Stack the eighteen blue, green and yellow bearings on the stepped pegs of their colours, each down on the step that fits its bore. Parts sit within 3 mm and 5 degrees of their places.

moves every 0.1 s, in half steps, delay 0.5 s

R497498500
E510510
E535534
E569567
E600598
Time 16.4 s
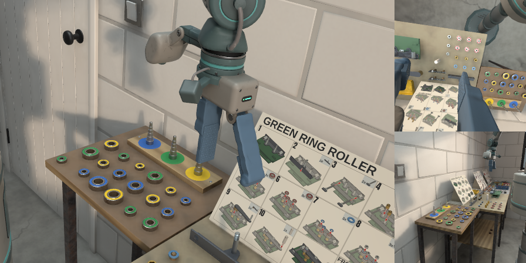C528 R516591395499600500439500579090e454455386

E617615
E616613
E595593
E561559
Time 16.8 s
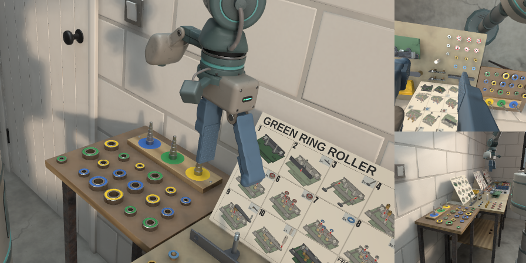C528 R516591395499600500439500579090e454455386

hold
hold
hold
hold
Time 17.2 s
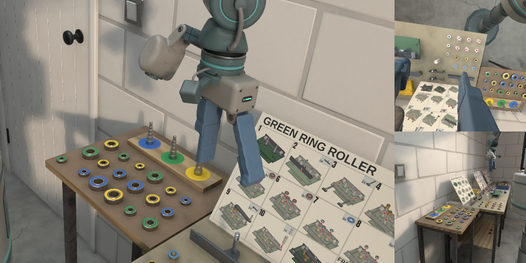C528 R516591395499600500439499579090e454455386

hold
hold
B500501500
B498509500
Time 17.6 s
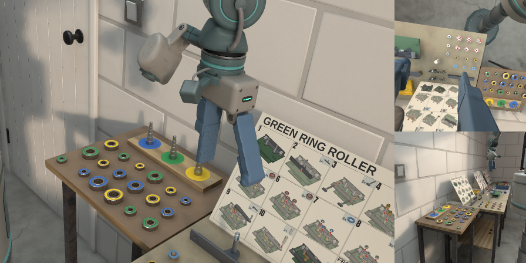C528 R516591395499600500439500579090e454455386

B494523500
B491538500
B489549500
B488554500
B488551500
B490542500
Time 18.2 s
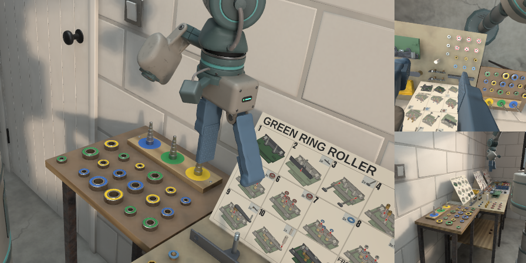C528 R515591396499600500439499579090e450455389

B493528500
B497512500
hold
hold
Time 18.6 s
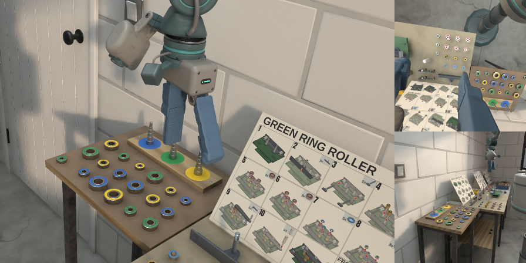C528 R495591412499600500439500579090e434455402

hold
hold
hold
hold
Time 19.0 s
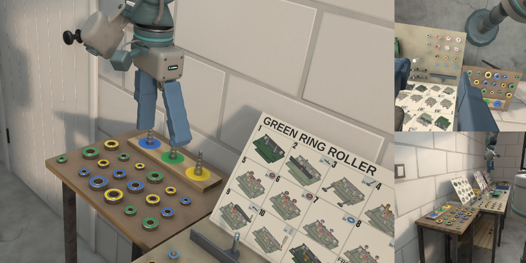C528 R490591417499600499439500579090e428455407

hold
R490494523
R481490548502498501500
R472486579502494501500
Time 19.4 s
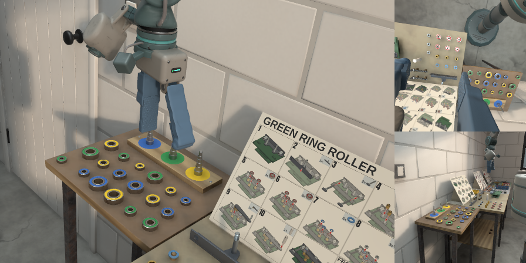C528 R490591416499600500439500579090e428455407

R468484599503494502500
R465482610503494503500
R464482608504494501500
R465482609506494502500
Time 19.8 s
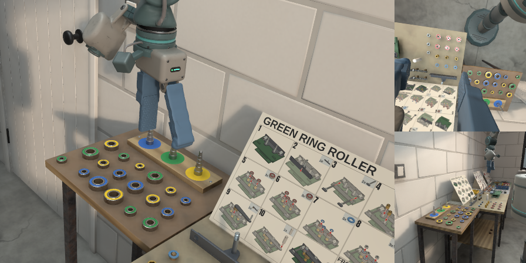C528 R490591419499600500439499579090e427454409

R464480610506494502500
R464480611506494503500
R464482609506494503500
R463482609506494503500
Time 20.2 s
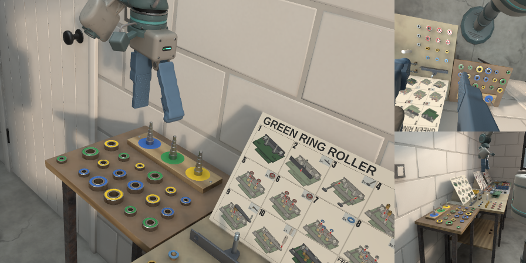C528 R483588439497600501436498577090e423453417

R464482609504494504500
R467482610506494503500
R467482608506494503500
R466482600506494503500
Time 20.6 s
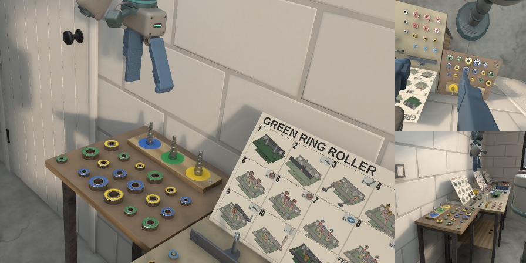C528 R476584465496600503432495573090e419454426

R471484589
R479488565504498502500
R488492541504498502500
R493494516
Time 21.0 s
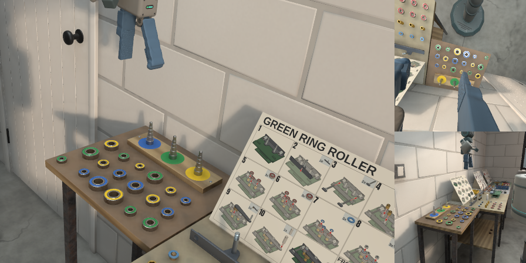C528 R470581485494600505430492571090e417456435

hold
R500496497
R500498497
hold
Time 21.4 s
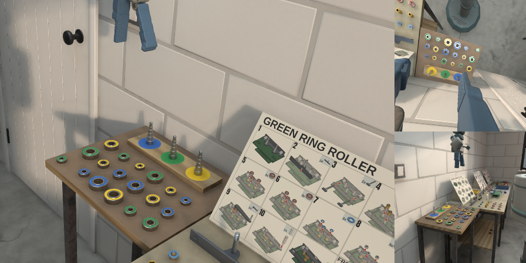C528 R464579502493600506428490569090e416458441

hold
R499496496
R498496494
hold
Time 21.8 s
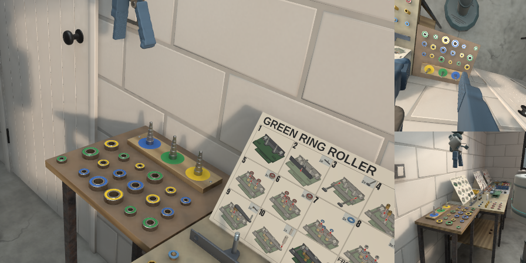C528 R464578503492599507428489568090e416458441

hold
hold
R499500498
R499506498e502512503
R499514498e502520503
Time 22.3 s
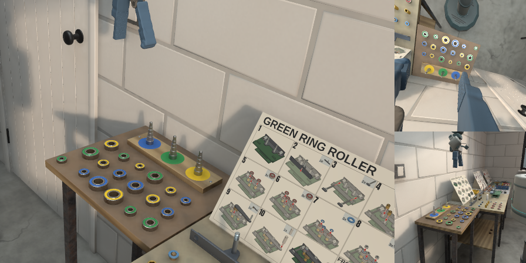C528 R464578503492599507428489568090e416458441

R498522497e502530503
R498530497e502536503
R498540497e504544505
R499548498e505548506
R500552497e506550508
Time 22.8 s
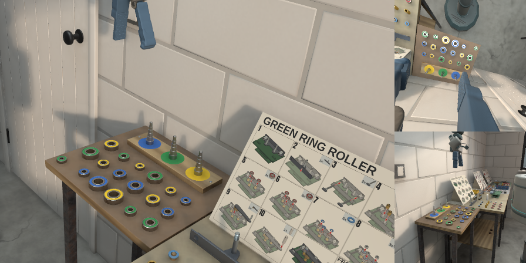C528 R464579503492599507428489568090e416460441

R500544497e504548505
R499542498e502546503
R498540497e502546503
R498538497e502546503
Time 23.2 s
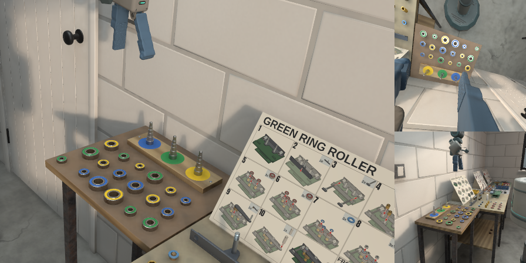C528 R464587503492599507428489568090e416468441

R500538497e502546503
R499540498e504546505
R499540498e504546505
R499538498e502544503
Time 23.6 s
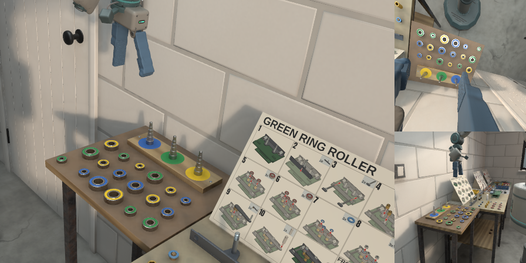C528 R464598503492599507428489568090e417477442

R500536497e502544503
R500540497e502544503
R499540498e502546503
R498542497e502546503
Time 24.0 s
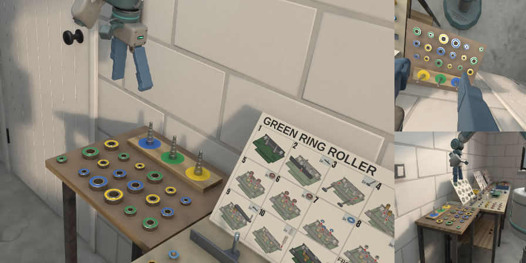C528 R464606503492599507428489568090e417486442

R498540497e502546503
R499540498e502546503
R499538498e502546503
R499538498e502546503
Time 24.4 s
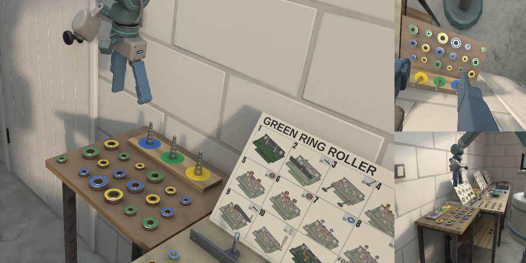C528 R464615503492599507428489568090e417495442

R499540498e502546503
R499542498e502546503
R499540498e502546503
R499542496e502546503
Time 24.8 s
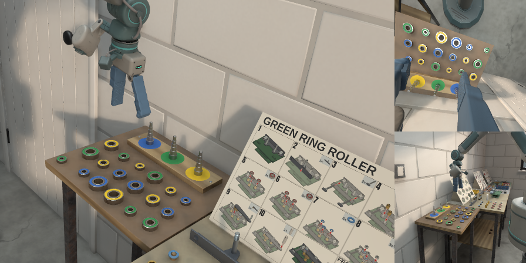C528 R464625503492599507428489568090e416504442

R500540497e502546503
R499540498e502546503
R499540498e502546503
R498536497e501544502
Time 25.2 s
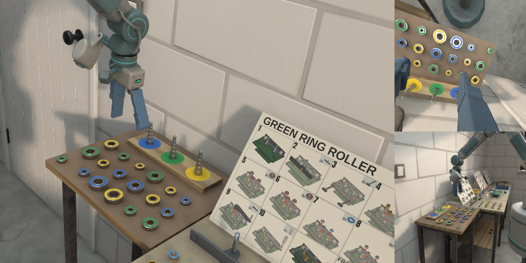C528 R464633503492599507428489568090e416513442

R499528498e499542498
R499518498e499532498
R499510498e501520502
hold
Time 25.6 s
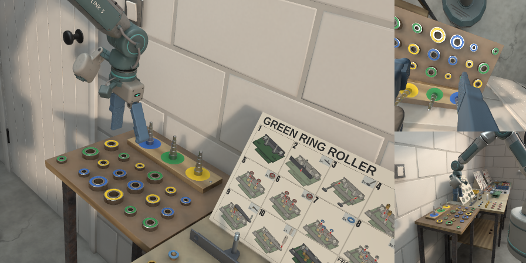C528 R464642503492599507428489568090e416522442

hold
hold
hold
R488514484500500500468
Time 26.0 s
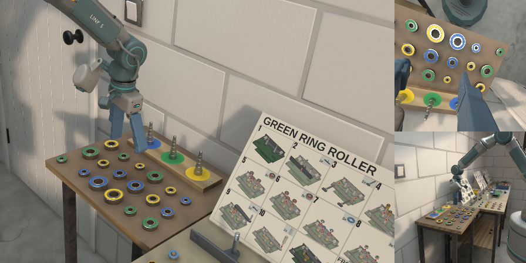C528 R464648503492599507428489568090e416528441

R476530473500498500500
R471534470500488500500
R473530473500476500500
R478526477500468500500
R480524477500466500500
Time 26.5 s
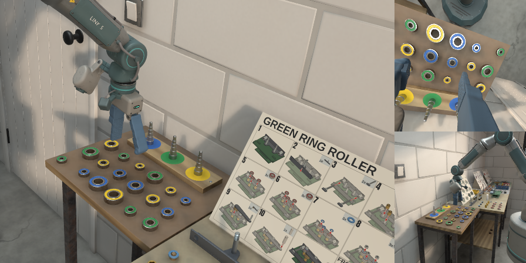C528 R464648503492599507428489568090e416528441

R481522479499466498500
R480522478499466498500
R481522480500466500500
R480522479500466500500
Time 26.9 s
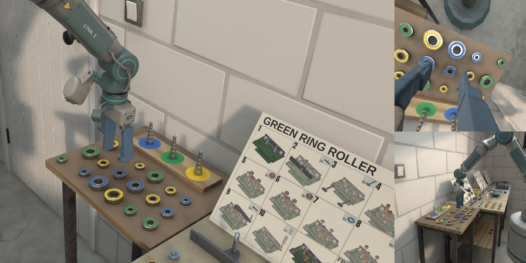C528 R458656497491599506420489559058e415528440

R479522479500468500500
R481520479500468500500
R483520480500468500500
R484520481500470500500
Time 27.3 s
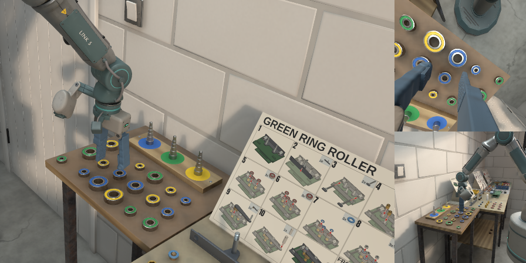C528 R454661493491599504408490538058e415528441

R483520483498480500500
R486518486500490500500
R492510492
R496502494500500500500
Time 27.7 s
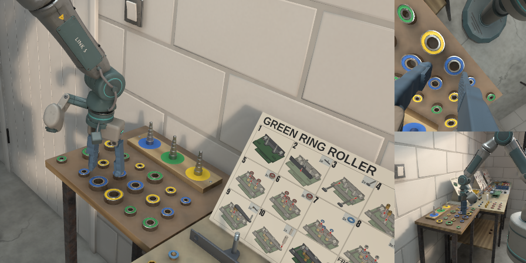C528 R450666489490599502401490511058e416529442

R498498498
hold
hold
hold
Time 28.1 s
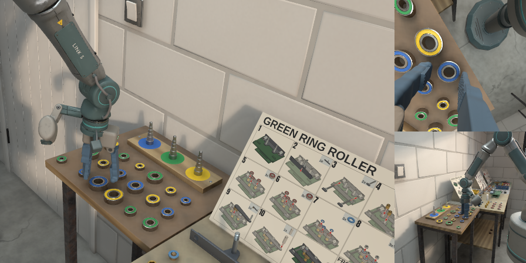C528 R448670486489599500401489501058e416529443

hold
hold
hold
R498506500
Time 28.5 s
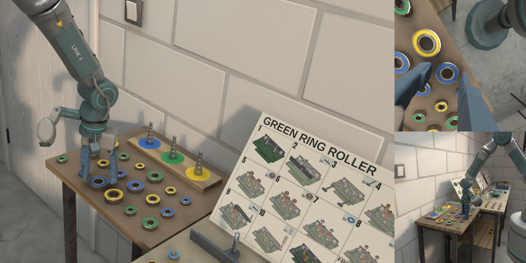C528 R448670486489599500401489502058e416529443

R498512500
R498518500
R500518500
R500512498
R500504498
R498500498
hold
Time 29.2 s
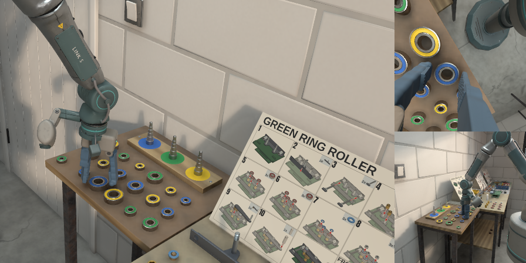C528 R447673486489599500401489502058e417531444

R498498498500500500485
hold
hold
hold
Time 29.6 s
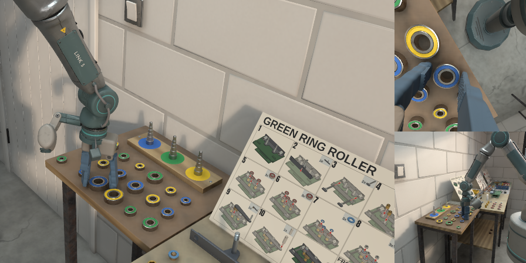C528 R448675486489599500401489502058e418532445

hold
hold
hold
hold
R500474500
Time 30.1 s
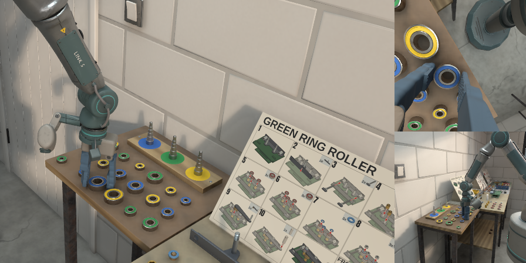C528 R447675486489599500401489502051e418532445

R504452506500504498500
R518438533500516498500
R531440562500528500500
R543446584500534502500
R546456590500534500500
R548462591502534500500
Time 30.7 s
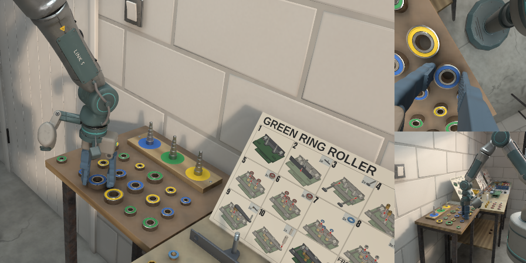C528 R448670487490599500401490503051e416530443

R548464593502534500500
R549466593502534500500
R547468594502534499500
R548470593502536499500
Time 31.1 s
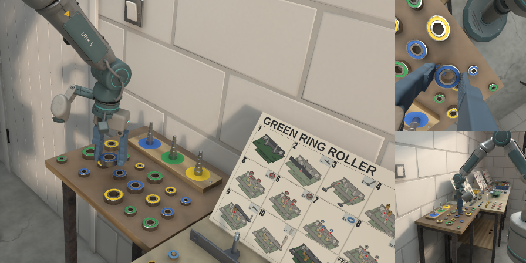C528 R456660503490599501404490525051e417532447

R548474592502534499500
R546482587504530498500
R543490577503524498500
R531494556502514499500
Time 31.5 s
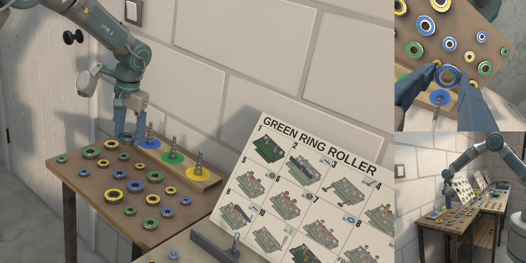C528 R466653523490599504413490548051e421540455

R519498536
R510498515
R502498503502500499500
hold
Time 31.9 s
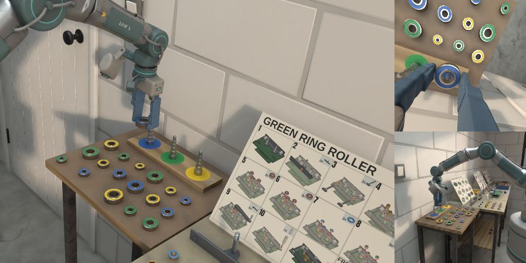C528 R477650543492599506427490568051e427553465

hold
R499496496
hold
hold
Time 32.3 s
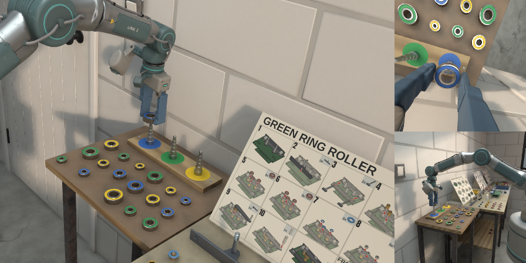C528 R479650547492599506428490568051e429559469

hold
R499514496
R499534496
R499548496
R499552496
R500552497
R500550497
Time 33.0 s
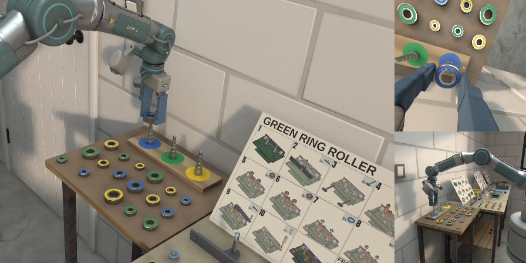C528 R479650546492599506428490568051e429559469

R499542496
R499532496
R499518496
R499510496
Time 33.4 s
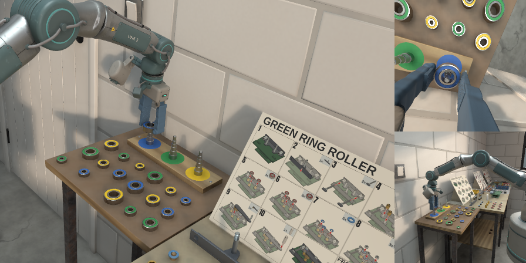C528 R479661546492599506427490568051e430563470

hold
hold
R499498496500500500510
R499498496500500500506
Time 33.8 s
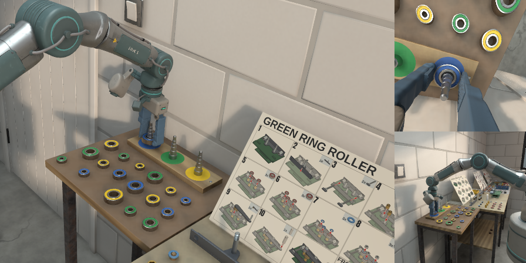C528 R479670546492599507427490568051e431566472

hold
R500498497
hold
hold
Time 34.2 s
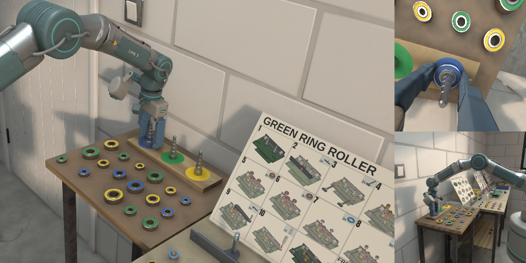C528 R479671546492599506427490568051e432567472

R485488481
R467480465500498500500
R449472451500488500500
R438472450500476500500
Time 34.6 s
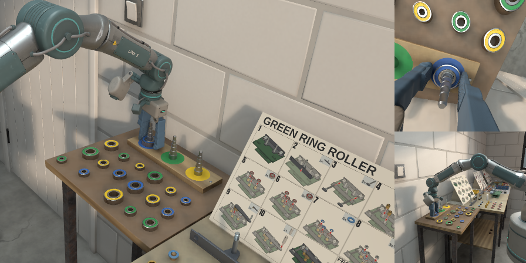C528 R479671546492600506427490568057e432567472

R431480454500468500500
R426488460500466500500
R424494465498466501500
R421496468499466503500
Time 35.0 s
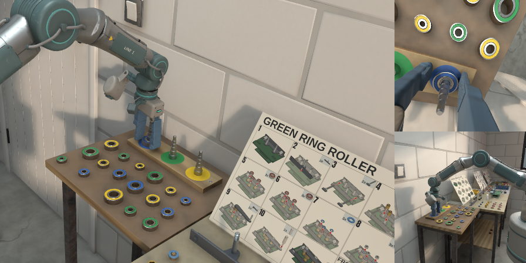C528 R473668540492600506425490565057e428558468

R421500468499466503500
R420502471500466500500
R424506471500466500500
R431510474498468500500
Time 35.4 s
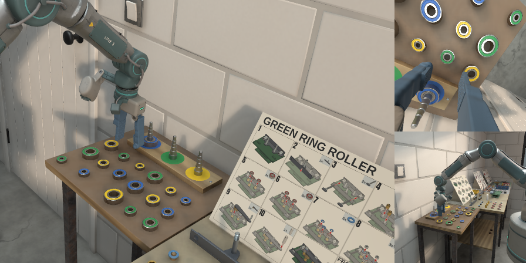C528 R458665532491600505412490546057e420546464

R452516479498480502500
R470518485500492502500
R487510491
hold
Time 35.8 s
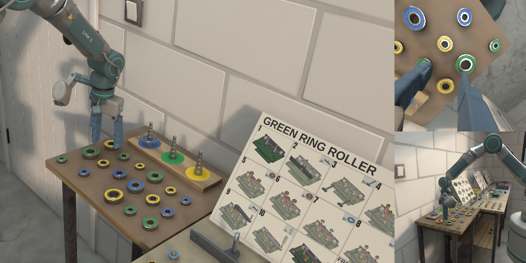C528 R440667526490600502402490520057e412540461

R500496498500500500500
hold
R500498498
R500506498
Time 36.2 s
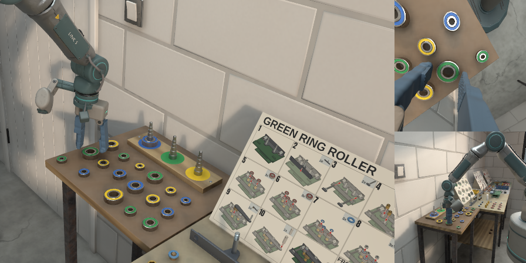C528 R434670523490599501401490513057e409539461

R500514498
R500518498
R500518498
R500512498
R500504498
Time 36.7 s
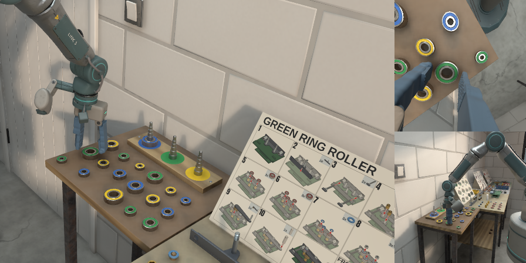C528 R434670523490599501401490513057e409539462

hold
R500498498500500500486
hold
hold
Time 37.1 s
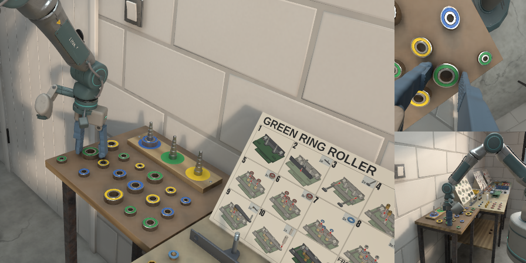C528 R434675523490599501401489513057e410541464

hold
hold
R498496496500500500491
hold
hold
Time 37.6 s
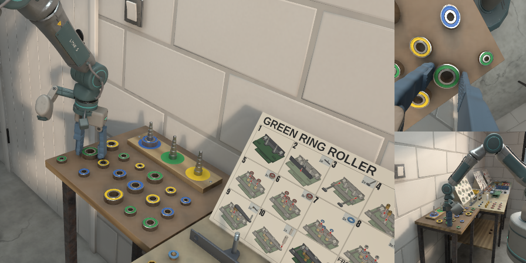C528 R434675524490599501401490513051e411542464

hold
hold
hold
R502496498
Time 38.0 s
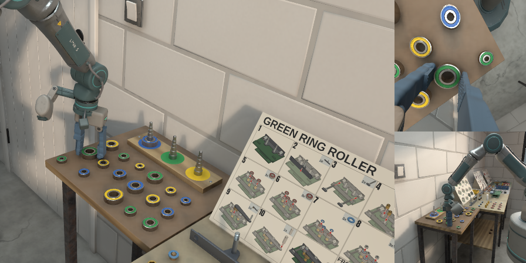C528 R434675523490599501401490513051e410542464

hold
R500496498
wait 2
R500472498
R508450498502504500500
R536436500502514500500
R566440502500524500500
R589446504498528500500
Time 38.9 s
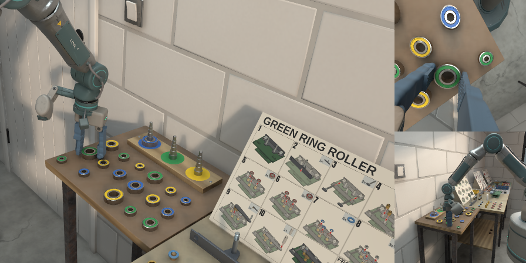C528 R434675523489599501401490513051e411542464

R596456505500528500500
R596462504500528500500
R598464505500530498500
R599466504499530498500
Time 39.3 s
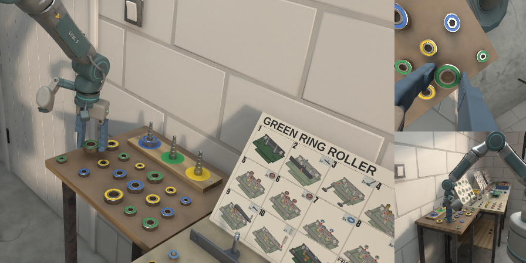C528 R439665524490599502403489520051e412538459

R599468504501528497500
R600470505502528499500
R598472505502528499500
R596480504501526497500
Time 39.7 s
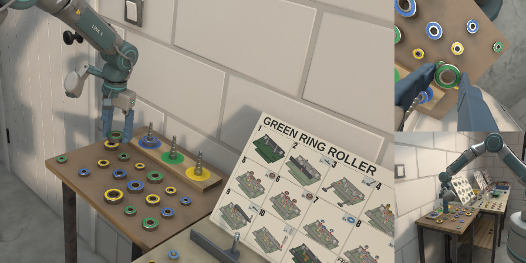C528 R459657525489599503409489540051e420541458

R588488504501522497500
R567496502499514498500
R543498500
R520498500502500499500
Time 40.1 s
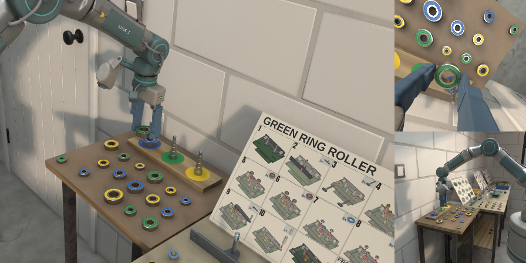C528 R480651527490599506419489558051e430548458

hold
hold
hold
hold
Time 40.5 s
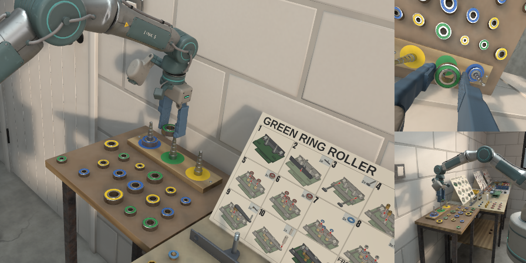C528 R497649528492599506428490568051e438557459

hold
hold
R496498498
hold
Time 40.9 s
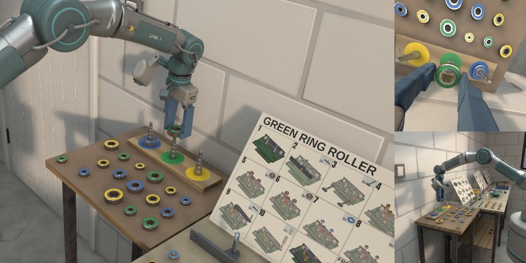C528 R498649528492599507428489568051e438558459

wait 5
R499516498
R499534498
R499550498
R499550498
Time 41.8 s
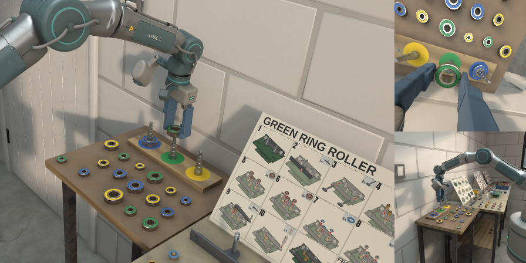C528 R498649528492599507428489568051e438557459

R498554497
R499552498
R499542498
R499532498
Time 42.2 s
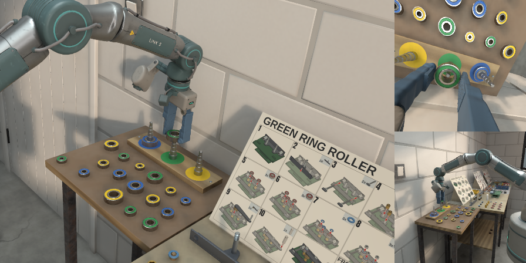C528 R498657528492599507427489568051e439560460

R499518498
R499510498
hold
hold
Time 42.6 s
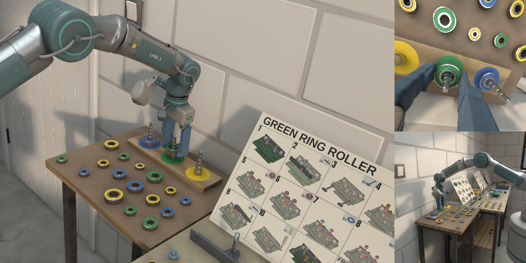C528 R498667528492599507427489568051e441564462

R499498498500500500510
R499498498500500500506
hold
hold
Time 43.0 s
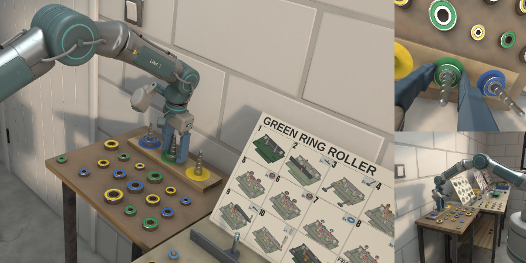C528 R498670528492599507428490568051e441566463

hold
hold
R482492481
R466484463
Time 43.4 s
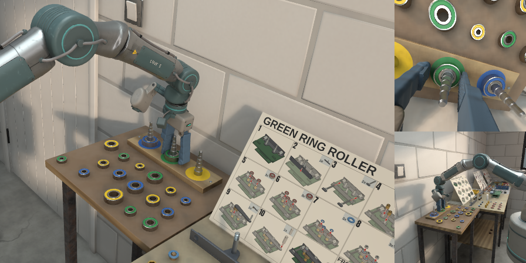C528 R498671529492599507428490568057e441566463

R447474442
R436472431
R432478421
R434484417
R438492412
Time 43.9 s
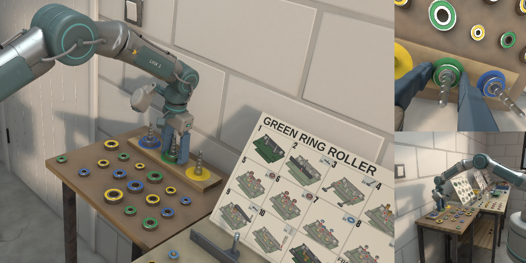C528 R496670526492599507427490568057e439561461

R441496409
R444500407
R445502408
R447506414
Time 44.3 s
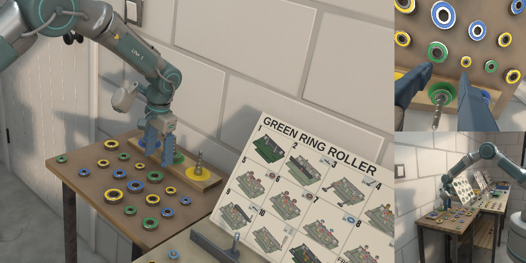C528 R483666512493599507427490568057e431544451

R454512422
R467516445
R478518469
R489512486
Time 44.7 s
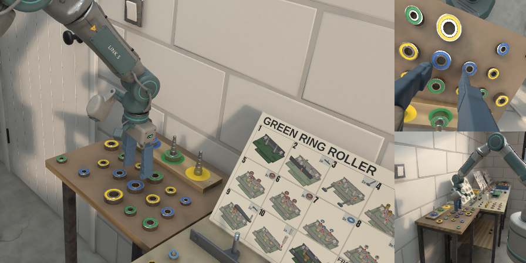C528 R471665493492599507427489568057e424533441

hold
hold
hold
R500506500
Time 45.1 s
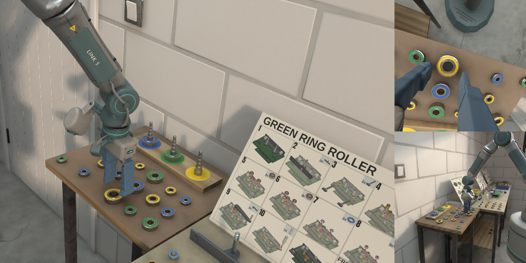C528 R463668479492599507427489568057e422529437

R500514500
R499520498
R499518498
R499512498
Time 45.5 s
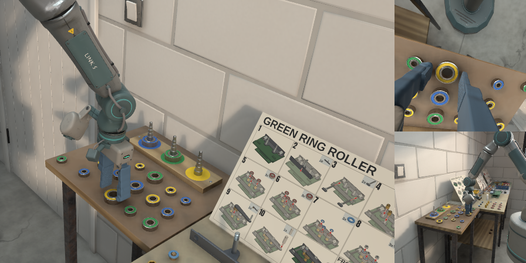C528 R462670478492599507427489568057e422530437

hold
R499500498
R499498498500500500486
hold
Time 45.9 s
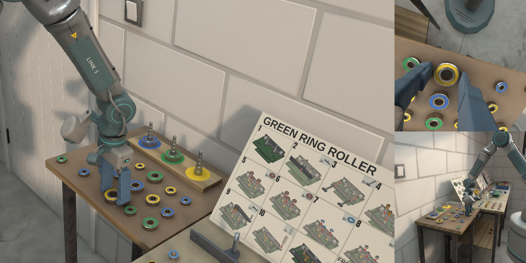C528 R462674479492599507428489568057e424532438

hold
R497498500
hold
hold
R499498498499500498492
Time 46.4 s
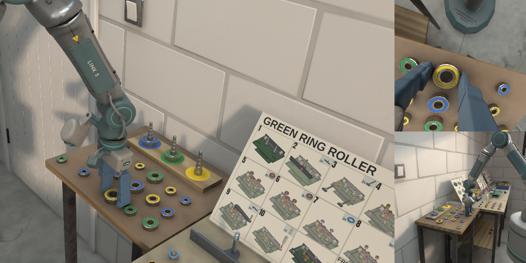C528 R462674478492599507428489568052e425532439

hold
hold
R500476500500500500490
R505452503
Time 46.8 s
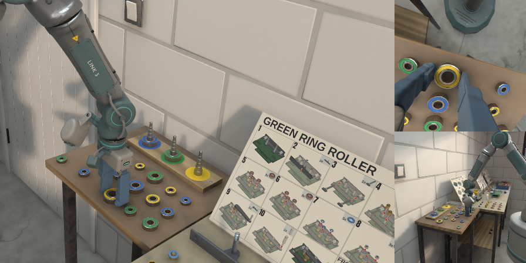C528 R462674479492599507428489568051e425532439

R531438516
R556438532
R575448543
R580456546
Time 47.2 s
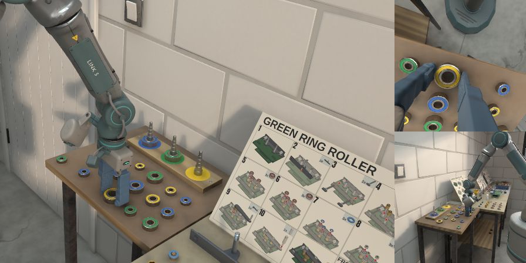C528 R462673479492600506427490568051e424531438

R583462546
R584462548502500499500
R584464548
R584468548
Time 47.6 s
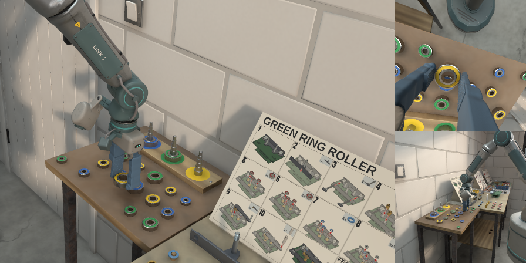C528 R472661485492599506428490568051e424531437

R586470547
R585474550
R581480548
R575490543
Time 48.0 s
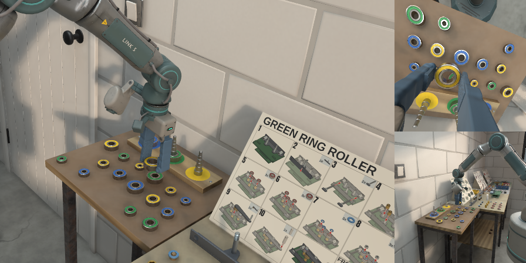C528 R490654495491599506428490568051e432538441

R558496531
R536498520
R516496508
R504496502
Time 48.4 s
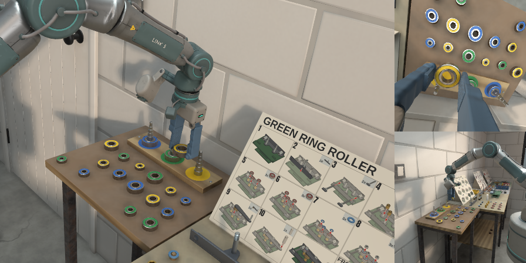C528 R508649505491599506428490568051e442551448

hold
hold
hold
hold
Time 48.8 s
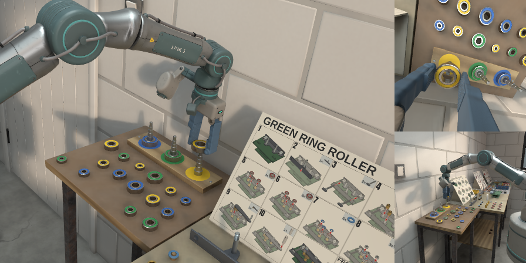C528 R517649510492599506428490568051e448561451

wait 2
R499516498
R499536498
R499550498
R498550497
R498554497
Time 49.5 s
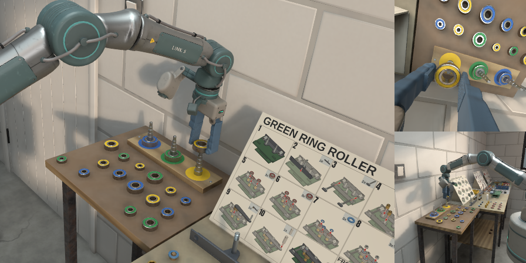C528 R517649510492599506428490568051e448561451

R497552500
R497542500
R497532500
R499518498
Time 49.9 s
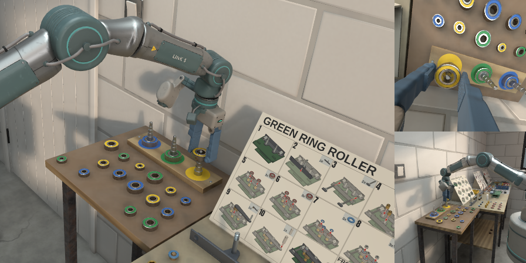C528 R517659510492599506428490568051e449564452

R499510498
hold
hold
R499500498500500500510
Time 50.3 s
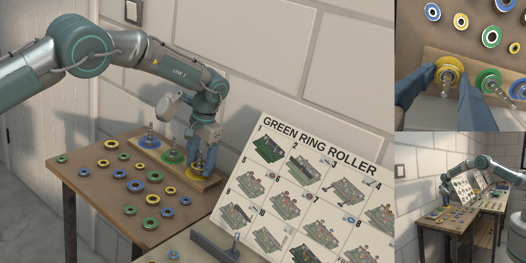C528 R517669510492599506428490568051e451568453

R499500498500500500507
hold
R498498497
hold
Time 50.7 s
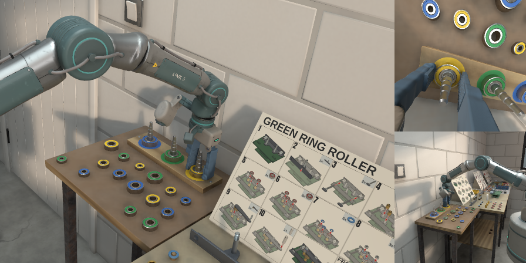C528 R517670510492599507428490568051e451568454

hold
hold
R484482487
R469470474500500500495
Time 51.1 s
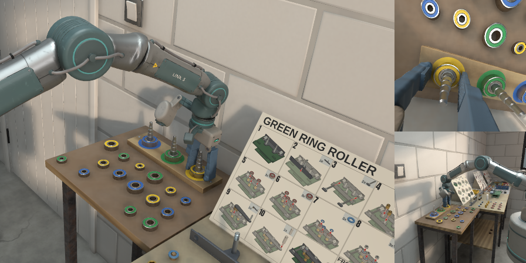C528 R517670510492599507428490568058e451569454

R445466462
R424476459
R412486460
R410494464
R409502466
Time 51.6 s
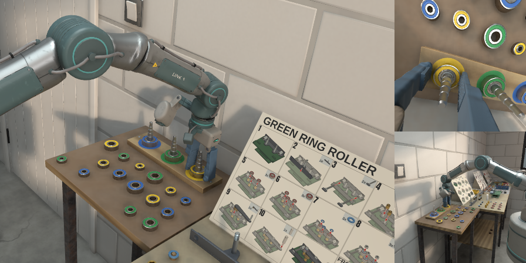C528 R515669509492599506428490568058e449563452

R408504466
R410508464
R417510467
R440516476
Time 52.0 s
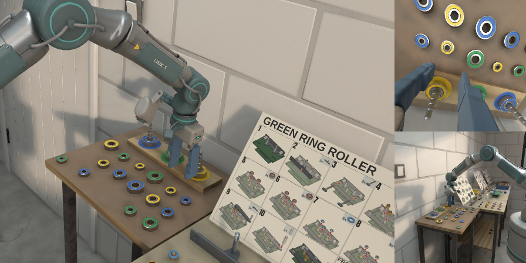C528 R500665500493599507428490568053e439547447

R468518485
R487512493
hold
hold
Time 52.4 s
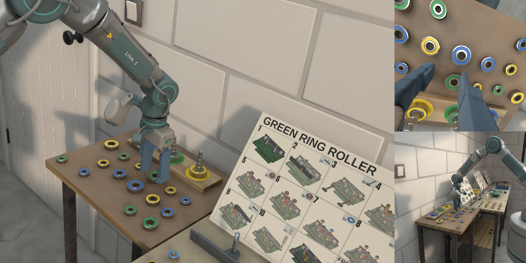C528 R479667493493600507428490568053e430538443

hold
R499506498
R499514498
R499520498
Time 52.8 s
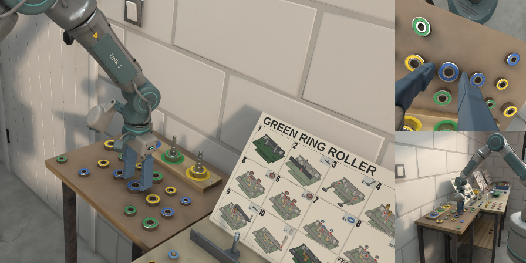C528 R475670491492599507428490568053e429537443

R499518498
R499512498
R499504498
R499500498
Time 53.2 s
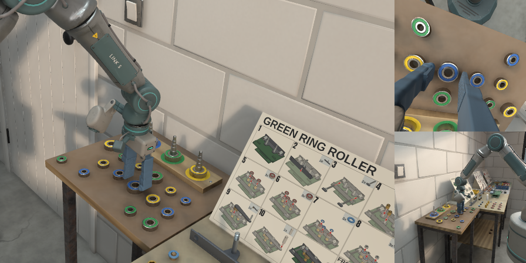C528 R475671491492599506428490568053e429538444

hold
R499498498500500500485
hold
hold
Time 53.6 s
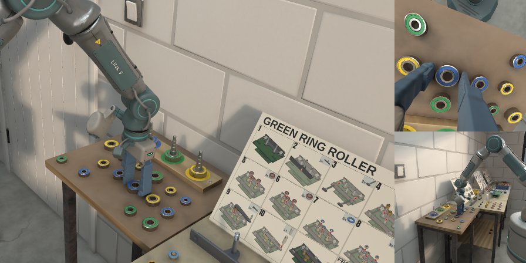C528 R475674491492599506428490568053e431539445

hold
hold
hold
hold
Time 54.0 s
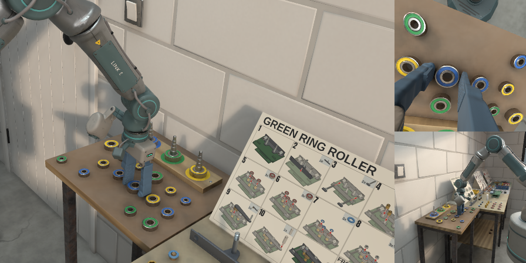C528 R475675491492599506428490568051e431539445

hold
R500474500
R499450506
R502434534
R502434567
R507440592
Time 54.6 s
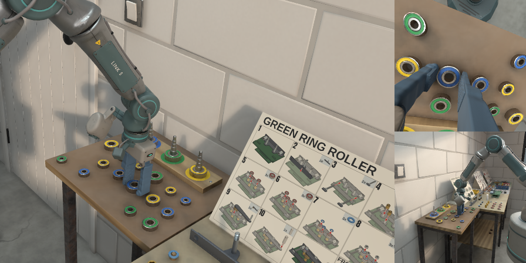C528 R475675491492599506428490568046e431539445

R507448599
R507454602
R506458603
R506462603
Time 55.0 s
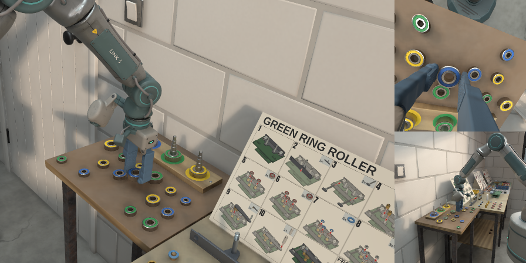C528 R475663498492599506428490568046e427537445

R507466602
R508476596
R506486587
R506496565
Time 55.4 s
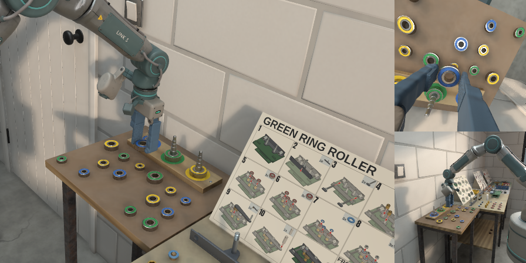C528 R477654519492600505428490568046e426542454

R502498542
R502498516
hold
R500496497
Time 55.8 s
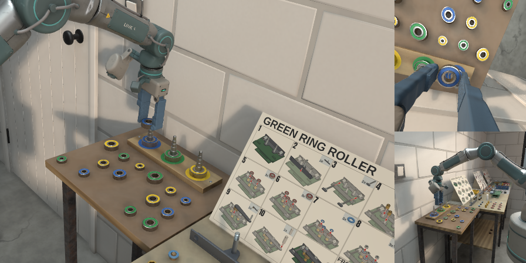C528 R479649540492600505428490568046e428554465

hold
R499500498
R498520497
R499542496
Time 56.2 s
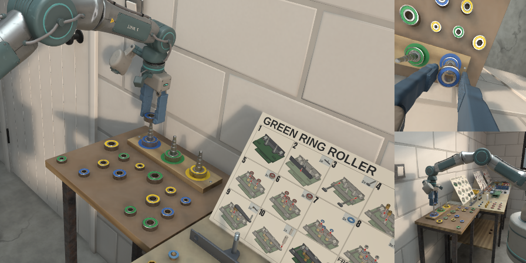C528 R479650546492600506428490568046e429559468

R500560497
R500562497
R499550496
R499532496
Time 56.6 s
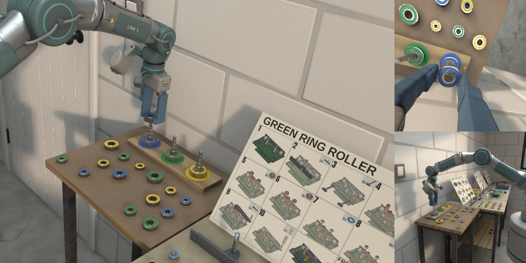C528 R479651546492600506428490568046e429559469

R498516497
R499508498
R499502498
hold
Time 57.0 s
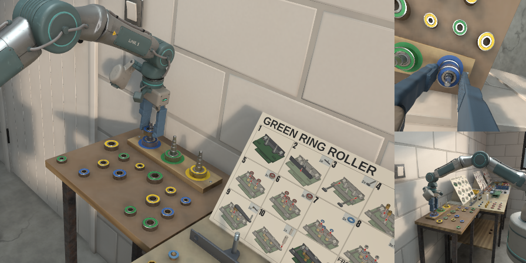C528 R479664546492600506428490568046e431564471

hold
R498498497500500500510
R498498497500500500506
hold
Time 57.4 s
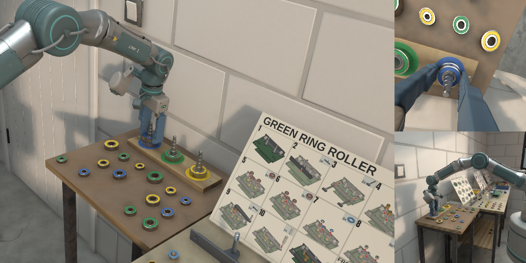C528 R479667546492600506428490568046e431565471

hold
hold
hold
hold
hold
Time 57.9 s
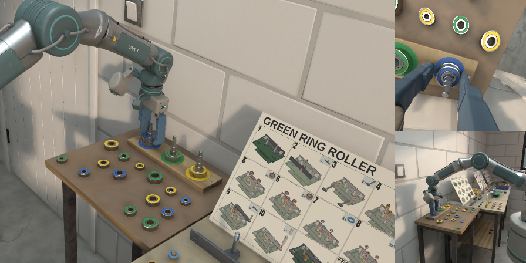C528 R479667546492600506428490568052e431565471

R502496496
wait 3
R488482484
R475468469
R471456444
R477462423
R502482409
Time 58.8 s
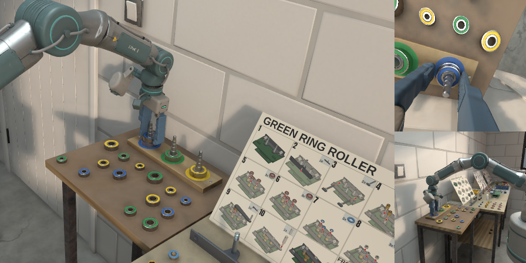C528 R479667546492600506428490568052e431565471

R525504406
R540520406
R543524410
R541526414
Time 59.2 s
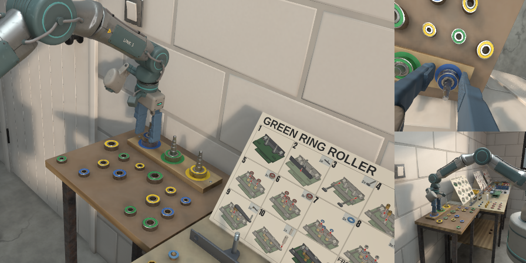C528 R475661538493600506428490568052e427552464

R536528423
R524526443
R511522466
R503512485
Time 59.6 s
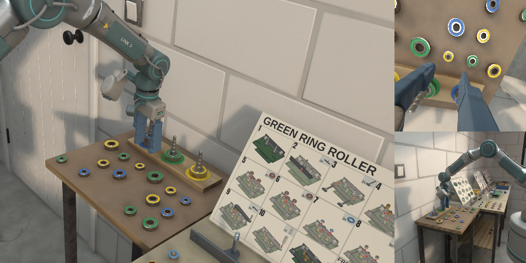C528 R481663517492599507428490568052e431546455

hold
hold
hold
hold
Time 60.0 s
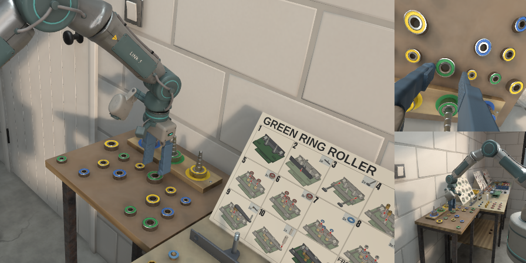C528 R487669505492599507428489568052e435546450

hold
R497498500
hold
R497498500
hold
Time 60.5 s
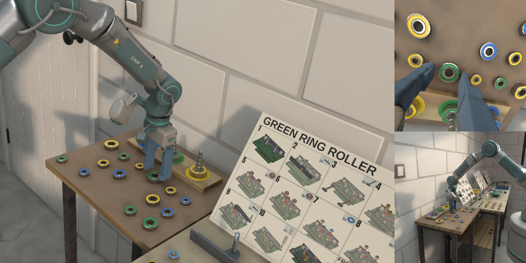C528 R487670504492599506428490568052e435546450

hold
R499506498
R499514498
R499520498
R499518498
R499512498
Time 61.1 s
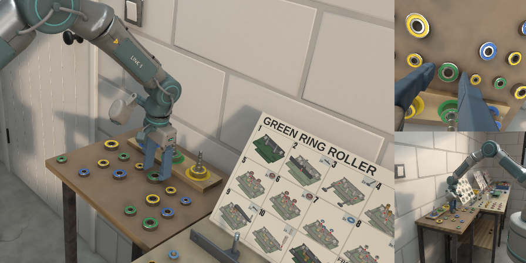C528 R487670504492599506428490568052e435546450

R499504498
hold
hold
R499498498500500500486
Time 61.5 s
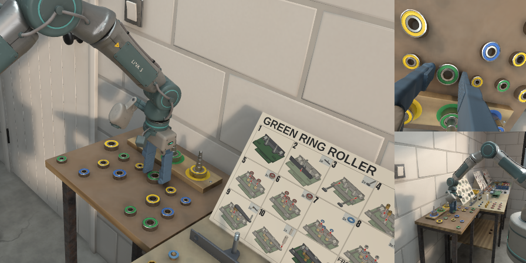C528 R487674504492599506428490568052e436548451

hold
hold
hold
R499496498
hold
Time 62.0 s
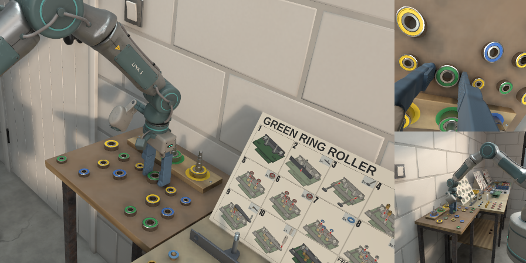C528 R487675504492599506428490568052e437549452

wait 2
R499474498
R500448503
R509422521
R520412541
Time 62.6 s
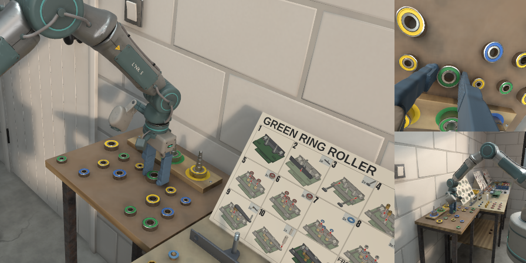C528 R487675504492599506428490568046e437549452

R530412560
R534422568
R533440571
R531458567
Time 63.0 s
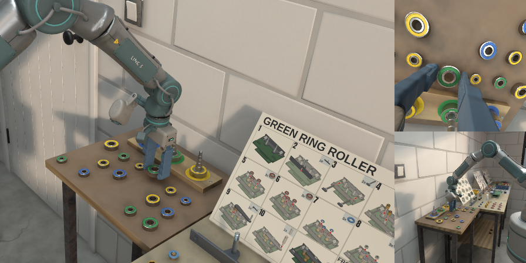C528 R487666506492599507428490568046e434546450

R524484553
R516504533
R507508515
R501500504502500499490
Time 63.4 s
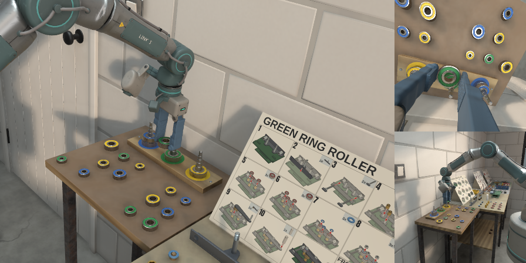C528 R494650520492600506428490568046e435550455

R499496498
hold
hold
hold
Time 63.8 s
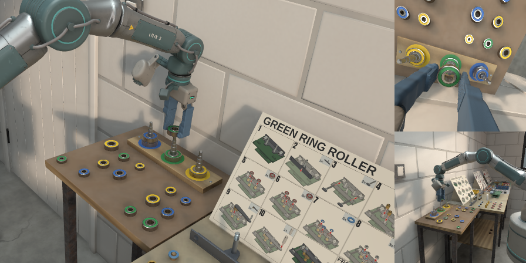C528 R498649528492599506428490568046e438558459

hold
R498520497
R499544498
R499562498
R499562498
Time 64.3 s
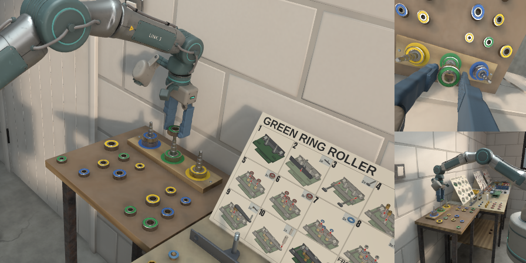C528 R499649528492600506428490568046e438558459

R498550497
R498532497
R499516498
R499510498
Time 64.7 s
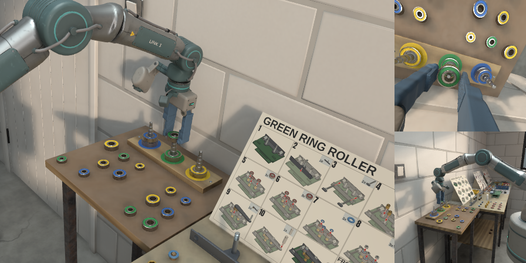C528 R499657528492599506428490568046e439561461

R499502498
hold
hold
R499498498500500500510
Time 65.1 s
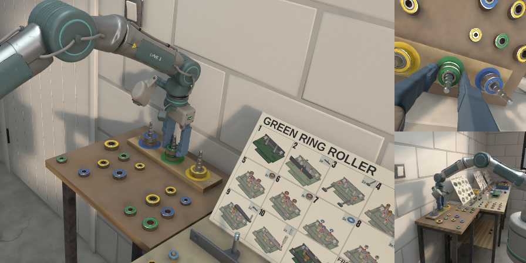C528 R498666528492600506428490568046e441564462

R499498498500500500506
hold
hold
hold
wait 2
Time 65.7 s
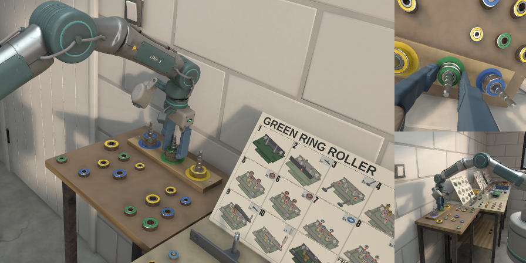C528 R498667528492600506428490568046e441564462

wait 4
R499496496
hold
hold
hold
R483488482
R467480468
R443472464
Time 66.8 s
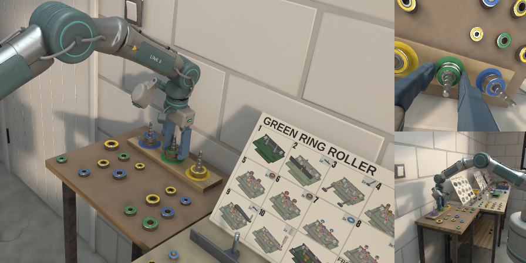C528 R498667528492600506428490568052e441564462

R425476473
R415486499
R412496522
R413504542
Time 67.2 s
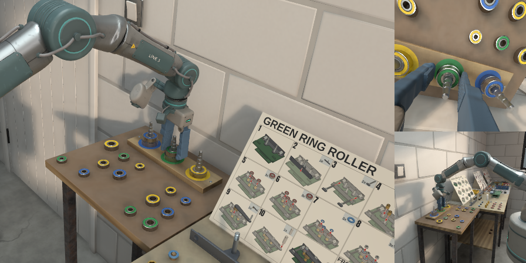C528 R495665525492600506428490568052e439559460

R415508548501500502500
R419510550
R421510548
R422514547
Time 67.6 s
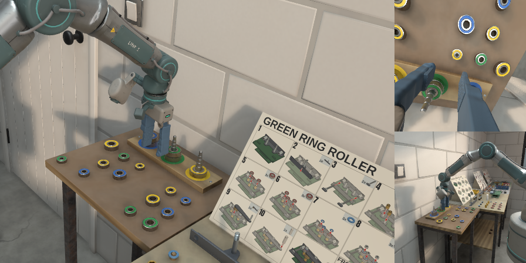C528 R479662524493600506428491568052e429548458

R427516543
R446518528
R467518513
R487512503
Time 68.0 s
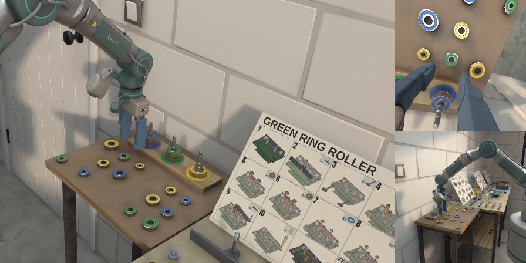C528 R460665536493600506428490568052e421548464

hold
hold
hold
R499506496
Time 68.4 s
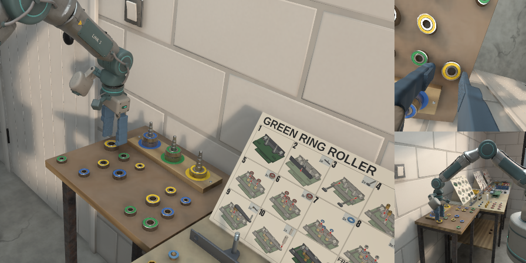C528 R450669541493600506428490568052e416550469

R499514496
R500520497
R499516498
R499510498
R498504497
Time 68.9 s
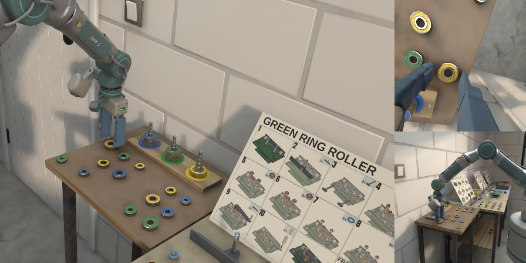C528 R450671541492599507428490568052e416550469

R500500497
hold
R500498497500500500486
hold
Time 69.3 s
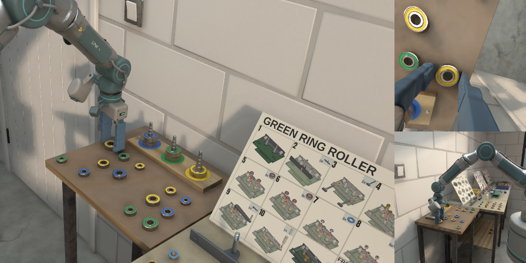C528 R450674542492599507428490568052e417552471

hold
hold
hold
hold
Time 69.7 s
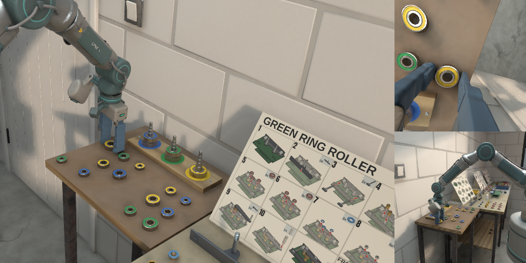C528 R450675541492599506428490568051e417552471

R500474497
R508450494
R534434481
R562436469
R582442458
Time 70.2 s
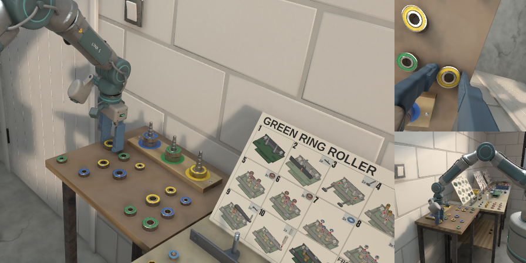C528 R450675541492599506428490568046e417552471

R588450456
R588456454
R589458455
R589460455
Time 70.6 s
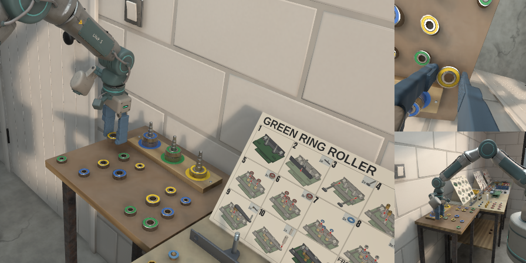C528 R456664538492599507428490568046e419548466

R589462455
R591464454
R593468453
R594472454
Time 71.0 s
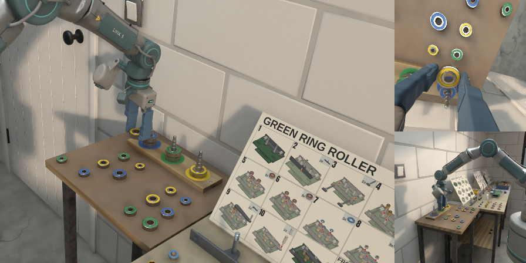C528 R475655530492599507428489568046e426547459

R592480456
R586496458
R576512461
R555518470
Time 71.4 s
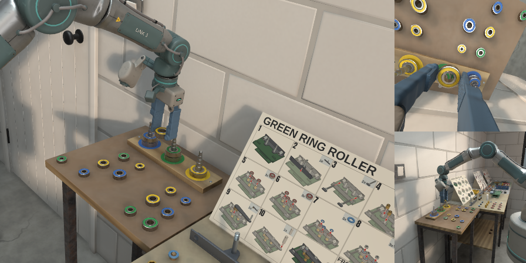C528 R494648520492599507428489568046e435549454

R534514481
R514506492
hold
hold
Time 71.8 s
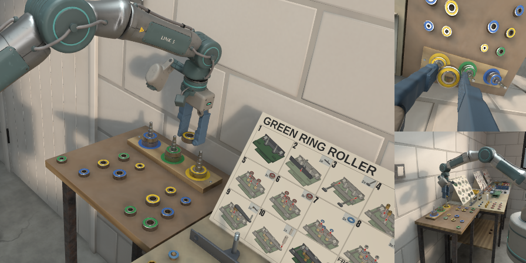C528 R514648511491599507428489568046e445557451

hold
hold
hold
R497498500
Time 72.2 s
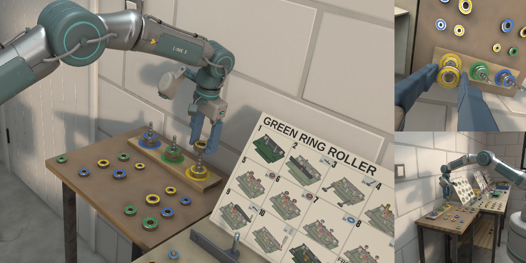C528 R518649510492599507428489568046e448561451

hold
R497496500
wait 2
R498520497
R498544497
R499564498
R499562498
R496550498
R497530500
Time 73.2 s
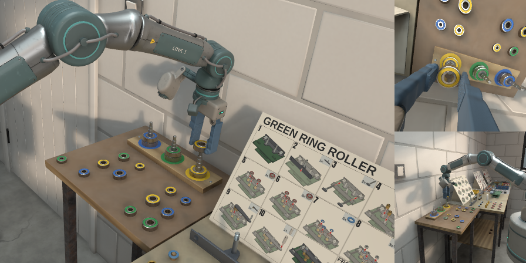C528 R517650510492599507428490568046e448561451

R497516500
R497510500
R499502498
hold
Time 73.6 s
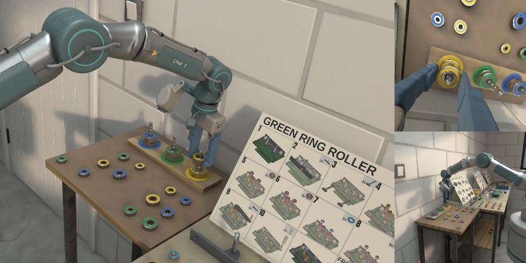C528 R517663510492599506428489568046e450566452

hold
R499498498500500500510
R497498500500500500506
hold
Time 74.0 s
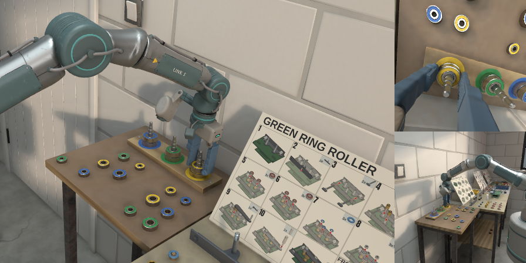C528 R517667510492599507428490568046e451567453

hold
R499498498
hold
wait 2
R482488484
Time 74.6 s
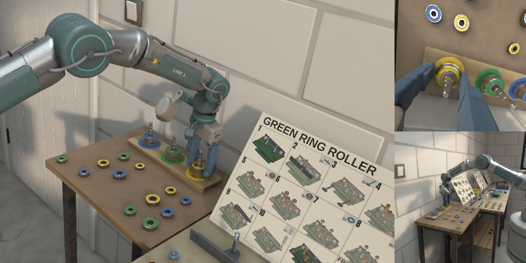C528 R517667510492599507428489568052e451567453

R464480467500500500493
R443472456
R427474459
R410484474
R403496487
R400504500
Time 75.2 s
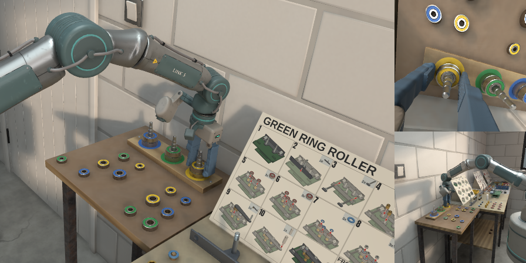C528 R514665507492599507428489568052e448561451

R403506506
R402510509
R404512507
R405514506500500500500
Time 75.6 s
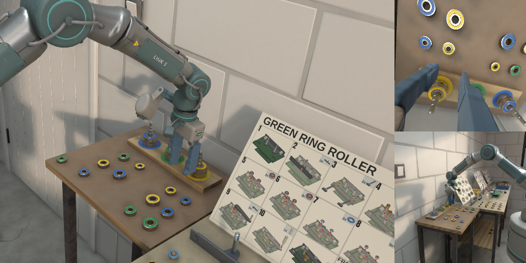C528 R499662501492599507428490568045e438546447

R413516506
R437518502
R463518499
R486512498
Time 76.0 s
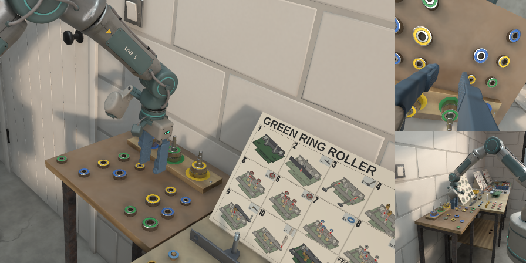C528 R479664502492599507428490568045e428539448

hold
hold
hold
hold
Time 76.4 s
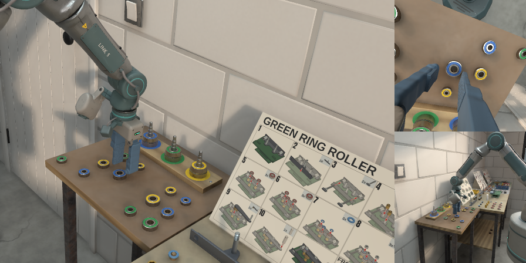C528 R464668503493600506428491568045e422537449

hold
R500498497
hold
hold
hold
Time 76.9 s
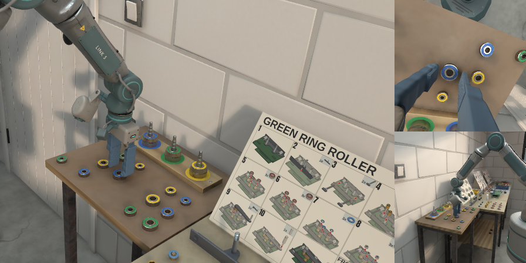C528 R463670503492599507428490568045e423537449

R500506497
R500514497
R499520498
R499518498
R498512497
R499504498
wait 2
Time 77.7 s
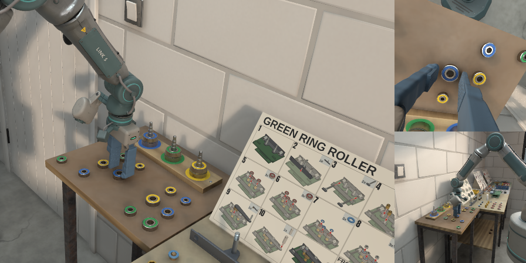C528 R463672503492599507428490568045e424538451

R500498497500500500485
hold
hold
hold
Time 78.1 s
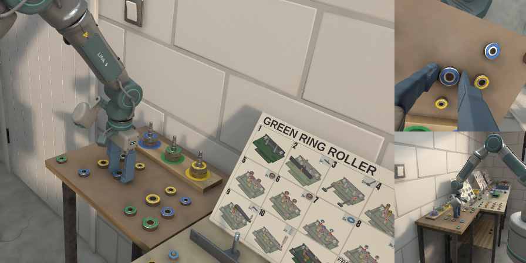C528 R463675503492599507428490568045e424539451

hold
hold
R499474498
R501450504
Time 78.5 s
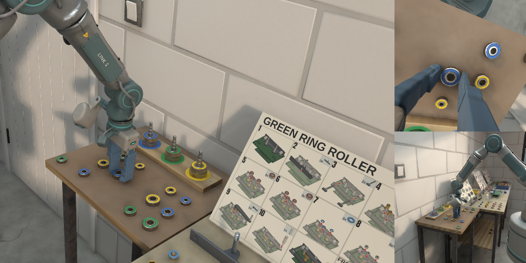C528 R463675503492599506428490568039e425539451

R509436524
R519440546
R526448564
R528454570
R529458572
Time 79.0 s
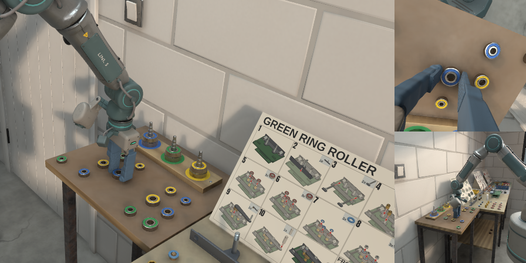C528 R463672503492599507428490568039e423537450

R530460573
R530464576
R530466576
R532470575
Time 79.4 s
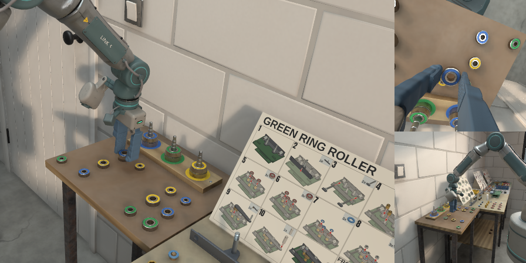C528 R467660514492600506428490568039e423539453

R530474573
R523486558
R514496537
R507498515
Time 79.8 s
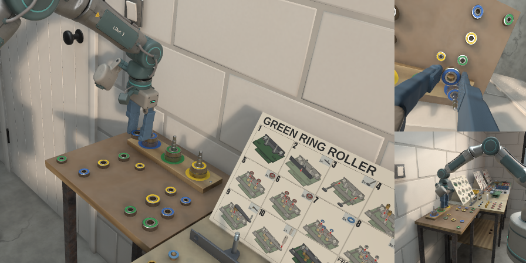C528 R474653530492600506428490568039e426547460

hold
R500496497
hold
R500500497
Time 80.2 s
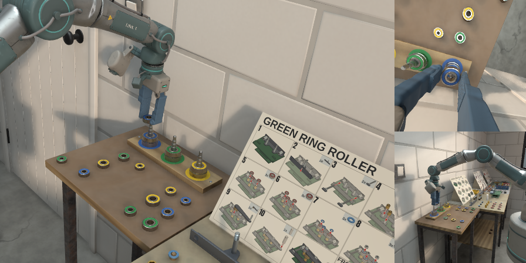C528 R479649544492600506428490568039e429558467

R500516497
R499532496
R499546496
R500548497
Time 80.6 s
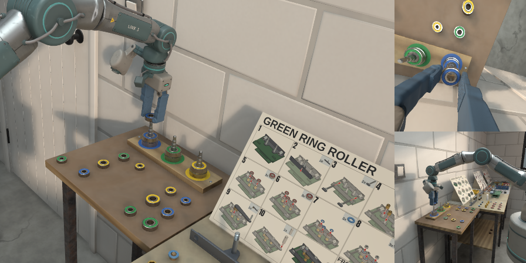C528 R480649545492600506428490568039e429558468

R500540497
R500526497
R499514496
R498508497
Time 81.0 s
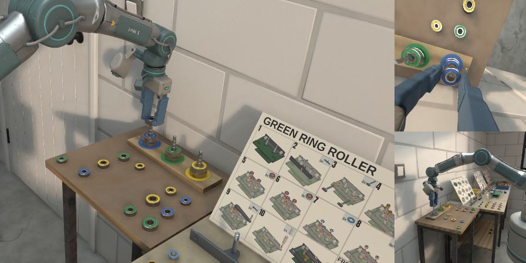C528 R480654545492600506428490568039e430560469

hold
R500498497
hold
hold
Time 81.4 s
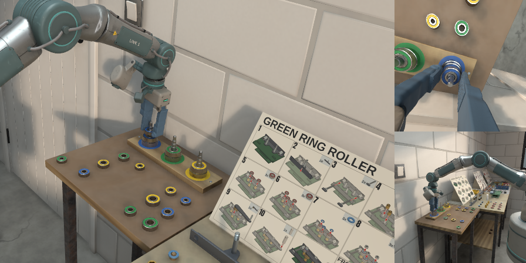C528 R480662545492600506428490568039e431563470

hold
hold
R499498496
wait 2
R499498496500500500510
R499498496500500500507
hold
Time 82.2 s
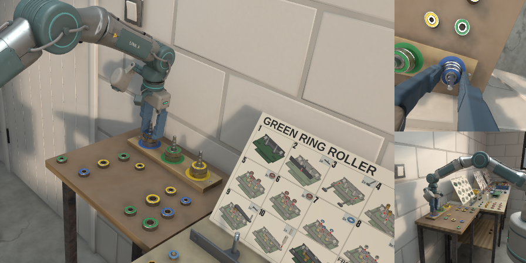C528 R480663545492600506428490568039e431563470

hold
hold
hold
hold
hold
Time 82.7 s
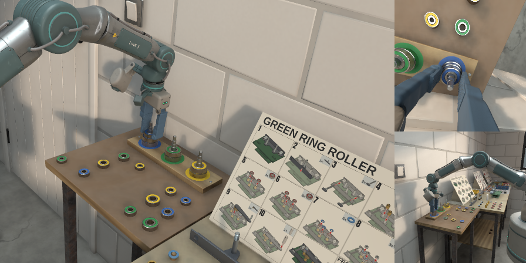C528 R480663545492600507428490568049e431563470

R488484484
R474470467
R470458440
R474462416
R491478399
R504494392
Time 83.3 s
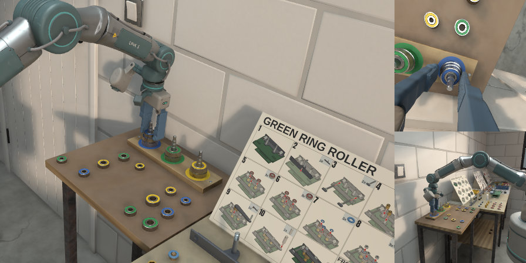C528 R480663545492600506428490568046e430562469

R514504392
R516508392
R519510393
R520512393
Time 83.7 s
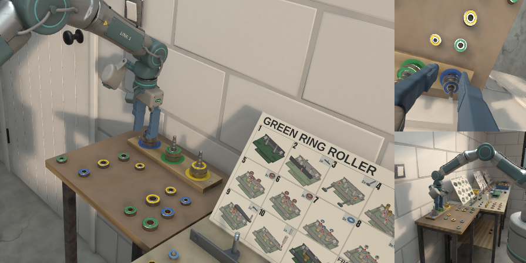C528 R474656531493600507428490568046e426546459

R521512394
R521514394
R521514394
R521516394
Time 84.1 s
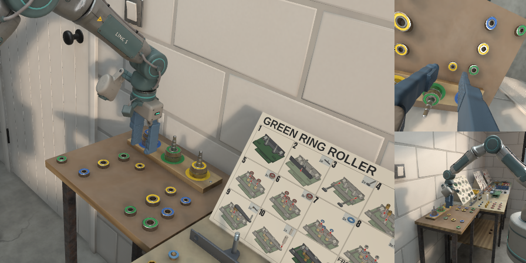C528 R477658509492599507428489568046e427538447

R522516396
R522516396
R520518403
R518518412
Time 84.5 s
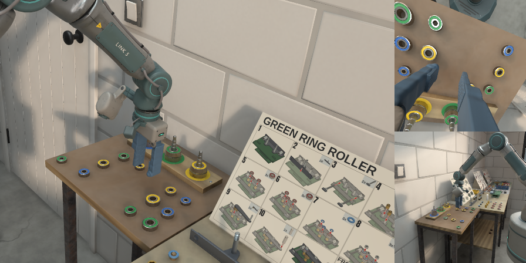C528 R483662485492599507428489568046e429534437

R510520439
R504518463
R499512486
R499502496
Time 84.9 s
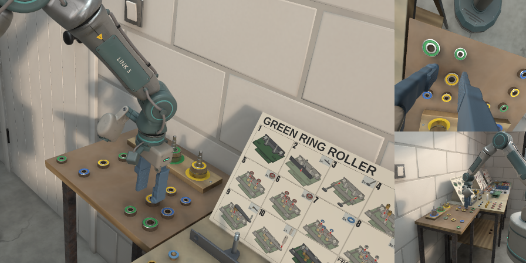C528 R487665466492599508428489568046e433533428

hold
hold
hold
R498498501
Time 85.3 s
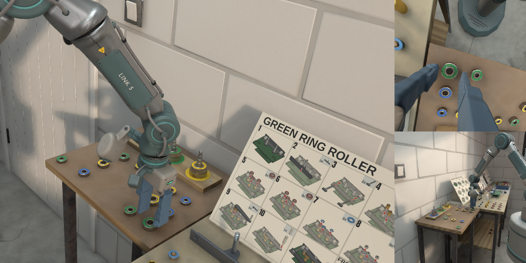C528 R489669454492599507428489568046e436534424

R497498502
R497498502
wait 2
R498506501
R497514500
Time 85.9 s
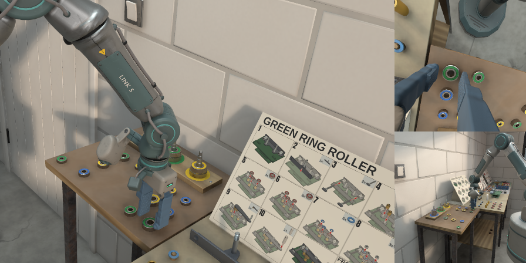C528 R489669454492599507428489568046e436534425

R497520500
R497518500
R497512500
R497506500
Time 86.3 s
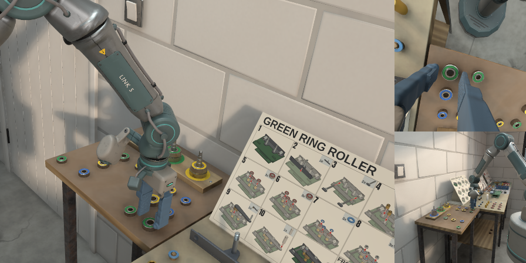C528 R489670454492599507428490568046e436534425

hold
hold
R498496501500500500485
hold
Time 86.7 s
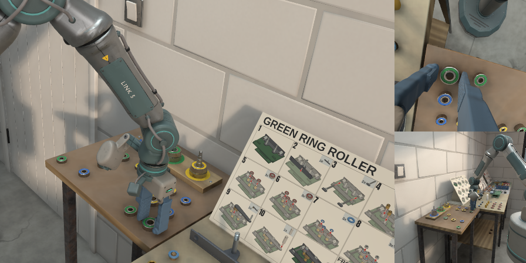C528 R489674455492599507428489568046e438536426

hold
R499498498
hold
hold
R497498500
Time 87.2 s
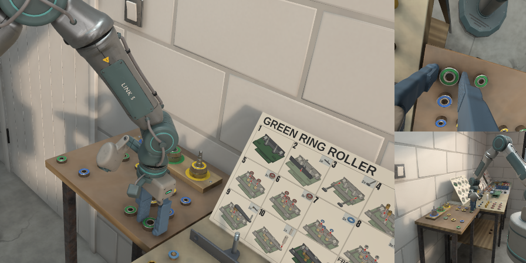C528 R489674455492599507428489568046e438536426

hold
hold
R498476501500500500490
R499452508
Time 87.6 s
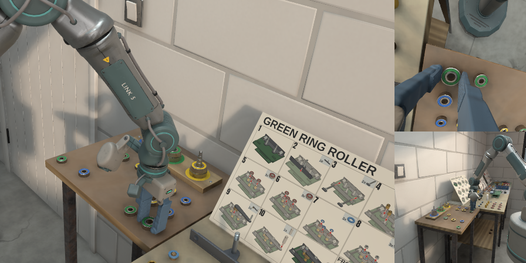C528 R489674455492599507428489568038e439536426

R503440536
R507446566
R510456589
R512464595
R511468597
R511470597
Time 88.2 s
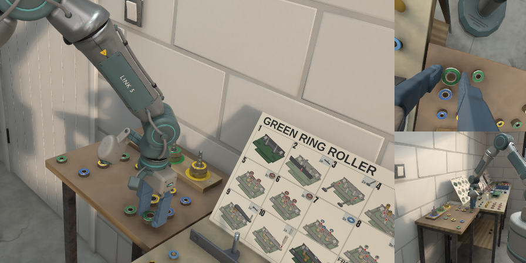C528 R489667457492599507428489568038e435533426

R511472597
R512474595
R512474595
R512474595
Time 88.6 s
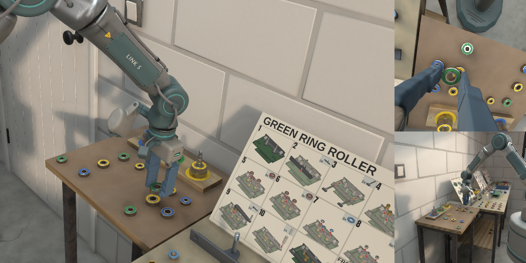C528 R492659477492599506428490568038e433535434

R512476595
R512476595
R511478594
R510482587
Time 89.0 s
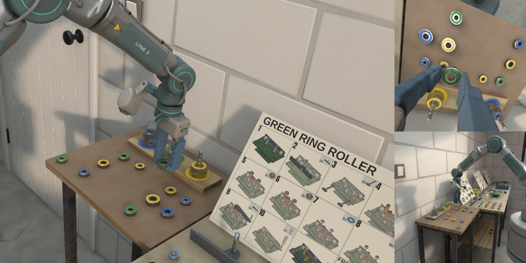C528 R495654497492599506428490568038e435541443

R507492563
R504498540
R502500516
R501498504
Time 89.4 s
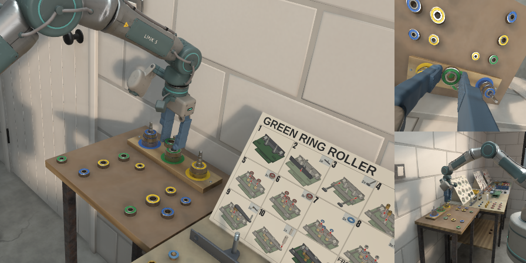C528 R498649520492599506428490568038e437551453

hold
hold
hold
hold
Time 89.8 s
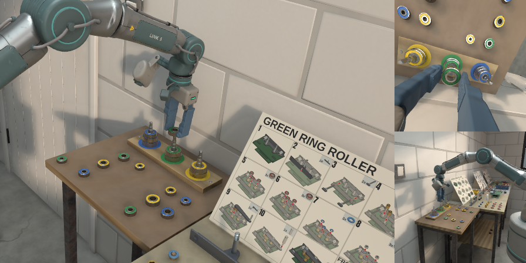C528 R499649528492599506428490568038e438558459

R499496496
R499496493
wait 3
R499516498
R499534498
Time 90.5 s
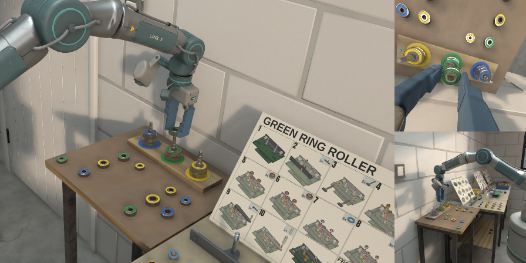C528 R499649527492599507428490568038e438557459

R499548498
R499546498
R498538497
R498526497
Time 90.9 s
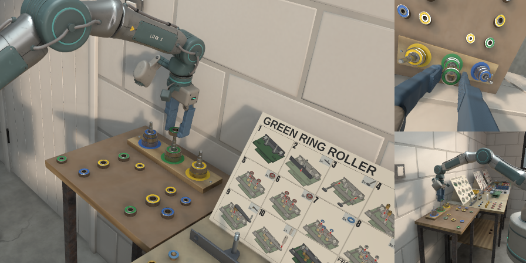C528 R499650527492599507428490568038e439558459

R499514498
R499508498
R499502498
hold
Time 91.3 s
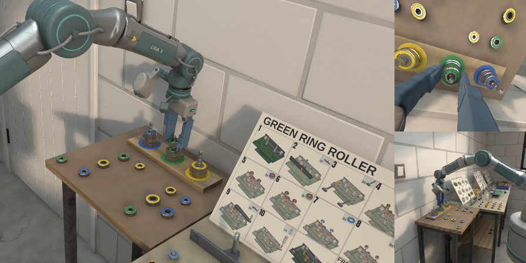C528 R499660527492599506428490568038e440561461

hold
R498498497500500500510
R498498497500500500507
hold
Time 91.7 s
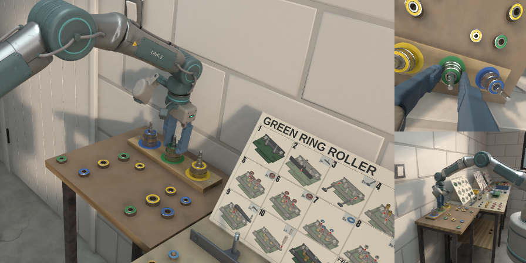C528 R499663527492599507428490568038e441562461

hold
R500498497
hold
hold
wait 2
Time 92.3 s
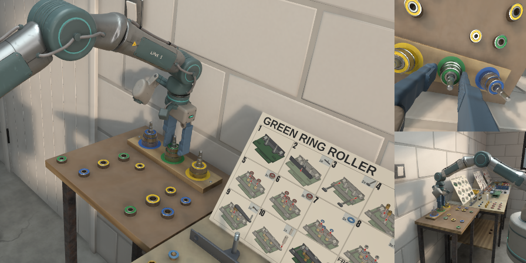C528 R499663527492599506428490568049e441562461

hold
R484492482
R466486463500498500500
R450476443502488499500
R443474430500476500500
R449482418500470500500
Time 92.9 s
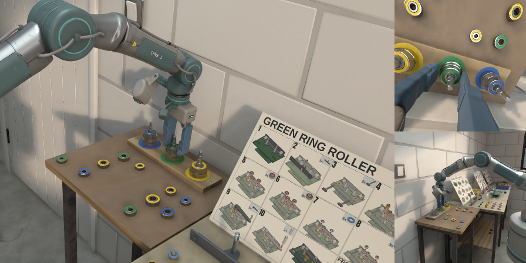C528 R499663527492599506428490568046e441562461

R464494409498466501500
R480506403498464501500
R493514403498464501500
R505520403498466501500
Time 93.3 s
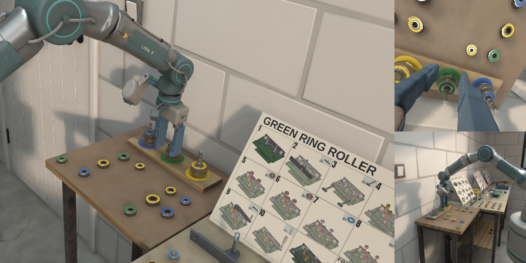C528 R489659515492599506420490559045e435549454

R509522404498466501500
R508526409498466501500
R505526419498470500500
R502526441498480500500
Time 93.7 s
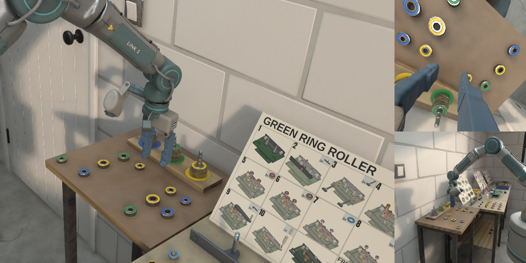C528 R485661498491599504409490540046e432540445

R497522464498490500500
R495512484
hold
hold
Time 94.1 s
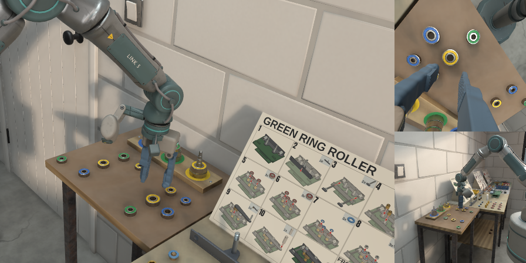C528 R487666479489599502402489517046e435538438

hold
hold
hold
R498498502
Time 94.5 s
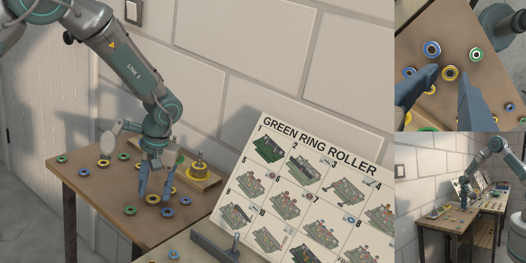C528 R487670474489599501401489513046e436539437

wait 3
R498506498
R498514498
R498520498
R500520500
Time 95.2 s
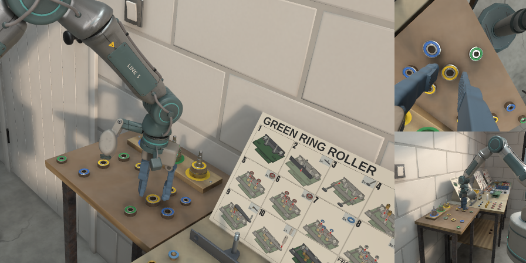C528 R487670475489599501401489513046e436539437

R498514500
hold
R498498498
R500498498500500498485
hold
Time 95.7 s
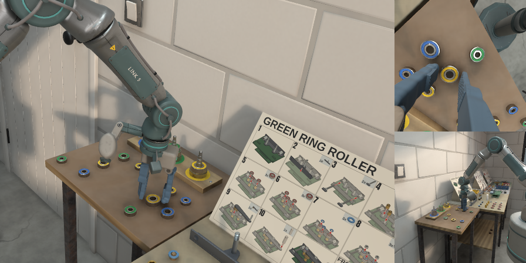C528 R487673475489599501401489513046e438541438

hold
hold
hold
R498496500
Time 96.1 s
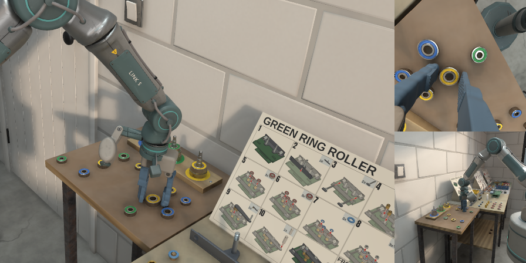C528 R487675475489599501401489513046e438541438

hold
hold
hold
R498474500
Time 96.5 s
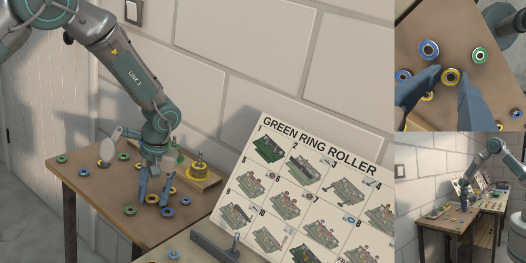C528 R487675475490599501401490513039e438541438

R502452504500504500500
R517436519500516500500
R534438538500528500500
R548444553500534502500
R550452561502536500500
R553456564502536500500
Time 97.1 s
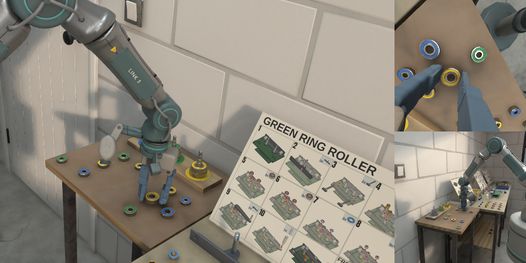C528 R487670475490599501402490514039e436539437

R554458563502536499500
R558462564502534499500
R559466564501534497500
R556474561501532497500
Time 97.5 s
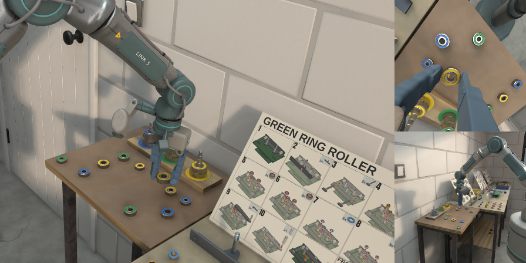C528 R496659485490599503407489536039e437541439

R551482558502526499500
R541492545502516499500
R527498529
R511498514
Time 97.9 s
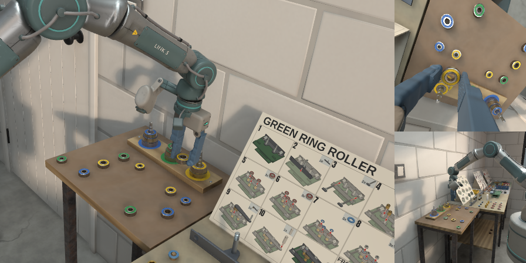C528 R508651499491599505420490559039e442549445

hold
R499498498
hold
R499502498
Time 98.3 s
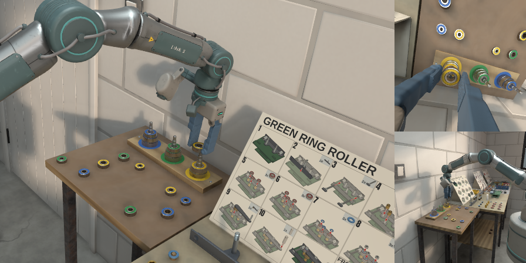C528 R518649509492599506428490569039e448560450

R497514500
R497532500
R499546498
R497548497
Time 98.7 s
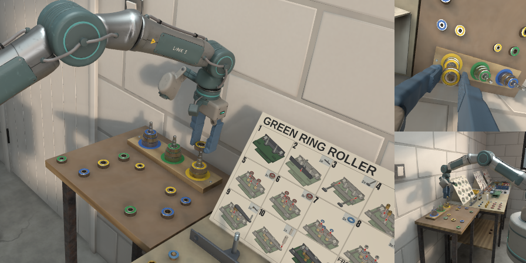C528 R518649509492599507428490569039e448561451

R498540497
R499526498
R499514498
R497508500
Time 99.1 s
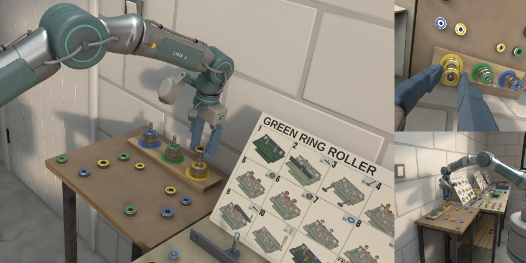C528 R518656509492599506428490569039e449563451

hold
hold
R497498500500500500510
R497498500500500500507
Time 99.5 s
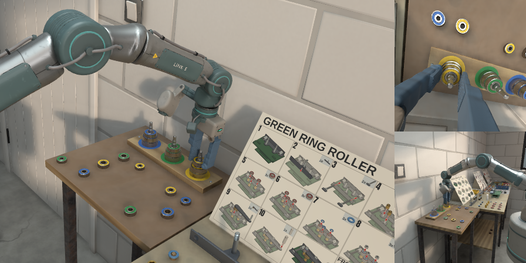C528 R518663509492599507428490569039e450565452

R499498498
hold
hold
hold
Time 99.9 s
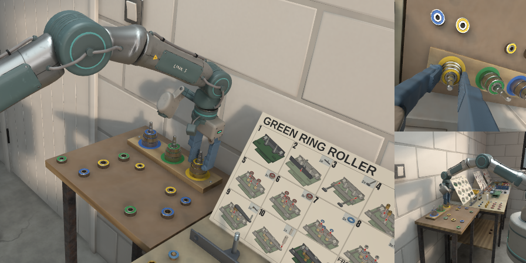C528 R518663509492599507428490569042e450566452

hold
hold
R497498497
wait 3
R496496495
R483490483
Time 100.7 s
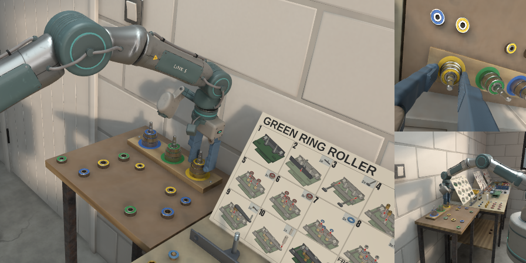C528 R518663509492599507428490569046e450566452

R467484465500500500495
R448476444
R435476429
R440484415
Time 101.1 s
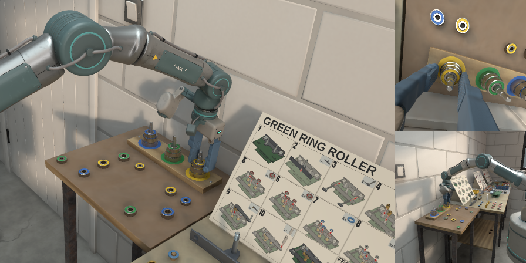C528 R518663509492599507428490569046e450565452

R452498408
R468514403
R481524403
R487532408
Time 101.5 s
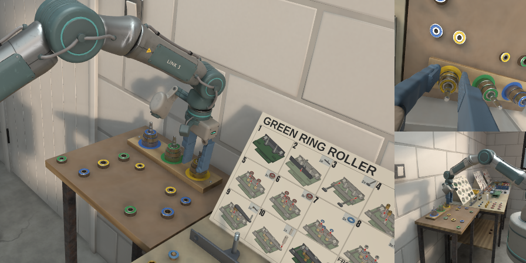C528 R510660501492599507428490569041e444551446

R488534418
R488530440
R490522465
R494512487
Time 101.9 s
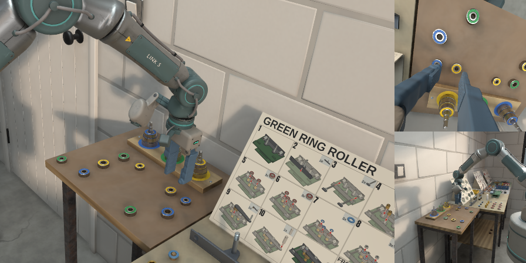C528 R501662479492599507428490568041e440541436

hold
R497498500
hold
R497498500
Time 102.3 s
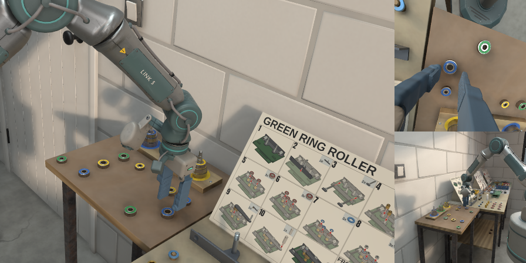C528 R499668467492599507428489568041e441540430

R498506501
R498516501
R497520500
R499518498
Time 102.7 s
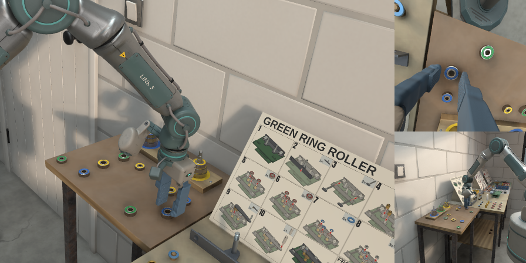C528 R499670466492599507428489568041e441540431

R499512498
hold
hold
R497498500500500500485
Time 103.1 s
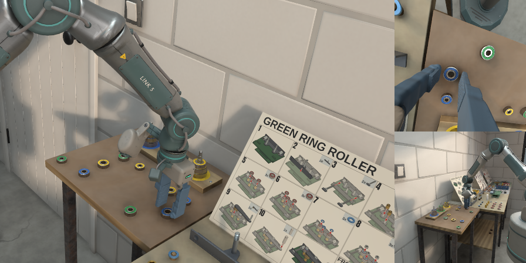C528 R499672466492599507428490569041e442542431

hold
hold
hold
hold
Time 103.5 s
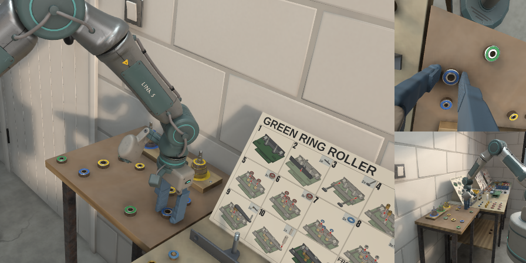C528 R499675466492599507428490569041e443543432

R497496500500500500492
hold
hold
hold
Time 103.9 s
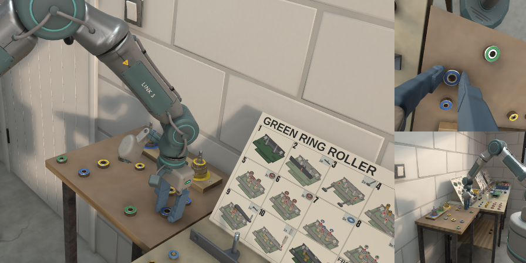C528 R499675466492599507428489569033e443543432

hold
hold
R498498501
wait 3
R497474500500500497490
R496452508
R487440541500500500500
R479446576
R475456600
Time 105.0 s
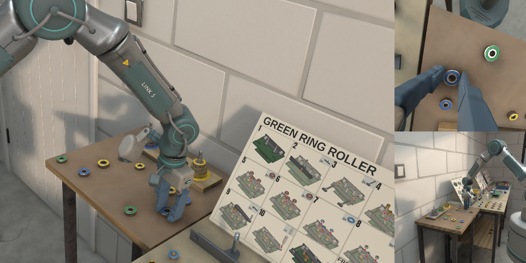C528 R499675466492599507428489569033e443543432

R473462604
R472468605
R474470604
R472472605
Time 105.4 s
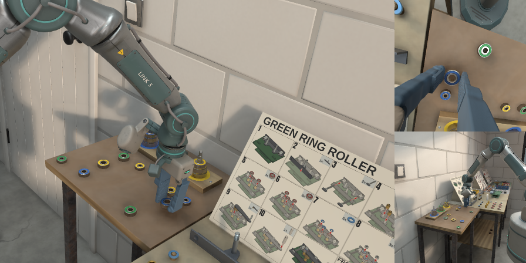C528 R498666471492599507428490569033e438539434

R472472605
R472474605
R474476604
R474476604
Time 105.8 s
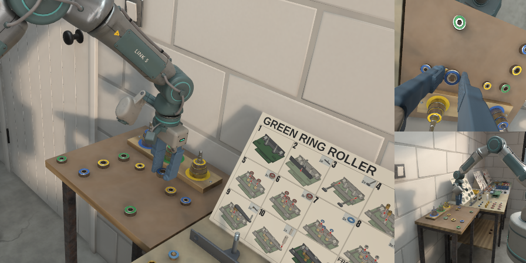C528 R492659493492600506428490569033e434541443

R474476604
R476478597
R478484584
R484492562
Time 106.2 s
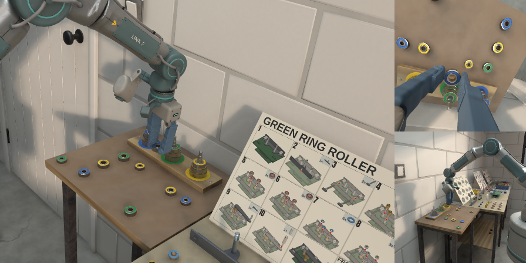C528 R487654515492600506428490569033e431546454

R489498540
R494498518
hold
hold
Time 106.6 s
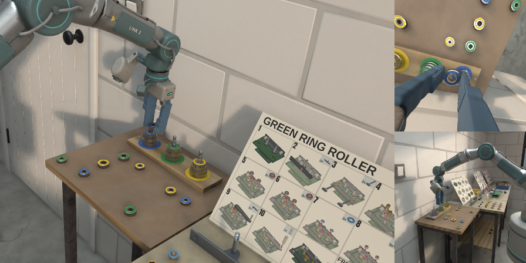C528 R482649539492600505428491569033e429555464

hold
R500498497
hold
R502498496
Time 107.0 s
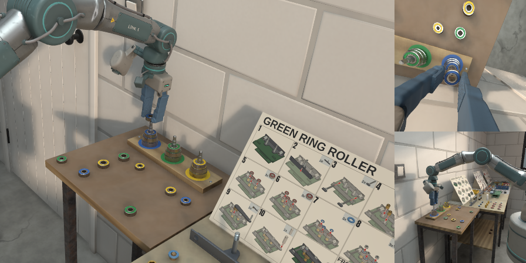C528 R480649545492600506428490569033e429558467

hold
hold
R499496496
hold
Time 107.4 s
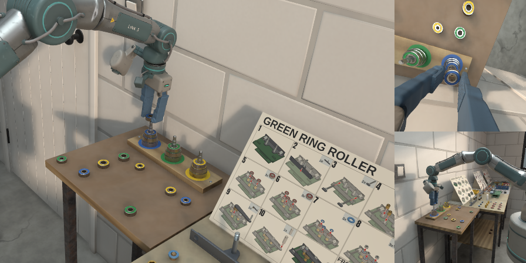C528 R480649545492600506428490569033e429558467

hold
R500528497
R500554497
R500554497
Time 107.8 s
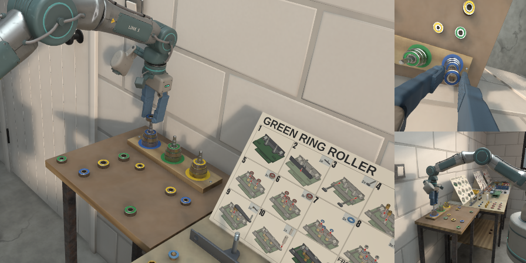C528 R480650544492600506428490569033e429558467

R500528497
R499512496
R499506496
R500502497
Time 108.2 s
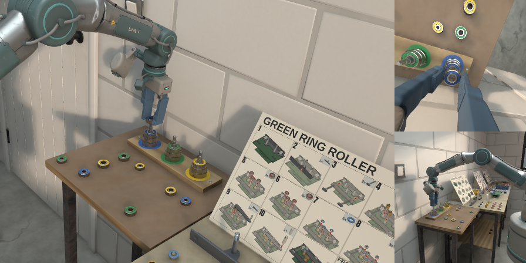C528 R480655544492600506428490569033e430560468

hold
hold
R499498496500500500510
R499498496500500500507
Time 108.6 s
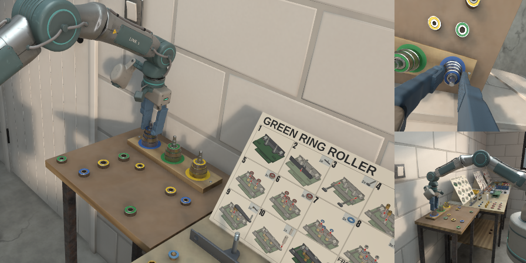C528 R480660544492599506428490569033e431562469

hold
R500498497
hold
hold
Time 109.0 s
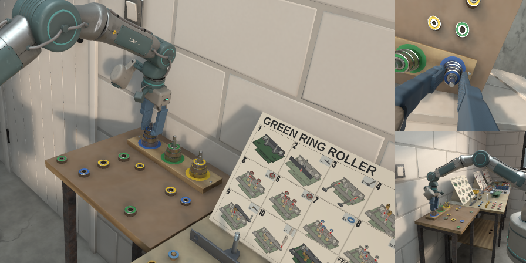C528 R480660544492599506428490569039e431562469

hold
hold
R488484484
R473472470
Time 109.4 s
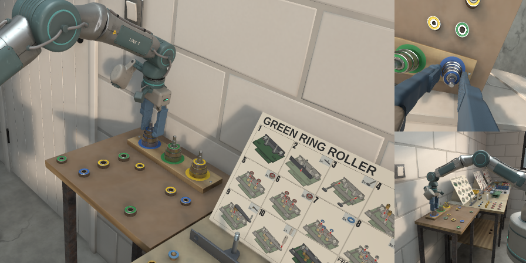C528 R480660544492599506428490569040e431562469

R461476457
R454496452
R455520454
R459534456
R462542456
R465540459
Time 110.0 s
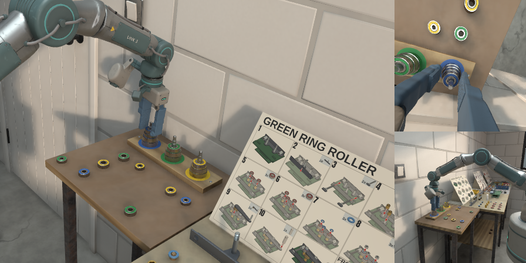C528 R476657539492599507428490569040e427554465

R472534469
R480526478
R490512488
hold
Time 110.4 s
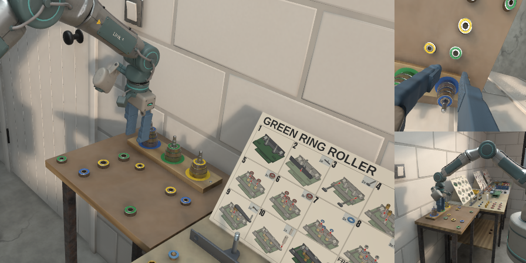C528 R468663531492600506428490569040e424547462

hold
hold
R499508498
R499516498
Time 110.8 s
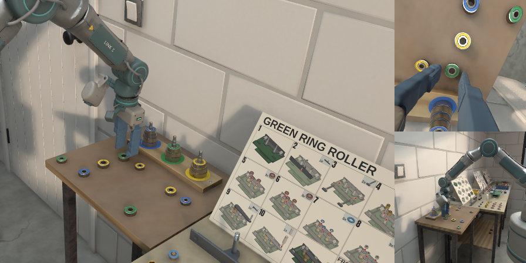C528 R463670526492599506428490569040e423546461

R499522498
R500518497
R499512496
R500504497
hold
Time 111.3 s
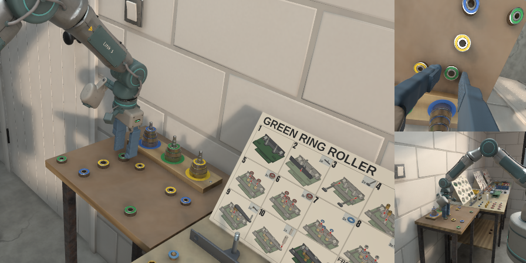C528 R463671526492599506428490569040e423547462

hold
R499496498502500499485
hold
hold
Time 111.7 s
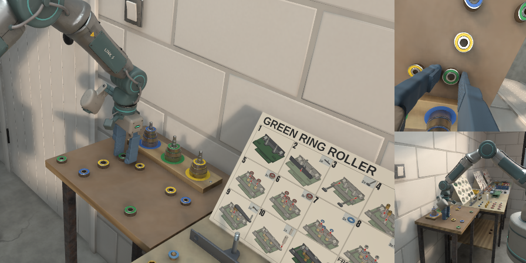C528 R463675526492599506428490569040e424549463

hold
hold
hold
hold
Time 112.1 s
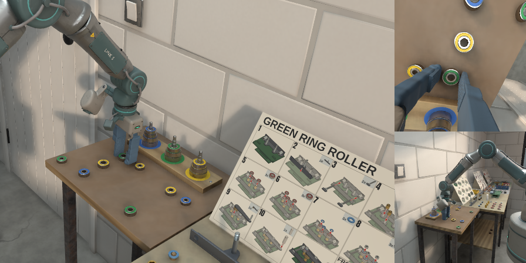C528 R463675526493600507428490569036e424548463

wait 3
R500472497
R503448497
R523430497
R547428498
R568430499
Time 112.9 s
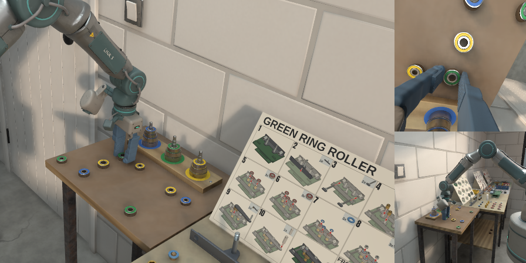C528 R463675526493600507428490568033e424548463

R578438499
R581446499
R584452500500500500500
R586466498
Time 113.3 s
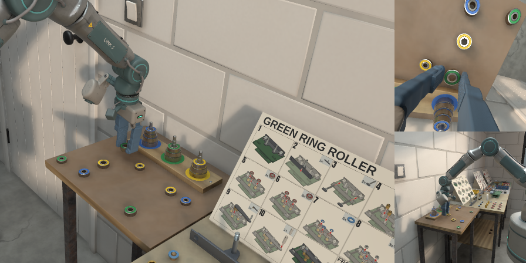C528 R467663526493599507428490568033e423544459

R586482498
R567494498
R543498499
R517498499
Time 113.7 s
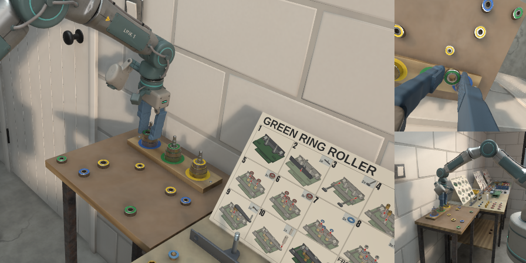C528 R484651526492599507428490568033e430548457

hold
R500498497
hold
R499504498
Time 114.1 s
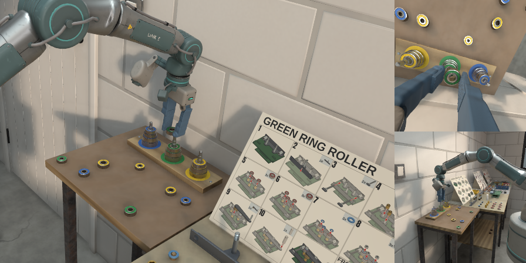C528 R499649526492599507428489568033e438557458

R499528498
R499552498
R499550498
R499528498
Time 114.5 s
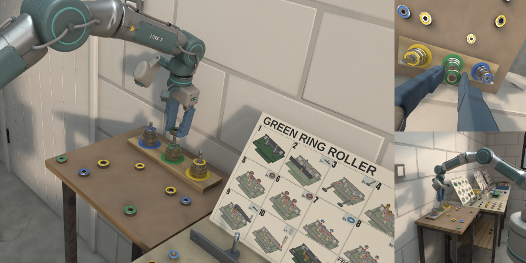C528 R500649526492599507428490568033e439557458

R498512497
R499508498
hold
hold
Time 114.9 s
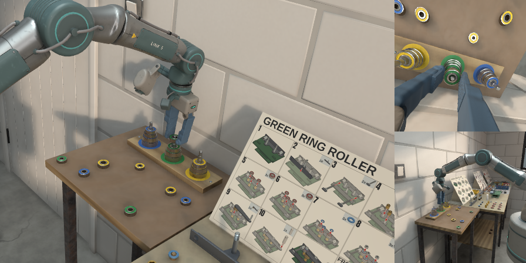C528 R500658527492599506428490568033e440560460

R499498498500500500510
R499498498500500500507
hold
hold
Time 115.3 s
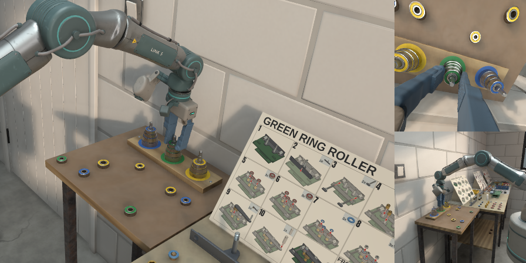C528 R500660527492599507428490568033e440561460

hold
R499496496
hold
hold
hold
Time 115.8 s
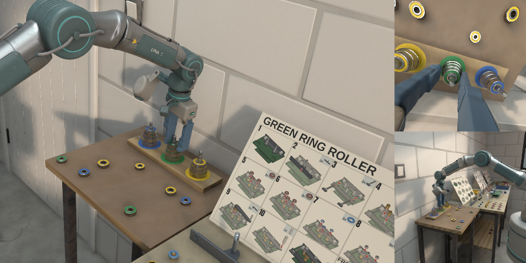C528 R499660527492599507428490568041e440561460

R486484486
R469472474
R444474468
R425490470
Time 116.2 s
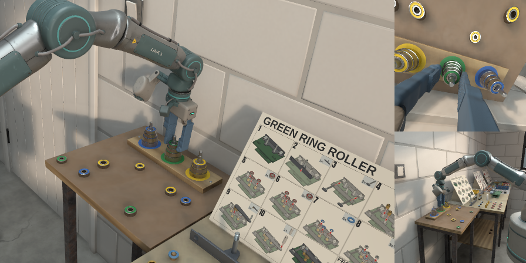C528 R499660527492599507428490568041e440561460

R414504476
R414512482
R415518483
R415520483
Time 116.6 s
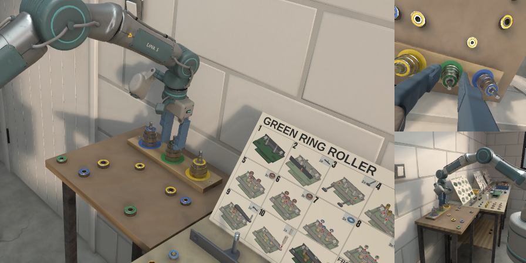C528 R494657523492599507428490568041e436553457

R415520484
R415522484
R416526485
R422528486
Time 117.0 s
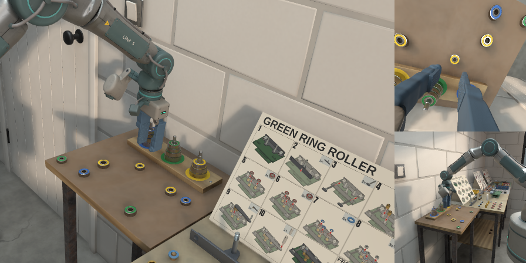C528 R476659519493599507428490568041e427543454

R442526488
R464520490
R485510494
hold
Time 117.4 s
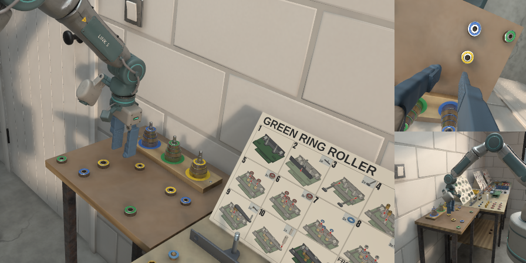C528 R456666515493600507428490568041e419538454

hold
R500506497
R500516497
R500522497
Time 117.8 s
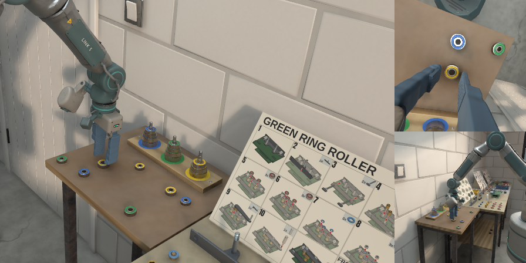C528 R450670514492600506428490568041e416537455

R499520498
R499512498
R499504498
hold
hold
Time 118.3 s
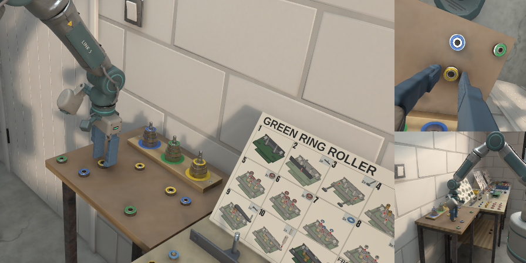C528 R450672514492599506428490568041e417539456

R500496497500500500485
hold
hold
hold
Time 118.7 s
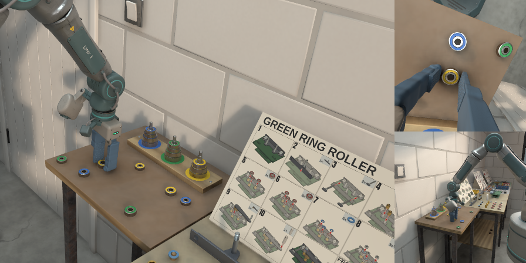C528 R450675514492599506428490568041e418540457

hold
hold
R500474497500500500490
R507452497
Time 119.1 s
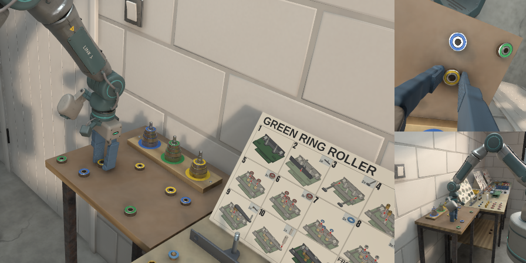C528 R450675514492599506428490568034e418540457

R539438494
R575442491
R602450490
R607460489
R605464488
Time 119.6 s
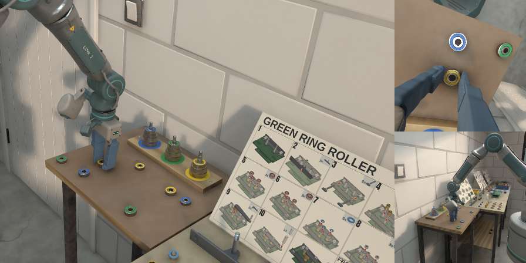C528 R450672514492599506428490568033e417537455

R605466488
R608468489
R608470489
R609472490
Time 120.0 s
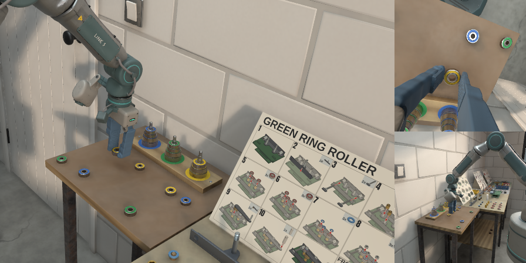C528 R466661513491599506428489568033e423538451

R607472490
R599476490
R588482492
R565492492
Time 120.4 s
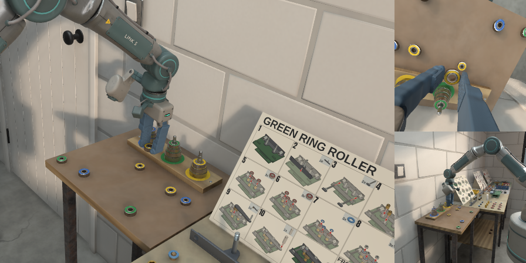C528 R489654511491599506428489568033e434545450

R542498495
R519498498
R504498499
hold
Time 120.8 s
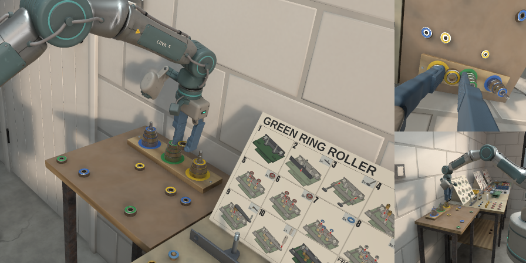C528 R511649509491599506428489568033e445556450

hold
hold
hold
R496498501
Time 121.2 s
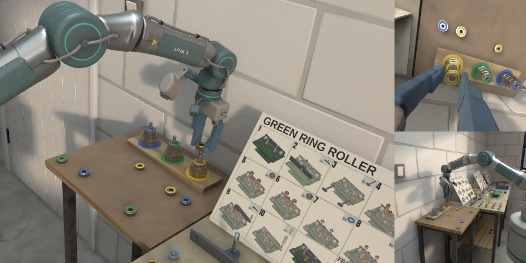C528 R519649508492599506428489569033e449561450

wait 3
R498528497
R498554497
R497554500
R497528500
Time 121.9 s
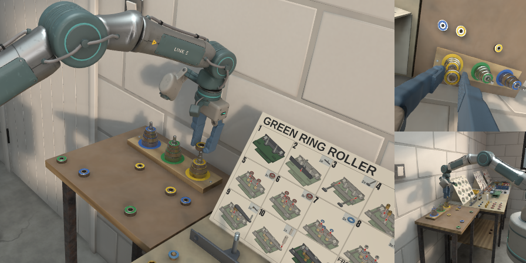C528 R519649509492599506428490569033e448561450

R496512498
R497506500
R497504500
hold
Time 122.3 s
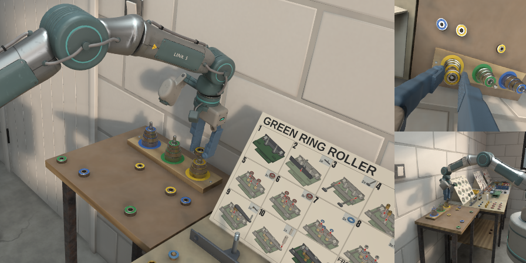C528 R518657509491599506428490568033e450564451

hold
R497500500500500500510
R497500500500500500507
hold
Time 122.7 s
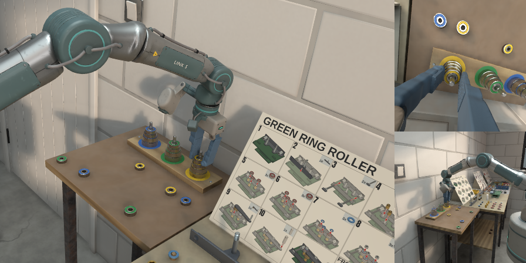C528 R518660509492599506428490569033e450565452

R498496497
hold
hold
hold
hold
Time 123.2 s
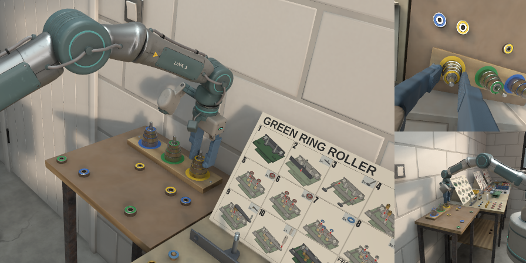C528 R518661509492599506428490568041e450565452

hold
R484484487
R466472476500500500497
R436472474
R411486482
R398500487
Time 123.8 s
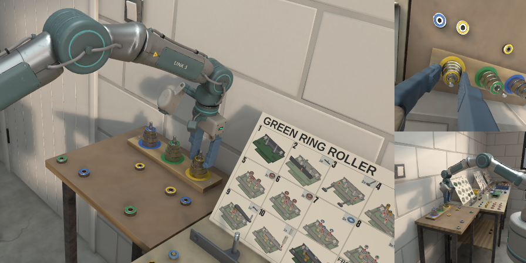C528 R518660509492599506428490569040e450564452

R396506488
R396510491
R397510493
R397512496
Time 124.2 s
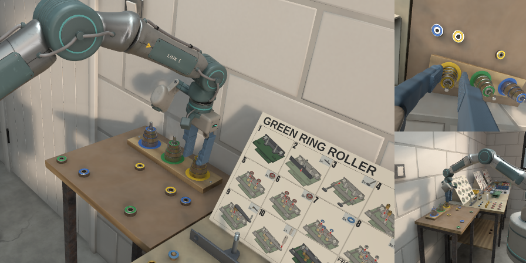C528 R509657505492599507428490568037e442551448

R397514496
R398516495
R398516495
R398516495
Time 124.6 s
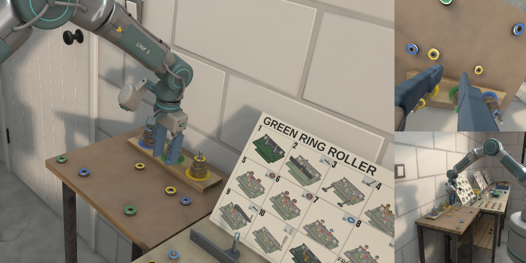C528 R488658503493600507428490569037e431540446

R398516495
R403518494
R413520494501498502500
R439520495
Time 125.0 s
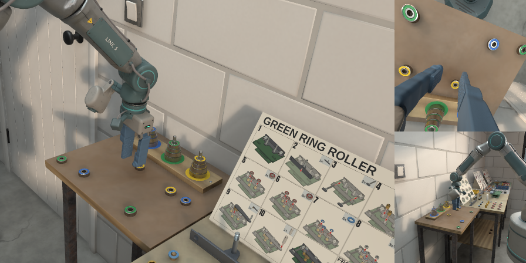C528 R466662502493600506428490569037e420533446

R463518496
R485512497
hold
hold
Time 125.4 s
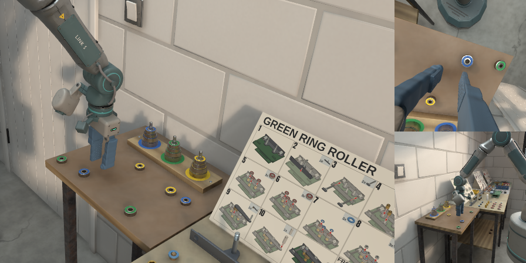C528 R446666501493600506428490569037e412530447

hold
hold
hold
hold
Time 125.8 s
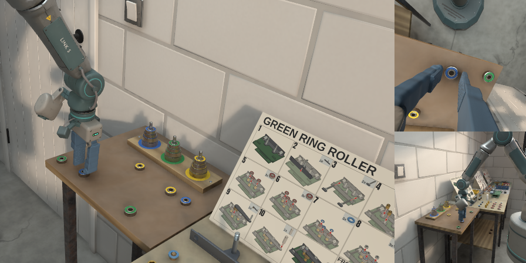C528 R439670501492599506427490568037e411530448

R500496497
hold
R500498497
hold
R500500497
R500506497
R499516498
R499520498
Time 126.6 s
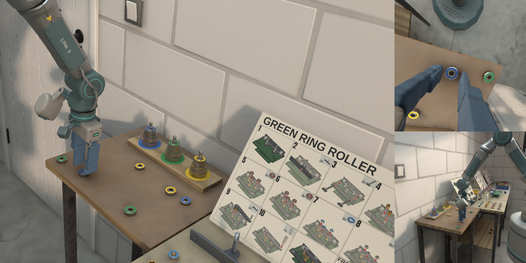C528 R439670501492599507427490568037e411530448

R499518498
R500512497
hold
hold
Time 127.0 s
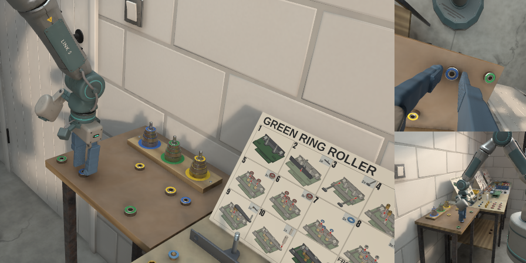C528 R439672501492599507427490568037e412531449

R499498498500502500485
hold
hold
hold
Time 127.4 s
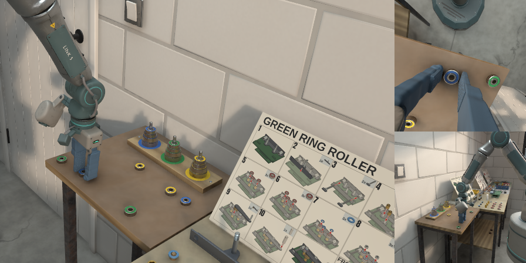C528 R439675501492599506427490568037e413533451

hold
hold
R500496497502500499492
hold
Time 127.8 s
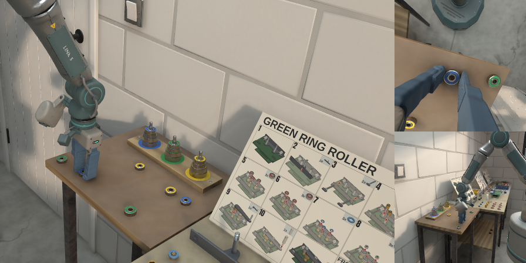C528 R439675501492599506428490569031e413533451

hold
R499498498
hold
R499494498500500500490
R500474500
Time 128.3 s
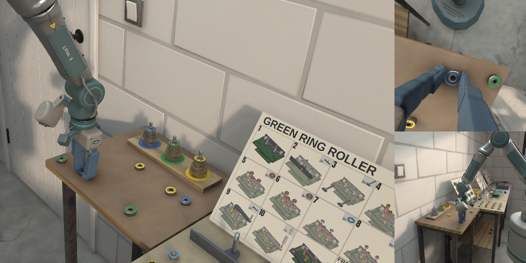C528 R439675501492599507428490568030e413532451

R505452503
R522442521
R544444542
R556454558
R560460562
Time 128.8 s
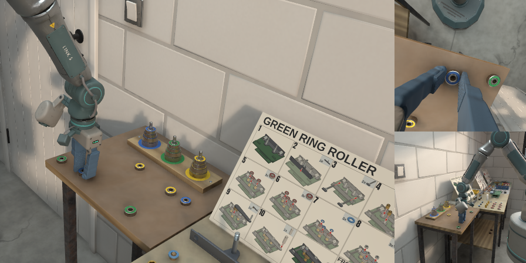C528 R439673501492599507428490569030e412532450

R561464564
R563466563
R564468564
R564470564
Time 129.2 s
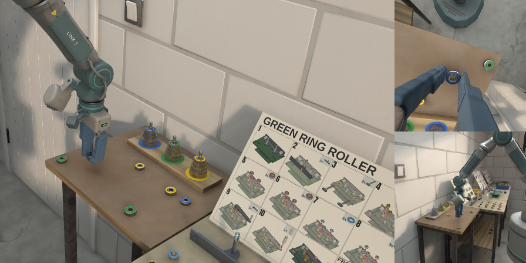C528 R449661510492599506428490568030e412531449

R562470565
R562472565
R561474564
R559480558
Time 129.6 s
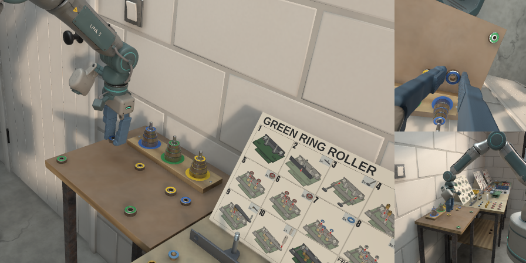C528 R460656523492599506428490569030e418538455

R546488545
R531498529
R513500513
hold
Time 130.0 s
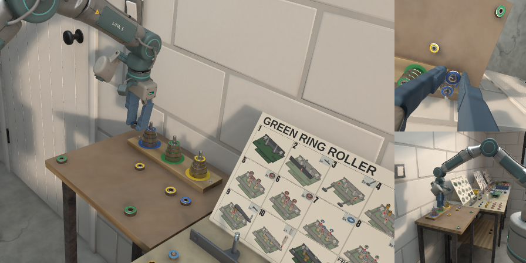C528 R474650537492599506428490569030e425549462

hold
hold
R500502497
R500508497
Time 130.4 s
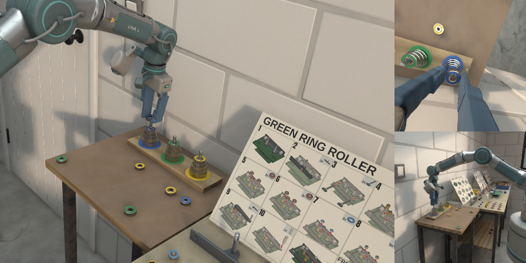C528 R481650544492599506428490569030e430558467

R500520497
R500528497
R499528496
R499520496
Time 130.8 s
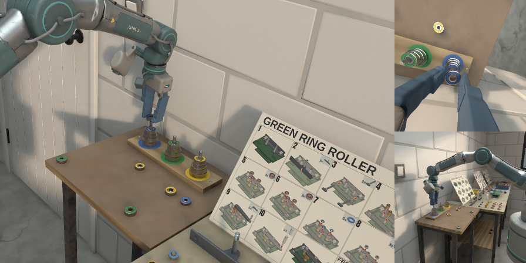C528 R481650544492599507428490569030e429558467

R498512497
R499508496
hold
hold
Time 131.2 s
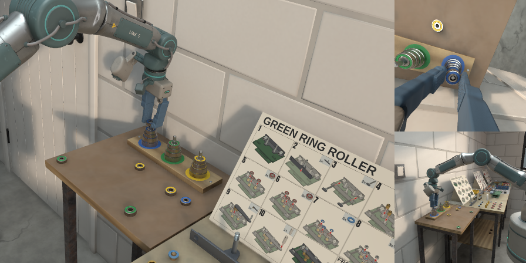C528 R481655544492599507428490568030e430560468

hold
R499496496500500500510
R499496496500500500507
hold
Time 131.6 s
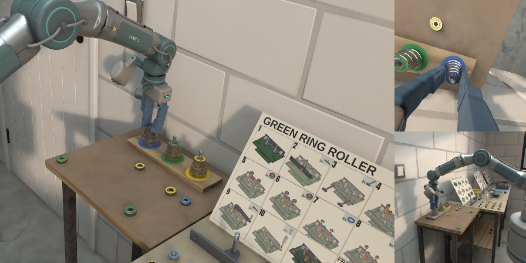C528 R481658544492599507428490568030e431560468

R500498497
hold
hold
hold
hold
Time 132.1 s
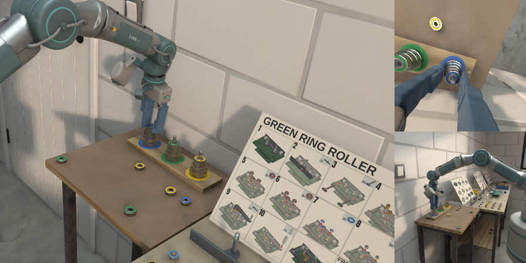C528 R481658544492599507428490568038e430560468

R488482484
R474468467
R465460441
R467468417
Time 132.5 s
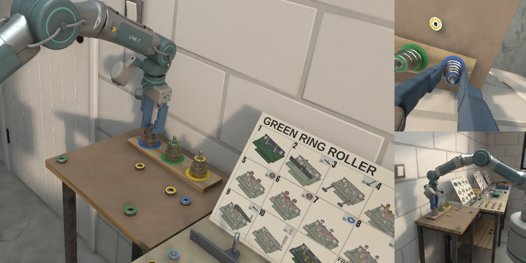C528 R481658544492599507428490568037e431560468

R477486401
R489502393
R498514392
R501520392
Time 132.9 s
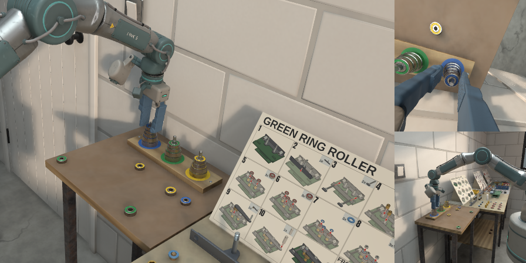C528 R477654540493599507428490568037e427551463

R504522392
R507524393
R507524393
R505526394
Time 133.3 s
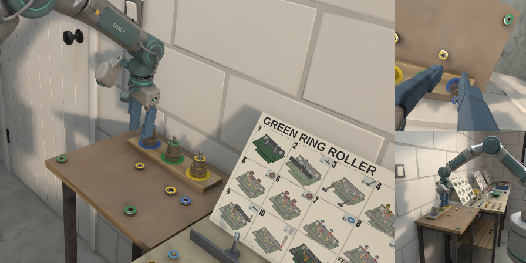C528 R473653520493599508428490568037e424539451

R505526394
R505528397
R504528402
R503528414497500500500
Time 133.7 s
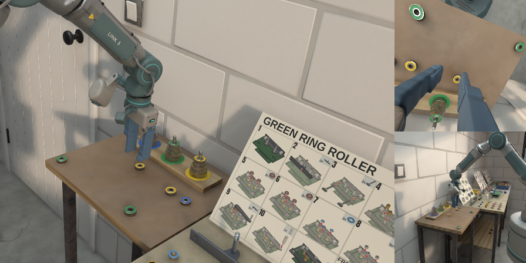C528 R475658498492599508428489568037e424533441

R502524438
R500522464
R499512486
hold
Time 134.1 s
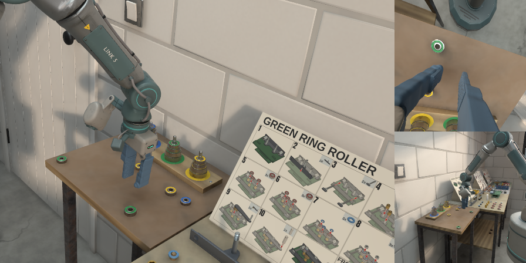C528 R476664476492599508428489568037e427530432

hold
hold
R499498498
R499502498
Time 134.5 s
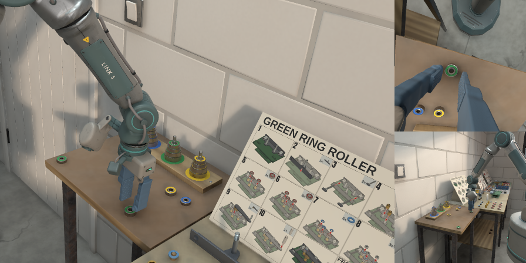C528 R476670464492599507428489568037e430531430

R499512498
R497520500
R497522500
R497516500
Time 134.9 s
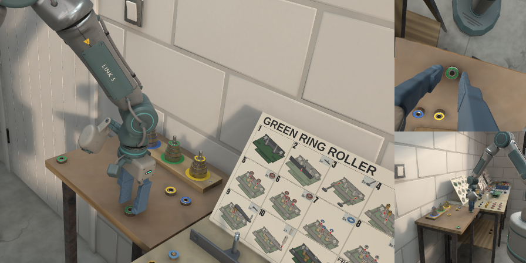C528 R476670464492599507428490568037e429531430

R500508500
hold
hold
R497498500500500500485
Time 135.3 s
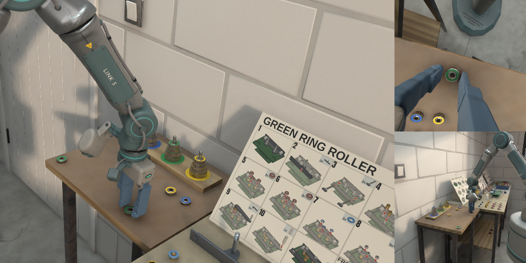C528 R476673464492599507428490568037e432533431

hold
hold
hold
hold
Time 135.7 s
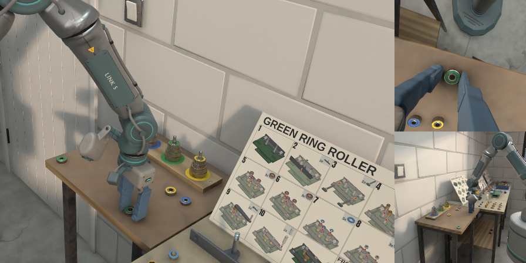C528 R476675464492599507428490568037e432534431

hold
hold
hold
R497498500
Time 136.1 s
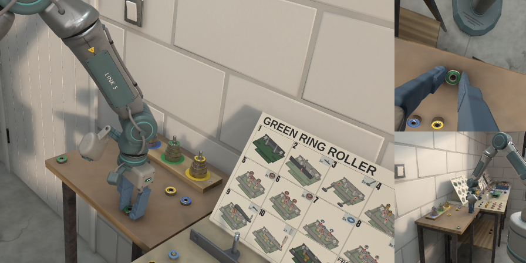C528 R476675464492599507428490568030e432534431

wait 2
R497474500
R501452507
R511440537
R524444568
R534452588
R534458593
R535464595
R535466595
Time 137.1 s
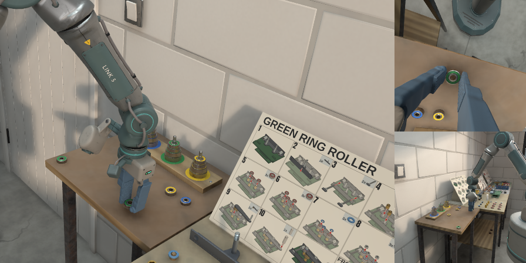C528 R477667467492599507428490568030e429531431

R535470595
R535470598
R535470598
R535472595
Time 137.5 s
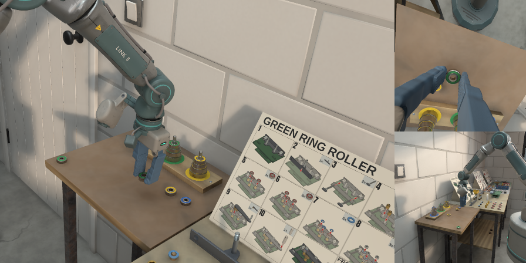C528 R485658487492599506428490568030e430535438

R533476589
R531482580
R523490561
R514498540
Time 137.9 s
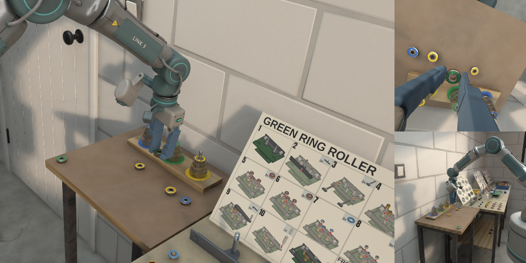C528 R492653507492599506428490568030e434544448

R505500516
hold
hold
hold
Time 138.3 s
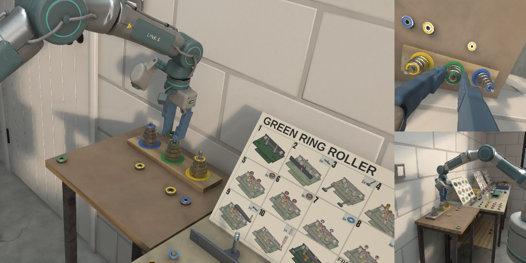C528 R499649524492599506428490568030e438556457

hold
R500498497
hold
hold
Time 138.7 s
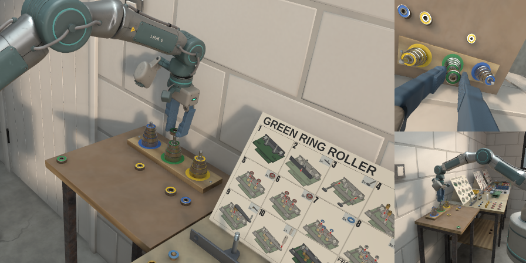C528 R500650527492599506428490568030e439557459

hold
R500502497
R500508497
R499520498
R498528497
R498526497
R499518498
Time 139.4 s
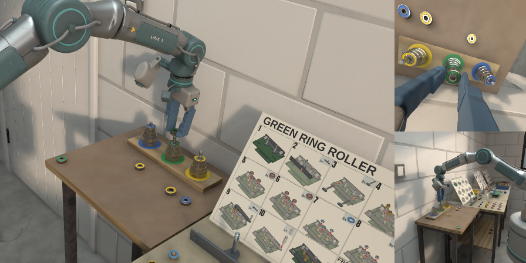C528 R500650526492599506428490568030e439558459

R499512498
R499510498
hold
hold
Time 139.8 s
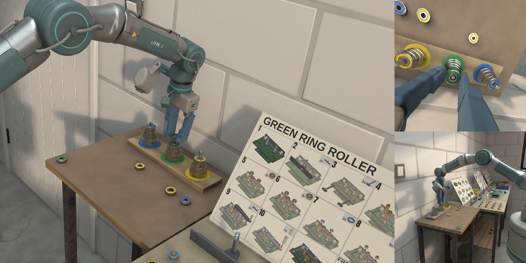C528 R500655526492599506428490568030e440560459

R498500497500500500510
R498500497500500500507
hold
R500498497
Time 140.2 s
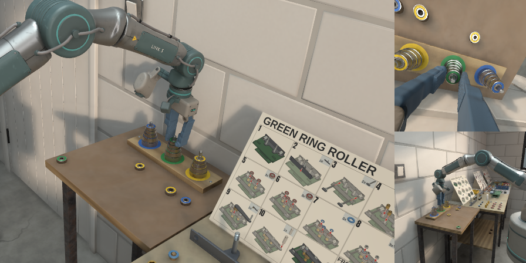C528 R500658526492599506428490568030e440560460

hold
hold
hold
hold
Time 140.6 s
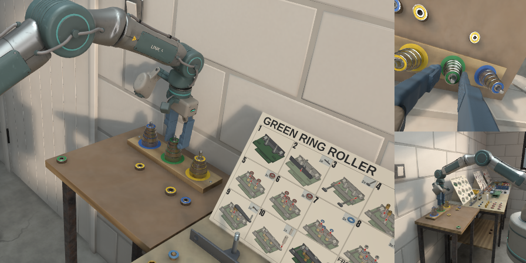C528 R500658526492599506428490568040e440560460

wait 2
R488482484
R474468470
R468460456502512499500
R471468451500524500500
R486488446500530500500
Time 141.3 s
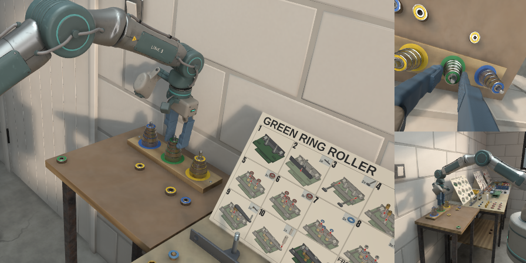C528 R500658526492599506428490568037e440561460

R499508443500532500500
R511520445499534501500
R517524446499534502500
R520530450500534500500
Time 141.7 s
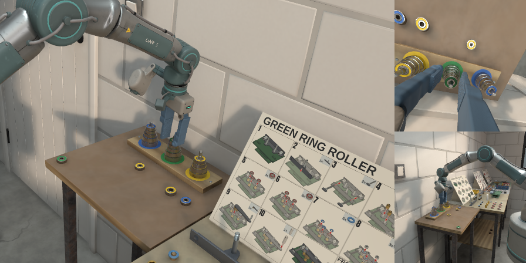C528 R494652519493599508434490574037e435549454

R520532451500534500500
R520532452500534500500
R520532454500534500500
R518534456500532500500
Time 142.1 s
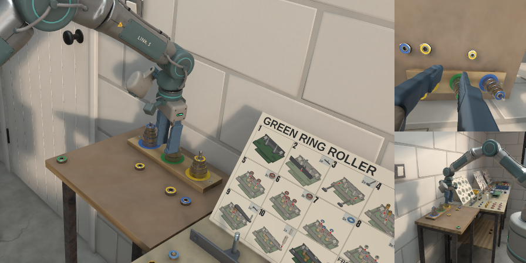C528 R496655508495600508453490588037e435545448

R517532457501530498500
R509528465501520498500
R503520476
R500510488498502500500
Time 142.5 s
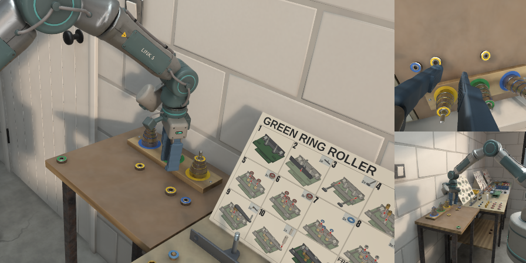C528 R500662499497599510474490596037e438545444

R499502496
hold
hold
hold
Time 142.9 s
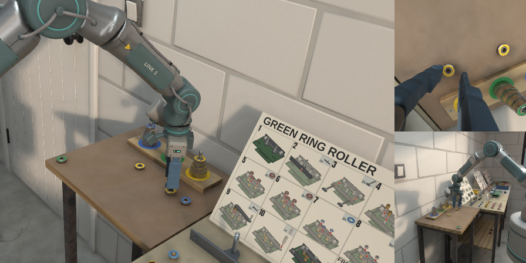C528 R503669491499599510491490599037e441546442

hold
hold
hold
hold
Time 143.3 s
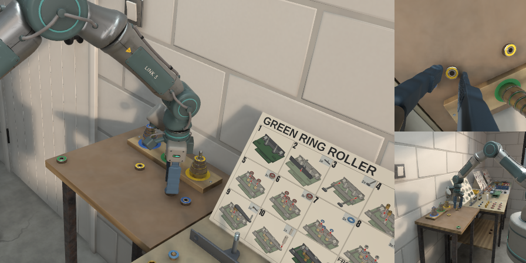C528 R503670490499600509492490599037e441546442

R498506500
R498516500
R498522500
R498520500
R498512500
R498504500
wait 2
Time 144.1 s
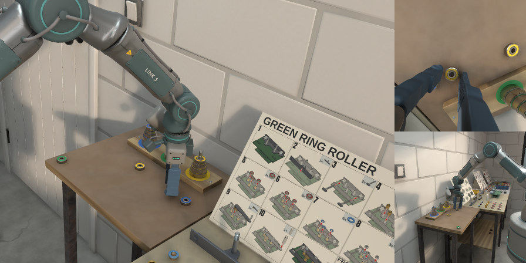C528 R503673490499600509492490599037e442548443

R498498500500500500485
hold
hold
hold
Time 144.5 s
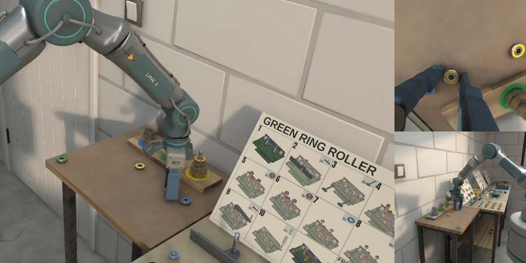C528 R503675491499600510492490599037e443549443

R498496498
R498496498502500500492
hold
hold
hold
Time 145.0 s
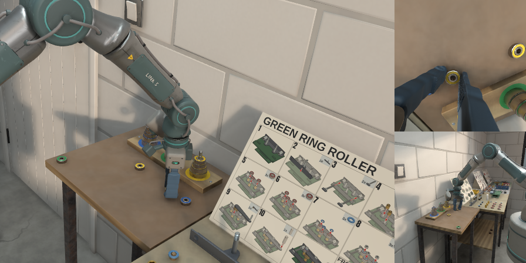C528 R503675491499600509492490599030e443549444

R498476500498498498490
R498456500500496498500
R501444504500484500500
R505450507500474502500
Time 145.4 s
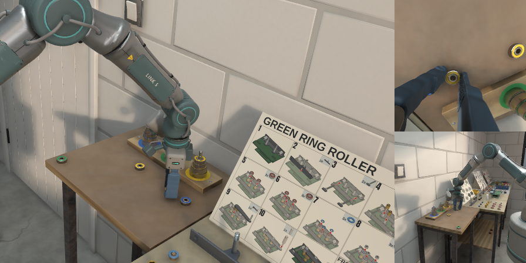C528 R503675491498599510492490599030e443549443

R511454515500468500500
R513456518500466500500
R516458521500466500500
R517460520500466500500
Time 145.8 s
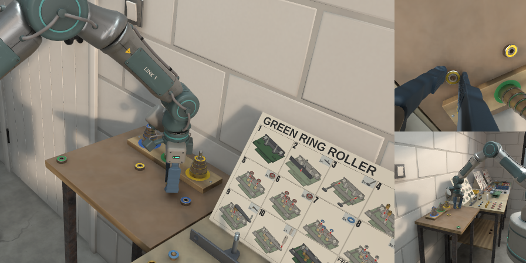C528 R503668491499599510487490599030e441546442

R518462522500466500500
R518462524500466500500
R521468526500466500500
R524470528500468500500
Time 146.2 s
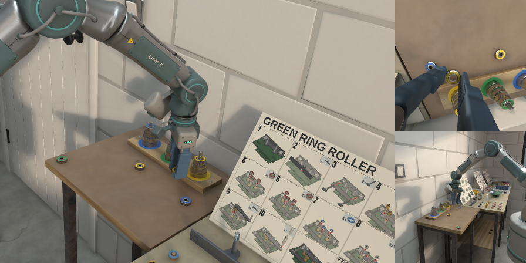C528 R506659495496599509463490592030e441546442

R527480529500470500500
R530488532501474499500
R528496531501484499500
R522498526
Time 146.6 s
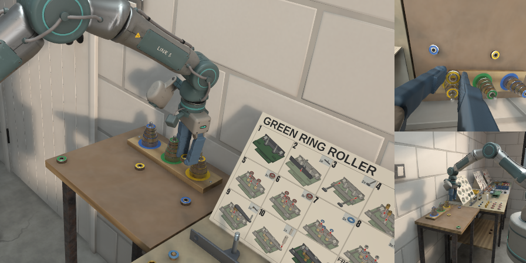C528 R511652500493599508441490580030e443549445

R511500514
hold
hold
hold
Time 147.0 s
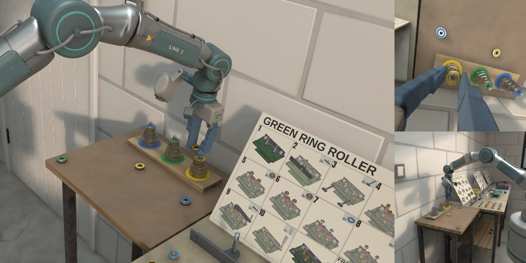C528 R517649506492599507428489568030e447558449

R499502498
R500508500
R499520498
R499528498
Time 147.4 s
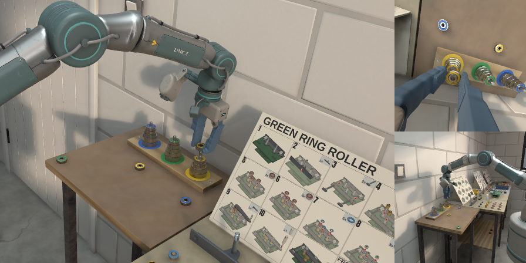C528 R519650508492599507428489568030e448560450

R496528498
R497520500
R497512500
R497508500
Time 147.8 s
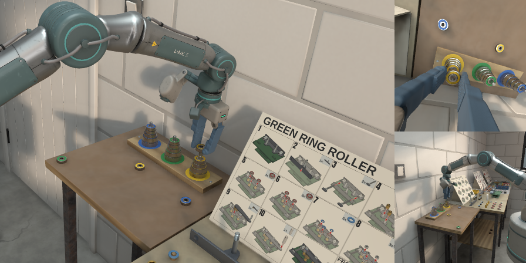C528 R519652508492599507428489568030e449562450

hold
hold
R497500500500500500510
R497500500500500500508
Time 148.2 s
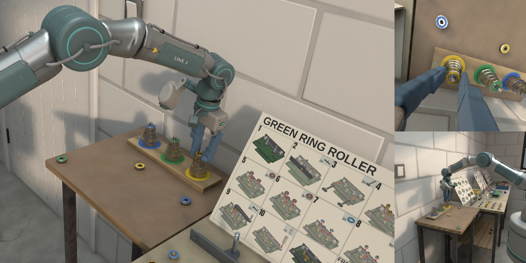C528 R519657508492599507428489568030e450563451

hold
hold
hold
hold
R484488482
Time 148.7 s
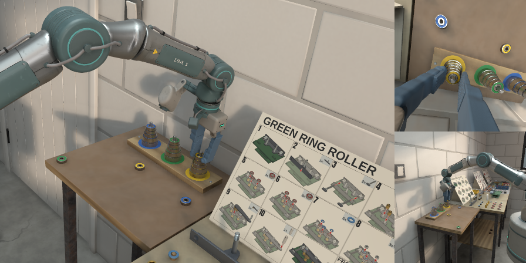C528 R519658508492599507428489568032e450563451

R467480465
R455476444500500500497
R455486431
R472514426
R492540425
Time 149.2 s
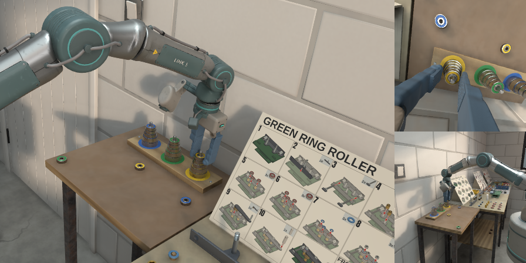C528 R518658508492599507428489568038e449562450

R505558429
R508556435
R502544450
R496530470499500498500
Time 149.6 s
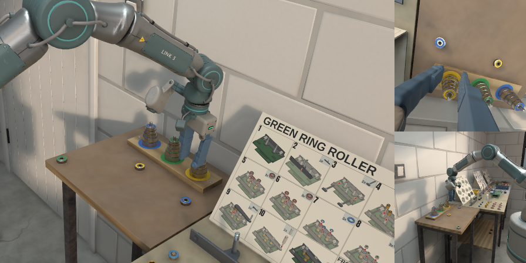C528 R510656494493599508428489568035e443549443

R495514487
hold
hold
hold
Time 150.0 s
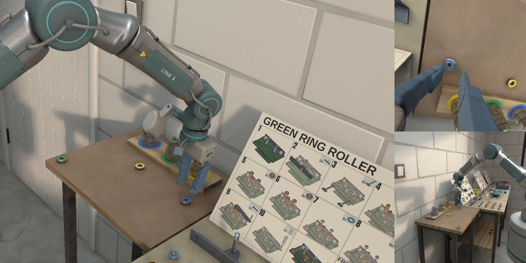C528 R511668481492599508428489568035e447550438

R499506498
R499516498
R497522500
R497518500
R497512500
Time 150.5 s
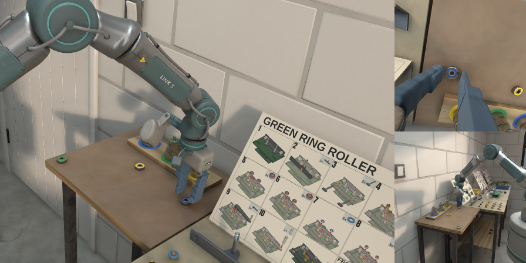C528 R511670480492599507428490568035e447550438

hold
hold
R499498498500500500485
hold
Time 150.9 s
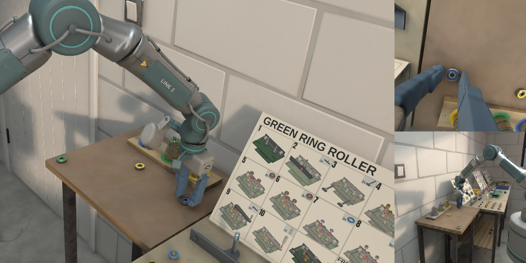C528 R511674480492599507428490568035e449552438

hold
hold
hold
hold
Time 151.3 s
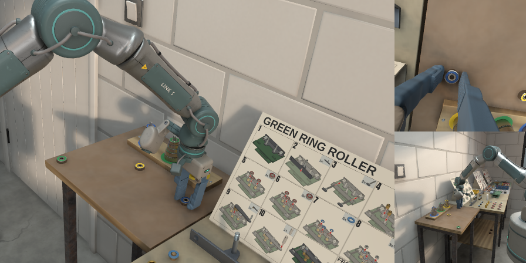C528 R511675480492599507428490568035e449552439

R498498501500500500492
hold
hold
R497498500
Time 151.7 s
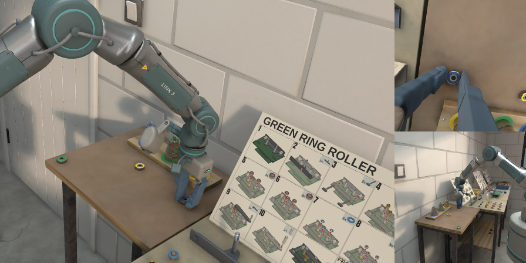C528 R511675480492599507428489568028e449552439

hold
R497494500500500500490
R497474500
R495454507
R484444531
R470446559
R461454577
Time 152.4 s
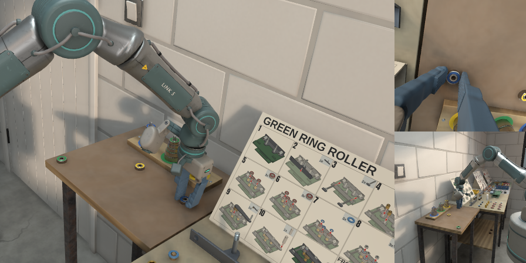C528 R511675480492599507428489568028e449552439

R459462584501500502500
R458468582
R459470584
R458472585501498502500
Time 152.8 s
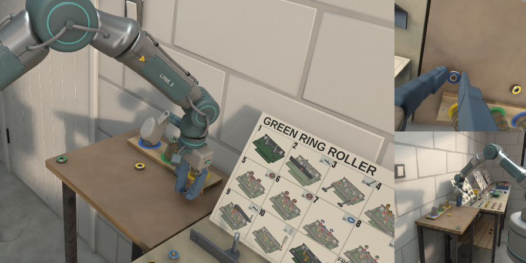C528 R509666484492599507428489568028e444548440

R457474585
R459474583501500502500
R458474583
R459474585504500502500
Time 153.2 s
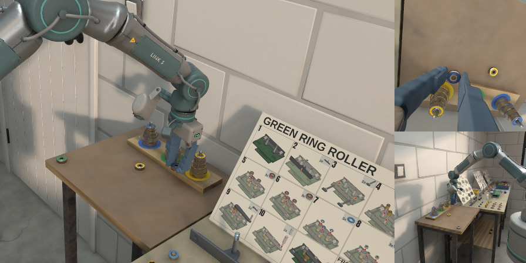C528 R501659501491599507428489569028e439548447

R460476585
R461478580501500502500
R463484576
R472490559
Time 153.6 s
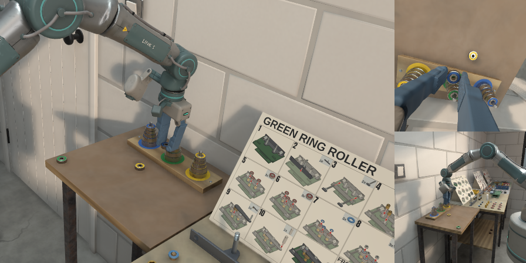C528 R492654519491599507428489568028e435550456

R481498537
R491498514
hold
hold
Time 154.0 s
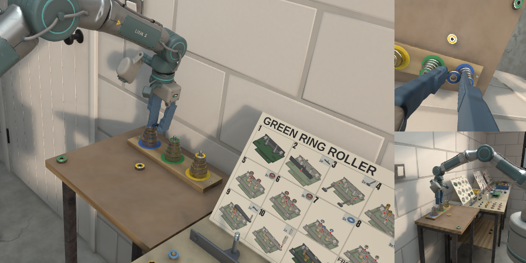C528 R483649539490599507428488568028e431556464

hold
hold
hold
R499498496
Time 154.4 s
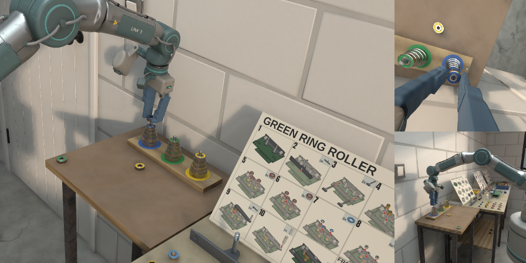C528 R481650544490599507428488568028e430559467

R501498494
hold
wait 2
R498500497
R498506497
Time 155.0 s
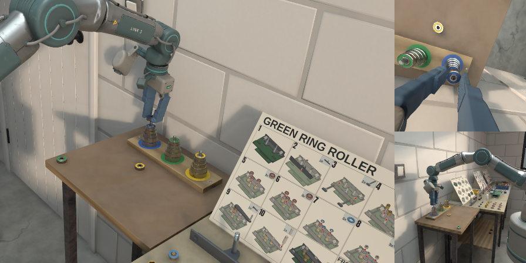C528 R481650544490599507428488568028e431559467

R499512498
R500514497
R500514497
R499512496
R499510496
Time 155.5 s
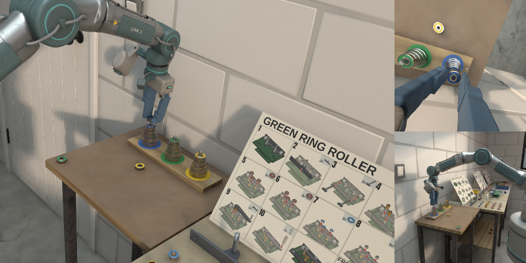C528 R481650544490599507428488568028e431559467

R499508496
hold
hold
hold
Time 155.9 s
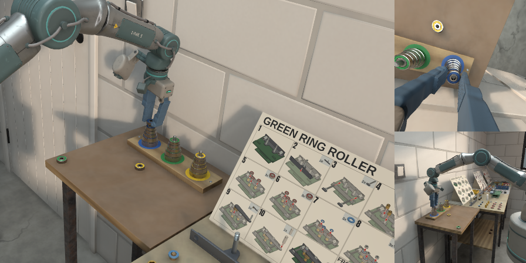C528 R481654544490599507428487568028e431560468

R499498496500500500510
R499498496500500500508
hold
R500498497
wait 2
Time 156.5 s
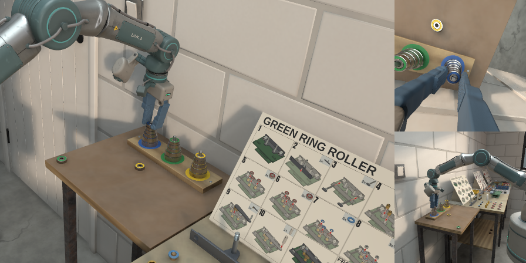C528 R481655544490599508428487568028e431560468

R488484484
R470472470
R443474458
R421492455
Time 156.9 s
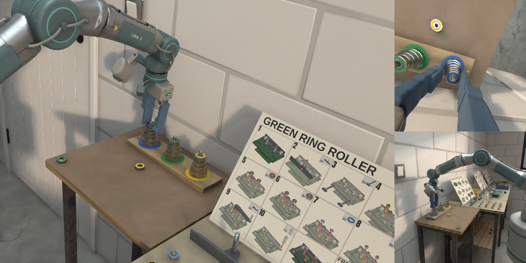C528 R481655544490599508428487568036e431560468

R409508453
R409516456
R410522458499500498500
R410524458
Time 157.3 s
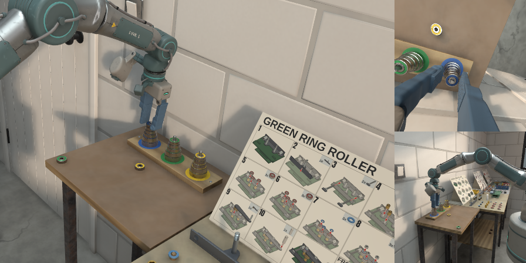C528 R477652540490599508428487568036e427552464

R410524458
R411526457
R411528457
R413528459500500500500
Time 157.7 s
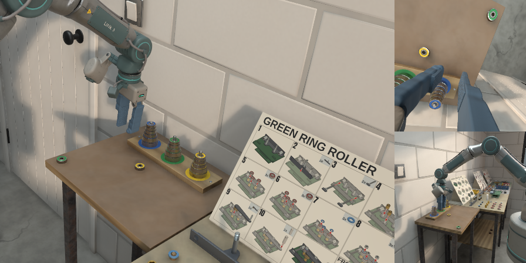C528 R458655531491599508428488568036e417540458

R415528459499500498500
R423528463
R445526472
R469520484
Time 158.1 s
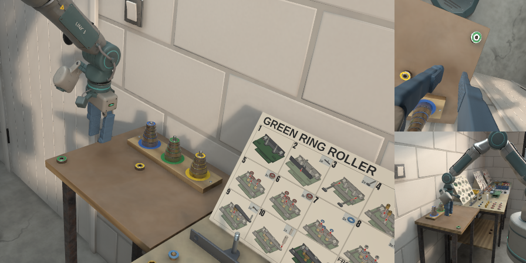C528 R440661523492599507428489568036e408533455

R488512492
hold
hold
R499496498
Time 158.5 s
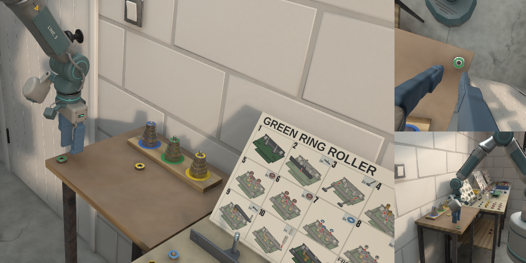C528 R423667515493600507427490568036e402531454

hold
hold
hold
hold
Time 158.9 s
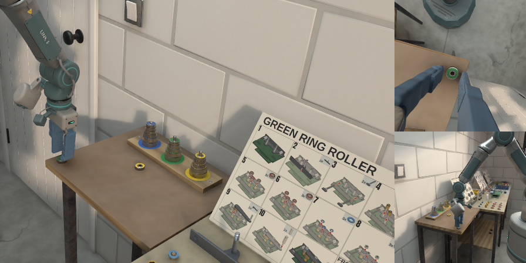C528 R420670514492599507427490568036e401531455

hold
R499506498
R499516498
R499522498
R500520497
R500512497
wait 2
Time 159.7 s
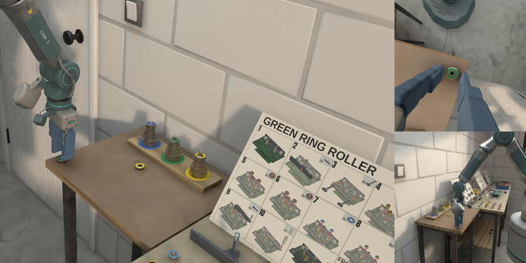C528 R420672514492599507428490568036e402532456

R499498498500500500484
hold
R500498497
hold
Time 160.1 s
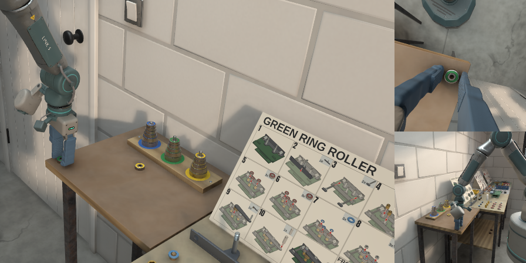C528 R420675514492599507428490568036e403534458

hold
hold
R500474497
R507452499
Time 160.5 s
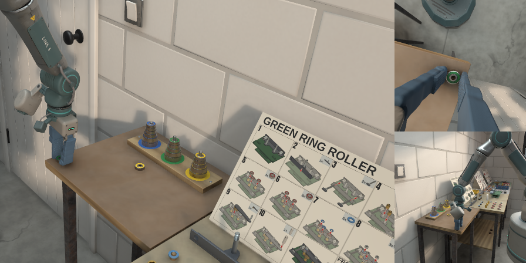C528 R420675515492599507428490568028e403534458

R541440503
R576446509
R600456513
R605464514
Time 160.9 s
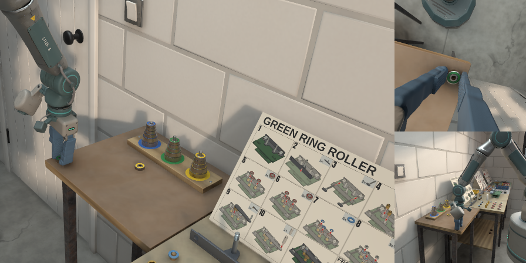C528 R420672514492599507428490568028e402533457

R607468513
R607470513
R607472513
R607474513
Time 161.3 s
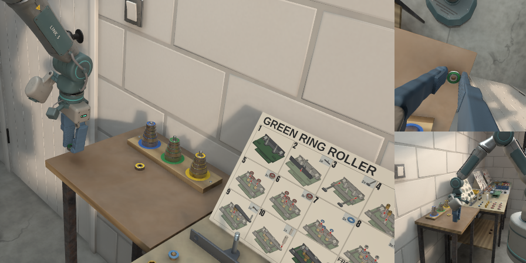C528 R434663517492599507428489568028e406531453

R608474512
R608474512
R607474513
R605476514
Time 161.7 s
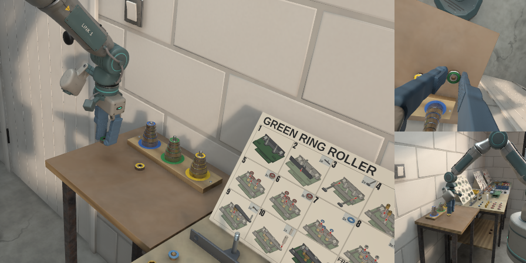C528 R456657520491599507428489568028e416536453

R599480514
R590484511
R565492508
R541498504
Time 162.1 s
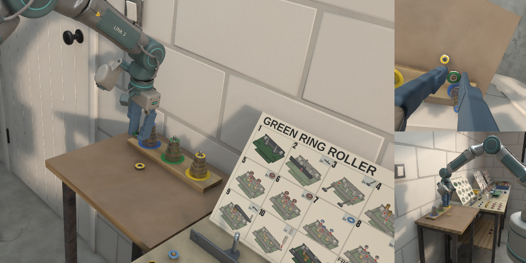C528 R479652523491599507428489568028e427544455

R517500502
R504498499
hold
hold
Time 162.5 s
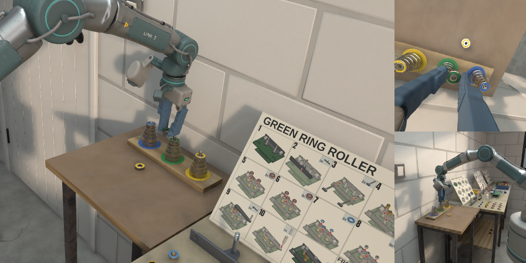C528 R498649526491599507428489568028e438556458

R499502498
R499508498
R499512498
R498512497
R498512497
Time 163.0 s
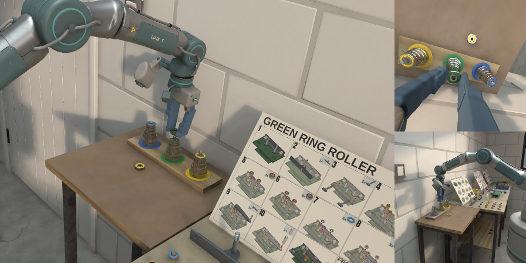C528 R500650526492599507428490568028e439557458

R500512497
R499512498
R499508498
hold
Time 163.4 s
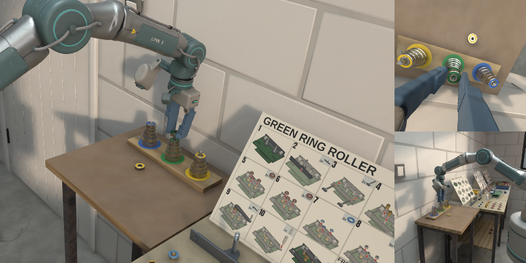C528 R500652526492599507428489568028e439558459

hold
hold
R498498497500500500510
R498498497500500500508
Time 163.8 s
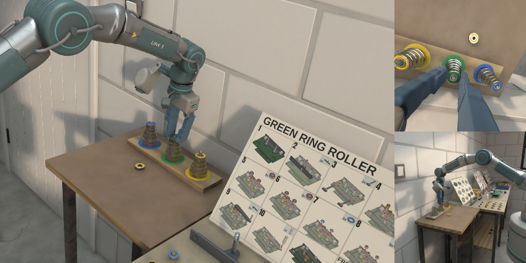C528 R500655526492599507428490568028e440559459

hold
R499498498
hold
hold
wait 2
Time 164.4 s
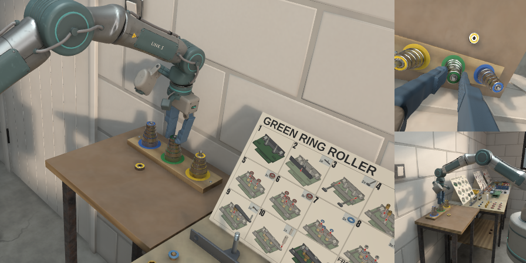C528 R500655526492599507428489568032e440559459

R486484486
R471474472
R453484466
R440512466
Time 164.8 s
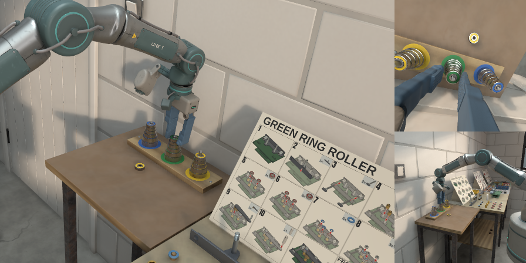C528 R500655526492599507428490568036e440559459

R438536473
R441548480
R445556482
R448556483
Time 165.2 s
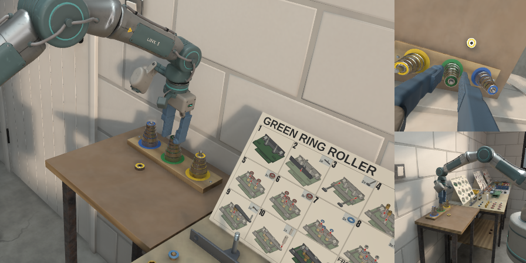C528 R495653522492599507428490568036e436552456

R459544484
R473528488
R487512493
hold
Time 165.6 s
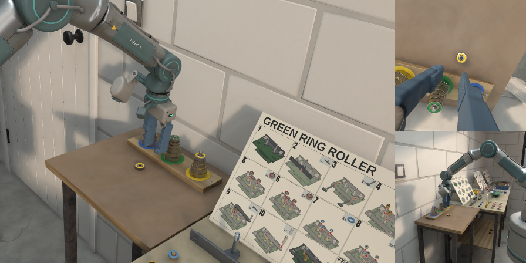C528 R482662517492599507428490568036e431547455

hold
hold
R500506497
R500516497
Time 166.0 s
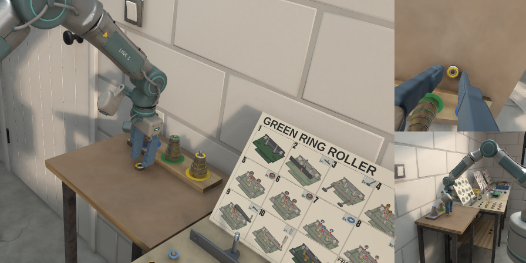C528 R476670515492599507428490568036e430546456

R499522498
R499520498
R499512498
hold
hold
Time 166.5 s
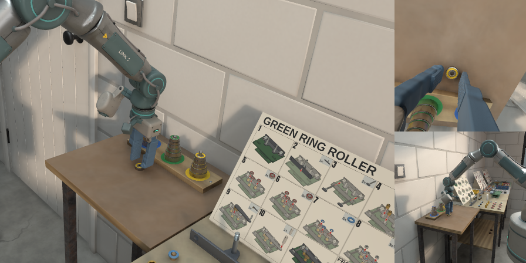C528 R476672515492599507428490568036e430547456

R499498498500500500484
hold
hold
hold
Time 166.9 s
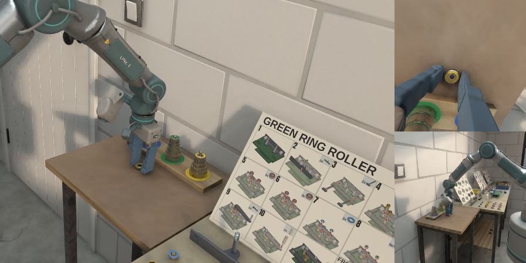C528 R476675515492599507428490568036e431549457

hold
hold
R499474496
R505452496
R523434494
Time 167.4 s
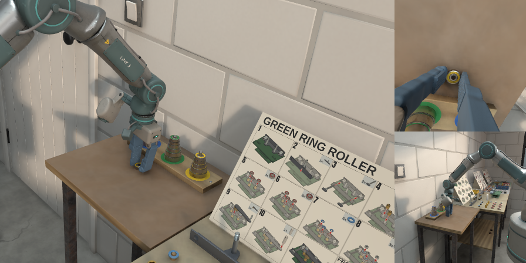C528 R476675515492599507428490568028e431549457

R544436491
R563440489
R570448485
R573454486
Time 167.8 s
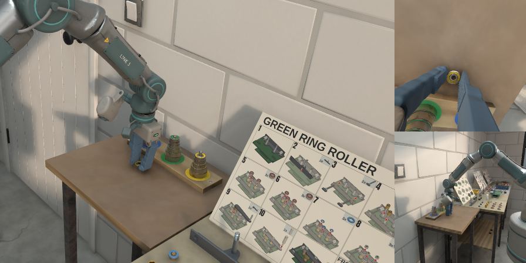C528 R477670515492599507428490568028e430547456

R576458486
R577462485
R579466484
R580476486
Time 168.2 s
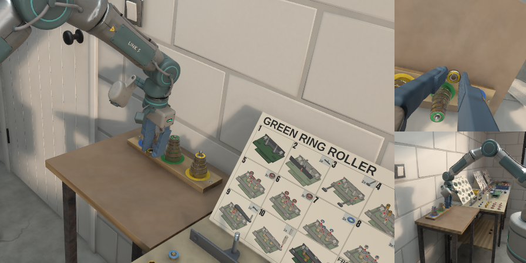C528 R488658513491599507428489568028e433546452

R579486487
R563496489
R541500491500500497500
R519498495
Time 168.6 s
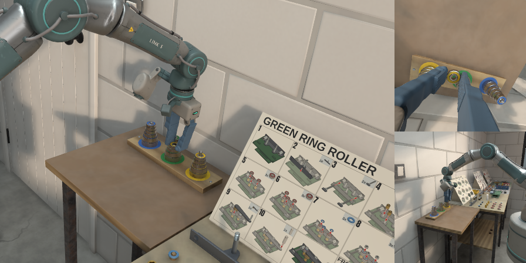C528 R505651510491599507428489568028e441552450

hold
hold
hold
hold
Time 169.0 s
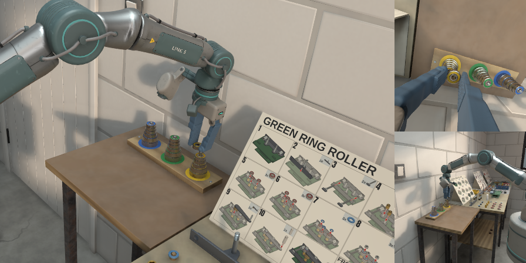C528 R518650508491599507428489568028e448561450

R497498500
hold
hold
hold
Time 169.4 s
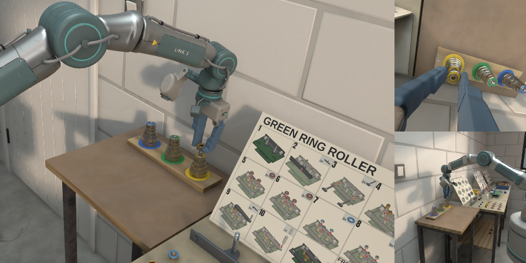C528 R519650508492599507428490568028e449561450

R496502498
R496508498
R497512500
R499514498
R499514498
R499512498
R497510500
R497508500
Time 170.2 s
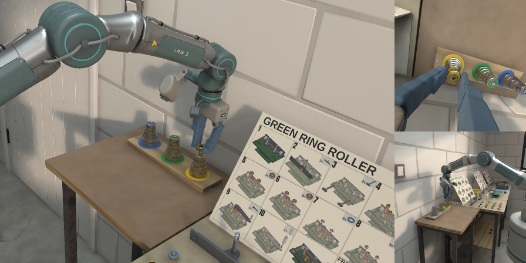C528 R519651508492599507428490568028e449562450

hold
hold
R497500500500500500510
R497500500500500500507
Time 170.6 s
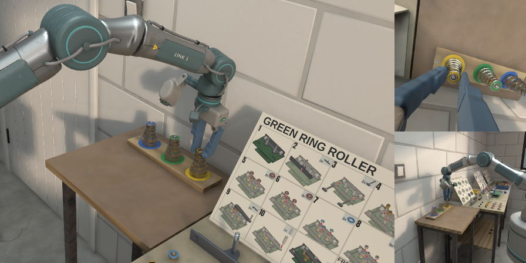C528 R519655508492599507428490568028e449563451

hold
hold
hold
hold
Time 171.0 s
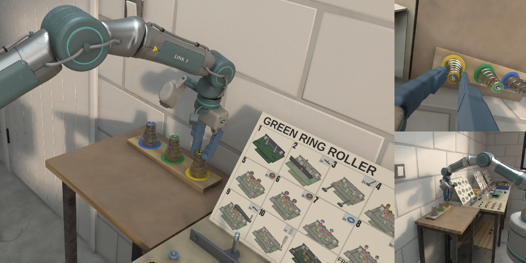C528 R519655508492599507428490568028e449563451

hold
R499474498
R498448497500500500540
R494426492500500500540
R489418486500500500540
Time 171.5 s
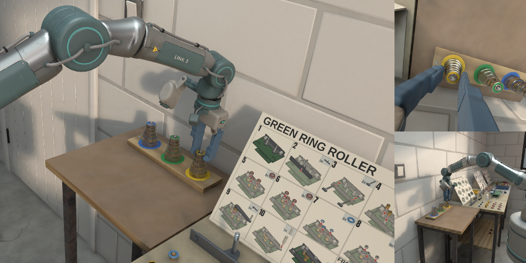C528 R519655508492599507428490568035e449563451

R480420472500500500540
R473430460500500500515
R474448462
R482466471
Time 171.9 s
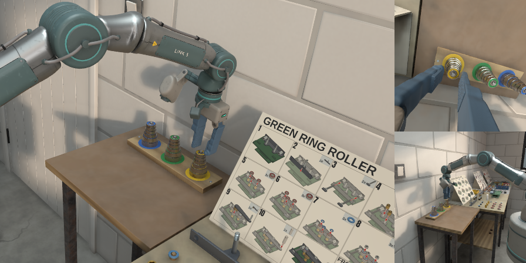C528 R519647508492599507428490568049e448560450

R490486485
hold
hold
hold
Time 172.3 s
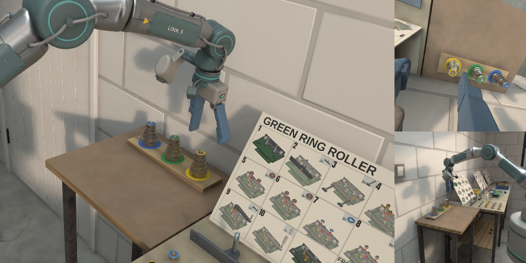C528 R515633501493599507428490568090e442548444

hold
hold
hold
hold
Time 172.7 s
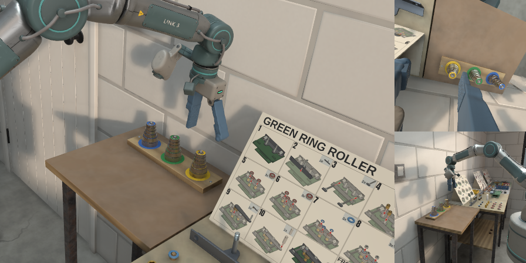C528 R514631500492599507428490568090e441547443

hold
hold
hold
hold
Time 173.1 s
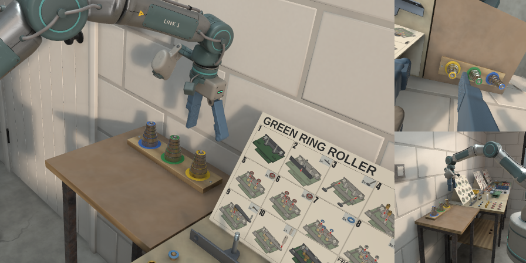C528 R514631500492599507428490568090e441547443

hold
hold
hold
hold
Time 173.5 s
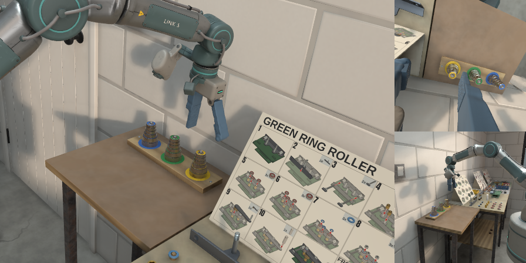C528 R514631500492599507428490568090e441547443

done
